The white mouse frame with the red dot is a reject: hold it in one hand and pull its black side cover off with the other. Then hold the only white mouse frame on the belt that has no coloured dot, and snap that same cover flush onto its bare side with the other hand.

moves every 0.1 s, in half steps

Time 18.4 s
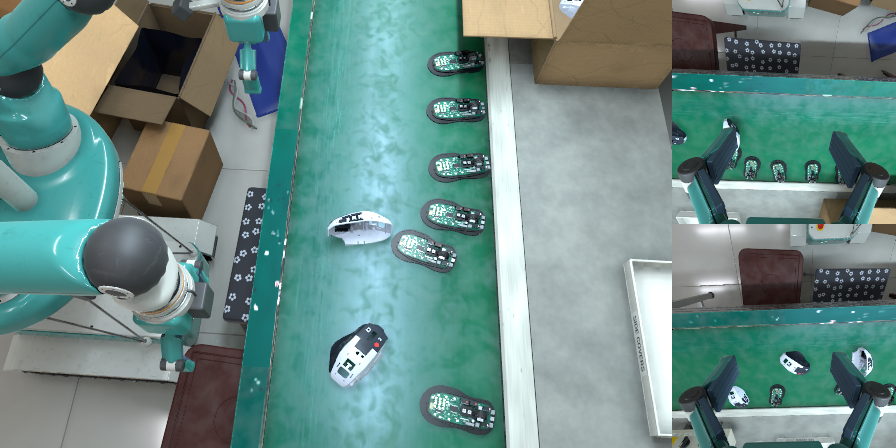C565 R449674295500600500508500600096e384644307 L464677403500600500507500600096e401650421

R500498500500500500496 L498496499500500500460
R510510500502494494500 L502496490491502499460
R530532499503484485500 L508496474476504496460
R548552497506474475500 L516494460464504492460
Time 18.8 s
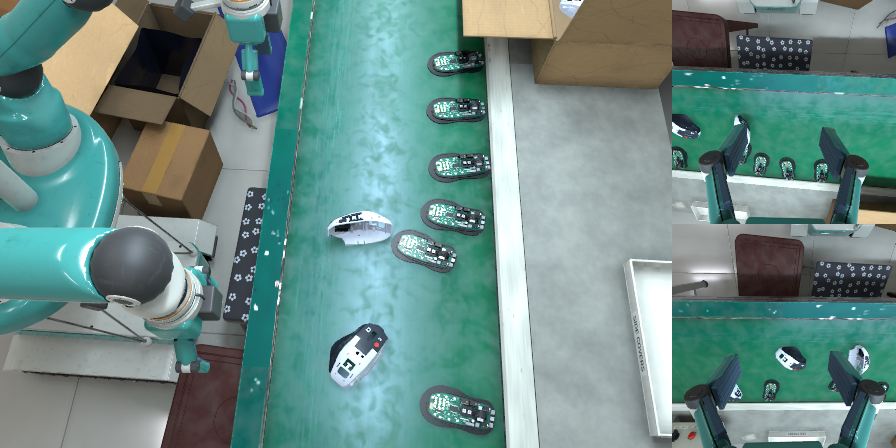C565 R454679295507600502500498600092e383644306 L465677399502599489509511599071e401649422

R561566496507468469500 L519490448454506490460
R568576497511464464500 L522488440446506489460
R576582497512460462500 L525486437442508489473
R576582497510460461500 L525486437440508488500
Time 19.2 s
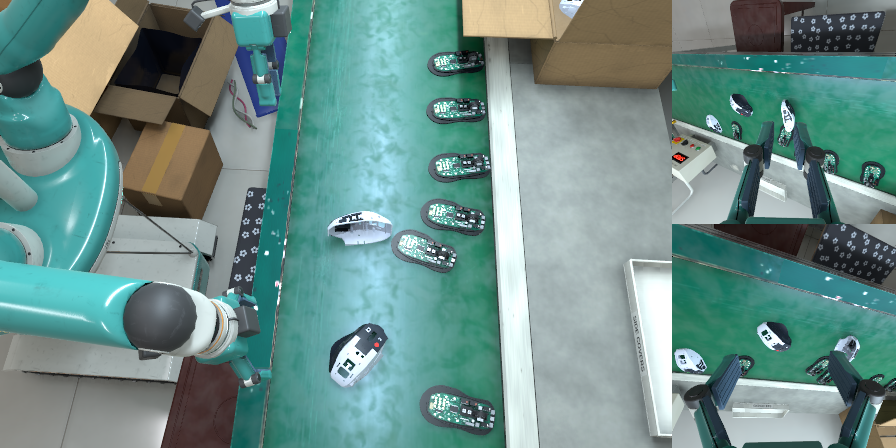C565 R469696295529595515472494596092e381644301 L470675387508587452517546587022e399647429

R577582495510460458500 L525486437440508488500
R576580497510460458500 L524486438443506487500
R574578496510462461500 L524486441446506487500
R568574497510464465500 L521488449451506490500
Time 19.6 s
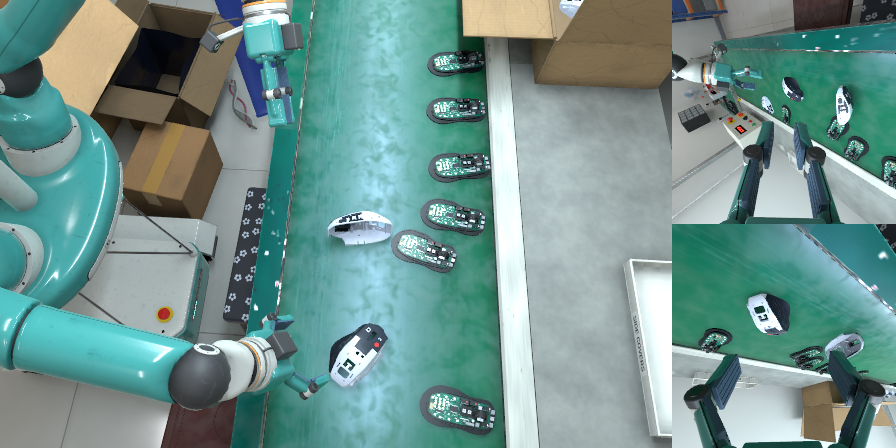C565 R482712294546584530448498585092e387653294 L475673375511565424525572565022e399647434

R563568498509468467500 L519490455455506491500
R555560502508474471500 L514490459461504492500
R547550506505480479500 L511490466466504493500
R537540514502488487500 L509490472473504493500
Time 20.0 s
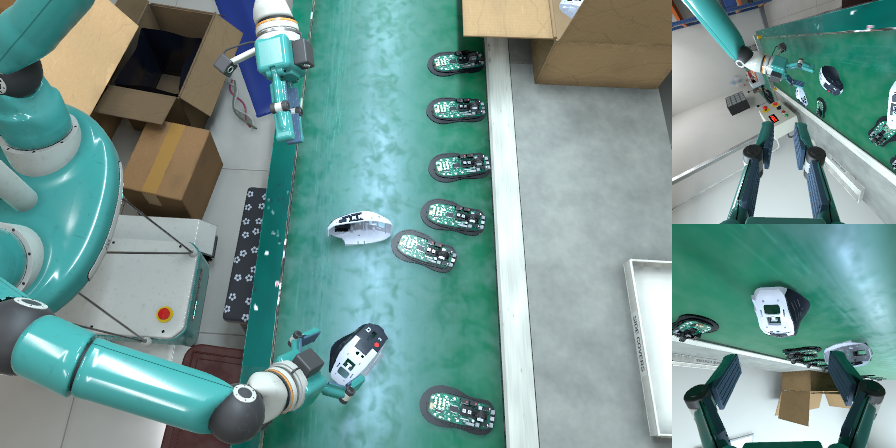C565 R494725295553572544432505573092e396669291 L478672366511540409531586541022e402650435

R529534518 L508492479479504495500
R517520514 L503494485485502497500
R507506507
hold
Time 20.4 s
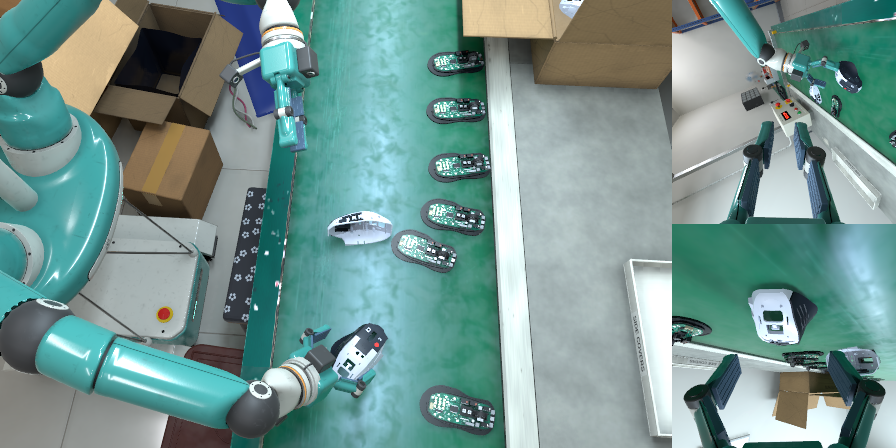C565 R499730298554571545431507572092e400675292 L480671363510529405534589531022e404652435

hold
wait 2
L497496500
R497494498 L497494500
L497494500
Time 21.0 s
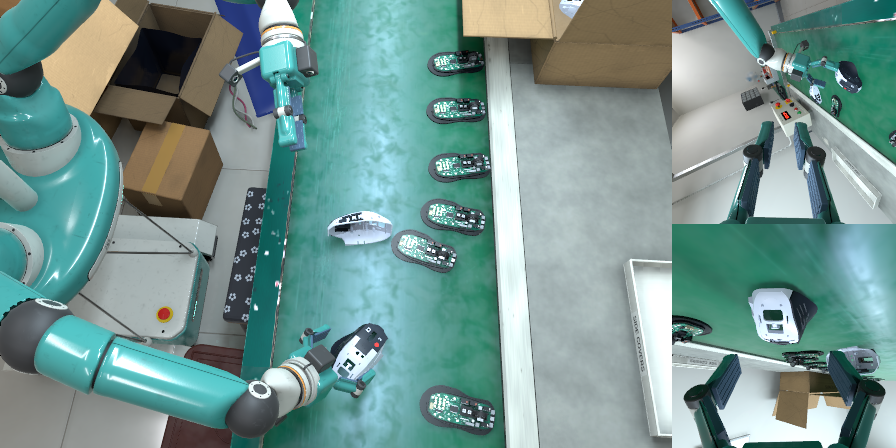C565 R499730297554571545431507572092e400674292 L480671363510529405534589531022e403652435

hold
R499496502
hold
R500500503
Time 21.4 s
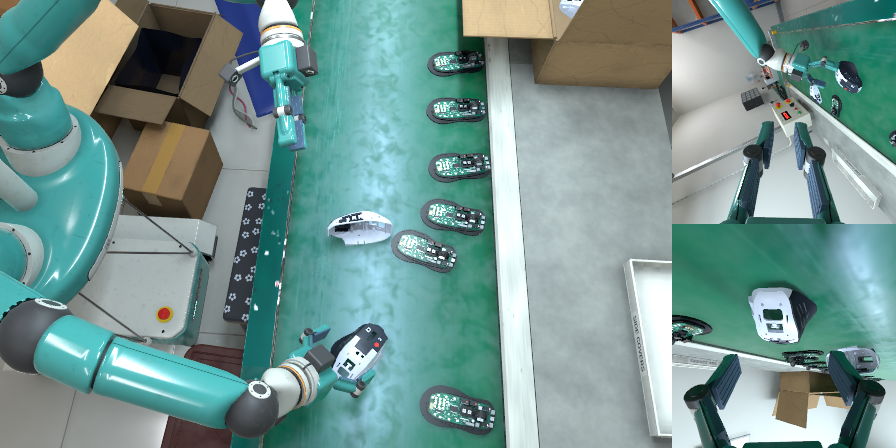C565 R499730297554571545431507572092e400674292 L480671363510529405534589531022e403652435

R509510509501500498500
R519522515
R523528519
R523530519
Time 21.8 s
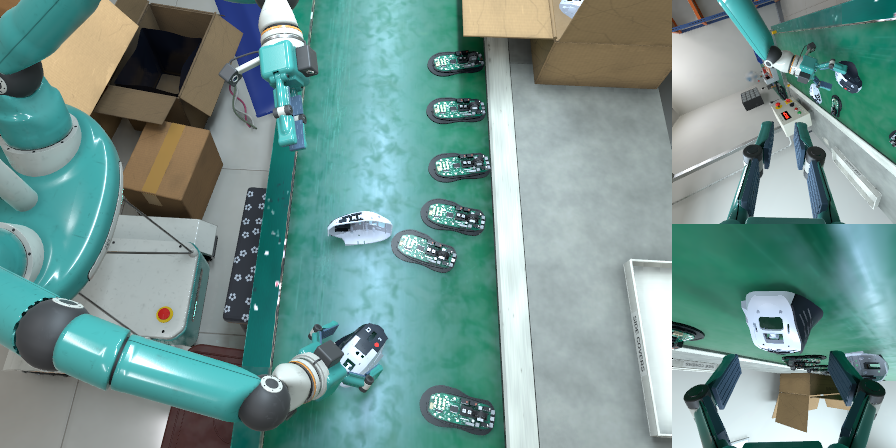C565 R503735301554570546431507572092e403679294 L480671363510529405534589531022e403652435

R521526519
R519522518
R515518513
R510514510
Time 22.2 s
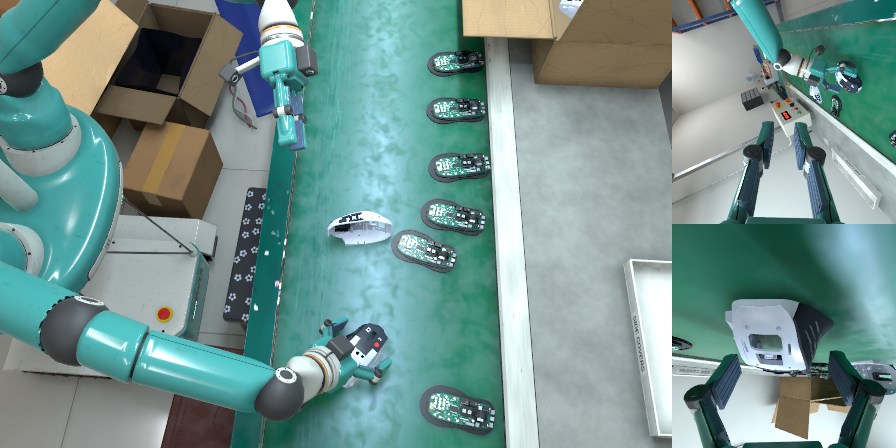C565 R506741304554570546431507572092e406686297 L480671363510529405534589531022e403652435

R505504506
hold
hold
R498498499500500500460
R498498499500500500460
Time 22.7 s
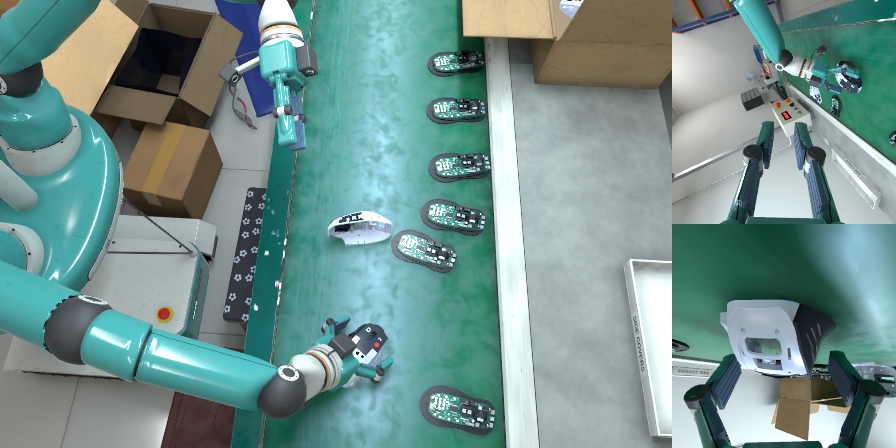C565 R507741305554570546431507572092e407688297 L480671363510529405534589531022e403652435

R498498499500500500460
R498496499500500500462
hold
hold
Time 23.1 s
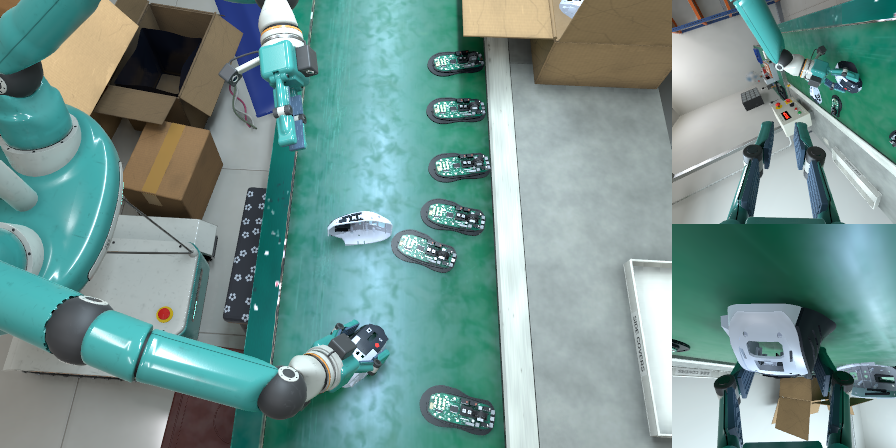C565 R507741304554570546431507572061e407688297 L480671363510529405534589531022e403652435

hold
hold
hold
hold
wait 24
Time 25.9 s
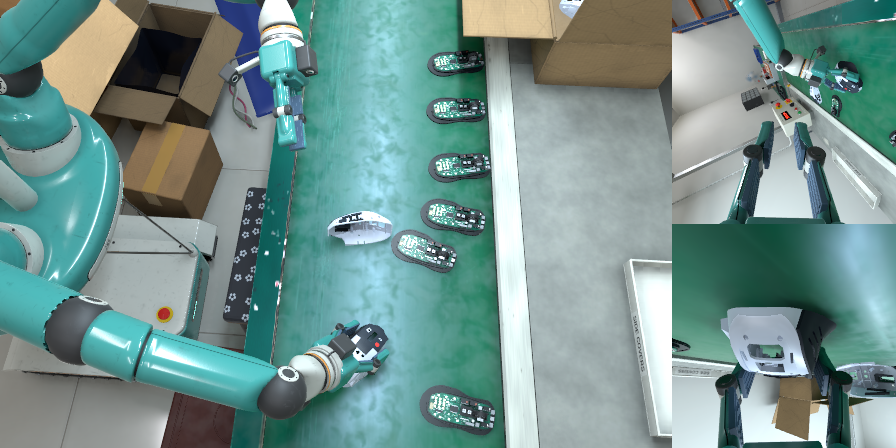C565 R507741304554570546431507572060e407688297 L480671363510529405534589531022e403652435

hold
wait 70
R493474503 L500502493497500498500
R485448504502498497500 L503508485492500497500
R474420516512496486500 L502512480491500496500
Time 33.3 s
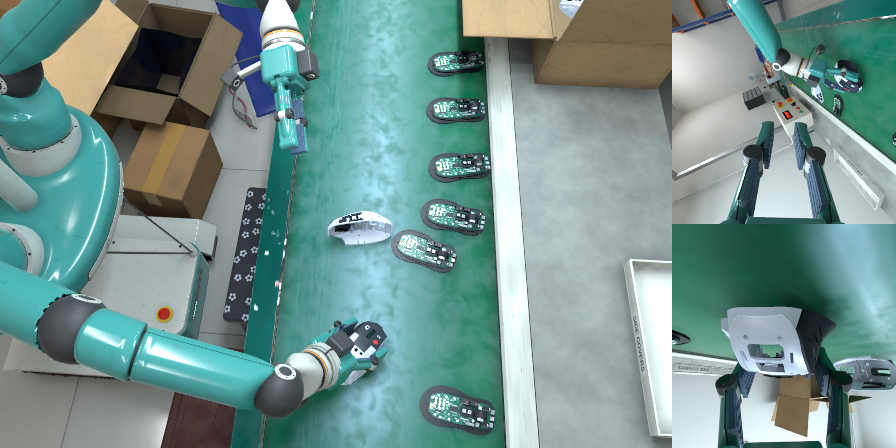C565 R506737305555570546430507572060e405683297 L480672362510527404535589529022e404652434

R462412530524492476500 L502512480491498496500
R453402543536488466500 L503512478492498497500
R447396551545484460500 L504510481492500497500
R445394554547484457500 L504510481491500496500
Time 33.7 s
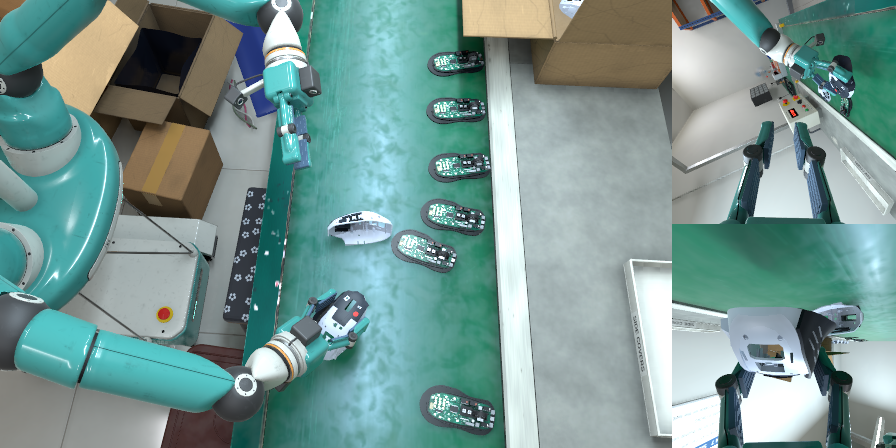C565 R498720312562549561427506568060e395666291 L481674358512521403536590524022e405654433

R447398551545484456500 L503510482491500496500
R452404547541486458500 L501508484492500497500
R459414542538488463500 L503506485494500498500
R463428535532488469500 L502506487494500498500
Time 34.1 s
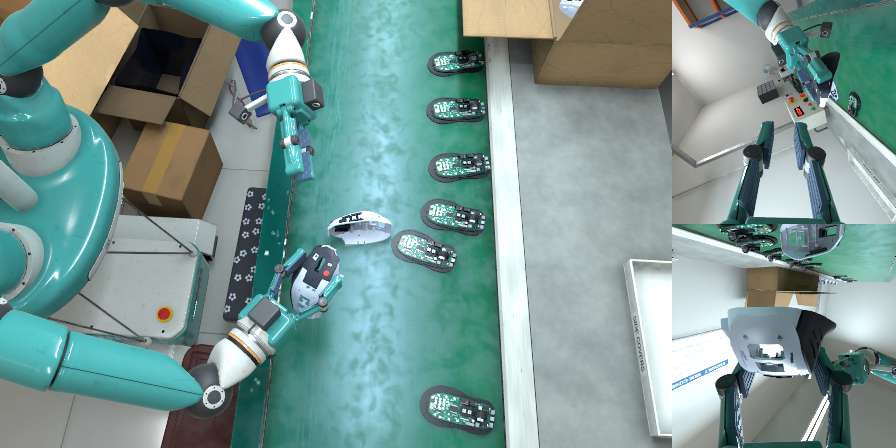C565 R486698323563503577423508563060e389659290 L482677354512514402539590518022e407656432

R468438529528490473500 L502506490495500497500
R474450523522492479500 L502504490495500497500
R479462520517494483500 L501502491
R488478511510496490500 L499500494497500500500
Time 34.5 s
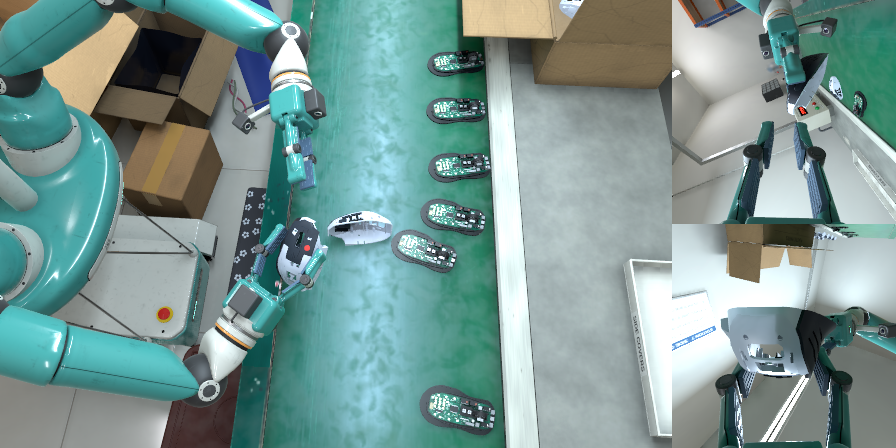C565 R481688328558480579421511560060e388658290 L483679352512511401540590515022e408658430

R495490504
hold
hold
hold
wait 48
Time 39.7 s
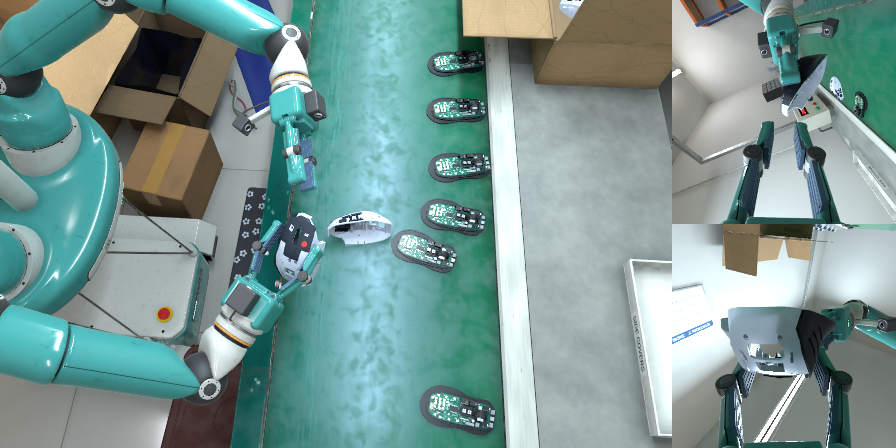C565 R480687329557478580420511560060e388658291 L483679351512510401540591514022e409658430

L502500477500500497500
L505502455
L506502443
L505500447
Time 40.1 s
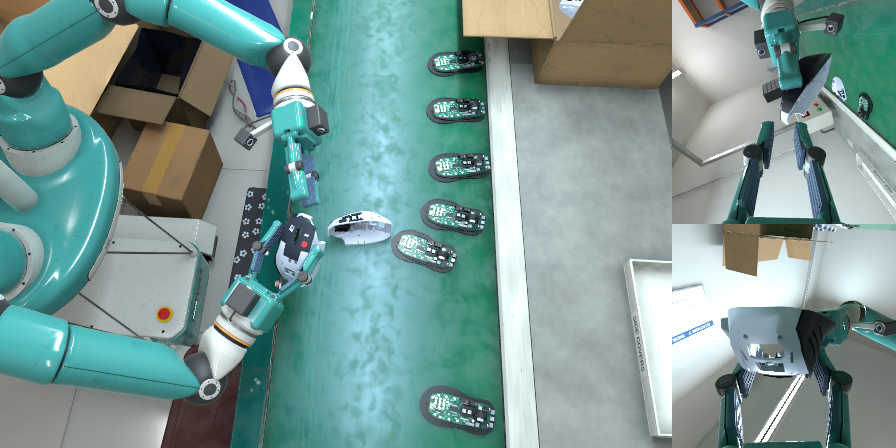C565 R480687329557478579420511560060e388658291 L484680345512510401541590514022e410661425

L505500457
L504500466
L501500481
hold
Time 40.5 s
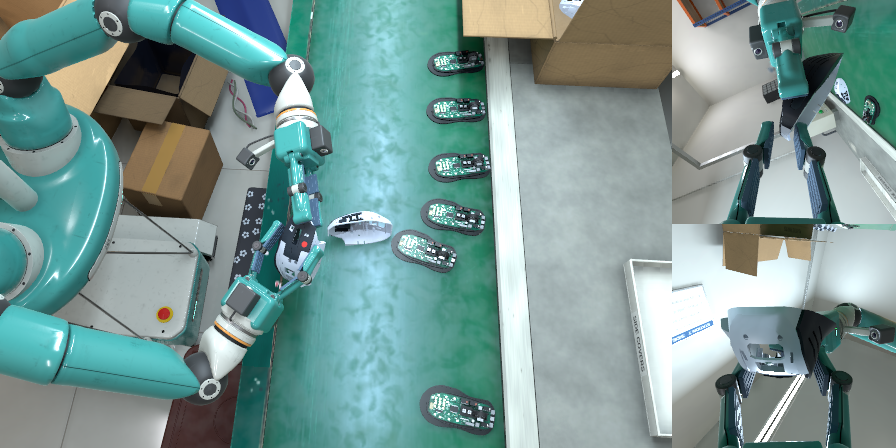C565 R480687329557478580420511560060e388658291 L485680336512510401541590514022e412664420

L497496500500500497500
L499496502500500497477
hold
hold
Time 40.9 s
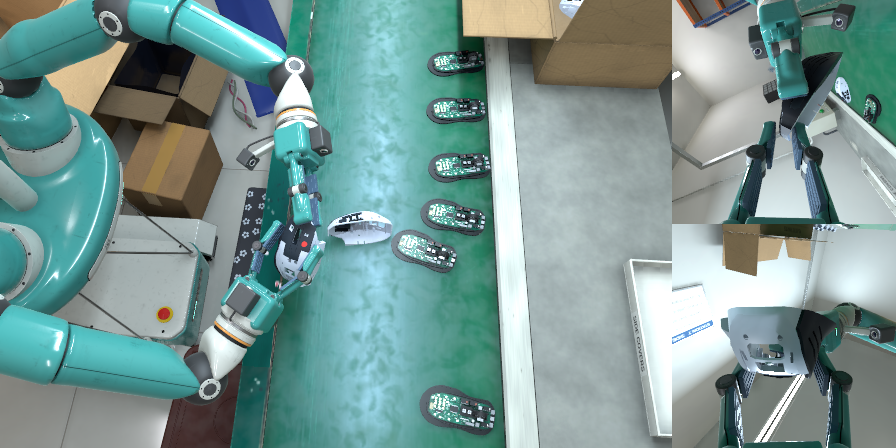C565 R480687329557478580420511560060e388658291 L485680336512510401542590514013e412664420

hold
hold
hold
hold
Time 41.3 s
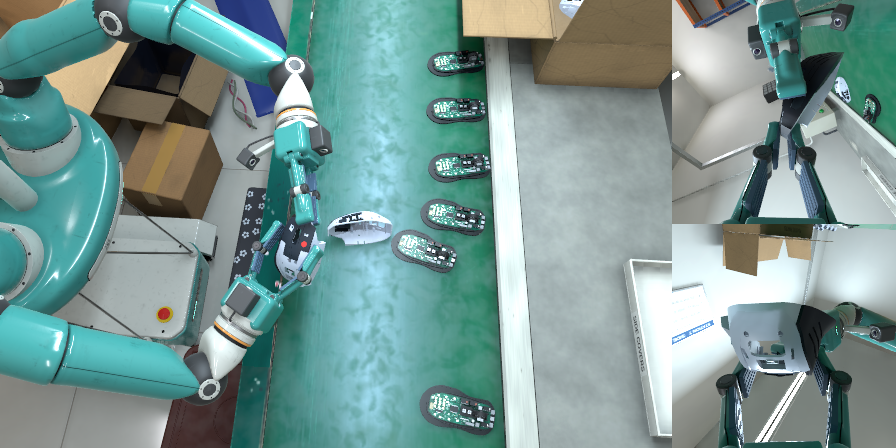C565 R480687329557478580420510560059e388658291 L485680337512510401542590514007e412664420

R499498502 L498496499
hold
hold
hold
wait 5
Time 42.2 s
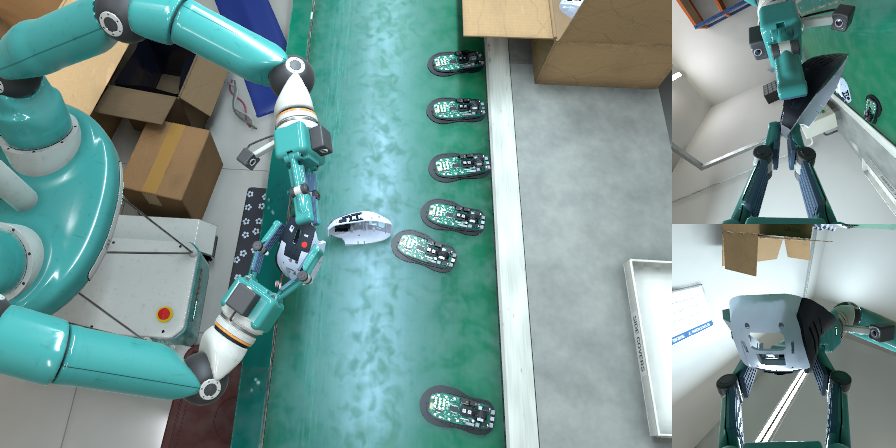C565 R480687329556478580420511559059e389659291 L485680336512510401542590514007e412664420

R497498500500500500515
hold
hold
hold
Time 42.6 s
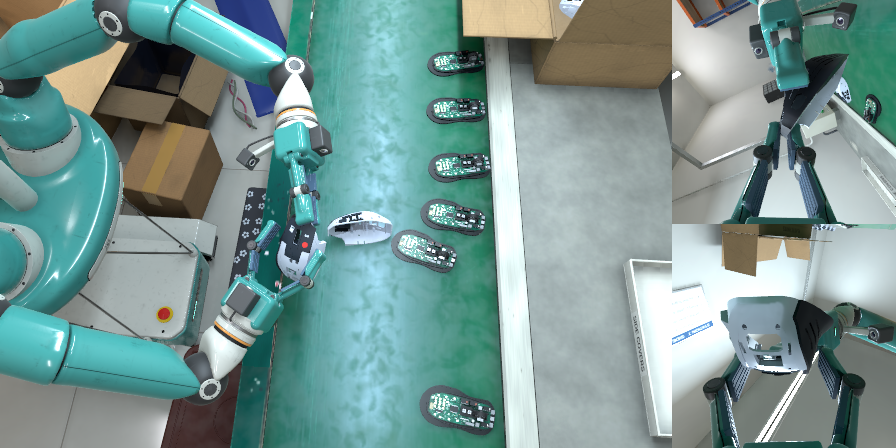C565 R480687329556478580420510559074e389659291 L485680336512510401542590514007e412664420

hold
R491498489
R479504471
R466510454
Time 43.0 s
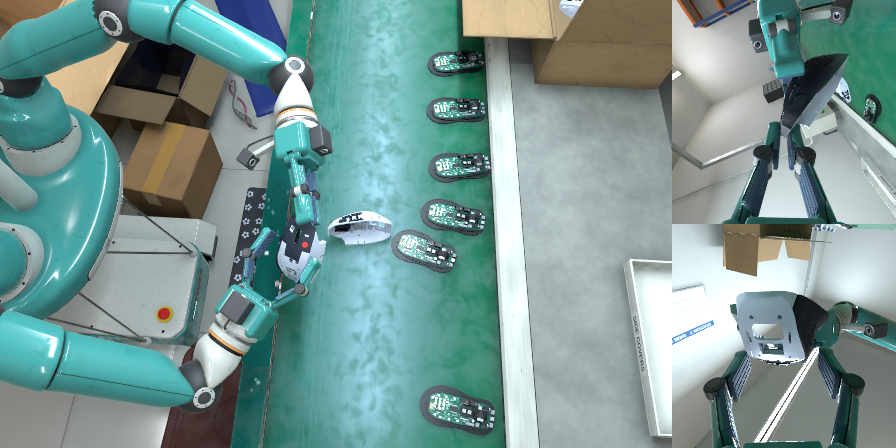C565 R478688325557478580420510559074e387658289 L485680336512510401542590514007e412664420

R459512444499500502460
R461512444501502513460 L487502494506504492500
R468510451502504528460 L473510486514512480500
R482508466504506539460 L461518480522518469500
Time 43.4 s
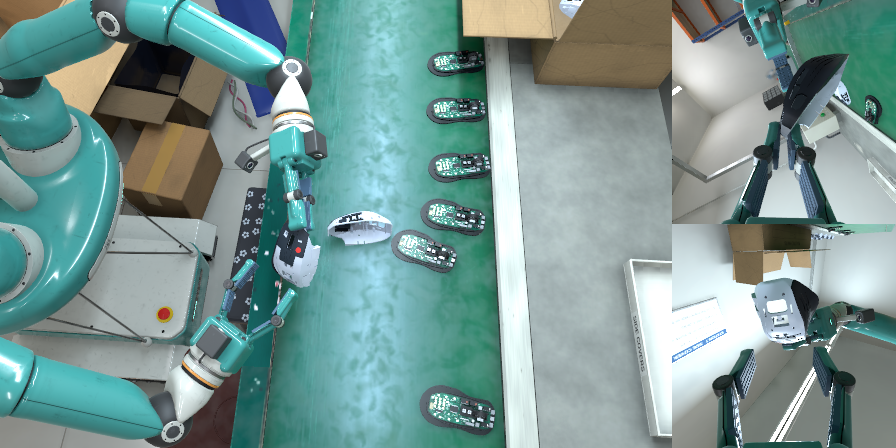C565 R470691314561486578421499561058e381656284 L482682334508515402551584517007e411663419

R495502479505508545460 L454524478528524463500
R501502488504508549469 L451526480531528459500
R501500491503508548500 L451528483531530456500
R501500491504508547500 L455528488532530454500
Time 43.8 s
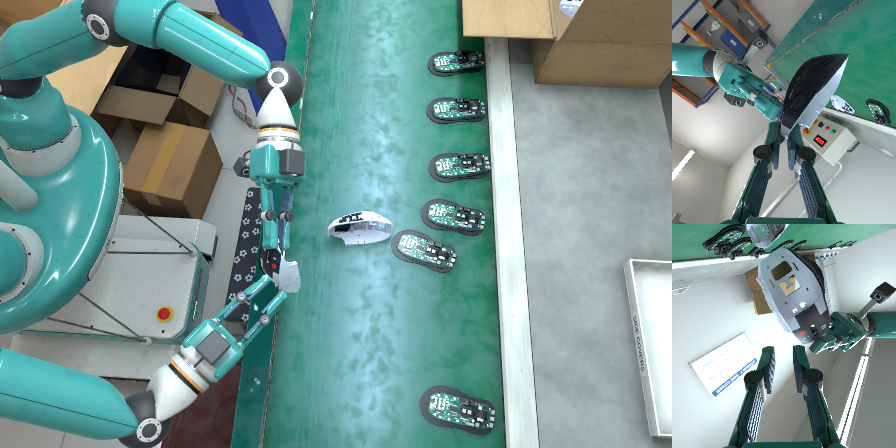C565 R471692311567503575429473565020e375650285 L473688331497534406574563521007e409661416

R500502493504508547500 L459530493532532454500
R501502496504508549500 L464530499531532456500
R501500498504508549500 L467528501530532457500
R502500501506508548500 L472526505533534457500
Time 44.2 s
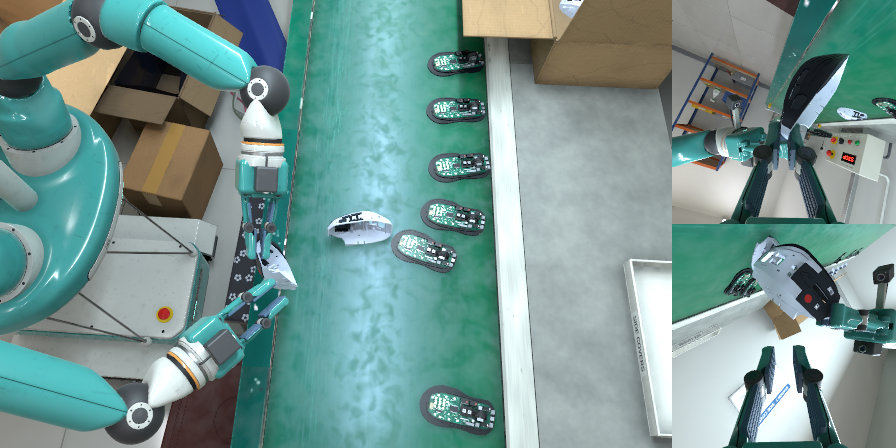C565 R471693310565528571449446567020e371646288 L464695330491559420596527509007e407659412

R502502504504508547500 L476524510533534457500
R503502507504508549500 L482522515531534459500
R502500511504508549500 L486518520533536460500
R501502516506508548500 L491514520533536460500
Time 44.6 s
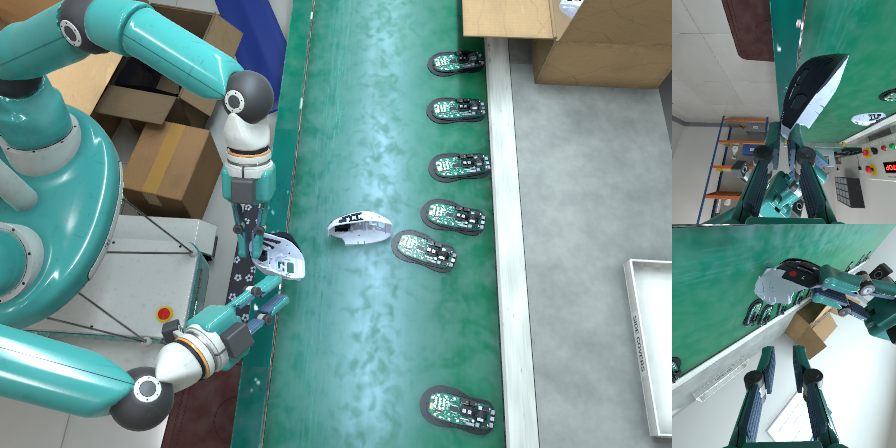C565 R472694312556547568475431568020e373645290 L461700333494579439599497486007e404657408

R500502517506508548500 L495510521533536460500
R500500522504508549500 L500504524534534462500
R501500523504508549500 L503498527532532464500
R501502523504508547500 L504496525530530467500
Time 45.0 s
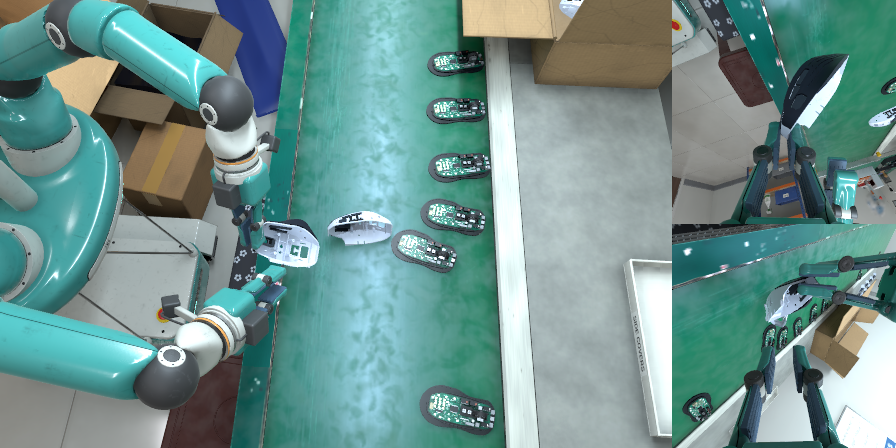C565 R472695316540562567505425566020e379647294 L461702338505591459588477459007e401654404

R501502523505508545500 L507492522527526472500
R500500522506508541500 L508490520526522477500
R501500520504506537500 L507490517524520480500
R501502520503504534500 L505490513519516484500
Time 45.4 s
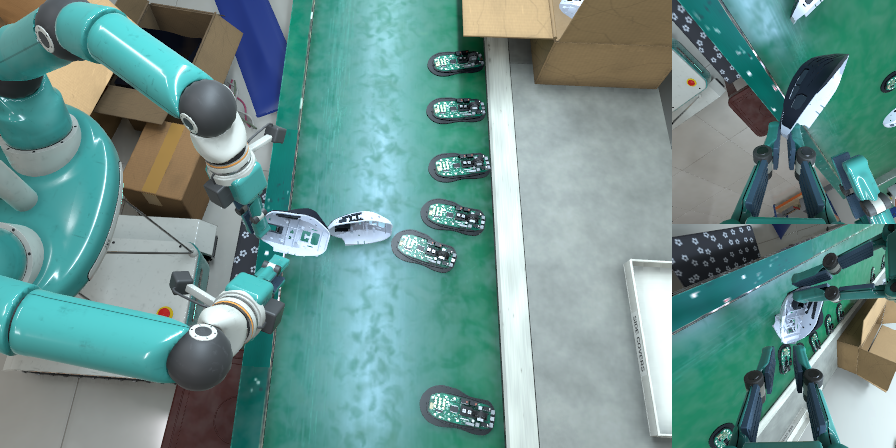C565 R473695320526569567527428564020e388653297 L463701342514595473577473443007e398653401

R503506524504504529500 L505490511514512488500
R503514527503504519500 L503492507509508491500
R505520528501502508500
R504522525500500503500
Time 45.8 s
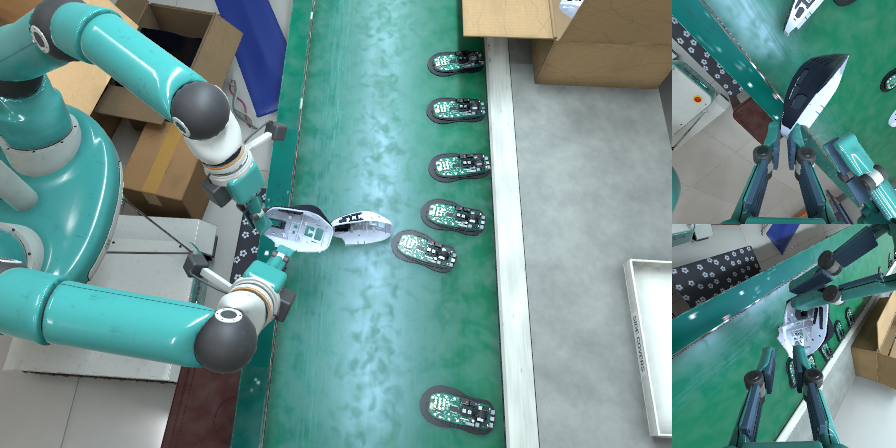C565 R474699326516572568540432562020e394657300 L464699344518596479572472436007e397652400

R503518519
R501512513
hold
hold
R500496500
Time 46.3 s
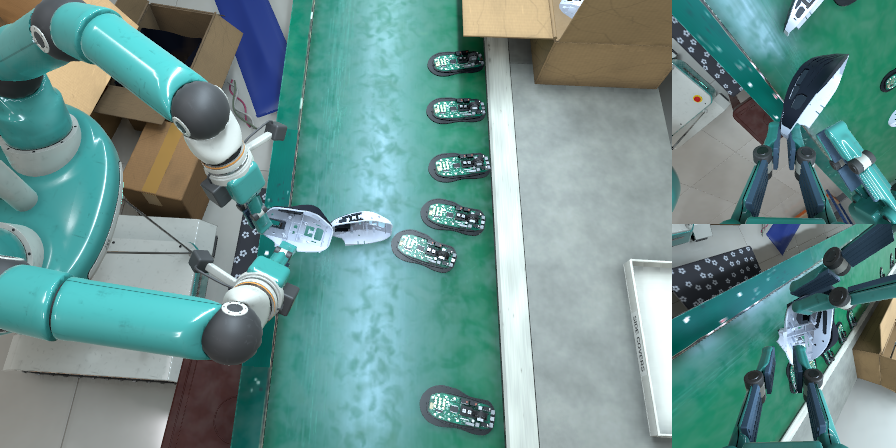C565 R474702328516571568540432562020e394658301 L464700344518596479572472436007e397652400

hold
hold
R501504508498502496500
R503514519497506490500
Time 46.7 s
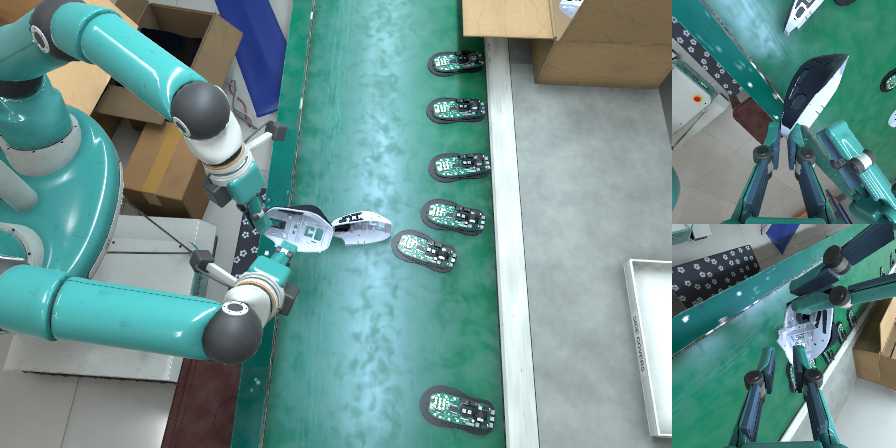C565 R475702329517572568539432562020e394657301 L464700344518596479572472436007e397652400

R504520525497506490500
R504520525
R505520521
R506516516
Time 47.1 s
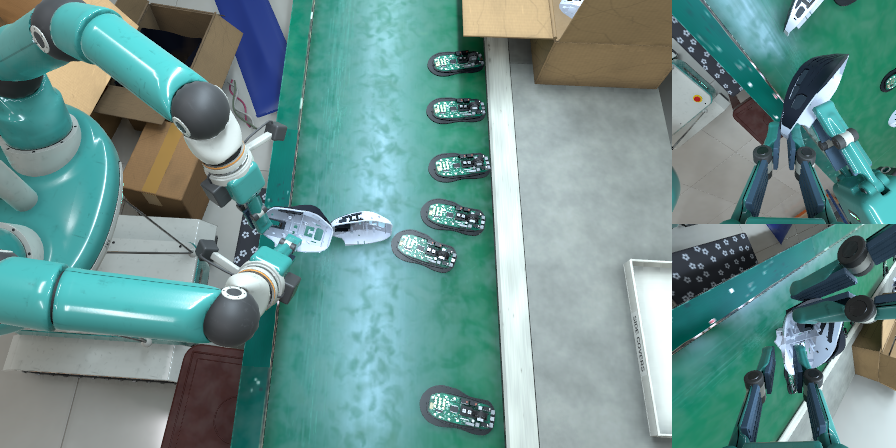C565 R476707334522572566538431562020e392655302 L464700344518596479572472436007e397652400

R503508510
hold
hold
R497496500501500498480
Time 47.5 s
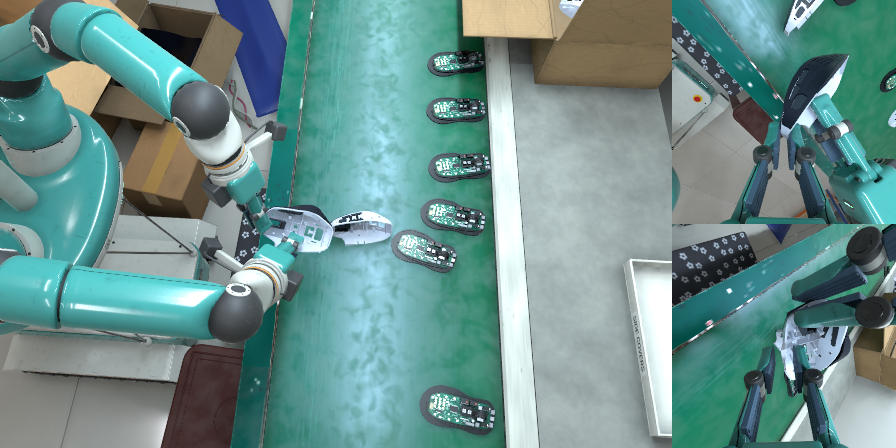C565 R476709335522572566538431562020e393655303 L464700344518596479572472436007e397652400

hold
hold
hold
hold
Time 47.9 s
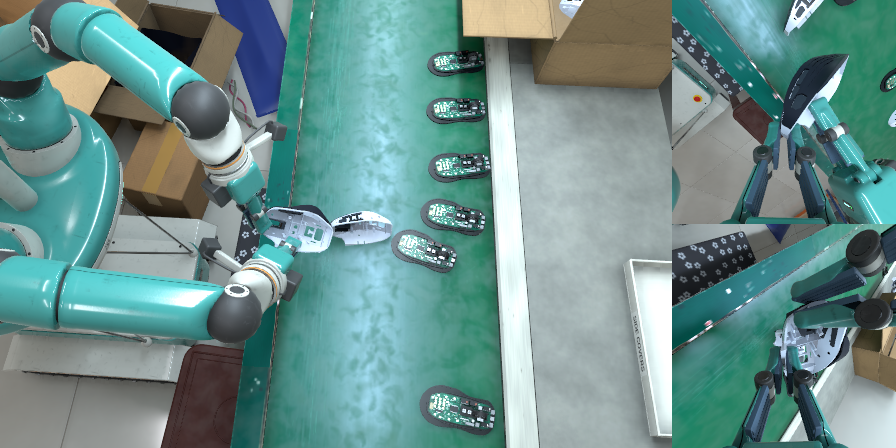C565 R476709335522571567538431561003e393655303 L464700344518596479572472436007e397652400

hold
hold
hold
hold
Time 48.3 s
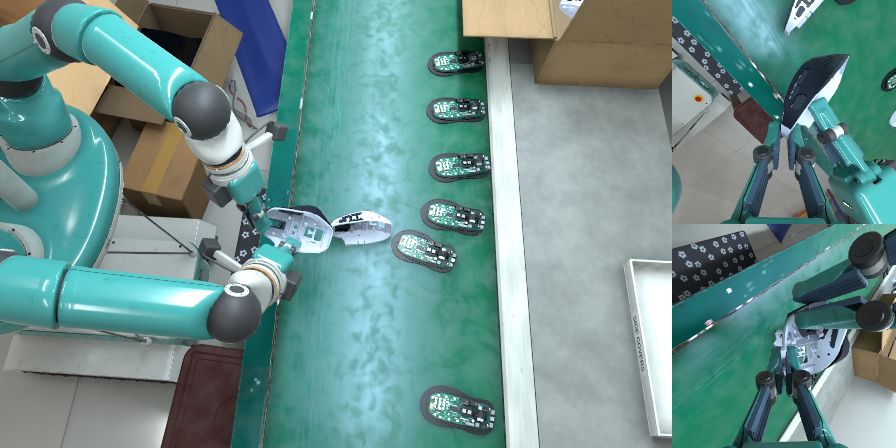C565 R476709335522571566537431562002e393655303 L464700344518596479572473436007e398653400

hold
L500496500498498499513
hold
hold
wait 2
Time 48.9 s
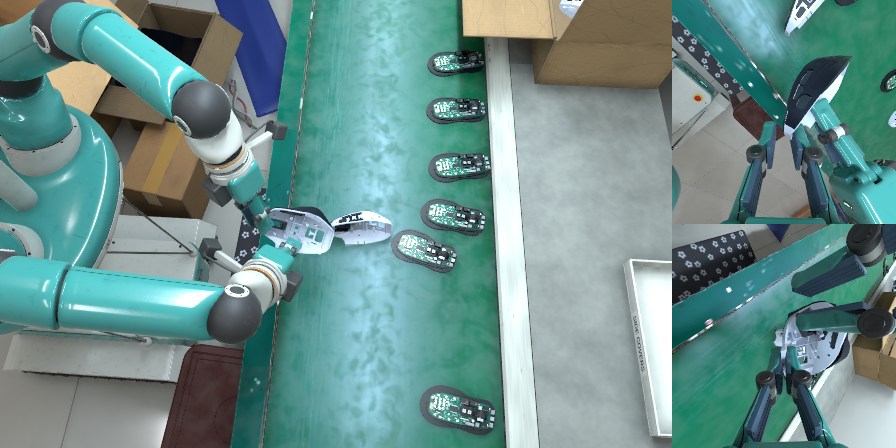C565 R477709335522571566538431562002e393655303 L464699344518596479572473436017e397652401

L498498499
L496490502
L493466507
L497452515495506497500
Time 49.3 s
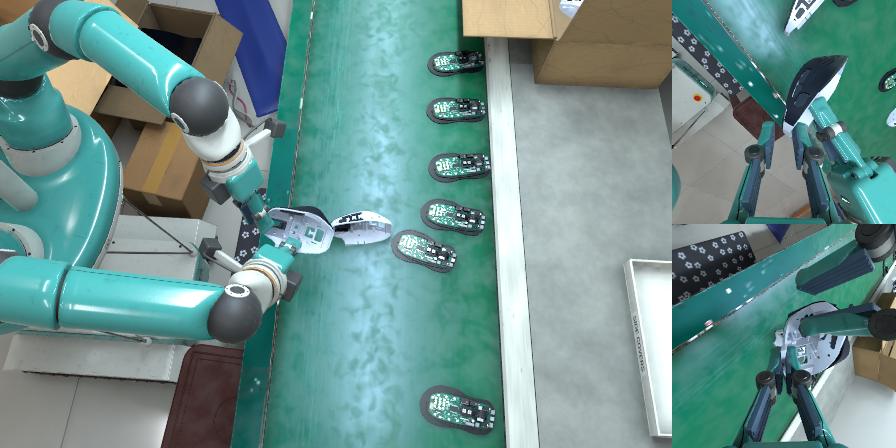C565 R476709335522571567538431561002e393655303 L464698344518596478572472436020e397651401

L514466525480518491500
L533488533465528483530
L544504535459532481500
L545510534458534480500
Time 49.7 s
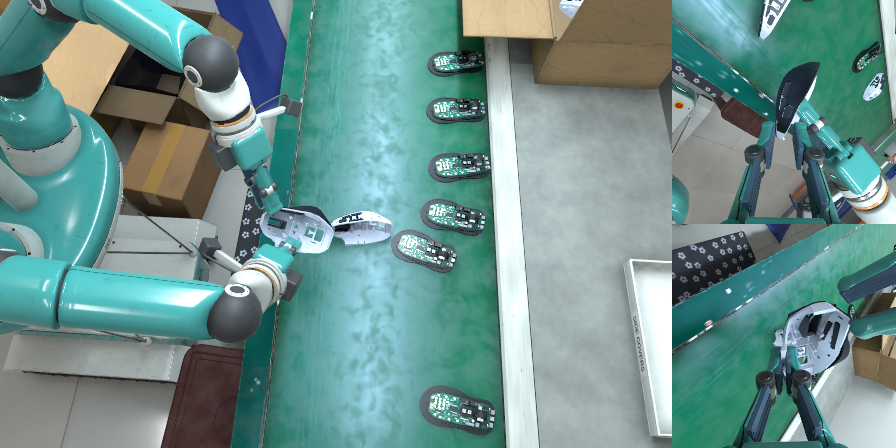C565 R476709335522571567538431562002e393655303 L469694350522587456557452433021e396646415

L546514532458532480500
L544514531461530480500
L539518518465528483500
L530524499473522486500
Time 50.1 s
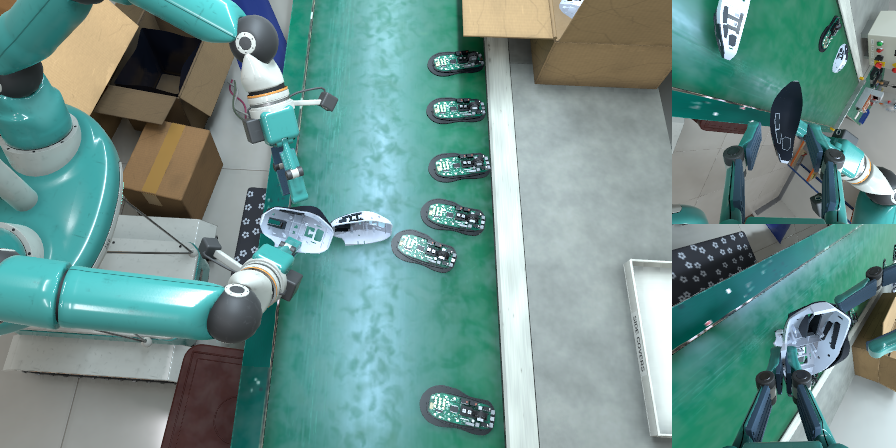C565 R476709335522571567538431562002e393655303 L479697356519568429534428440050e402650426

L518528478
L510528465495504497500
L502522465
L503518475500500500460
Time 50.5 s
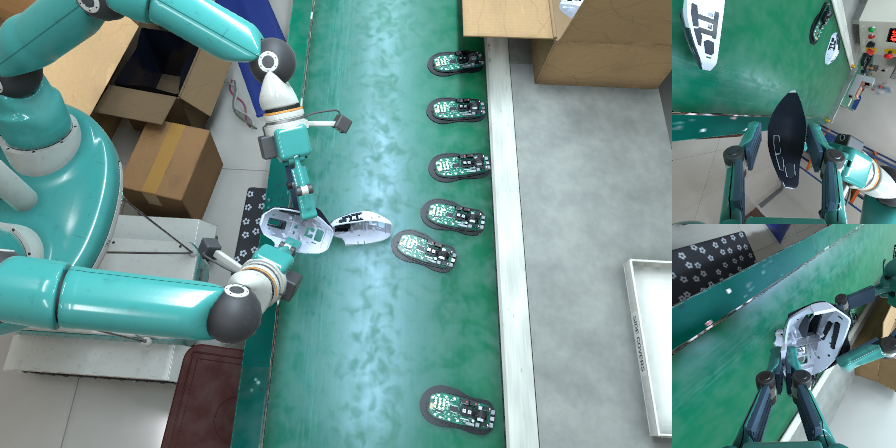C565 R476709335522571567538431561002e393655303 L482704350517562424528423443050e406656423

L501506488500498500460
L498500496500498500460
hold
L499496502500500500460
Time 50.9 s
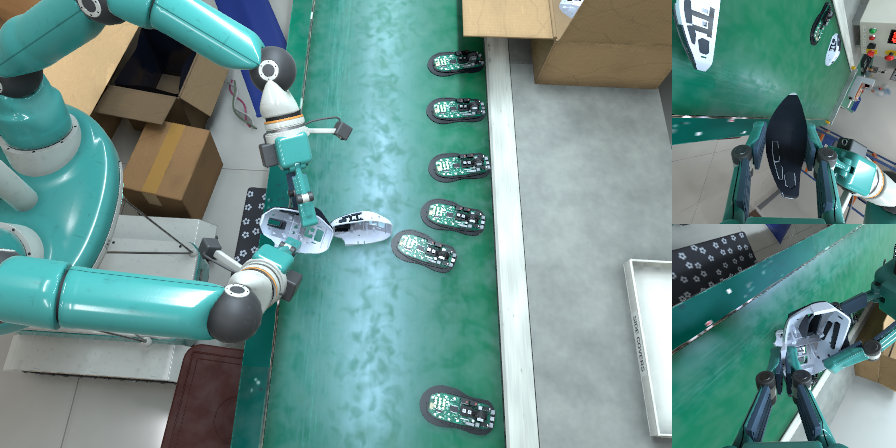C565 R476709335522571567538431562002e393655303 L482705349518562424529423444039e407656422

L499496502500500500490
L499496502500500500490
L497496500500500500490
hold
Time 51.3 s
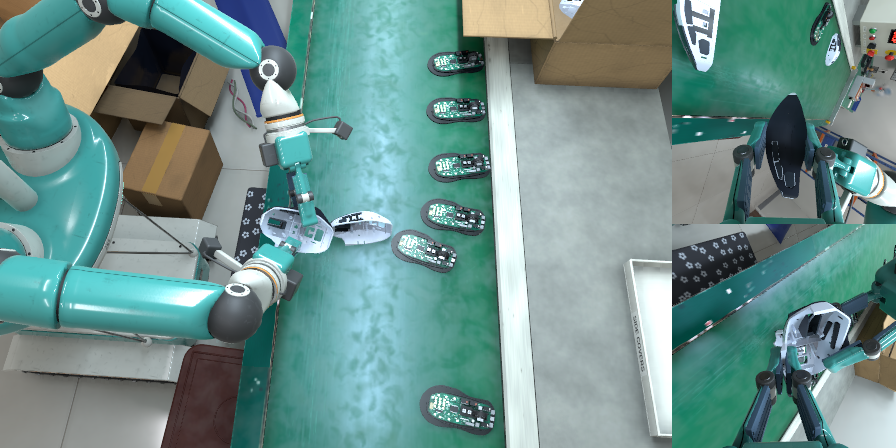C565 R476709335522571567538431562002e393655303 L482705349518562424529423443037e407656422

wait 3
L501494506
L503492510
L504488515
L506486519
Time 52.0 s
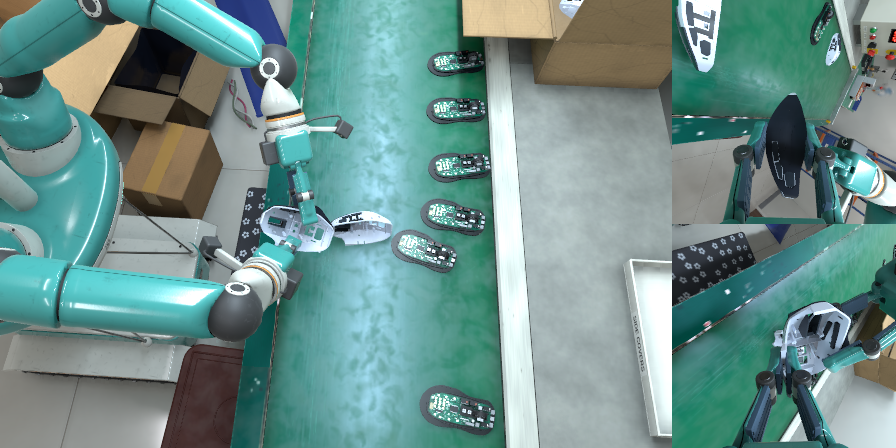C565 R476708336522571567538431561002e393655303 L482704349517563424528423443037e407656422

L508484520
L510484524
L512482528
L509480526
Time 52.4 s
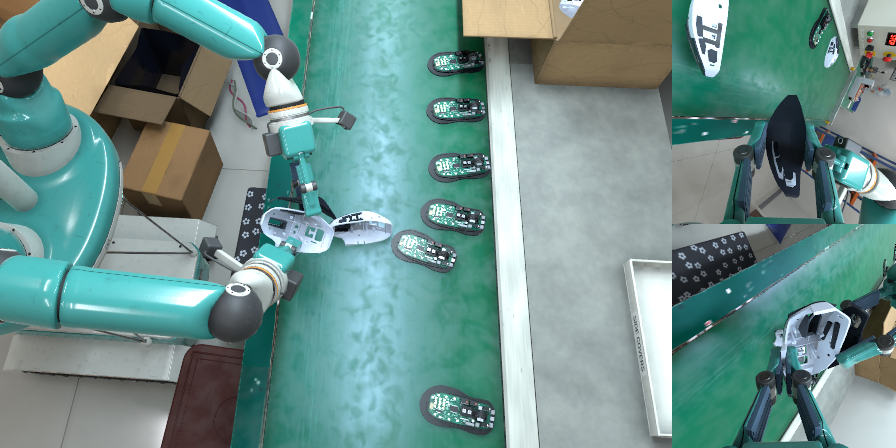C565 R476709335522571567538431561002e393655303 L484702353518562424529423443036e407656424

L504488515
L505488513
L506488516
L505488518
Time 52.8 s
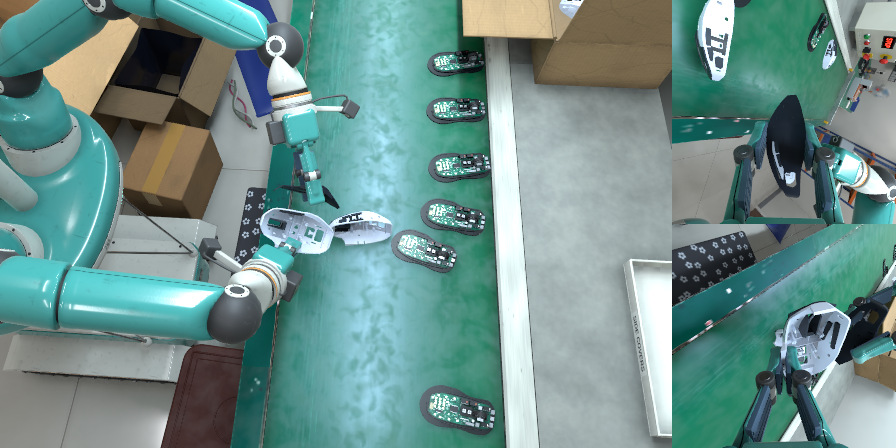C565 R476709335522571567538431561002e393655303 L485700356518562424529423443036e407657425

L506486519
L507486517
L503490510
hold
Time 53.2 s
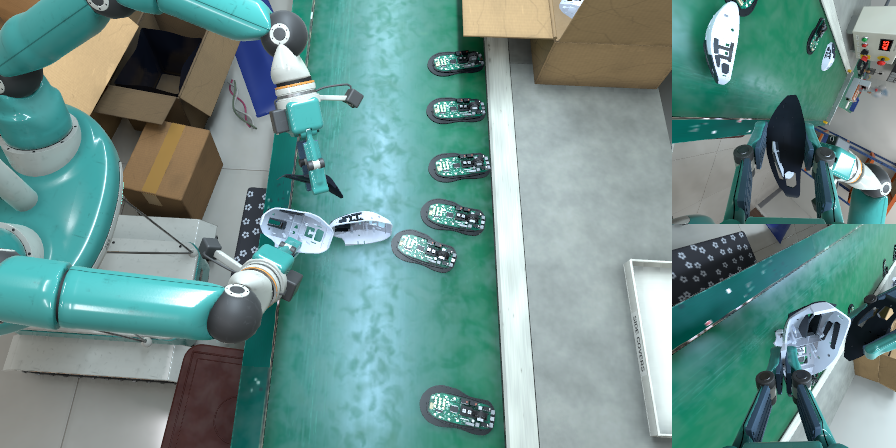C565 R476709335522571567538431562002e393655303 L487698360518562424529423443036e408657427

hold
R500510500495494497500 L500488524
R503522510489488492500 L503478551
R520522545483480486500 L506468575
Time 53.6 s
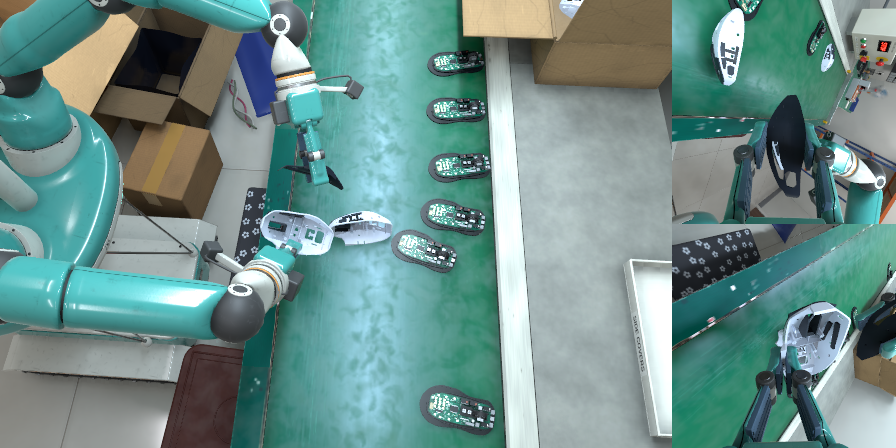C565 R477711335521573565535432564002e394656303 L487697363518562424529423443036e407656429

R535516583478472480500 L505466584
R540518606476466476500 L505466587
R537520611474466474500 L505466584
R531524612477468474500 L504468574
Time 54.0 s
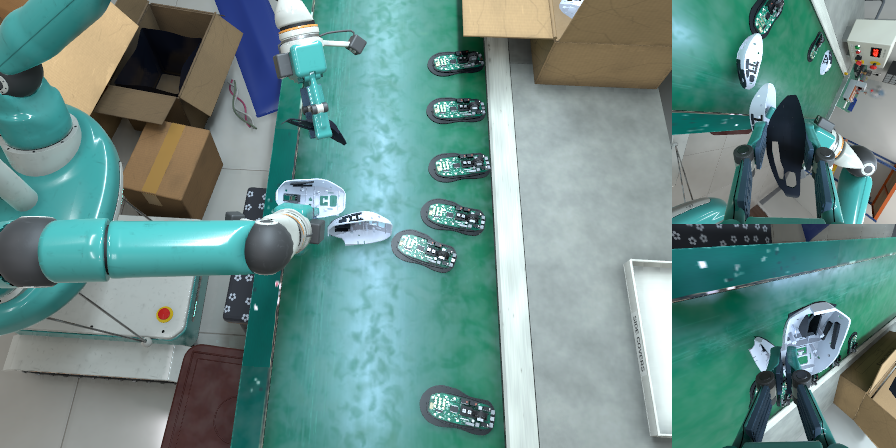C565 R484716356519581556506442581002e402661317 L488690383518562424529423444036e406656437

R526526613477468474500 L503472566
R521532613480468473500 L503476558
R516534609480468473500 L503480551
R509534602483470476500 L501482540
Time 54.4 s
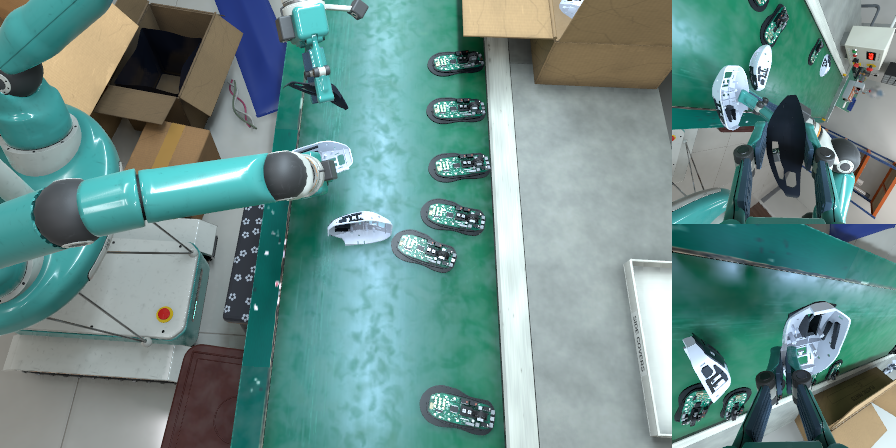C565 R489722377522585549479455587002e407668334 L489685395518562424529423444036e407658442

R505532594484474477500 L501486530
R503530580487478481500 L499490516
R499528568489480485500
R500532546494488488500
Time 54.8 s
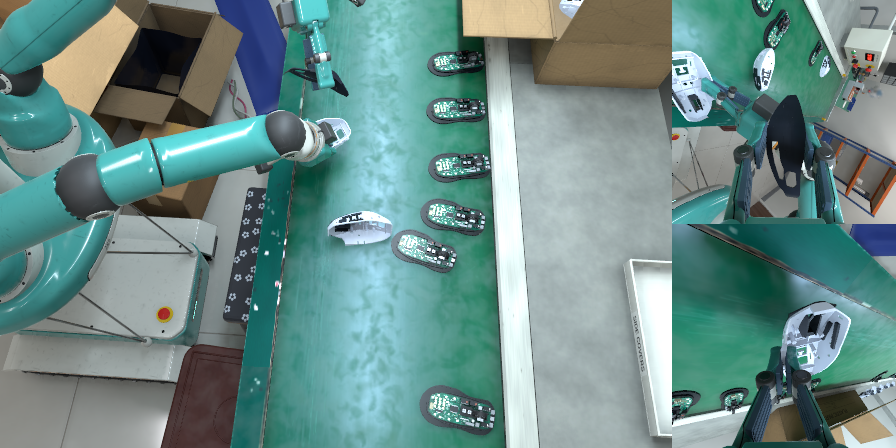C565 R490731398526586543455472585002e408673346 L489683400518562424529423443036e408660443

R498538523497494493500
R498534506
R500526500500500500517
R498512499500500500500
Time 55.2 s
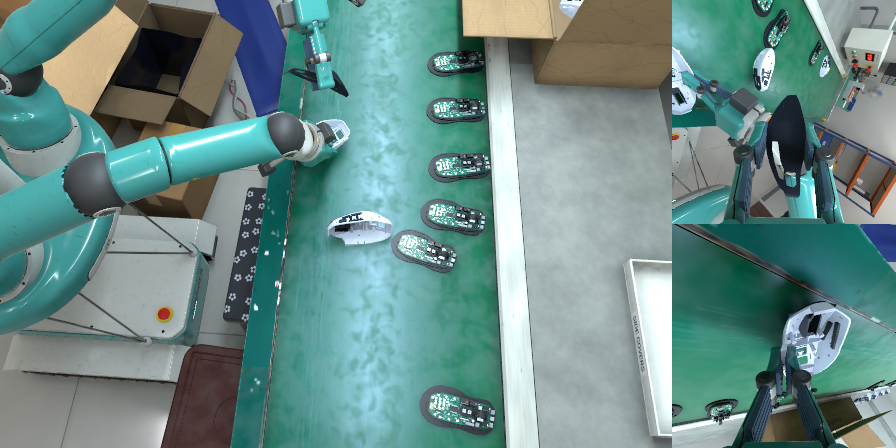C565 R490738401528586543452474584002e409676348 L489683400518562424529423443036e408659443

hold
hold
hold
hold
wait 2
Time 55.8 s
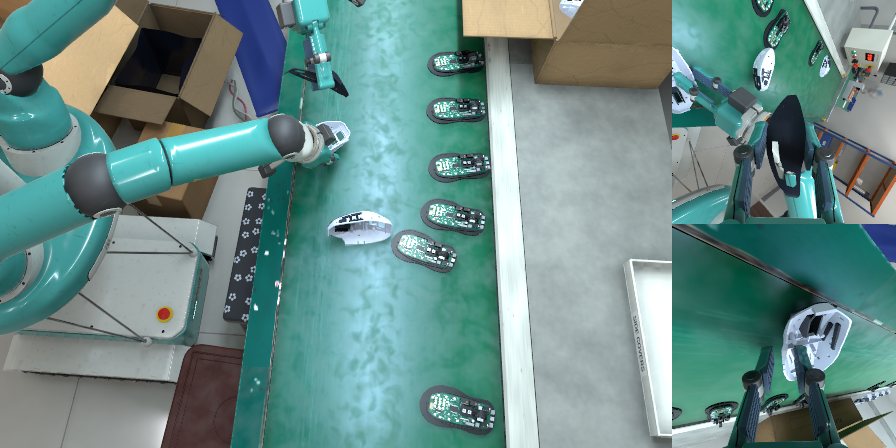C565 R490739401528586543452474584023e409676348 L489683400518562424529423443036e408659443

R492476490 L500496500
R487454476 L503500500503500500500
R487440452501494491500 L506522495510498500500
R490442430504490483500 L512548486517492500500
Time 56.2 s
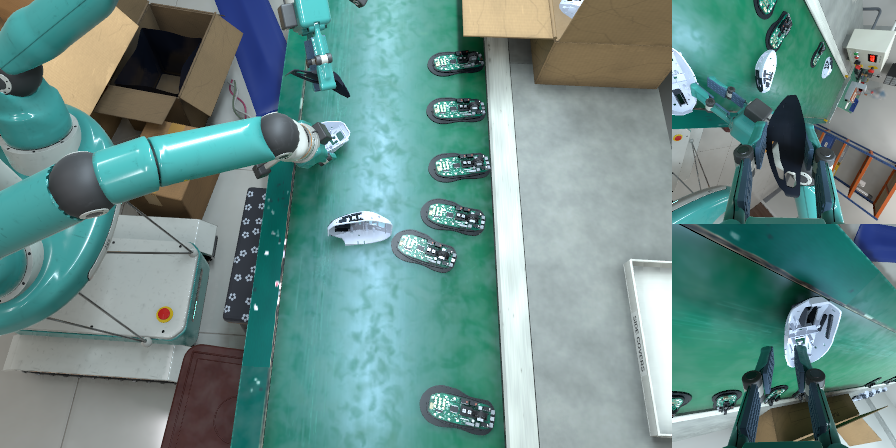C565 R488731396529585543450475583023e406668343 L490685400518565426529424441036e409660442

R495450406504488476500 L518572481527490499500
R494464393501488471500 L520584478535490495500
R486478388496492471500 L522594476540490491500
R479490390492496473500 L521596473542492485500
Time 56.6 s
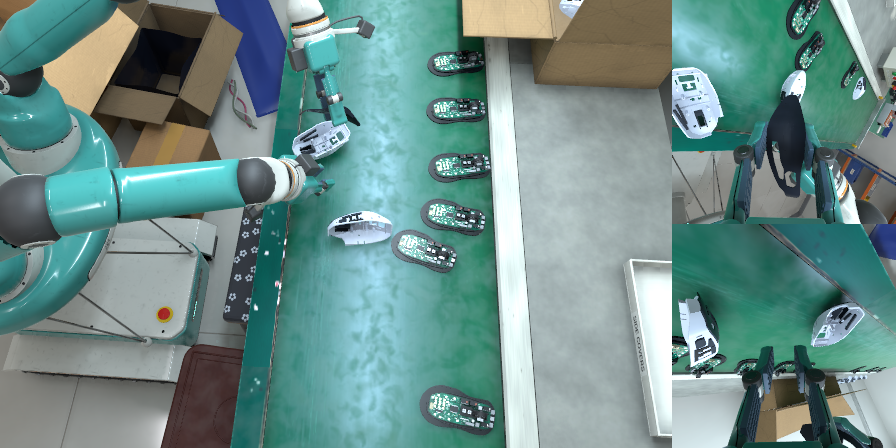C565 R487724374542578547440485579023e398654325 L495703395524579444532439427036e409659436

R473500398490498476500 L519588469544498479500
R473508410488500479500 L515578464542504475500
R475514424487500484500 L510564461536510474500
R480520442488502486500 L506548460528512473500
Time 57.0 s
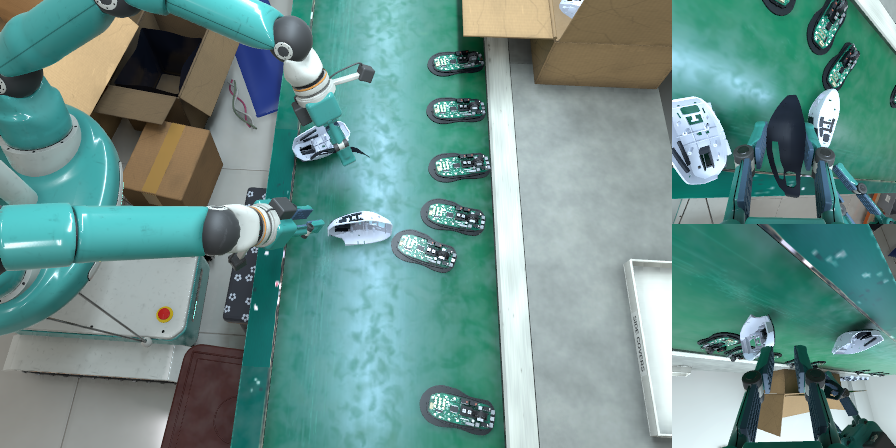C565 R482725356553574542439499579023e390648313 L498720389535587466524457413036e409659428

R497526473 L503534461522514476500
R512528501497500498500 L500524461517514480500
R514518508 L499518467513514485500
R505504503 L497514473508512489500
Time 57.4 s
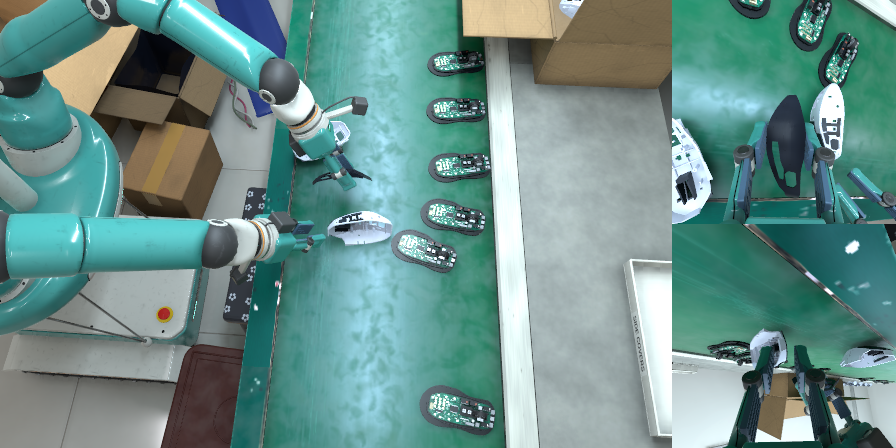C565 R483731351556573539439506579023e392650313 L499727380546585475508468406036e409658423

L497504483503506492500
hold
L499496502500500500500
hold
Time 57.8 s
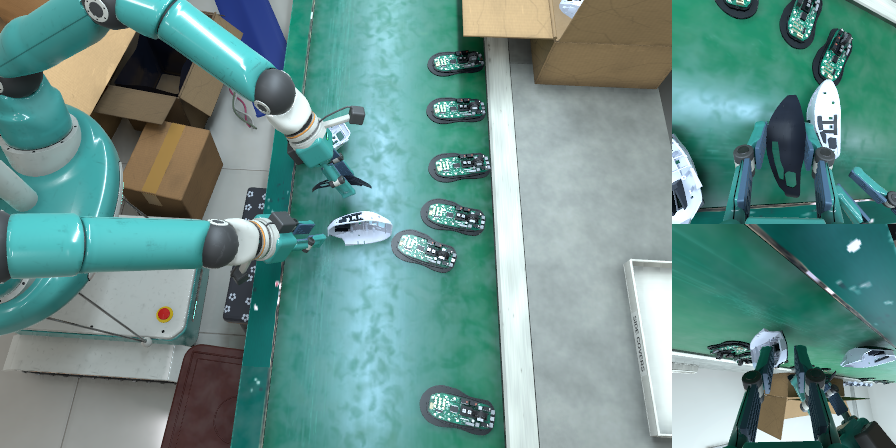C565 R483731352557573538439506579023e392650313 L499729378549584475503470405036e408658422

R500500503
R510510507
R518522513
R521526515
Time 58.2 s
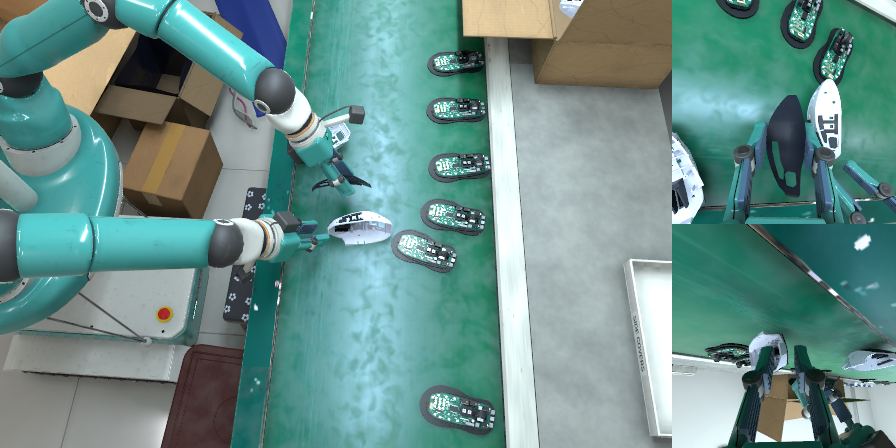C565 R485734353557573538439506579023e394652314 L499729378549584476503470405036e408658422

R520524517
R518518513
R513514509
R505508506
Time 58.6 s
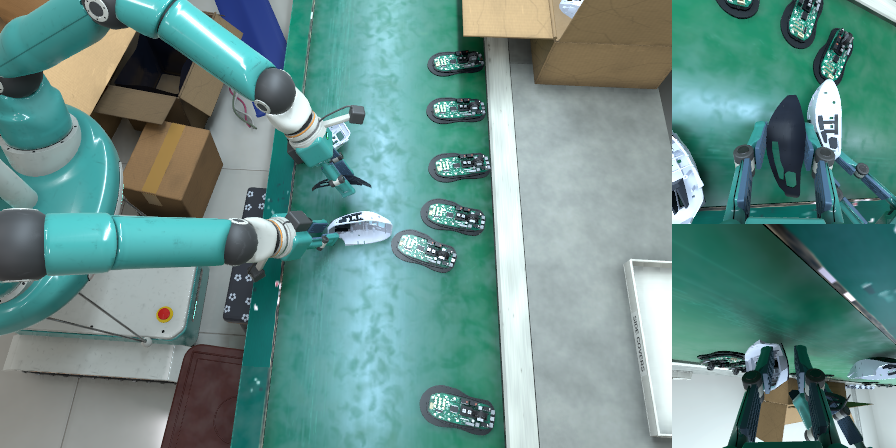C565 R489739356556573538439506579023e398657316 L499729378549584476503470405036e408658422

R500500503
hold
R498496499499500502477
hold
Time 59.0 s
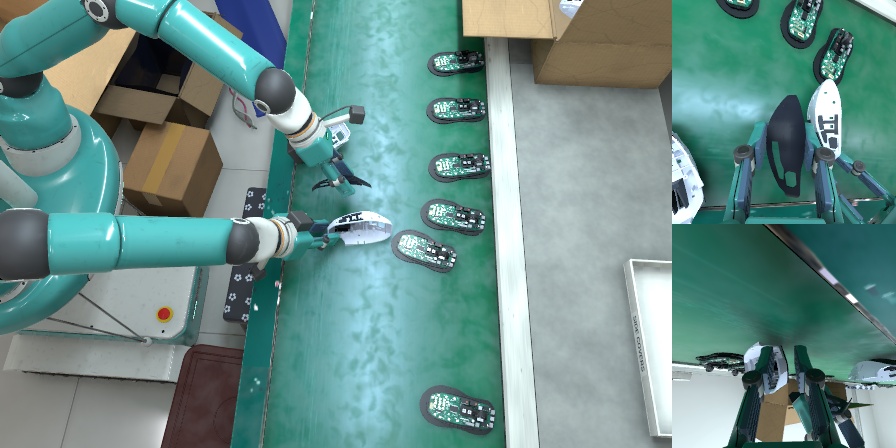C565 R489739356556573538439506579023e399657316 L499729378549584476503470405036e408658422

hold
hold
hold
hold
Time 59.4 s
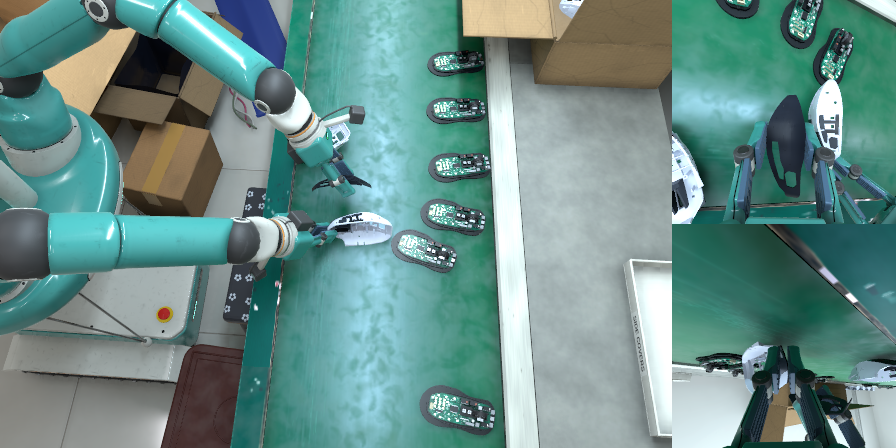C565 R489739356556574538439506579007e399657316 L499729378549584476503470405036e408658422

hold
hold
hold
hold
L513492478500502500500
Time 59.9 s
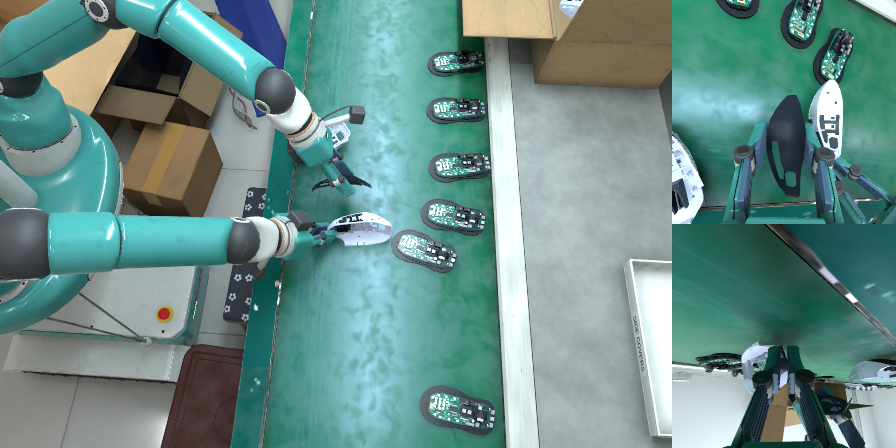C565 R489739356556574538439506579007e399657316 L499729378549584476503470405036e408658422

L527488455
L532486444503502500500
L532488447501504498500
L524496456
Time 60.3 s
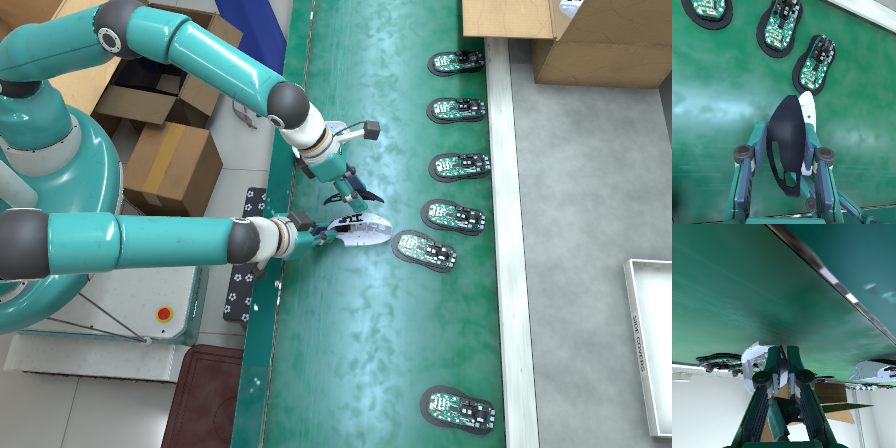C565 R489739356556574538439506579007e399657316 L504727369548584476502471404036e413668413

L515508464
L507512476
L500514486
L499516492
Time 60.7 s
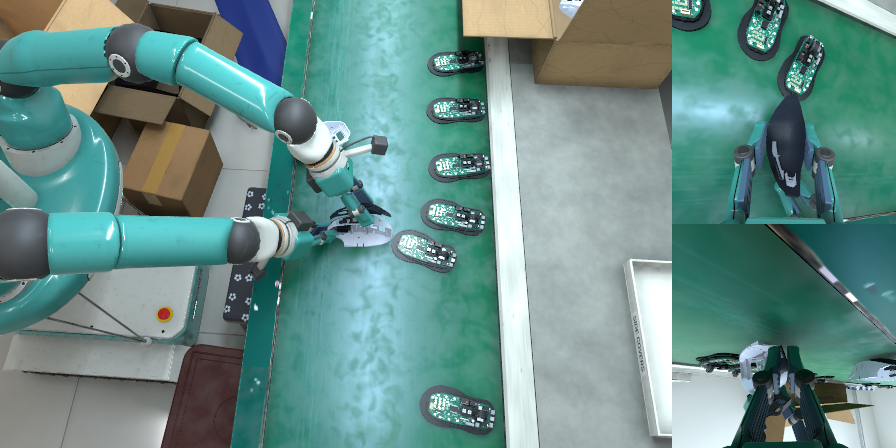C565 R489739356556574538439505579007e399657316 L507728362549583474501470405036e414674408

L497520493
L497522493
L500508497
L498506499
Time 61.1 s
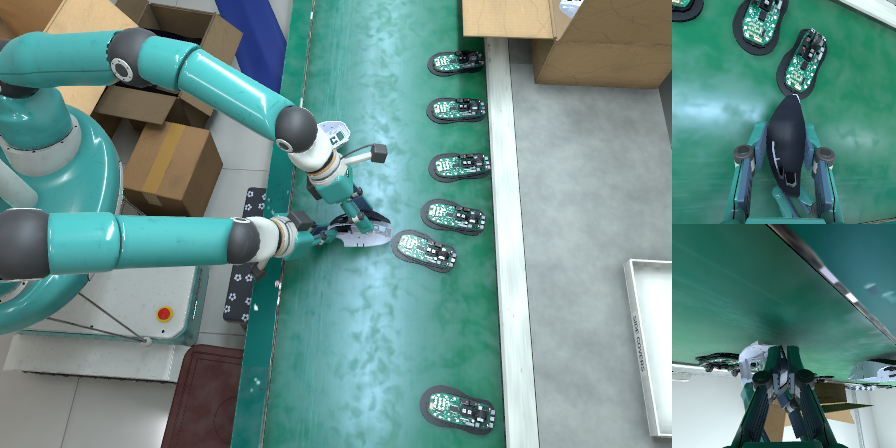C565 R489739356556574538439506579007e399657316 L507732361548584475501471404036e415676407

L498506499
L497504500
hold
hold
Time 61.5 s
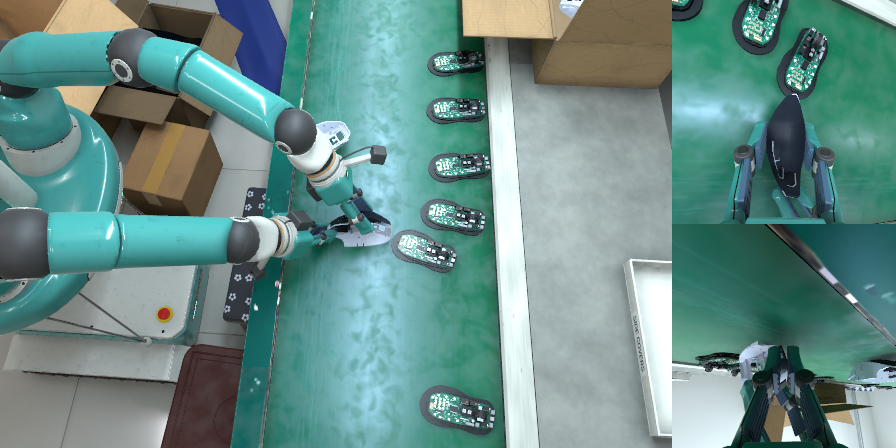C565 R489739356556574538439506579007e399657316 L507733361549584475501471404036e415676407

L498502499502504501500
L498504499504508501500
L498506496504506501500
L498510496
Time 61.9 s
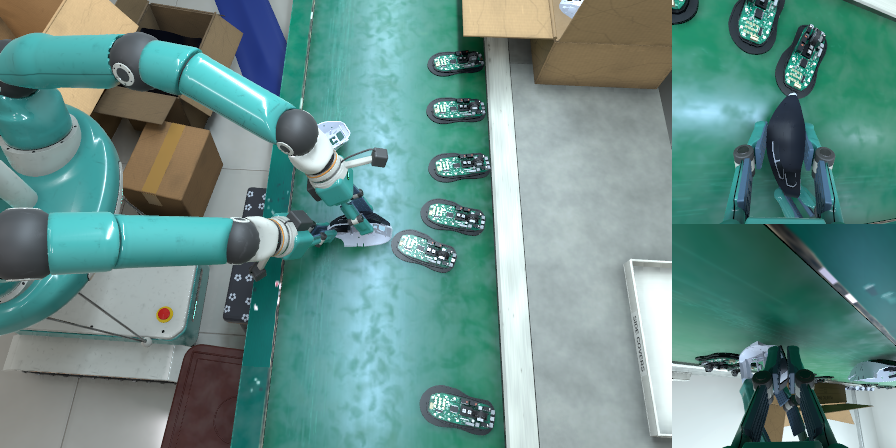C565 R489739356556574538439506579007e399657316 L507733360548584476497473404036e415677406

L498514496
L499518494
L497522493
L497524493
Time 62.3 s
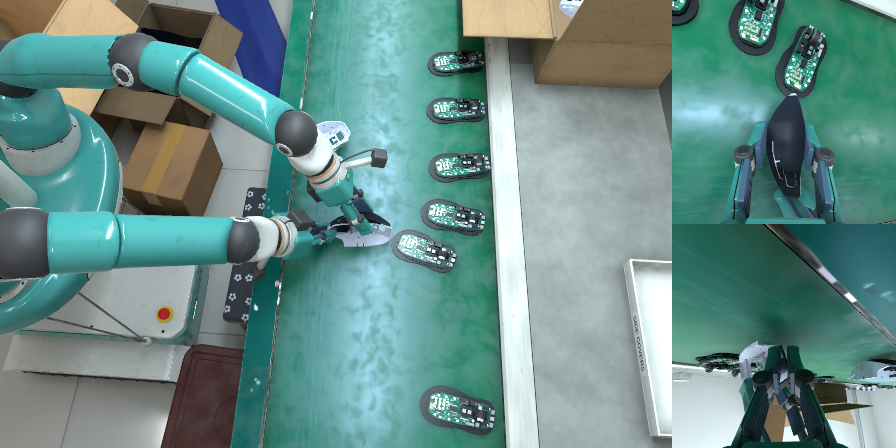C565 R489739356556574538439506579007e399657317 L507733360549584476497474403036e415677406

hold
L496524492
hold
hold
L498514496499500502500
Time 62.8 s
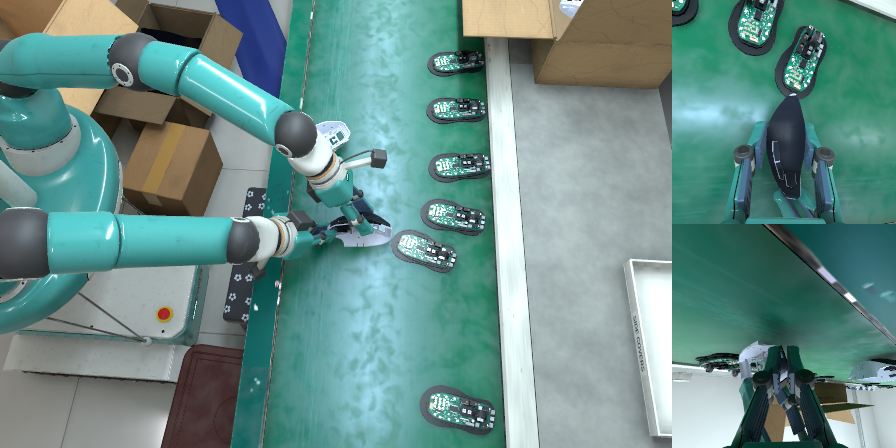C565 R489739356556574538439505579007e399657316 L507733360549584476497474403036e415677406

L497506498500500500500
L498498499
L500494500
L499488502
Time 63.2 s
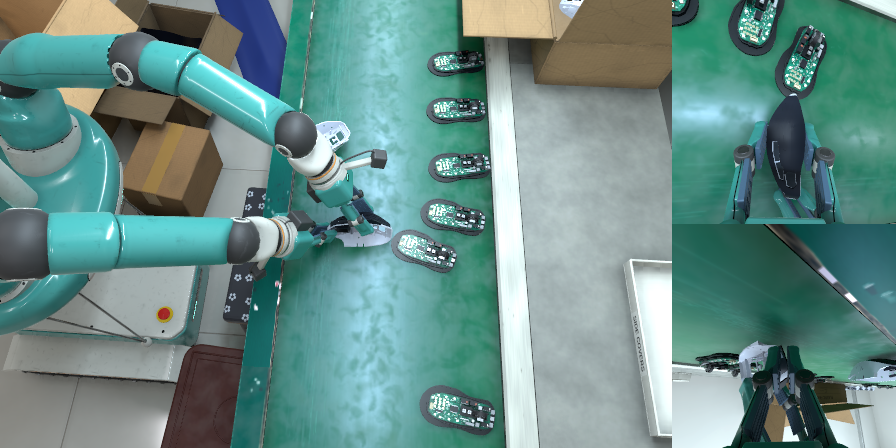C565 R489739356556574538439505579007e399657316 L507733360549584476497474403036e415677406

L499484504
hold
hold
L499490502
hold
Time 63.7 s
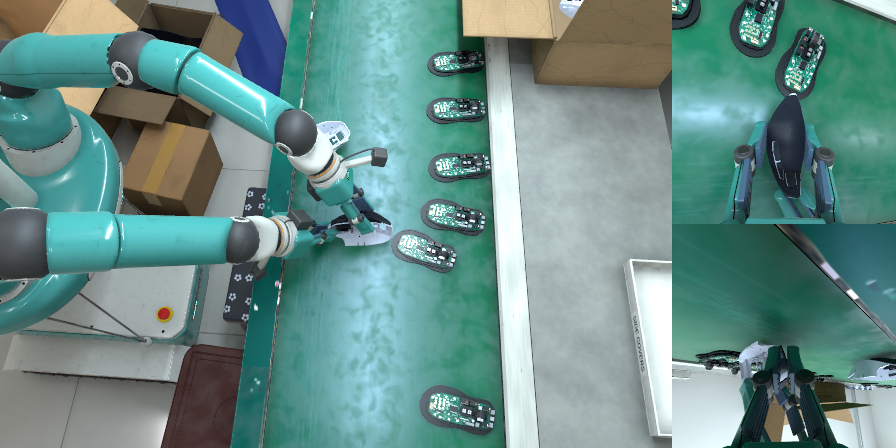C565 R489739356557573538439506579007e398657316 L508732360549584476497474403036e415676406

R497496500500500500500
hold
hold
hold
R500496500500500500500
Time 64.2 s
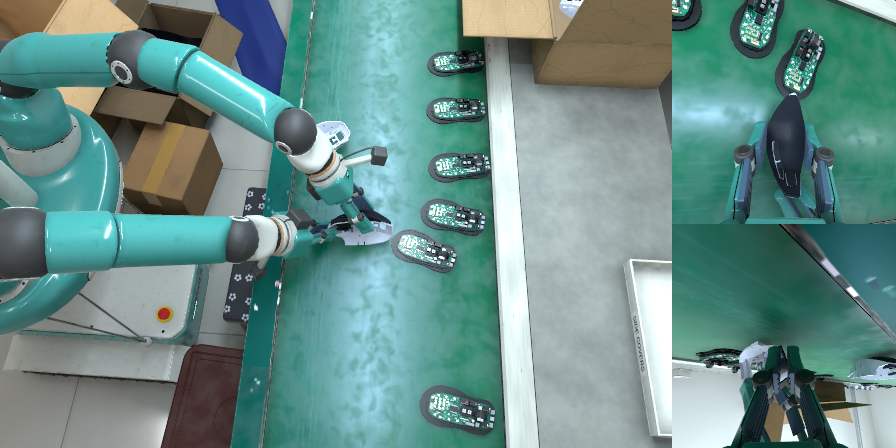C565 R489738356557573538438507578007e398656316 L508732361549584476497474403036e415676406

hold
hold
R497498500
R497498500500500500511
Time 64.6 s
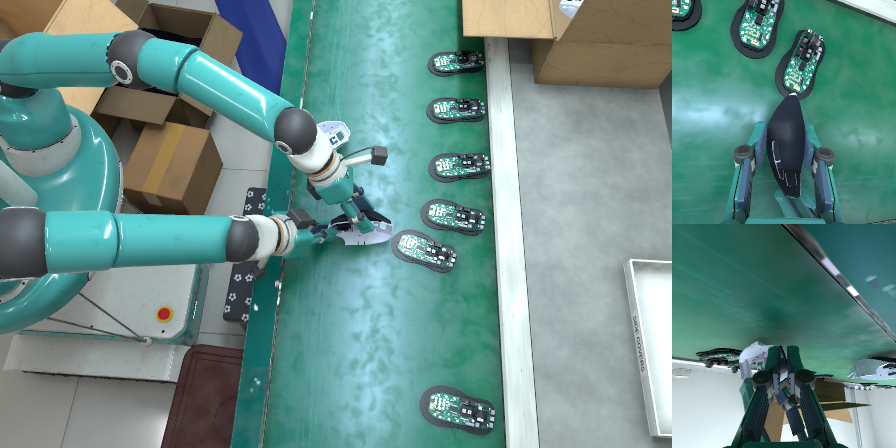C565 R489738356557573538438507578007e398656317 L508732361549584476497474403036e415676406

L498502499
L498510496
R490488493502502501500 L498512496
R477476484 L498504499500500500514
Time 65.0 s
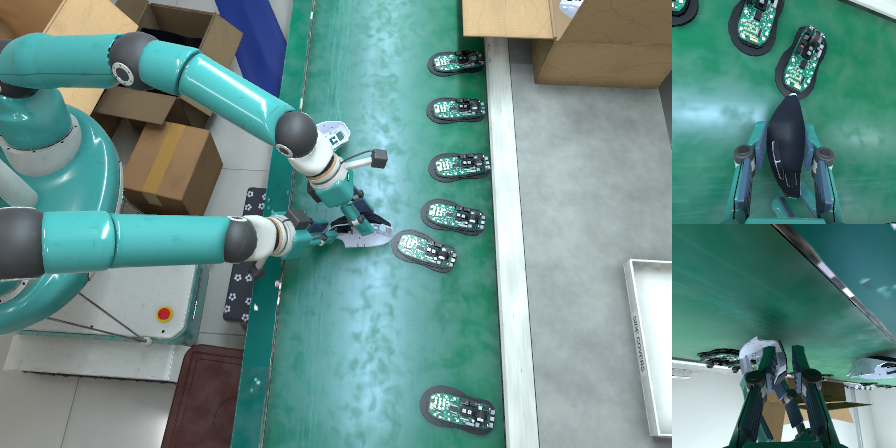C565 R488737355556573538439506579018e398656316 L508733360549584476497474403035e415677406

R461468472507498507500
R449470464516494519500
R448476463530490526500 L498500499
R456482469545484529540
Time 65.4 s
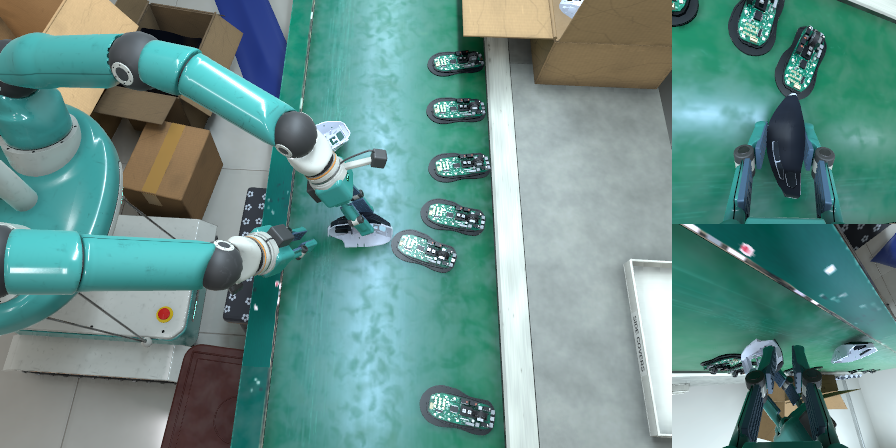C565 R478731348544573552436485575018e392651309 L507733360549584476497474403036e415677406

R468474473556478522540 L496488502
R477456474562478509540 L494466508
R486432468565480494540 L489446526502496501500
R491420457565484484540 L479444544504492505500
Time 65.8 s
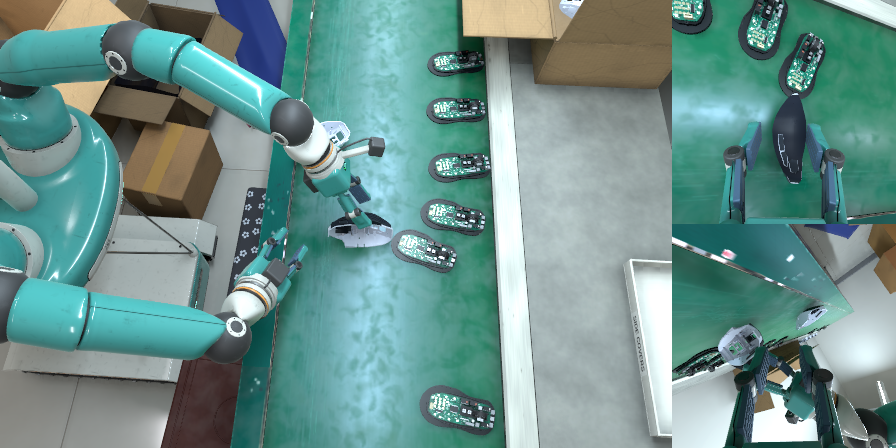C565 R474721342531544584427455551041e393659298 L506726364549584478499475403050e414672408

R493416444560488474540 L473462567508484510500
R493416434556492466540 L464484590511474515538
R490422430551496462500 L459498601515470518500
R488432430544498462500 L459500601513470519500
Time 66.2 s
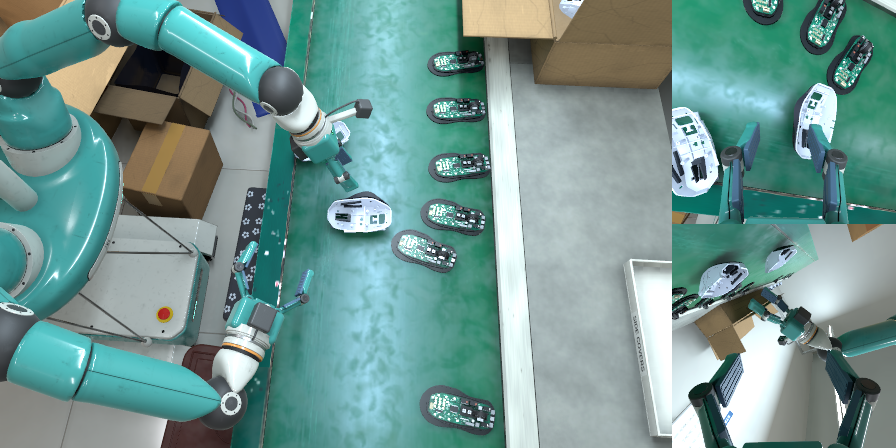C565 R472705328532502595414458530088e393667288 L498724382542590493519484403058e410662416

R485442434534500465500 L461502595512472518500
R485452441529502469500 L464502587513474516500
R486462451523502474500 L467500575511476515500
R489470460519502479500 L472498564510478514500
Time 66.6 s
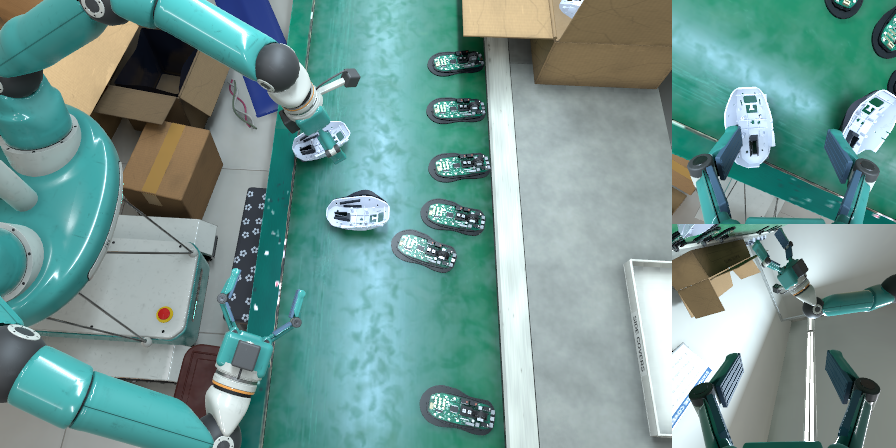C565 R470696316530477593407472524088e393673283 L491724400531595507538494408088e407657423

R491478474512502486500 L477500557509482511500
L480500547507486507500
L487498530504492505500
L494498513502496504500
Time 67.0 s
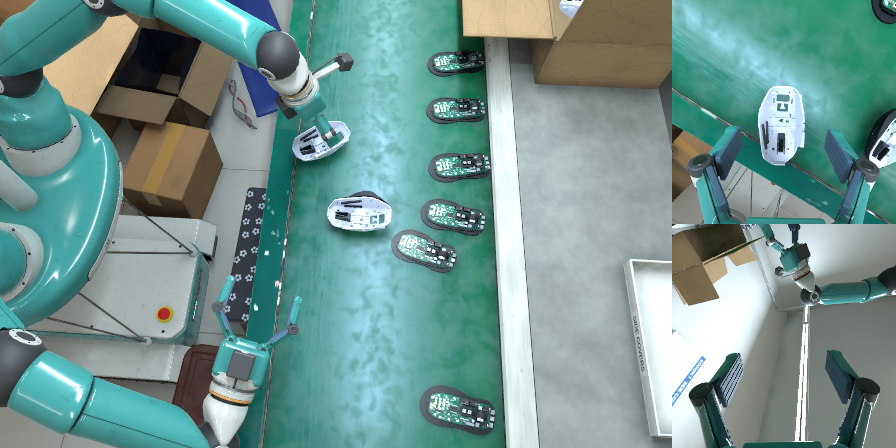C565 R469694314530473591406475524088e393674282 L488725408526596513546500411088e407656426

L498498503
hold
hold
hold
L500500500
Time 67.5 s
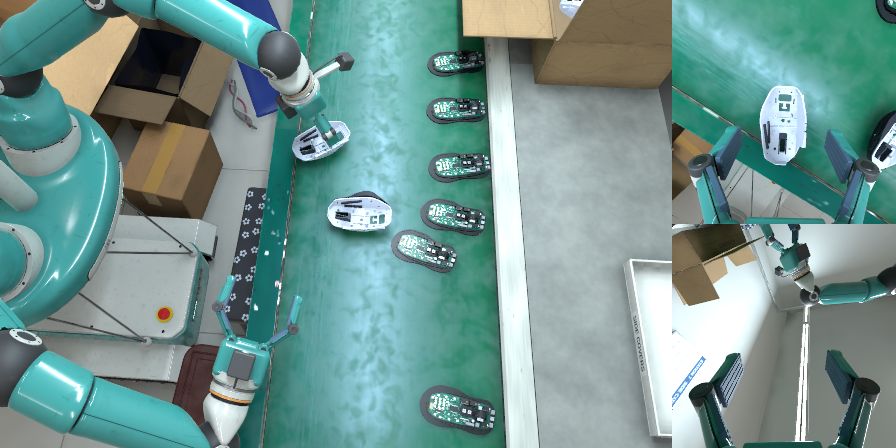C565 R469694314530473591406475524088e393674282 L488725408525596513546500411088e407656426

L505518503
L510538507498502499500
L511550508498504499500
L511548508
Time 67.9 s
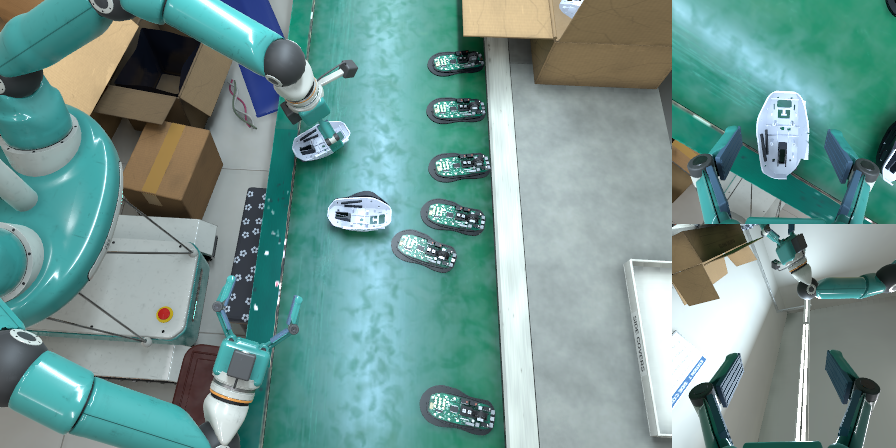C565 R469694314530473591406475524088e393674282 L490732409525596512545500411088e409659427

L508540506
L508528503
L503514502
hold
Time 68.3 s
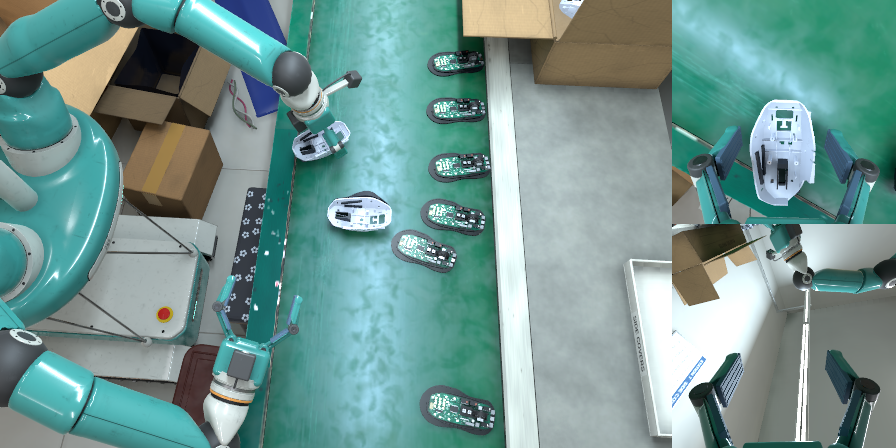C565 R469694314530473591406475524088e393674282 L491739410525596512545500411088e412663427

hold
L500496500500500500466
hold
hold
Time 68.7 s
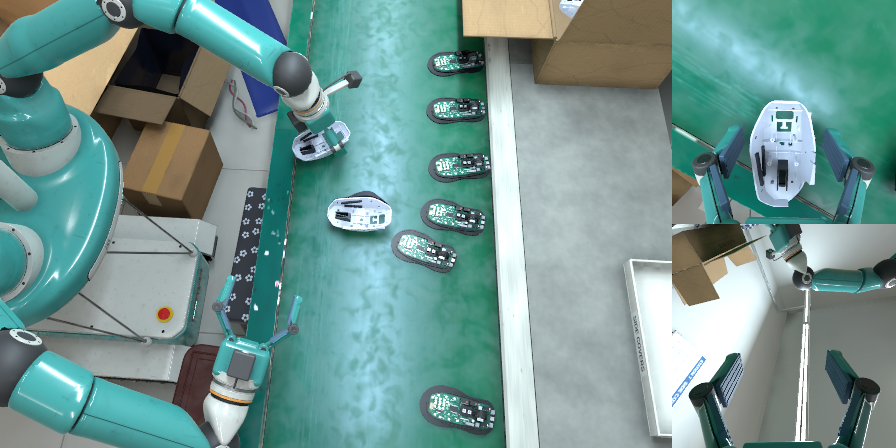C565 R469694314530473591406475524088e393674282 L491739410525596512545500411079e412663427

hold
hold
hold
hold
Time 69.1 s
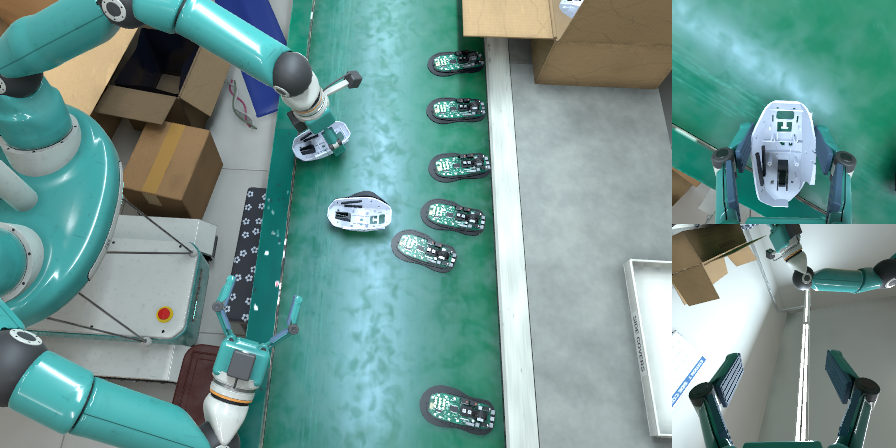C565 R469694314530473591406475524088e393674282 L491739410525596512545500411064e412663427

hold
R499496504 L491474499
R501494508501500498500 L483452496497498500500
R500492510 L470442477487490508500
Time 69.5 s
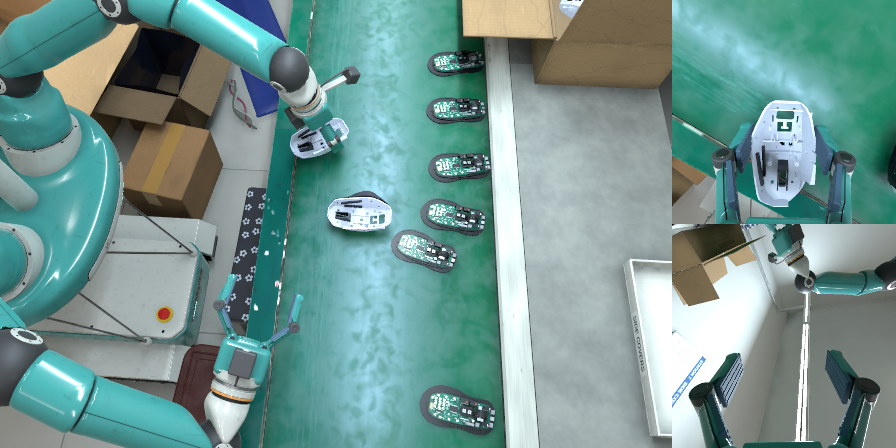C565 R469694315530472591406475523088e393674282 L490734410525596512545499411064e410660427

R500494510 L461450451475482519500
R503494510 L454464426463476528500
R503494510 L450476411455470532500
R502494511498500499500 L451482402453468536500
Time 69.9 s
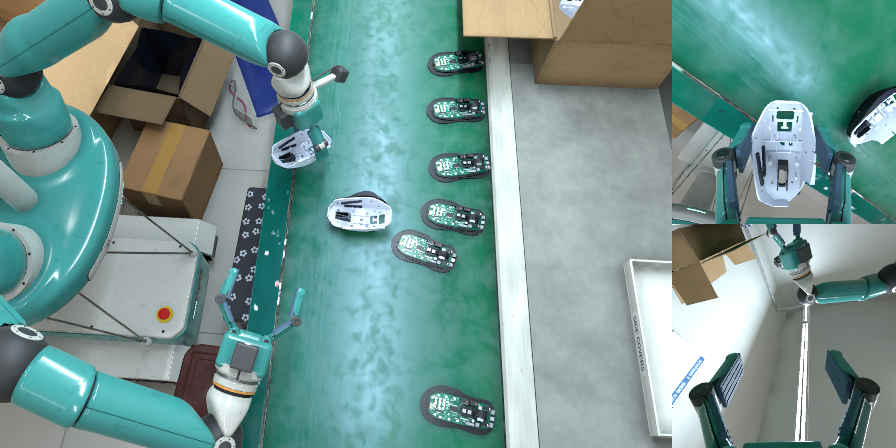C565 R470693317530472591406475523088e393673283 L481727396508599491561488422064e409659425

R500494510 L453480396452470537500
R501494508 L457474397454472538500
R501494508501500498500 L459468398452472540500
R501494508 L465464400452472540500
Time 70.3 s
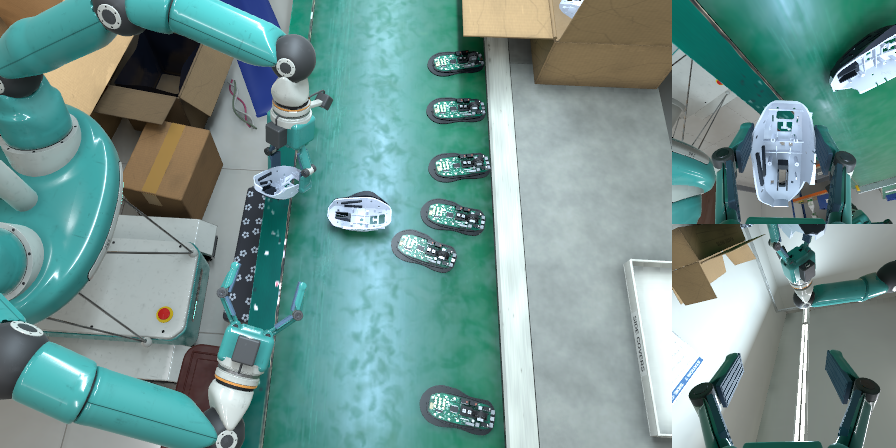C565 R471693319530472591406476523088e394673284 L472722374488590458580484442064e411663422

R501494508 L471460402452474540500
R501494508 L478456406450476540500
R500494507 L483454413450478540500
R500494507 L492450421450478540500
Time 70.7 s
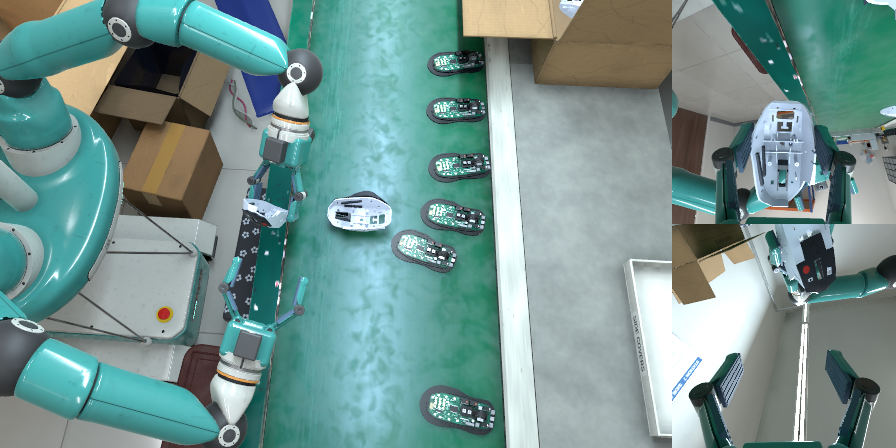C565 R471692320530472591406476523088e394672285 L467713355475564428592492461064e414668420

R500494507500502497500 L497450427450480540500
R500494507 L505452437450482540500
R501494506 L511454449451484539500
R501496506 L515462464454486534500
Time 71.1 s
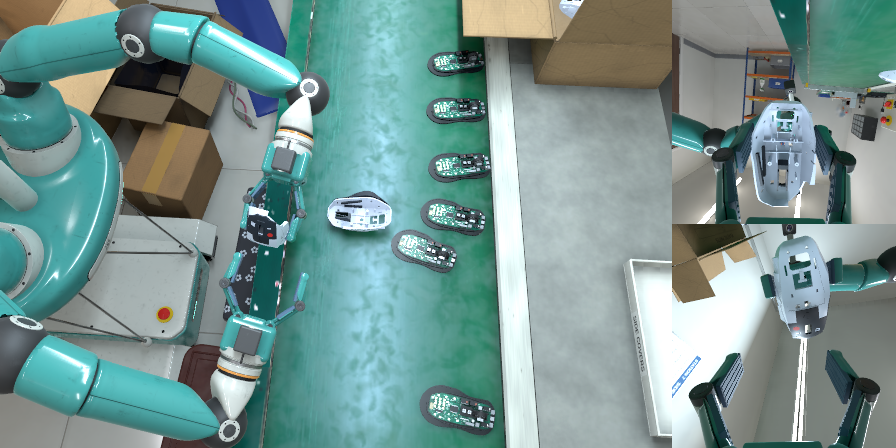C565 R471691322530472591406477524088e394671286 L468703341472527408596508473064e417675418

R501496506 L516470474459488530500
R499496504 L516480484466490525500
R499494504 L515486489471492521500
R499494504 L512492494477494516500
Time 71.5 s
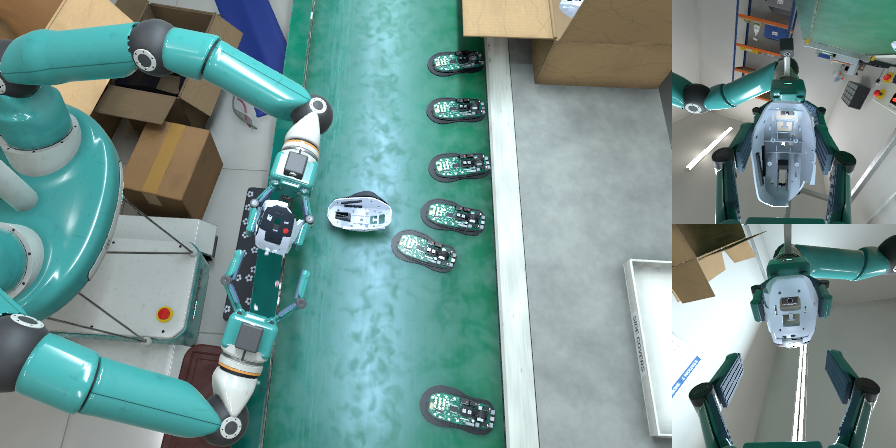C565 R472691323530472591406477524088e394671286 L471699337477497403595520477064e419682417

R501496506 L510496497482496512500
R499496504 L506496499490498508500
hold
hold
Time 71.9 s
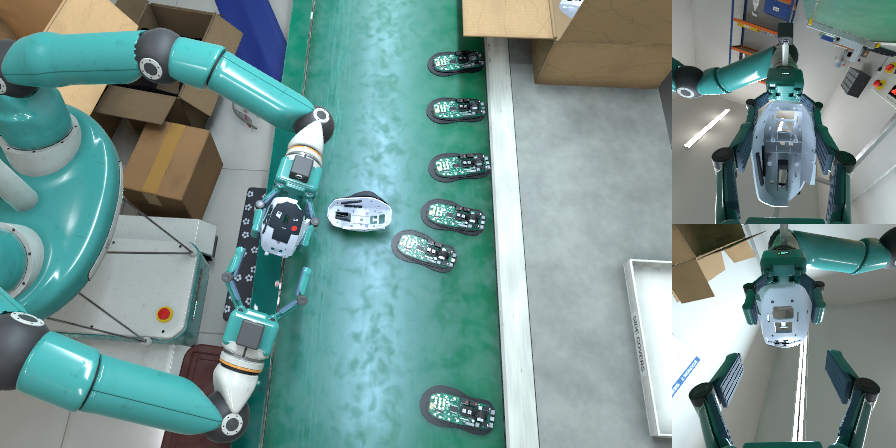C565 R472691324530472591406478524088e394671287 L473698336479488403594524477064e420685416

hold
R503492519
R511486540503500500500
R515482552
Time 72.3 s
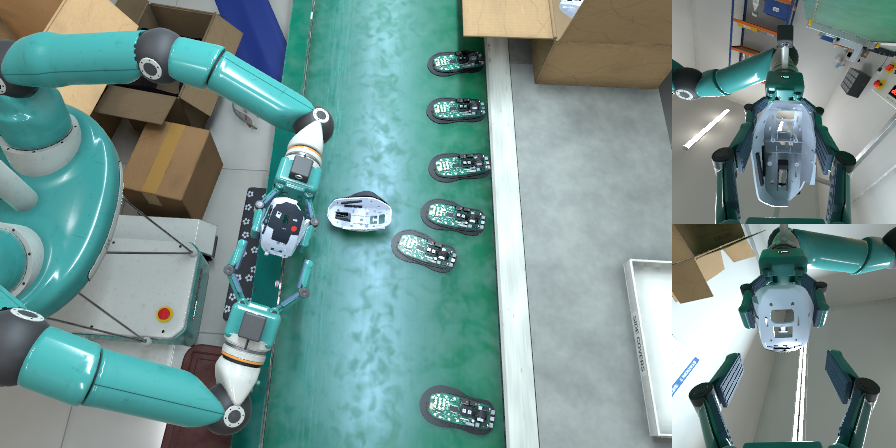C565 R473690328530471591406478524088e395670289 L473698336479488403594524477064e420685416

R514484549
R511484540
R508486530
R504492515
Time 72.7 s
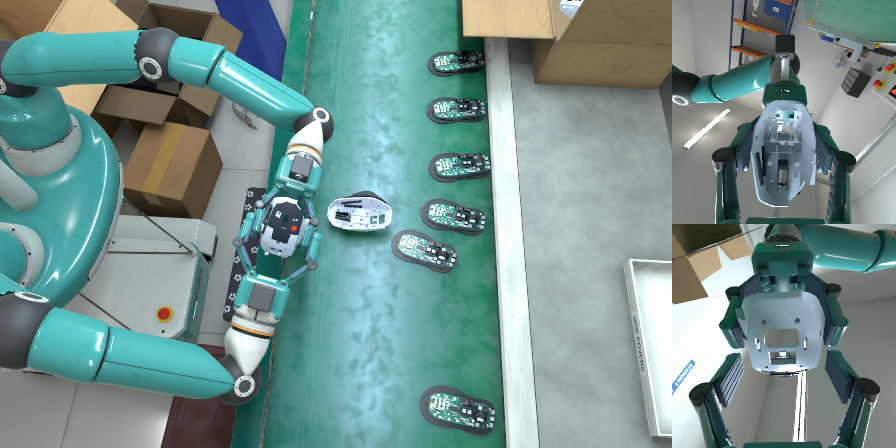C565 R476687336530470591406477524088e397668293 L473698336479488403594524477064e420685416

hold
hold
R497496500500500500461
hold
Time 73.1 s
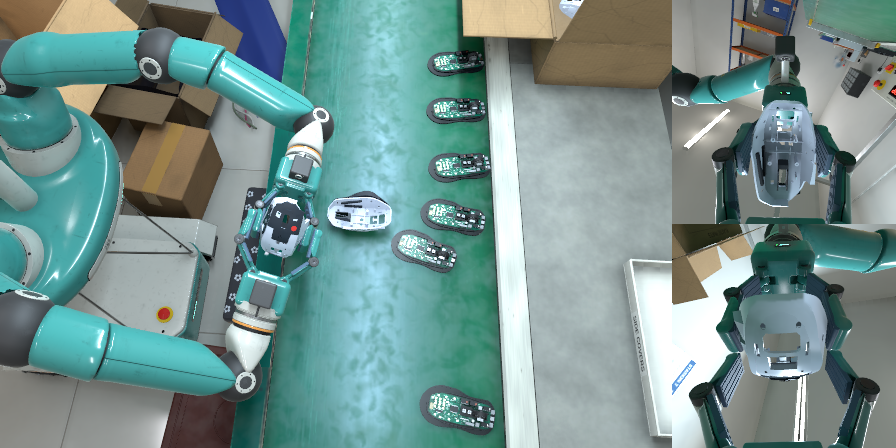C565 R476687337530470591406477524085e397668293 L473698336479488403594524477064e420685416

hold
hold
hold
hold
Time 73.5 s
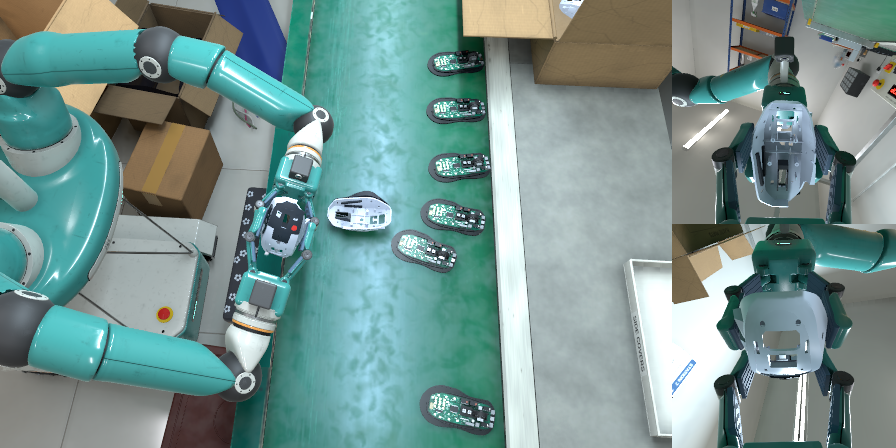C565 R477687337531470591406477524062e397668293 L473698337480488403594524477064e420685417

hold
hold
L495494497498502499500
hold
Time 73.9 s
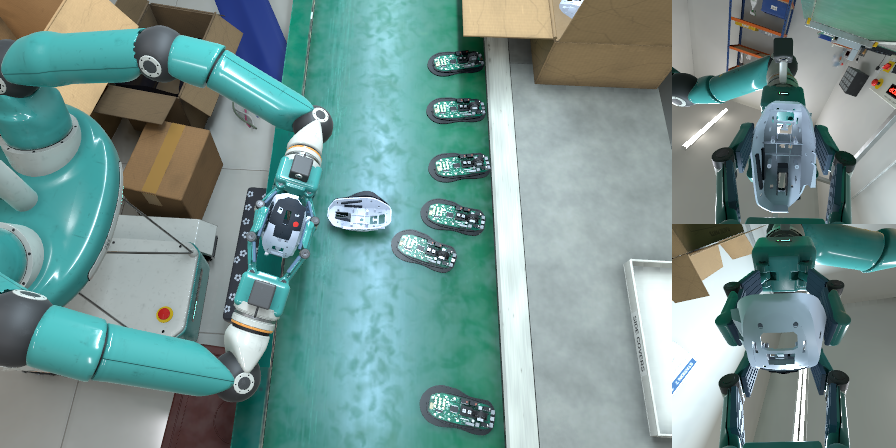C565 R476687337531470590406478525056e397668293 L473699337480487403595524478064e420685417

hold
R498500503500498500504 L497494498501502498520
hold
hold
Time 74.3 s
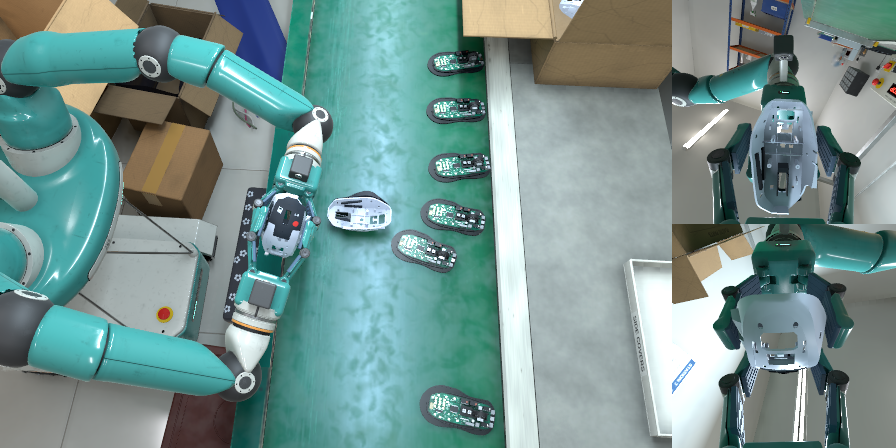C565 R476687337530470591406478524056e397668293 L473698337480487403595523478069e420685417

L496498499500502500500
L497498500
hold
L499498504
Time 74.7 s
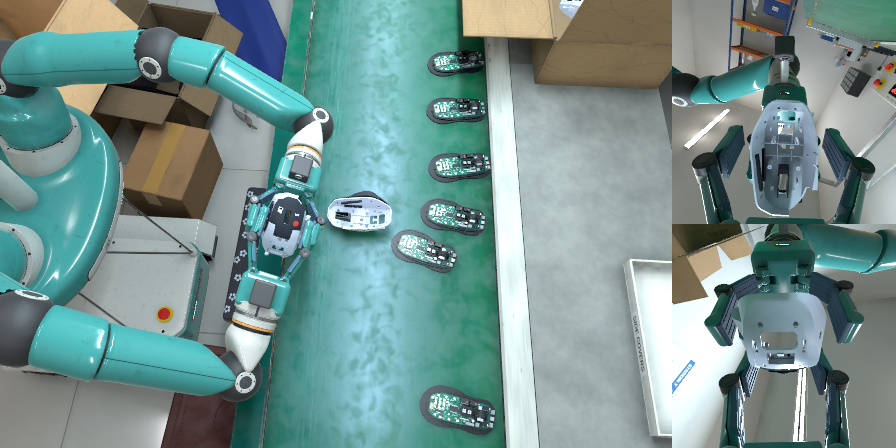C565 R476687337530470591406478524056e397668293 L473698336479487403594523477084e420685417

L504500529
R501498498499500502500 L509502560
R509512491489504505500 L510500580
R515530481480508508500 L503494583
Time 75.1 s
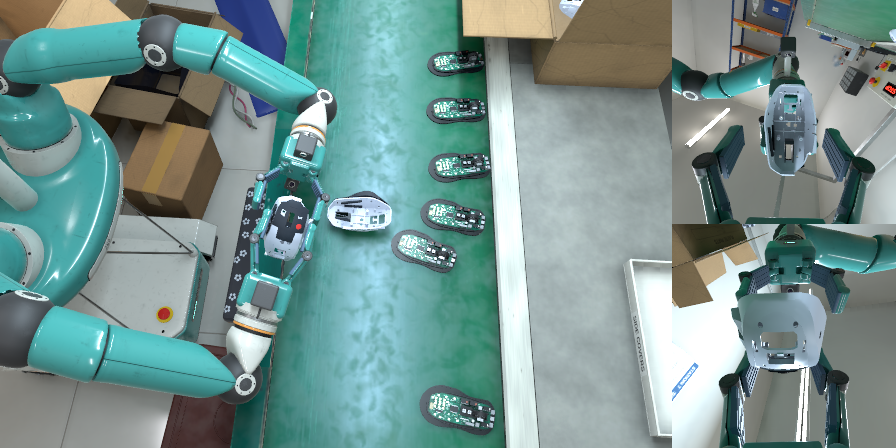C565 R478689336532476591407477527055e397668293 L475699349480487403594524477084e421685423

R523544470470510511500 L497484574
R530556465461512514500 L495482563
R535568456454514517500 L494484550
R542574451450518519500 L495486538
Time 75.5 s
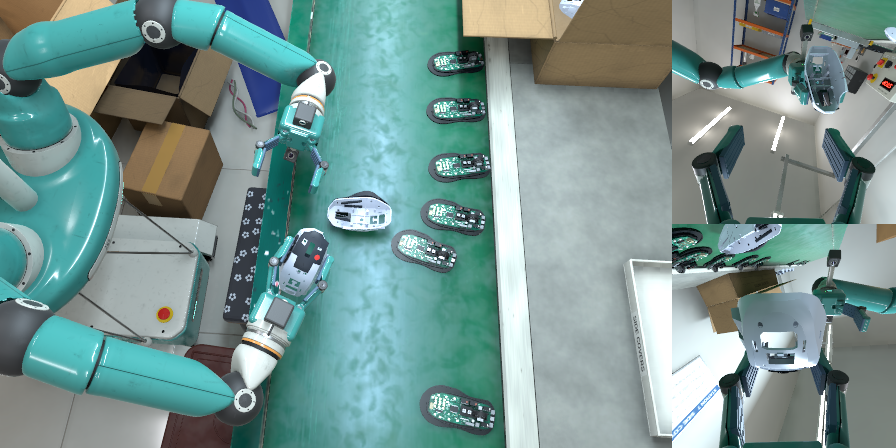C565 R485703328541507591412477542055e396670291 L474696362480487403594523477084e419680432

R544578448447518519500 L495490521
R541578448446518518500
R540576450447518519500
R539570451450516519500
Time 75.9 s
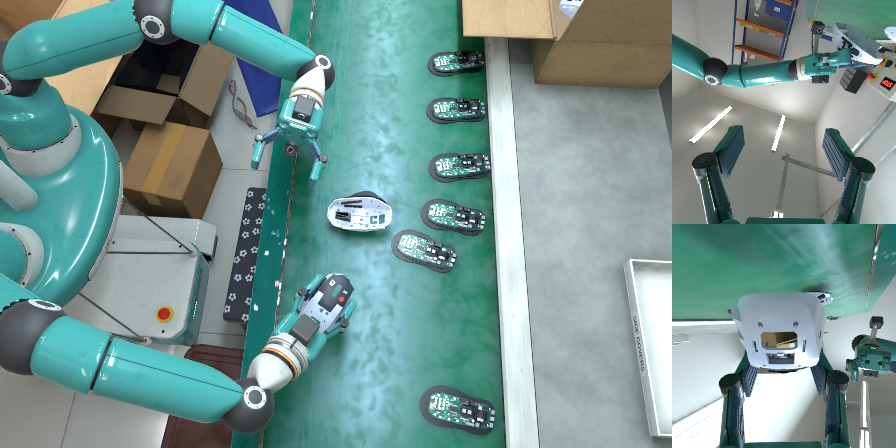C565 R493718318548541578420484558055e399673291 L474696364479488403594523477084e419679433

R535564456455514515500
R531558463461514514500
R526550467466512513500
R522540472470510511500
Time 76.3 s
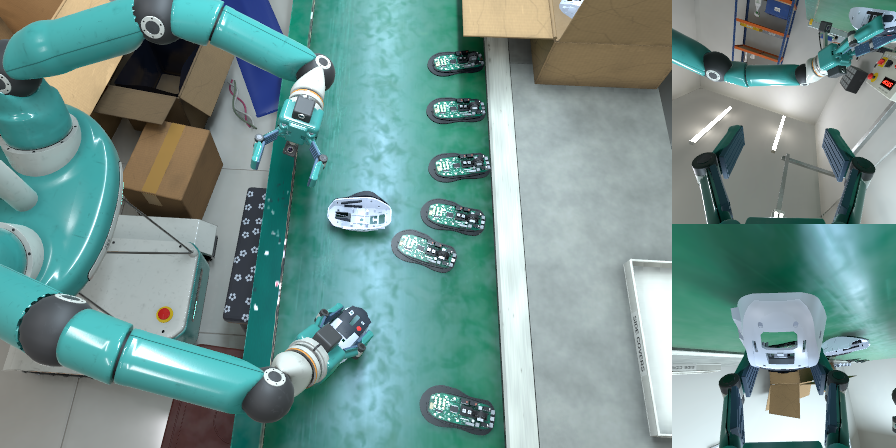C565 R501732308548568555428495569055e404679295 L474696364479487403594523477084e419679433

R516532477474508509500
R513526482480506508500
R508512489488504504500
R502504497
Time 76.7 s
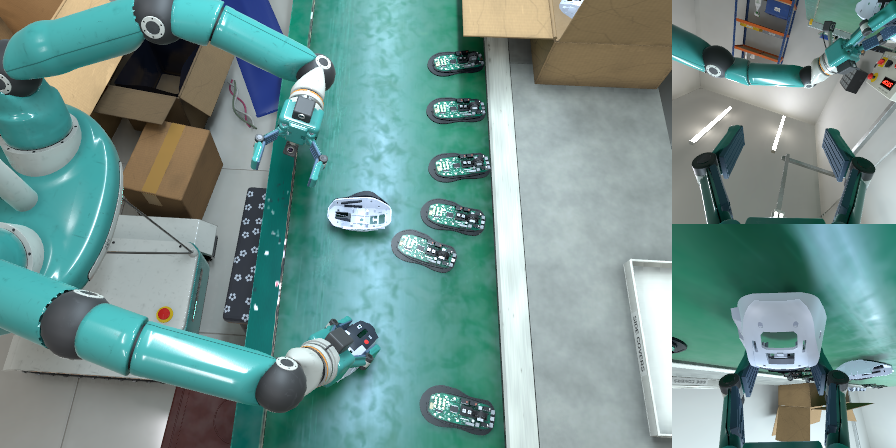C565 R503737305547576544431501572055e407685299 L474696363479488403594523477084e419679433

hold
hold
R503504500505500496500
R508512496509500491500
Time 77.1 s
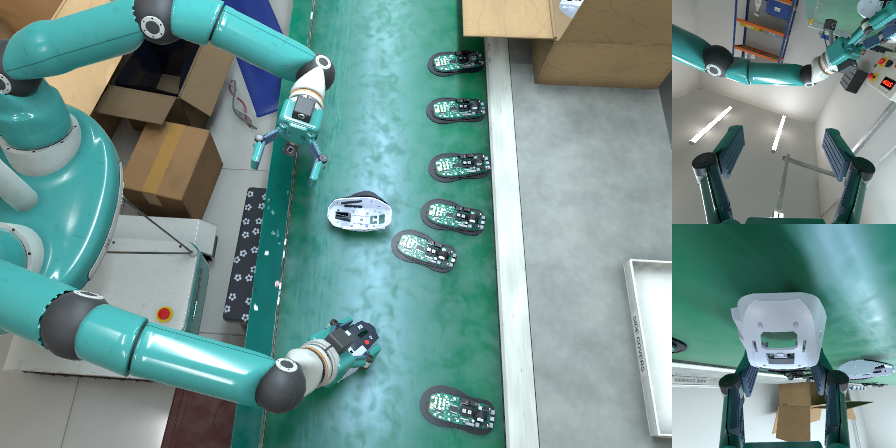C565 R504738305549574546431501572055e407685298 L474696364479487403594523477084e419679433

R509514494508500489500
R506508495507500490530
R501502498
R500498500
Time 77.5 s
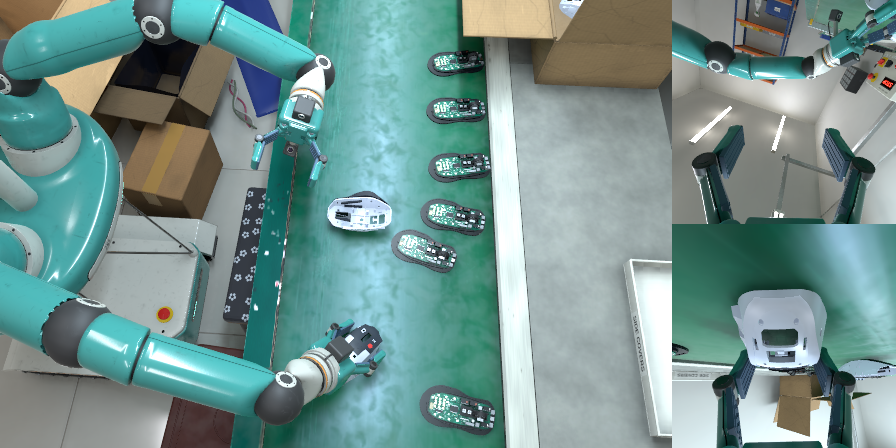C565 R505740304552570549431502572069e407687296 L474696363479487403594523477084e419679433

hold
hold
hold
R496494499
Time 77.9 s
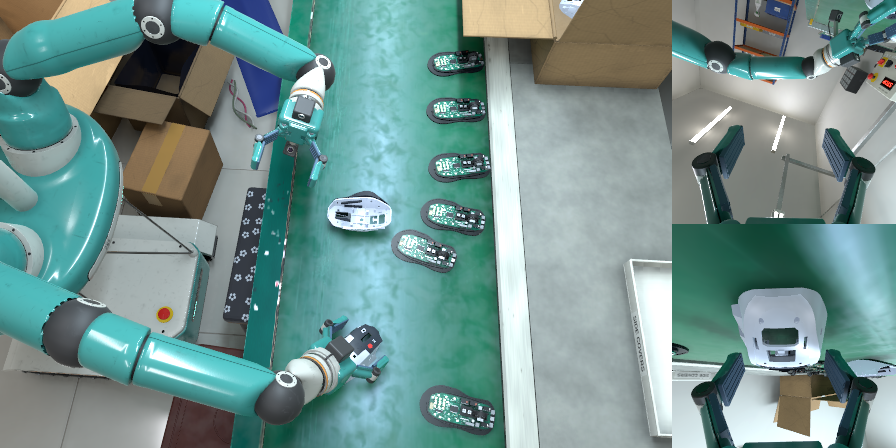C565 R505740304552570549431502572086e407688296 L474696364479487403594523477084e419679433

R484480489
R470460477
R459444471
R452440471
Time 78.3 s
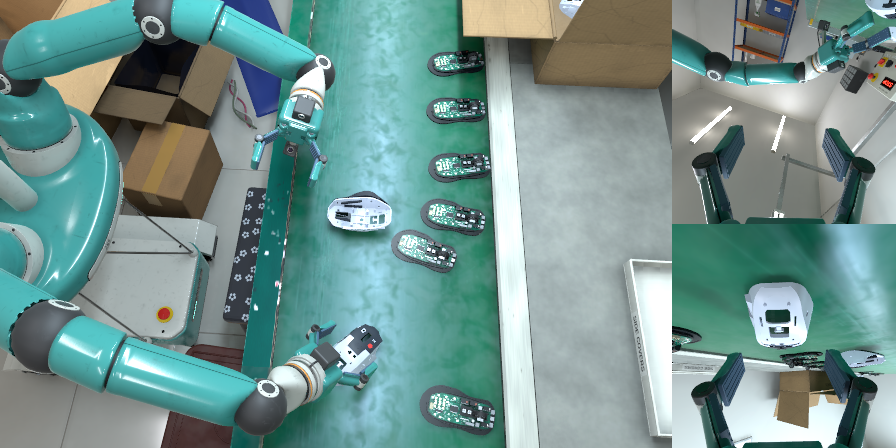C565 R500734300553570548431502572086e402678293 L474696364479487403594523477084e419679433

R454444475
R458450480
R466458486
R472466491
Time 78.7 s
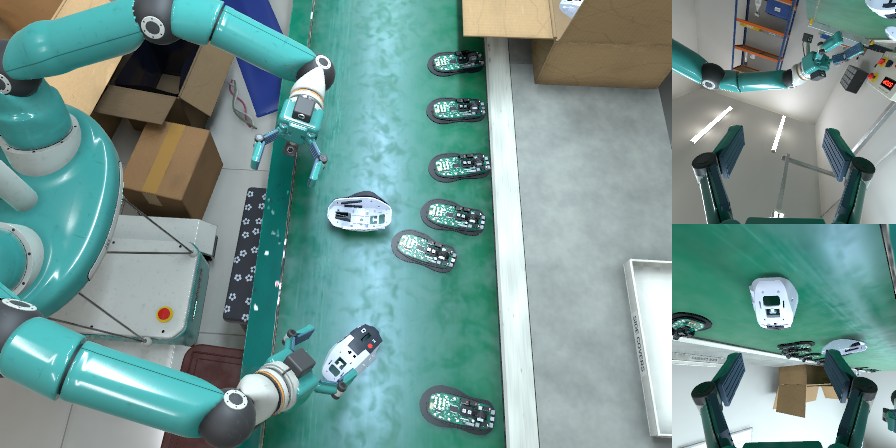C565 R491723296553570548431502572086e394667290 L474696364479487403594523477084e419679433

R485480494
hold
hold
hold
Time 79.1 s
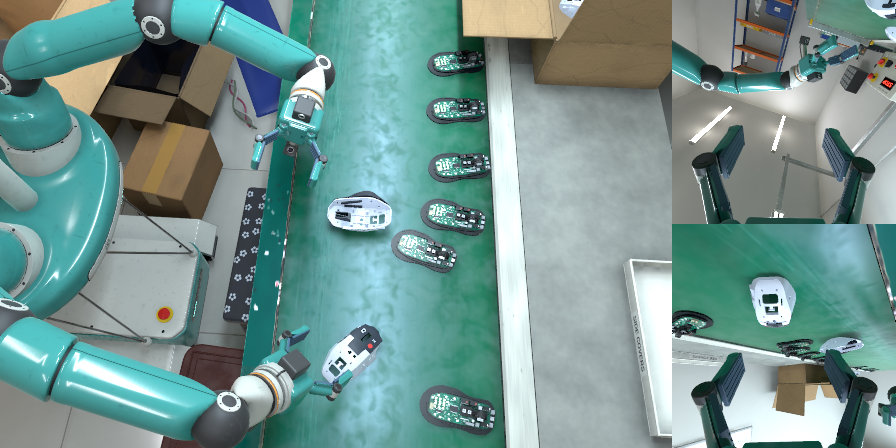C565 R490721295552570549431502572086e392665289 L474696364479487403594523477084e419679433

L511494495502492514460
L524494490507482529460
L532496486507474542460
L536500486508470547500
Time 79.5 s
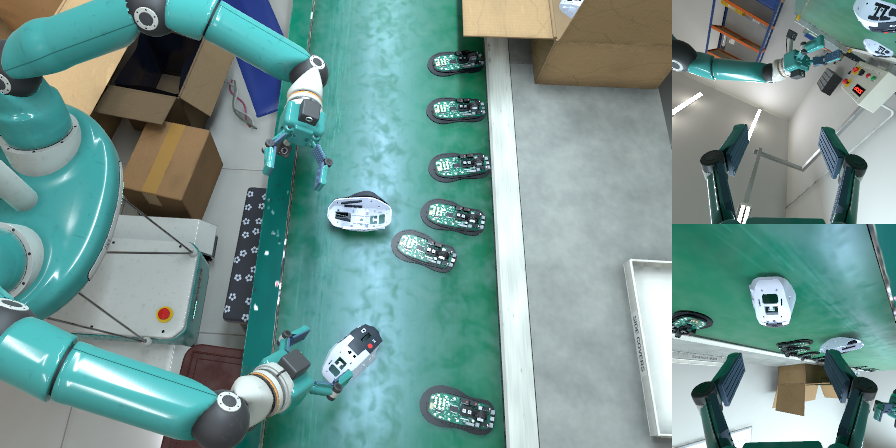C565 R490721295552570549431502572086e393665289 L479696361496489401589546491070e418675434

L539504490508470552460
L535510495508468555460
L530518502507468556467
L525522506507468556500
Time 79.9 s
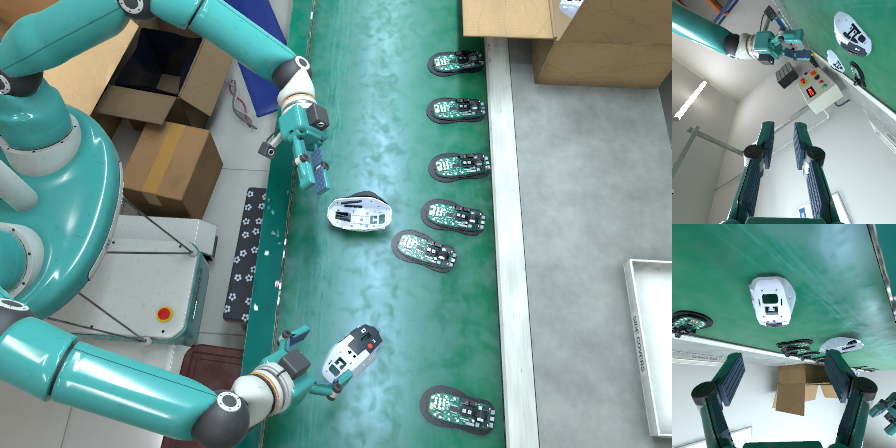C565 R490721295552570549431502572086e393665289 L487699361522497402563577512017e414667436

L519528511507466556500
L512532514505466555500
L506538519505466555500
L500542524505466555500
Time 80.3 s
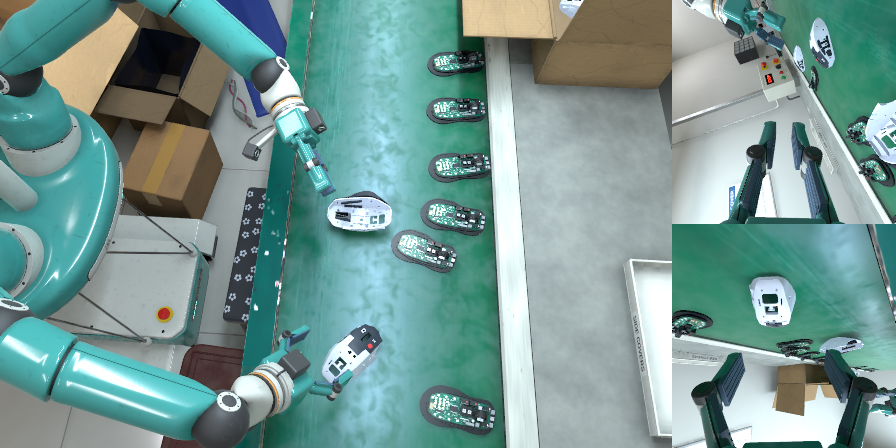C565 R490721295552570549431502572086e393665289 L490706363541512409527593524017e409660437

L492546529504466554500
L485548531504466554500
L478550536505466552500
L471550538506466551500
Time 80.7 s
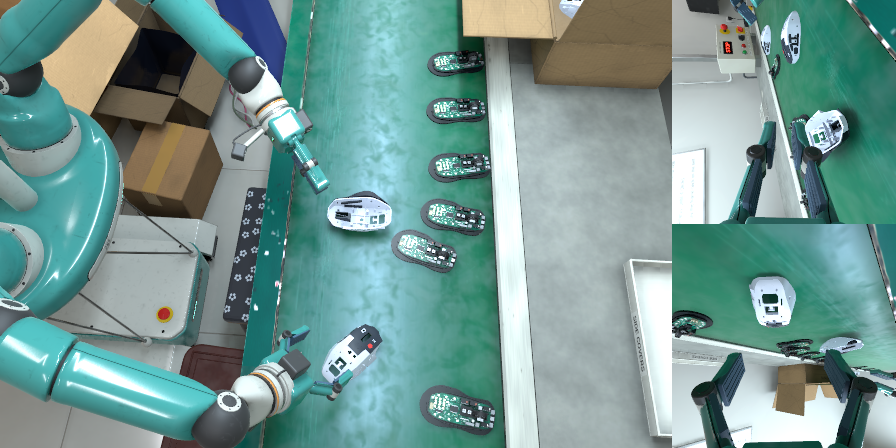C565 R490721295552570549431502572086e393665289 L486718371554536424477593528017e404653439

L465548536505468545500
L465546532504470539500
L477544518504476532500
L493540503503484524500
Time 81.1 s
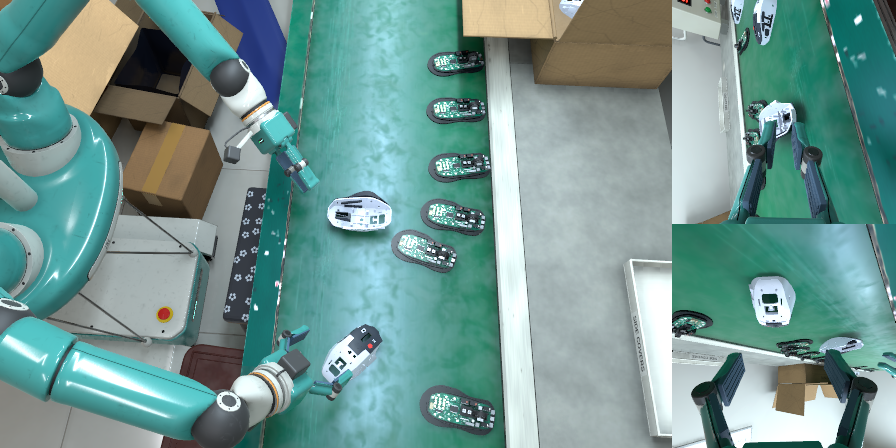C565 R490721295552570549431502572086e393665289 L480729377556553436448582522017e401649440

L509534487504492512500
L517524480502496504500
L511512484
hold
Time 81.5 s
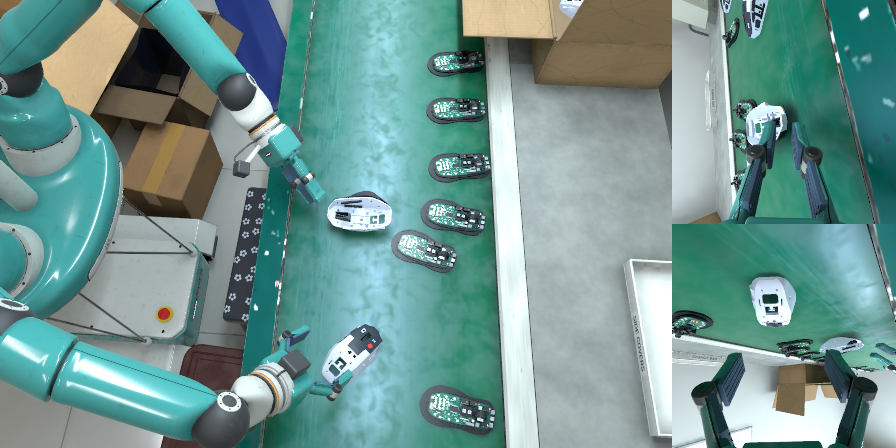C565 R490721295552570549431502572086e393665289 L483734373556556438444580522017e404653436

hold
hold
L510506490
L519516479500502500500
L521520473
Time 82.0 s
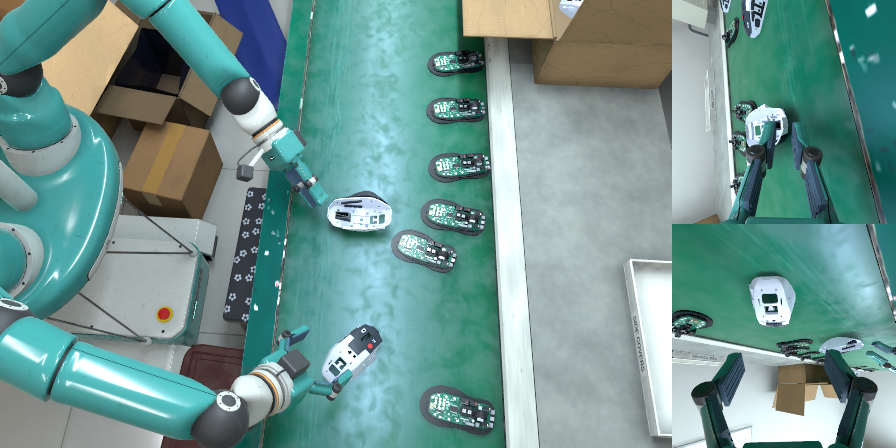C565 R490721295552570549431502572086e393665289 L485735371555556438444580522017e406655434

L520518475
L517512480
L513510485
L507504493
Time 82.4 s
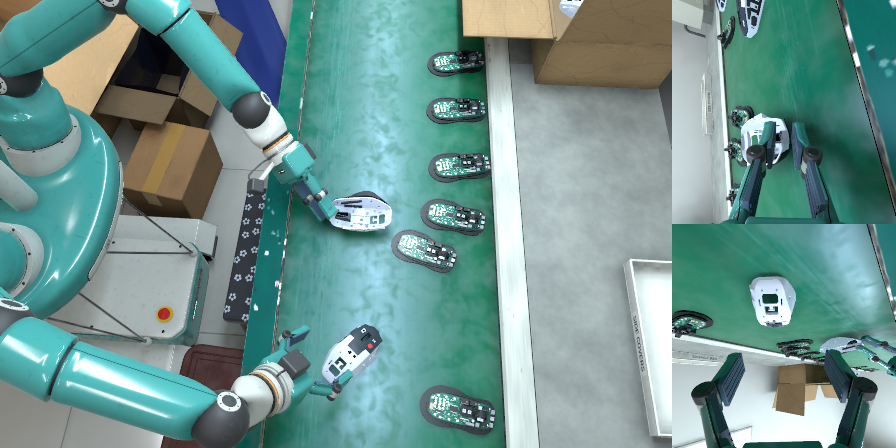C565 R490721295552570549431502572086e393665289 L489739367555556438444580522017e410660431

hold
hold
L498498499500500500482
L498498499
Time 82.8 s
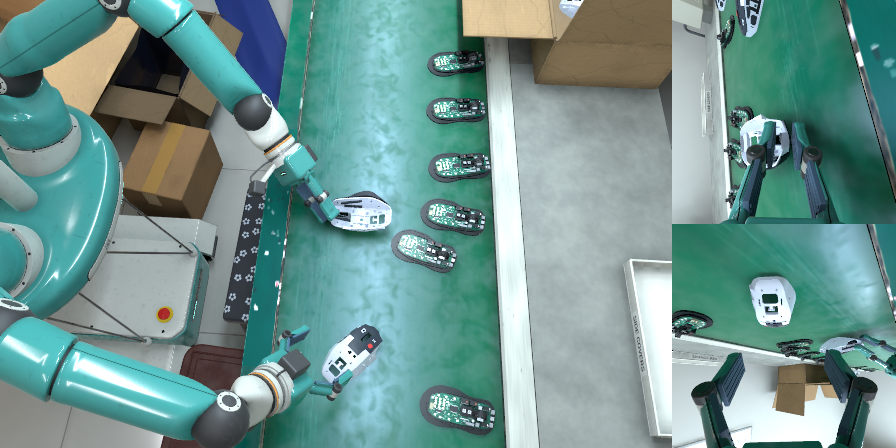C565 R490721295552570549431502572086e393665289 L489740366555556438444580522017e410660430

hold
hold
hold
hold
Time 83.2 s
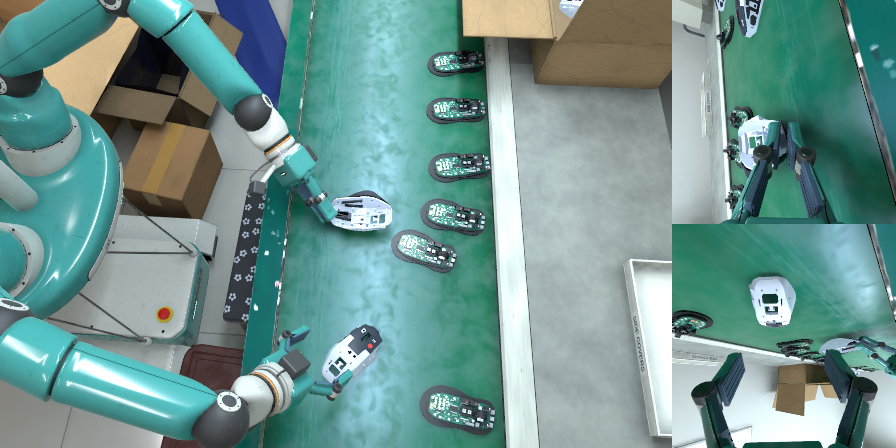C565 R490721295552570549431502572086e393665289 L489740366555556438444580522007e410660430

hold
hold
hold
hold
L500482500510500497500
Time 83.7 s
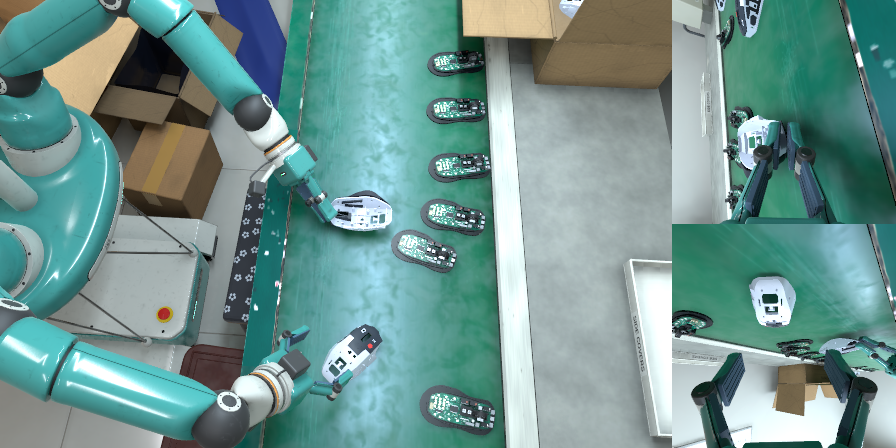C565 R490721295552570549431502572086e393665289 L489740366555556438444580523006e410660430

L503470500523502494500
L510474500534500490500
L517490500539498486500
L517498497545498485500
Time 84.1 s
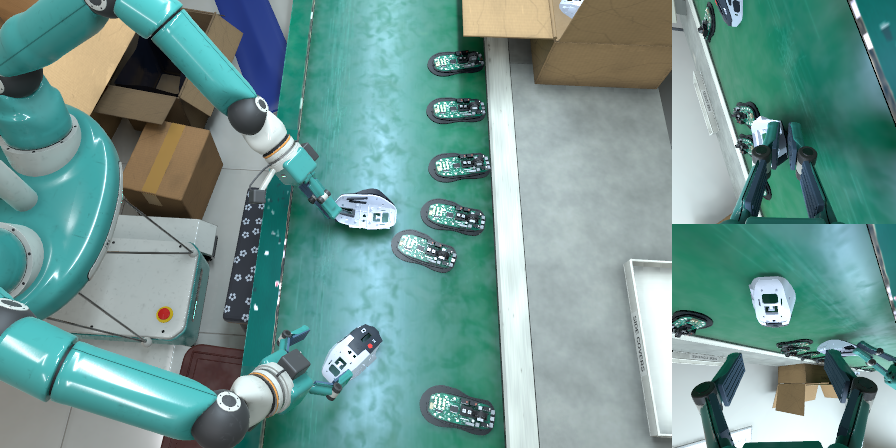C565 R490721295552570549431502572086e393665289 L491736366559564451449577540009e407657426

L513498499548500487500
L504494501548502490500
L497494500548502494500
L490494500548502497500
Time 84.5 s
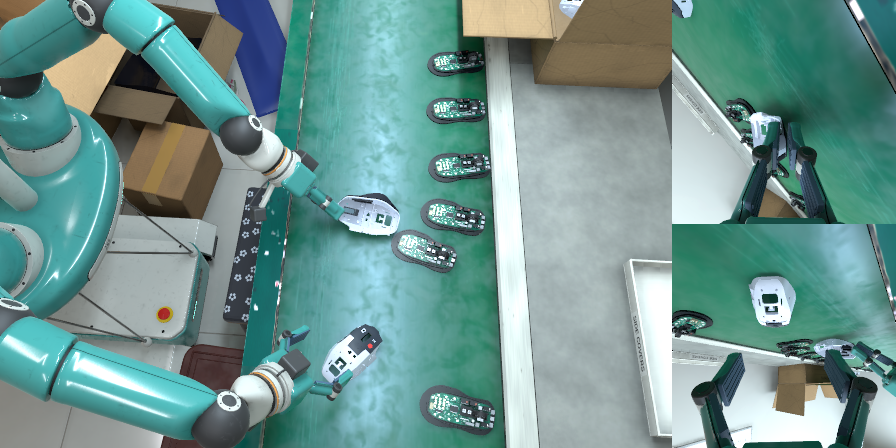C565 R490721295552570549431502572086e393665289 L493736366564573475455562565008e406656418

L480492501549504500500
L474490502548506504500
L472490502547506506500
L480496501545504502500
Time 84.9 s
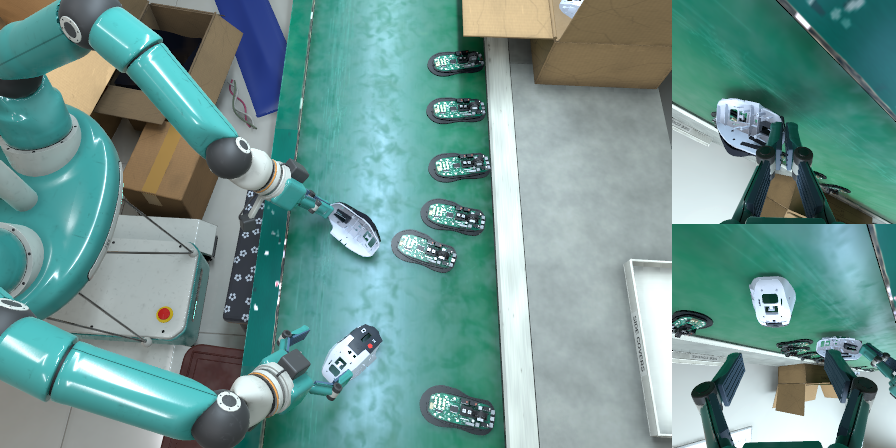C565 R490721295552570549431502572086e393665289 L487735366561579502458530585000e404656409

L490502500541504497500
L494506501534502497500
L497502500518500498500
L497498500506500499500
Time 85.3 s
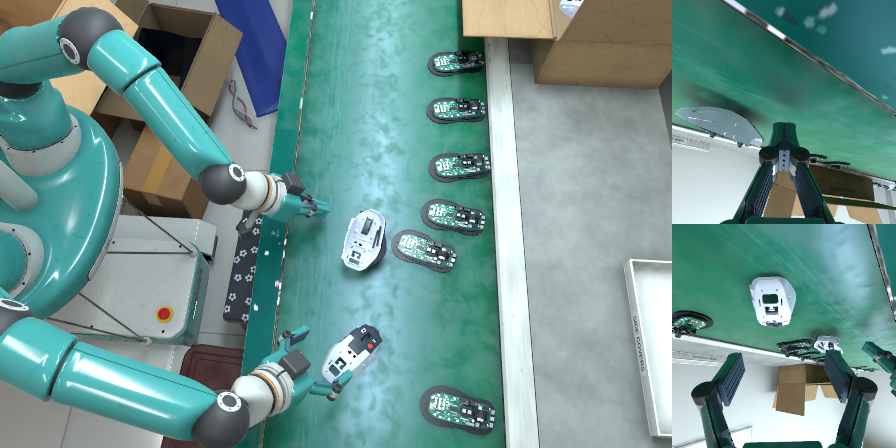C565 R490721295552570549431502572086e393665289 L487736366562577516459514590000e404659402

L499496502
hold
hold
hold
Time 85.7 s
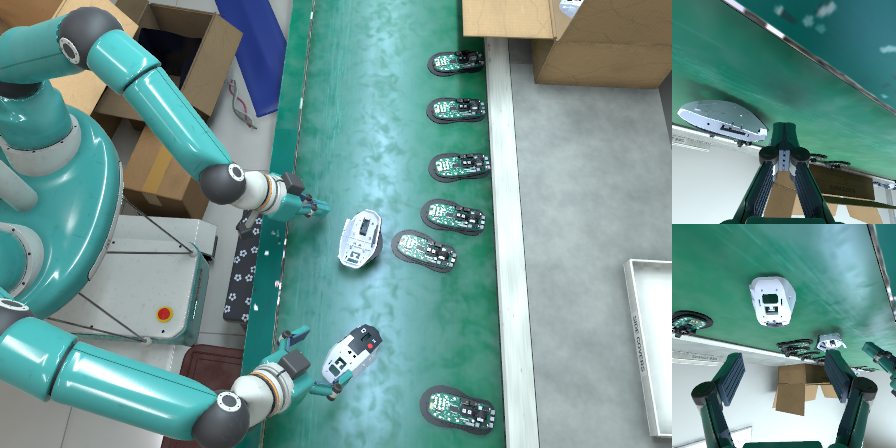C565 R490721295552570549431502572086e393665289 L487736367562576517459514590000e404659402

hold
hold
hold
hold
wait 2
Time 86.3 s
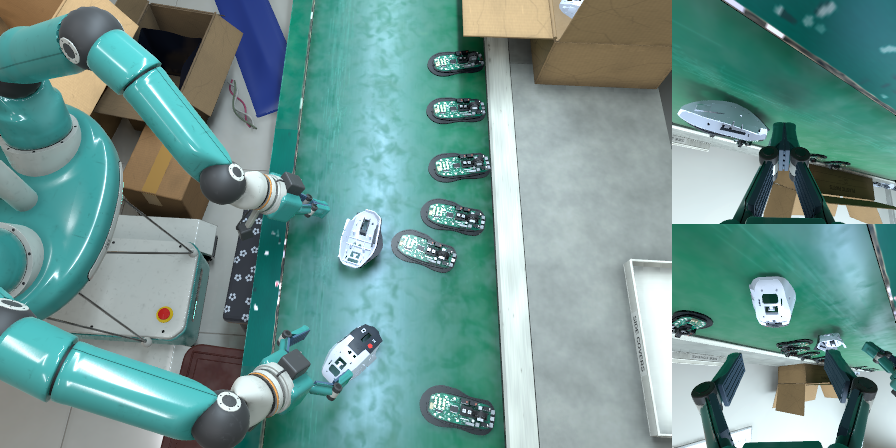C565 R490721295552570549431502572086e393665289 L487736367562576516459514590000e404659402

R498496523493496500460 L506480509486506495540
R500496546484492501460 L514462522472512491540
R499494568478488504460 L518448537460518487540
R499494575475488504500 L519442540452522488540
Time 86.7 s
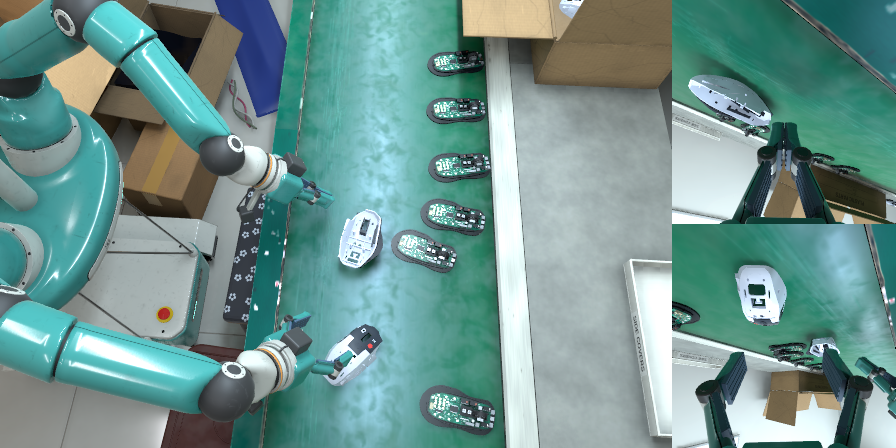C565 R490721303549575544427508568077e393661294 L489730371568574499467531589005e402652413

R500496583473486503460 L517438541445522488540
R501496586473486503460 L516438543444522490535
R500496563479488502469 L508456535459518496500
R499496536486492502500 L505470521475512497500
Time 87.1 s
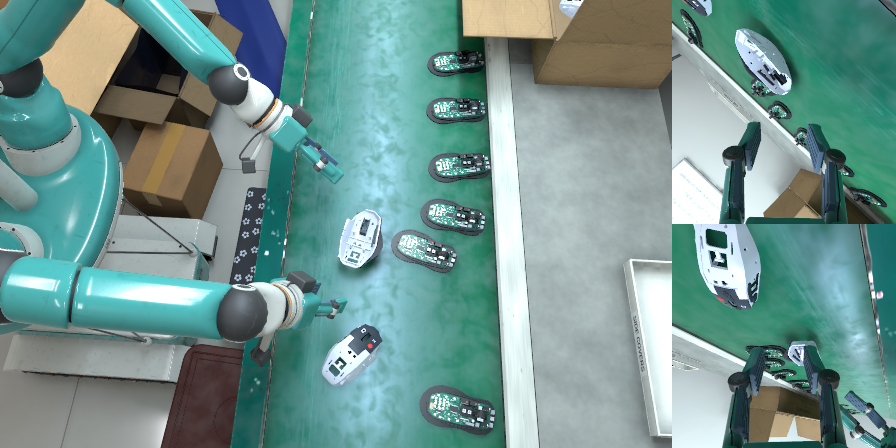C565 R490721320543583534421518558039e394657304 L493719380569562463483564575052e398646432

R498496523492496501500 L505476511482510497500
R500496524493496500500 L504480512486508500500
R499496526493496500500 L501484516486508502500
R498498523492496501500 L500484514486510502500
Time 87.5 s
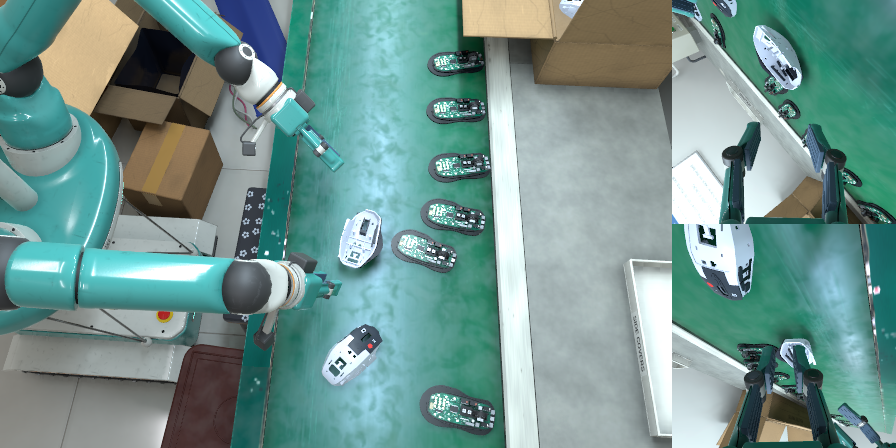C565 R490721325542586530419521554020e395656307 L493715382567557452488572568052e398646437

R498498523492496501500 L500482514486508500500
R500496534489494502500 L501476520480512501500
R499494558482490502500 L498464535468526504500
R501494576475486504500 L493456556460540509500
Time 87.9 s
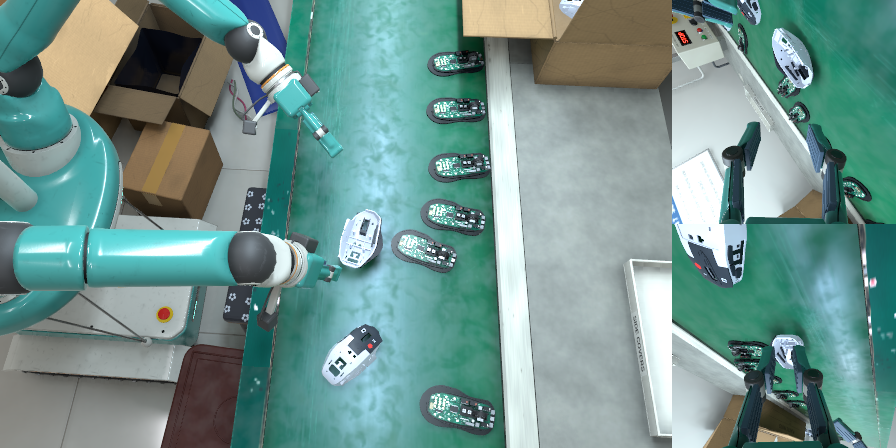C565 R490721333539589524416524548020e397655313 L493710386560549436494582557052e398648444

R502496582473486503500 L484458565463546511500
R503498573476488503500 L478468560474550513500
R501500562479490502500 L472474554485548514500
R503506551483492503500 L472482551495544514500
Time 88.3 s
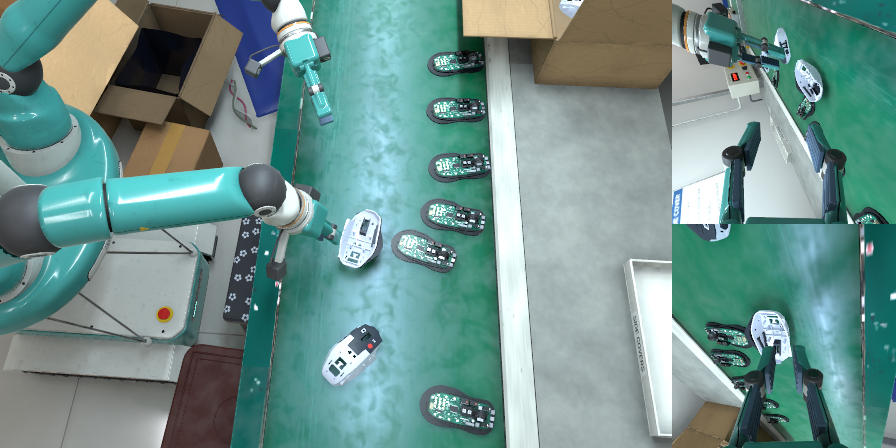C565 R490721348535593511411530535020e400657326 L489703399529538412502592540052e404657453

R508520535489494502500 L475486543504538512500
R510532517 L479492534508532510500
R511532508 L483494525510524507500
R509522501 L487494518508518506500
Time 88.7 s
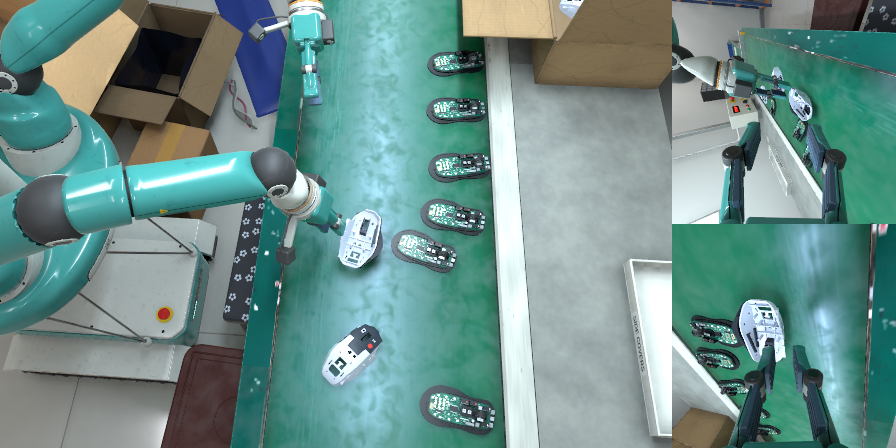C565 R493727354534594507410530531020e404662331 L484702408505543410504590543052e410667453

R503510500 L491494509
hold
hold
hold
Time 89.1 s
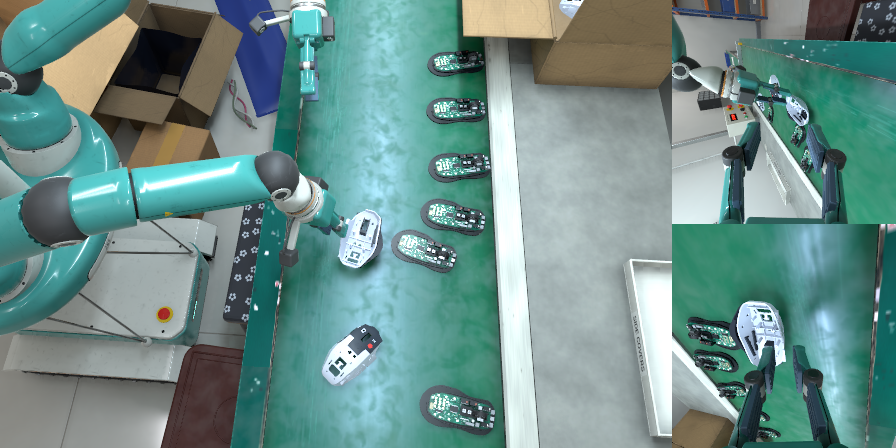C565 R493728353534594507410530532020e404663331 L483701409501545411505589545052e412670453

hold
R505512503 L500496500
R513528506500498500500
R515536506
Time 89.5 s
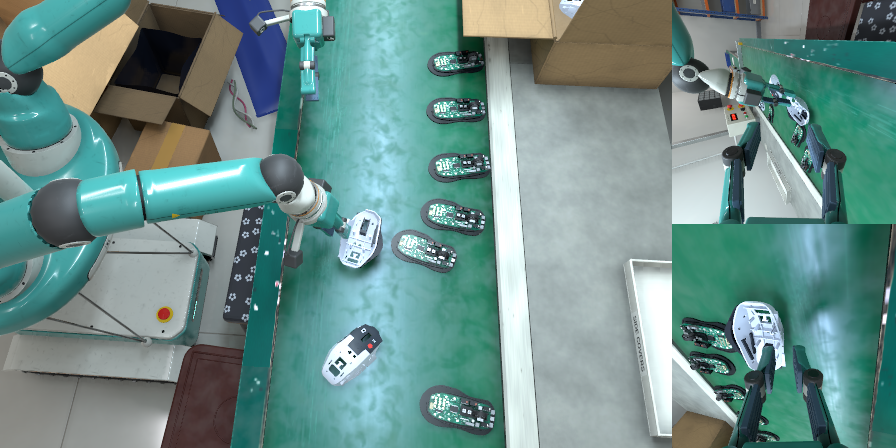C565 R495733354534594508410530531020e406666332 L484701409501545411505589545052e412670452

R515534503
R510526502
R506520502
R503510502
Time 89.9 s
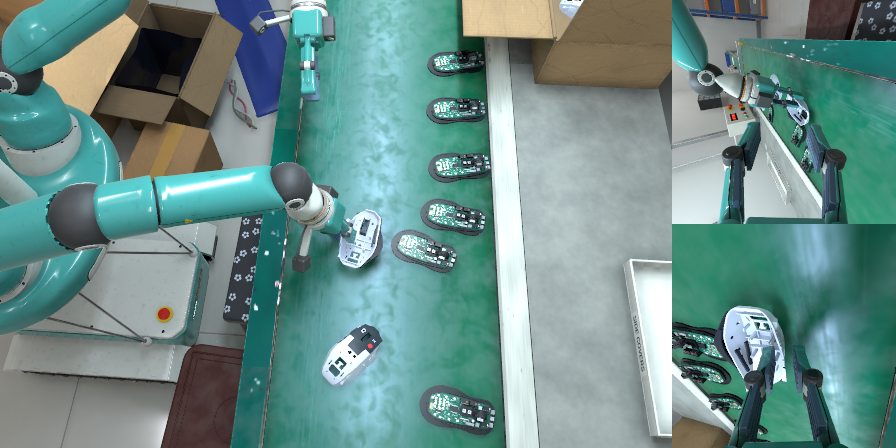C565 R497738355534594508410530531020e409671333 L484701409501545410505589545052e412670452

hold
hold
R498496499498500499480
R498496499
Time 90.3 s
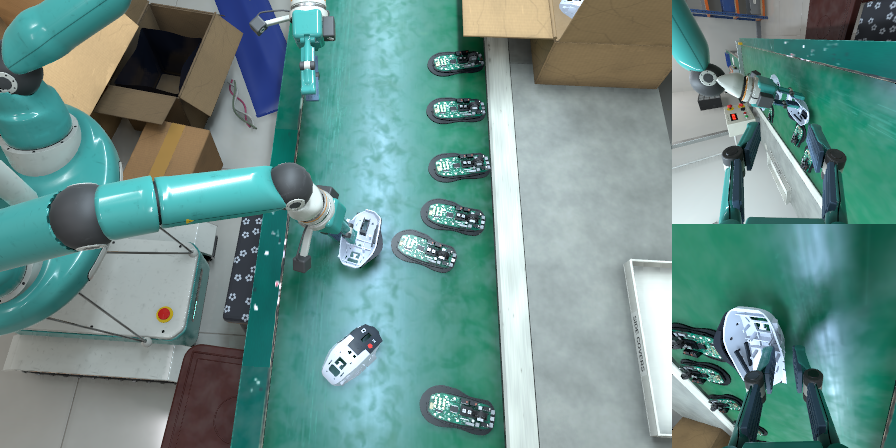C565 R497739355534594507410531531019e409672333 L484701409501545410505589545052e412670452

R497496500500500500500
hold
hold
hold
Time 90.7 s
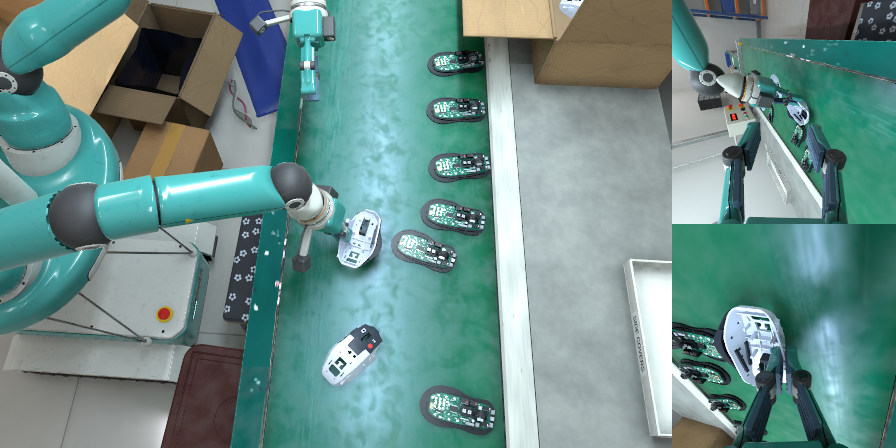C565 R497739355534594507410531531002e409671333 L484701409501545410505589545052e412670452

hold
hold
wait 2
R493474500
R486452502501496498500
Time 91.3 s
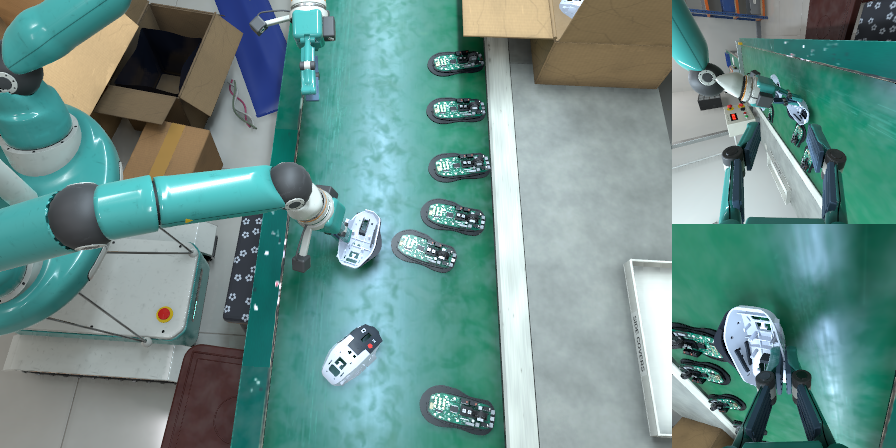C565 R497737355534594507410530531002e408670333 L484701409501545410505589545052e412670452

R478442514503482495500
R473450525509466491500
R473458532514452488500
R470466535516444487500
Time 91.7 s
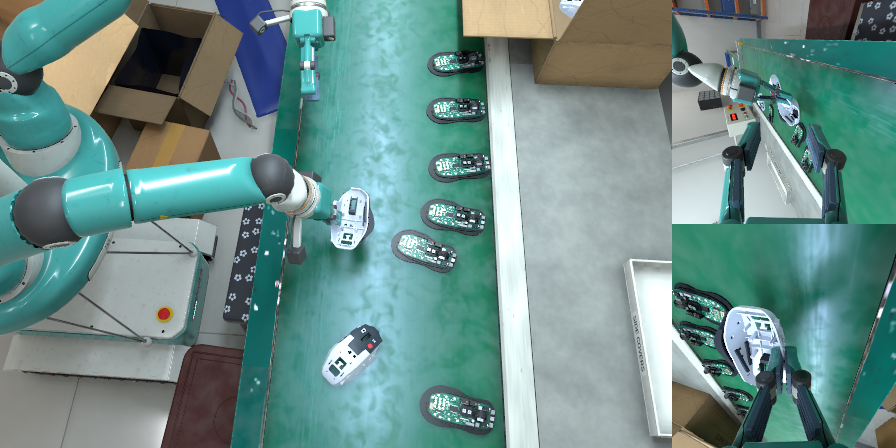C565 R492727359537591520407535512002e402660329 L484701409501545410505589545052e412670452

R471470538516440487500
R470470540516438484500
R470468540516438484500
R470468540516438484500
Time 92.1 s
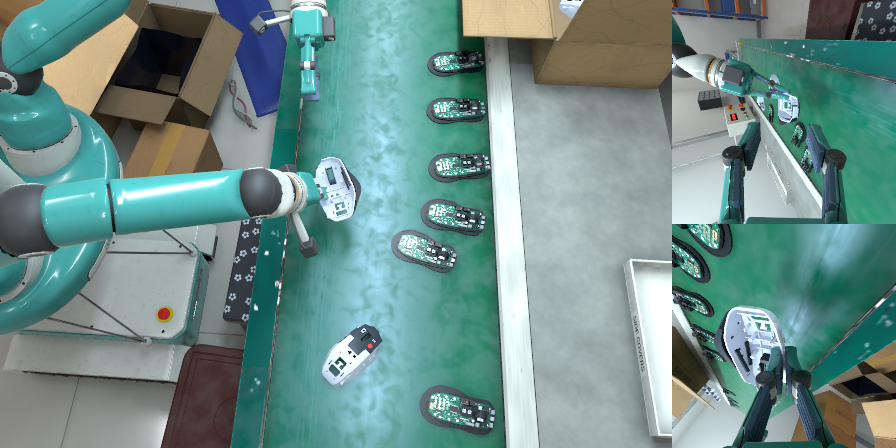C565 R486721368531583546414545476002e399656324 L484701409501545410505589545052e412670452

R471470538518440485500
R472474537516444487500
R473474532515448486500
R475476529512454486500
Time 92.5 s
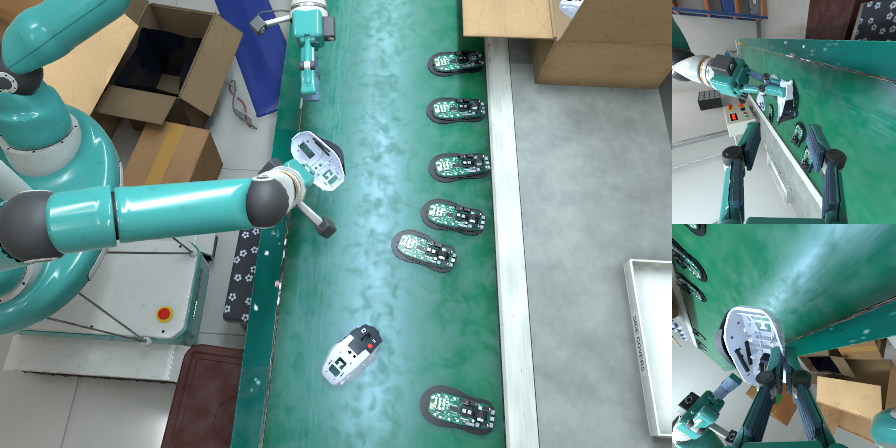C565 R480716375516574565435557450002e401659323 L484701409501545410505589545052e412670452

R478480524510460490500
R483482520509466491500
R486486517507474493500
R486488512505480496500
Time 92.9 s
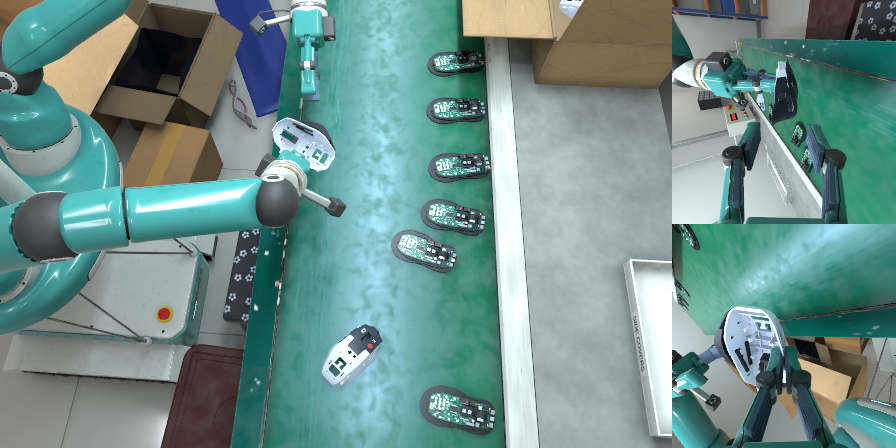C565 R476712380504569572453565440002e404662325 L484701409501545410505589545052e412670452

R493492507504488498500
hold
hold
hold
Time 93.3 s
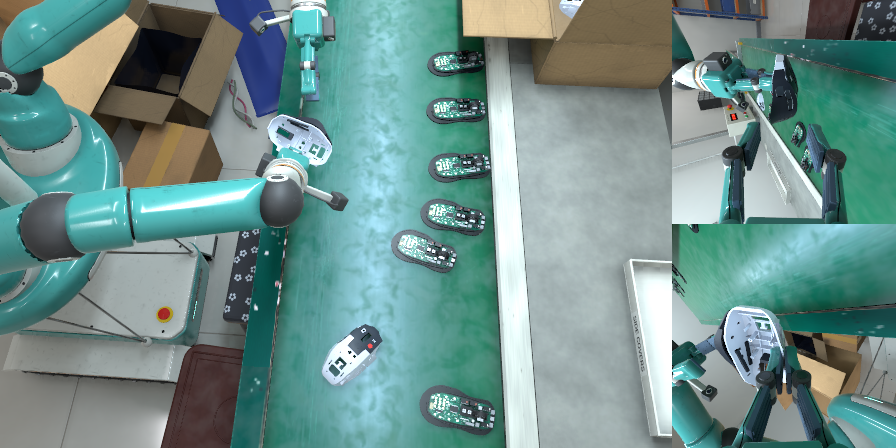C565 R476712381500568573457566439002e405664326 L484701409501545410505589545052e412670452

R497496500 L497506483
L497514466
L498518454
L498518454
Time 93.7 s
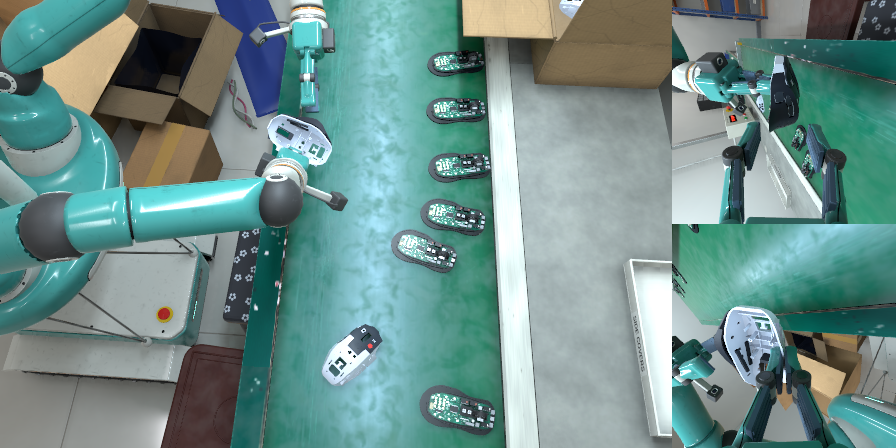C565 R475712381501568573457566439002e405664326 L484704403501545410505589545052e412669450

L498520457500498500500
L498516462
L499512470
L499508477
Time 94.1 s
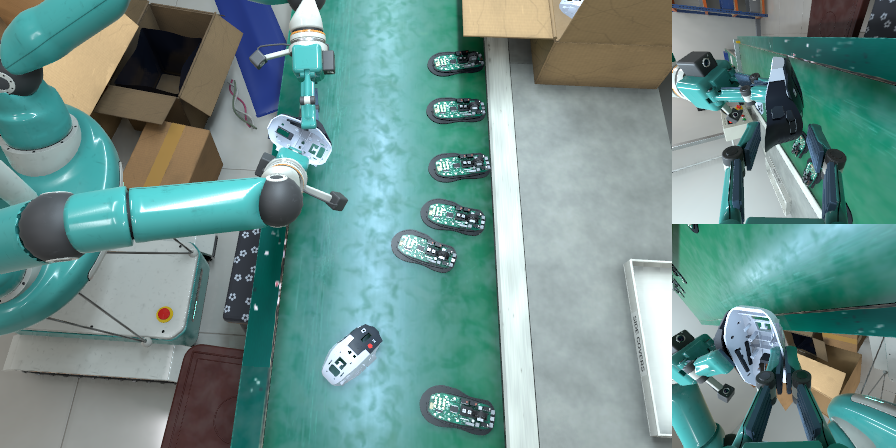C565 R475712381501568573457566439002e405664326 L483708395502544410504589544052e412668448

L499504487
hold
hold
L499496502500500500460
L497496500500500500460
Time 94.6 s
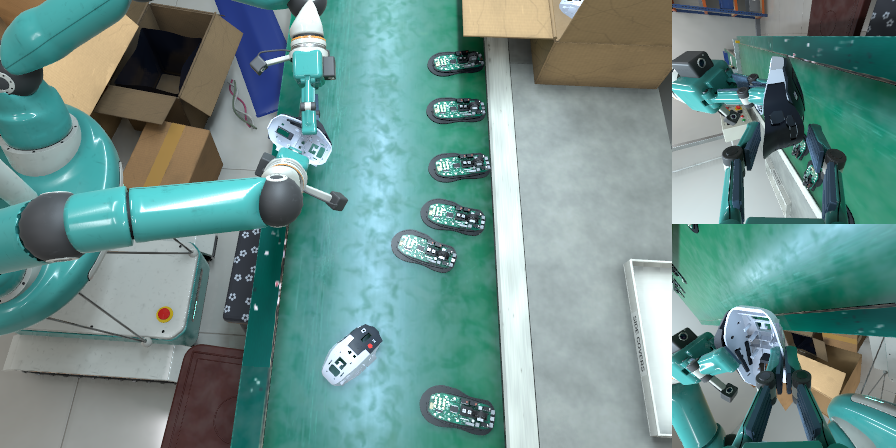C565 R475712381501568573457566439002e405664326 L484709393502545410504589545052e412668447

L497498500500500500460
hold
L499496502500500500460
L499496502500500500490
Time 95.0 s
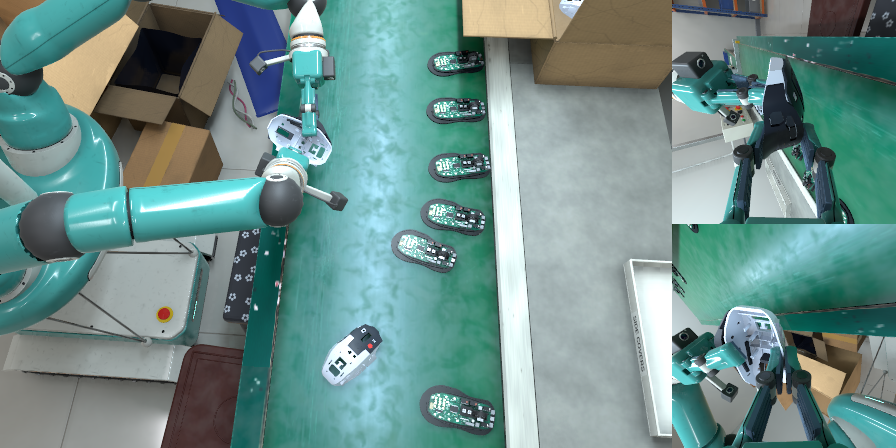C565 R475712381500568573457566439002e405664326 L484709393502545411504589545037e412668447

L500496500500500500490
L498496499500500500490
hold
hold
hold
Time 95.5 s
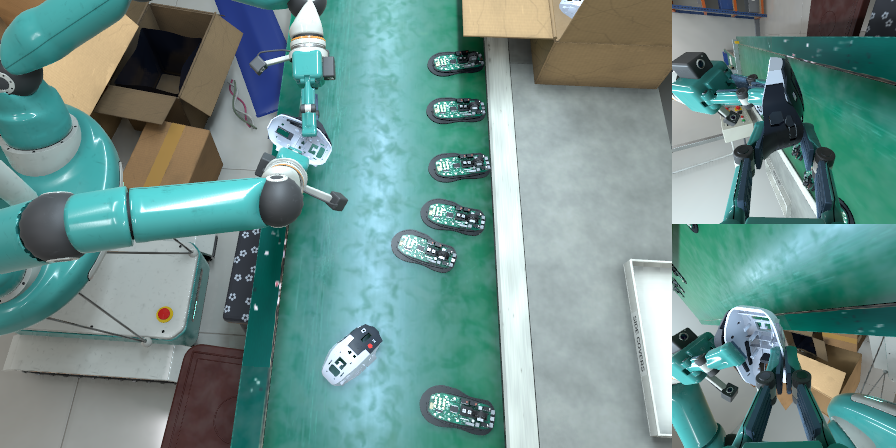C565 R475712381500568573457566439002e405664326 L484709393502545411505589545036e412668447

hold
R500498500500500500512
hold
hold
hold
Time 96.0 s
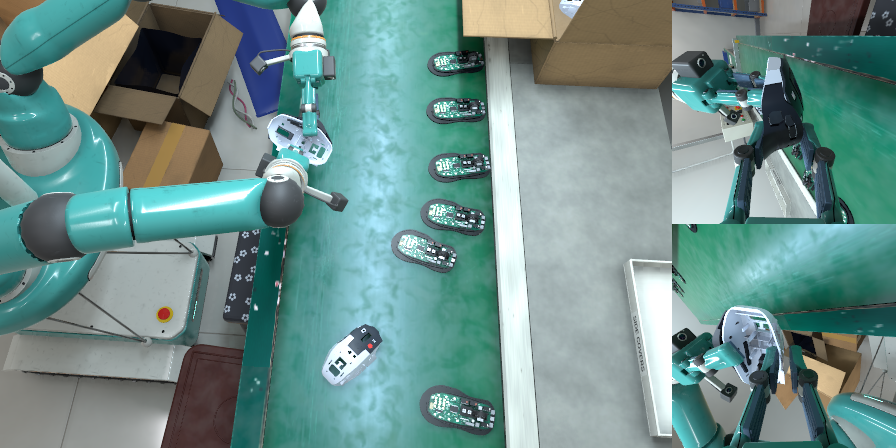C565 R475712381500568573457566439018e405664326 L484709393502545411504589545036e412668447

hold
hold
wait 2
R499488492
R499474477
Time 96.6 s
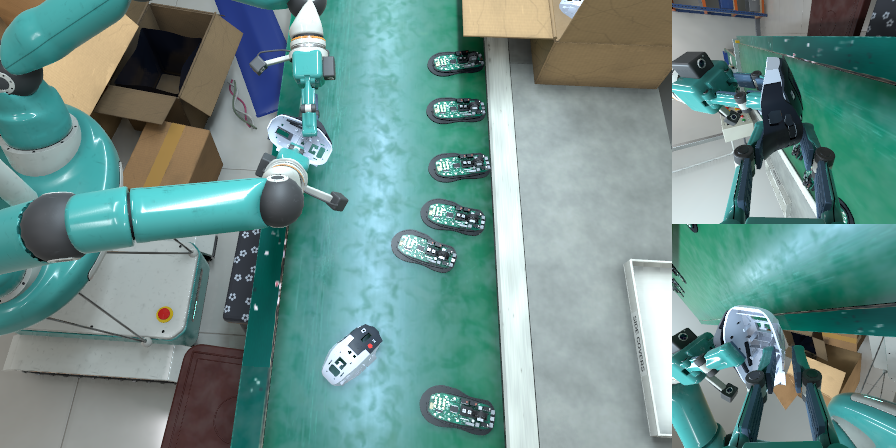C565 R475711380500568573457566439018e405664325 L484709393502545411504589545036e412668447

R497462456
R492454441
R489456424 L505500493505498496500
R484464408 L514508480515492493500
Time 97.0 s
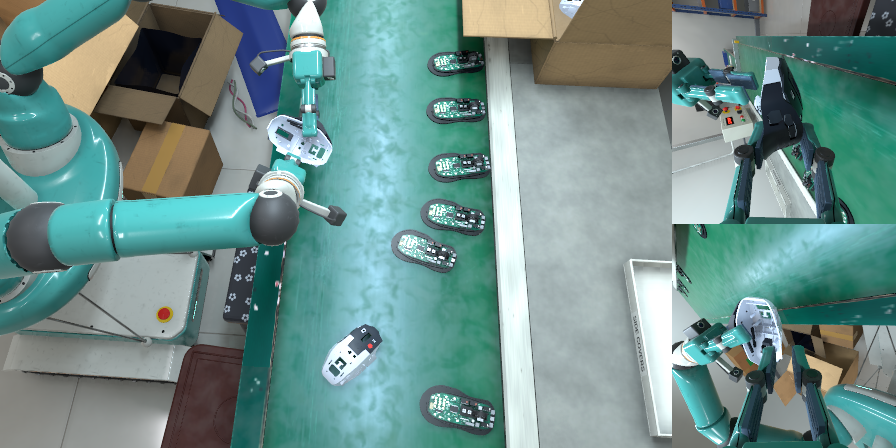C565 R475704371501568573457566439018e402661320 L484709393502545411505589545036e412668446

R479474400500500500500 L522516462526486491500
R478476402 L528522449535482488500
R480478410 L536528442543478484500
R483480420 L543530435548474480500
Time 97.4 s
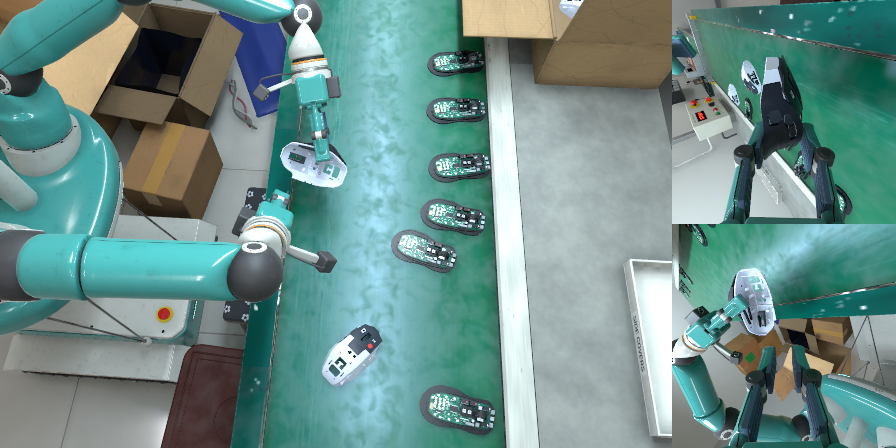C565 R471698347501568573457566439018e398659309 L490715383517565426505575566036e411663438

R485484431 L543530432551474480500
R487486442 L541528434548476480500
R490486452 L540524440544478479500
R490488461 L535520446539478483500
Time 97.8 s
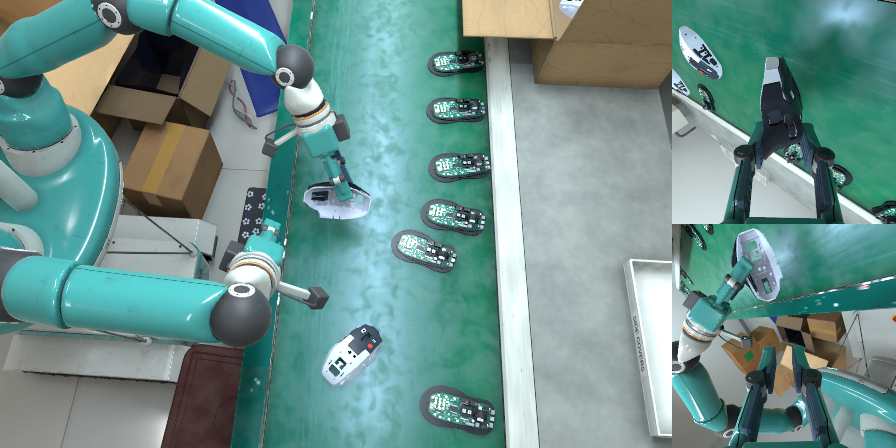C565 R468696334501568573457566439018e397660304 L499722369537582456500547588036e411663421

R492492473 L529520455532482486500
L521526466525486488500
L514530480517490493500
L506530492
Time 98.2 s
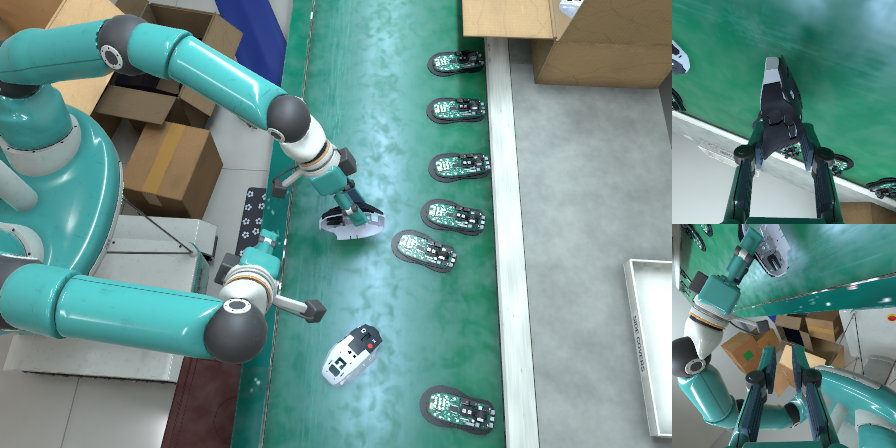C565 R468695331501568573457566439018e397660302 L504726362547585475494531595036e413671408

L501522498
L499510502
hold
hold
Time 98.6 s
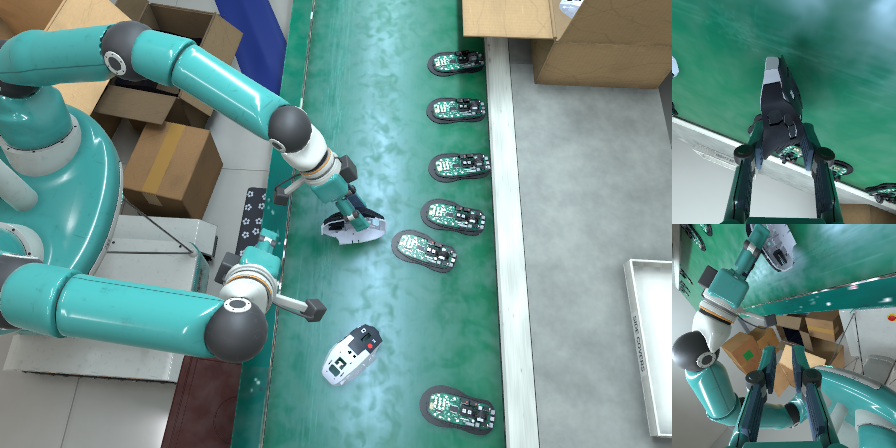C565 R468695331501568573457566439018e397660303 L505731361548585477493529595036e413672407

hold
L499502502503502500500
L499508502506504502500
L498510499506502502500
L498508499504502501500
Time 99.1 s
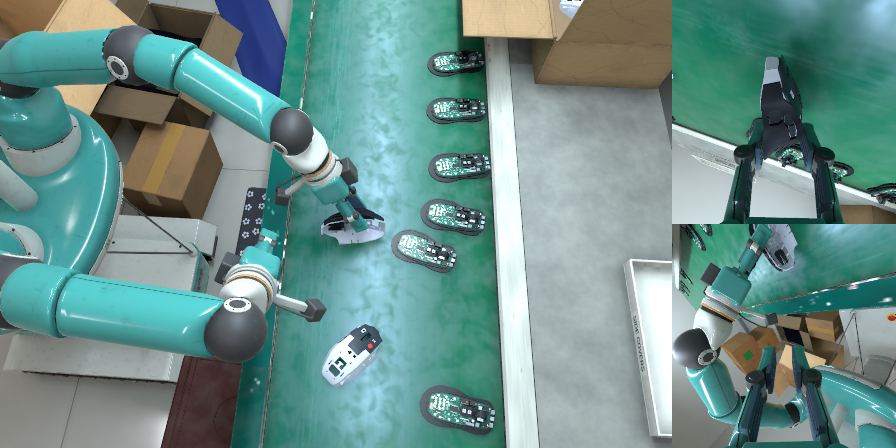C565 R468695331501568573457566439018e397660303 L505733362546586479494526596036e414674406

L498502499503502500500
L499500502503502500500
L499500502
L498498499500500500510
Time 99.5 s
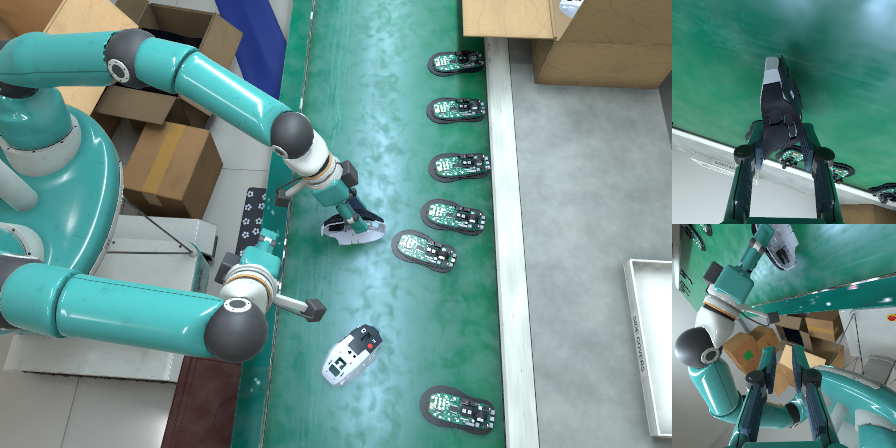C565 R468695331501568573457566439018e397660303 L505734362546586480496524597036e414675406

L498498499500500500506
hold
hold
L499496502500500500512
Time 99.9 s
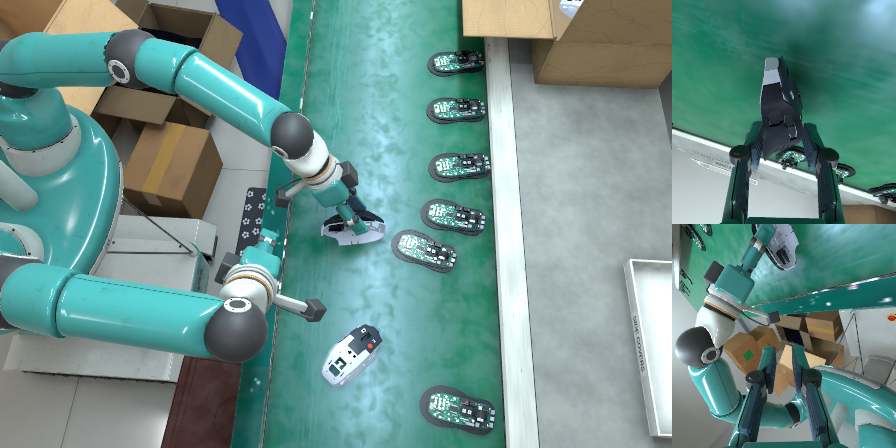C565 R468695331501568573457566439018e397660303 L505734361546586480496524597042e414675406

hold
hold
hold
hold
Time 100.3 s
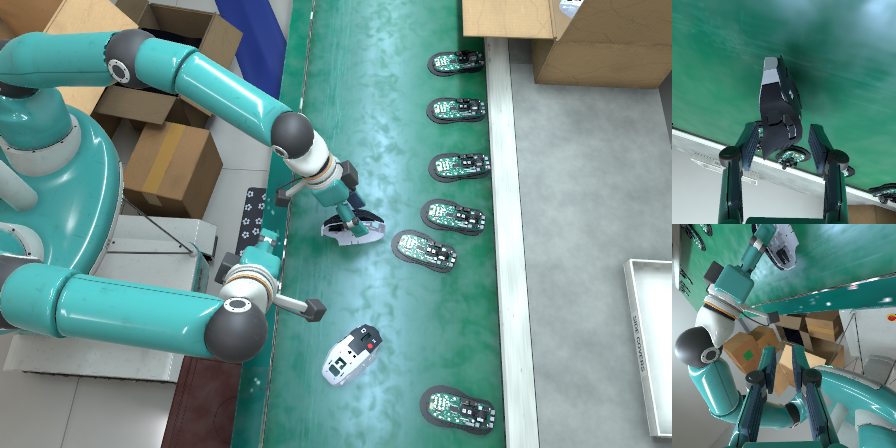C565 R468695331501568573457566439018e397660303 L505734362546586480496524597055e414675406

hold
L488478504
L477458508
L467440516
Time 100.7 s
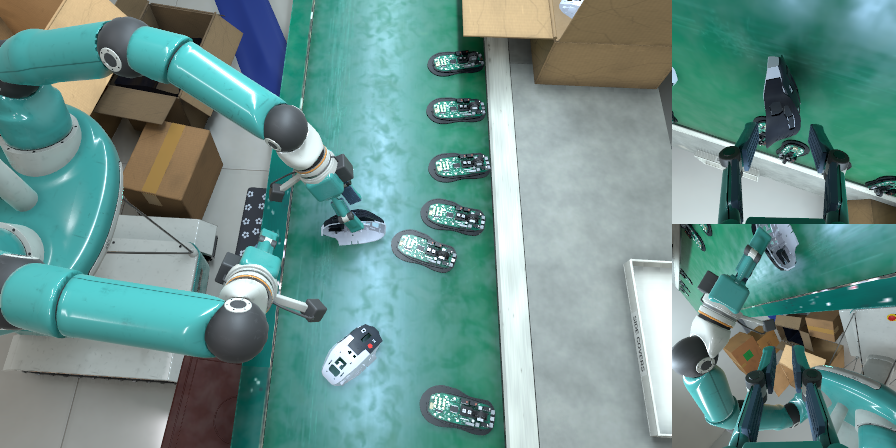C565 R468695331501568573457566439018e397660303 L502728363546586480496524597055e412670408

L462434520
L460432523
L458436522
L461444521
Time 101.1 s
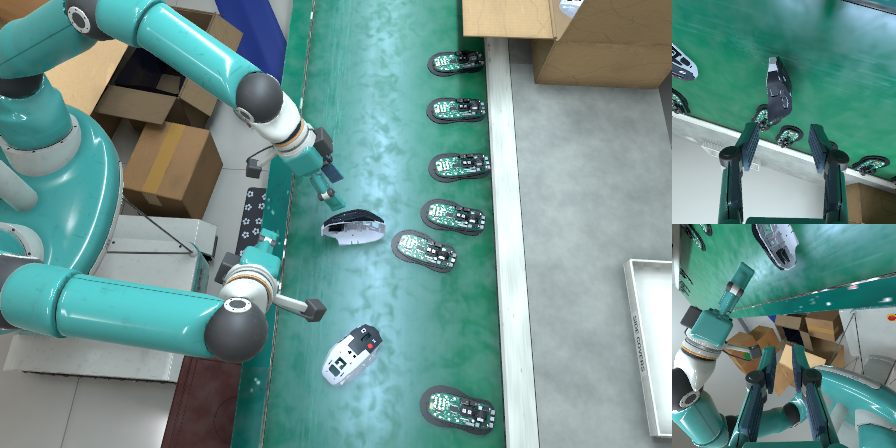C565 R468695331501568573457566439018e397660303 L493715367547586480496525597055e405656414

L466454520
L473462518
L481470513
L488482506
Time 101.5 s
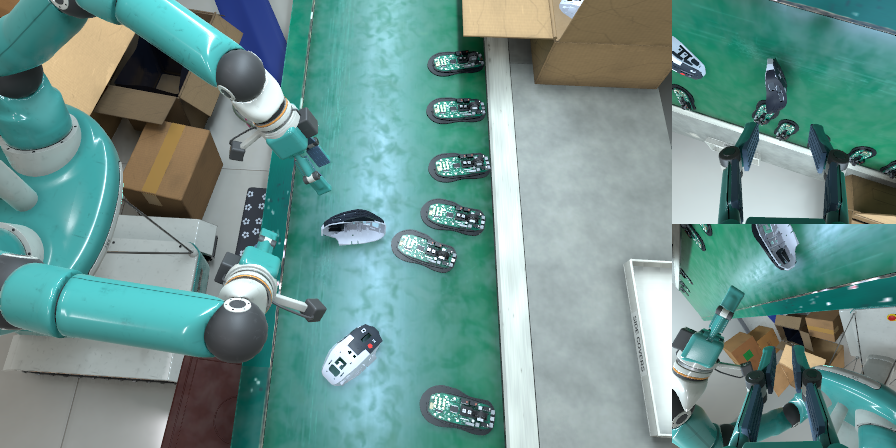C565 R468695331501568573457566439018e397660303 L488708371547586480496525597055e400649418

hold
hold
hold
hold
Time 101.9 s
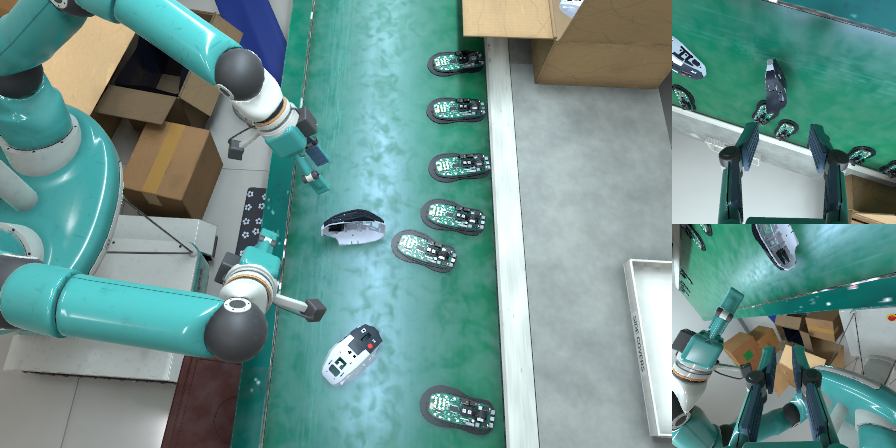C565 R468695331501568573457566439018e397660303 L488708371546586480496524597055e400648419

hold
hold
hold
hold
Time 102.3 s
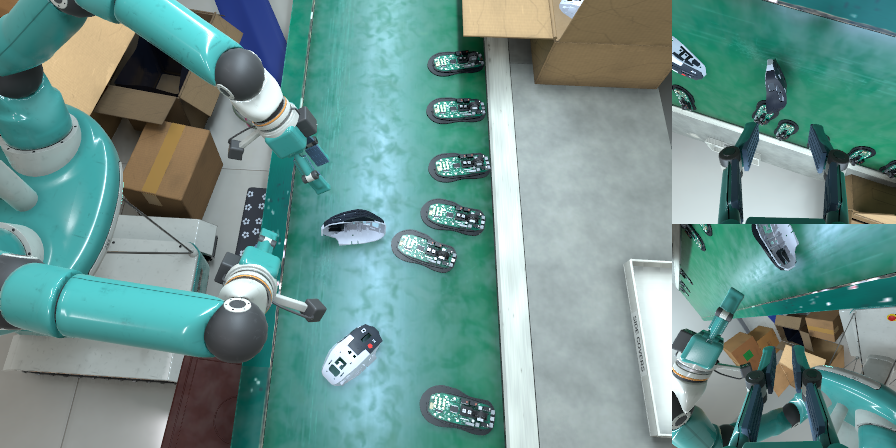C565 R468695331501568573457566439018e397660303 L488708371546586480496524597055e400648419

done
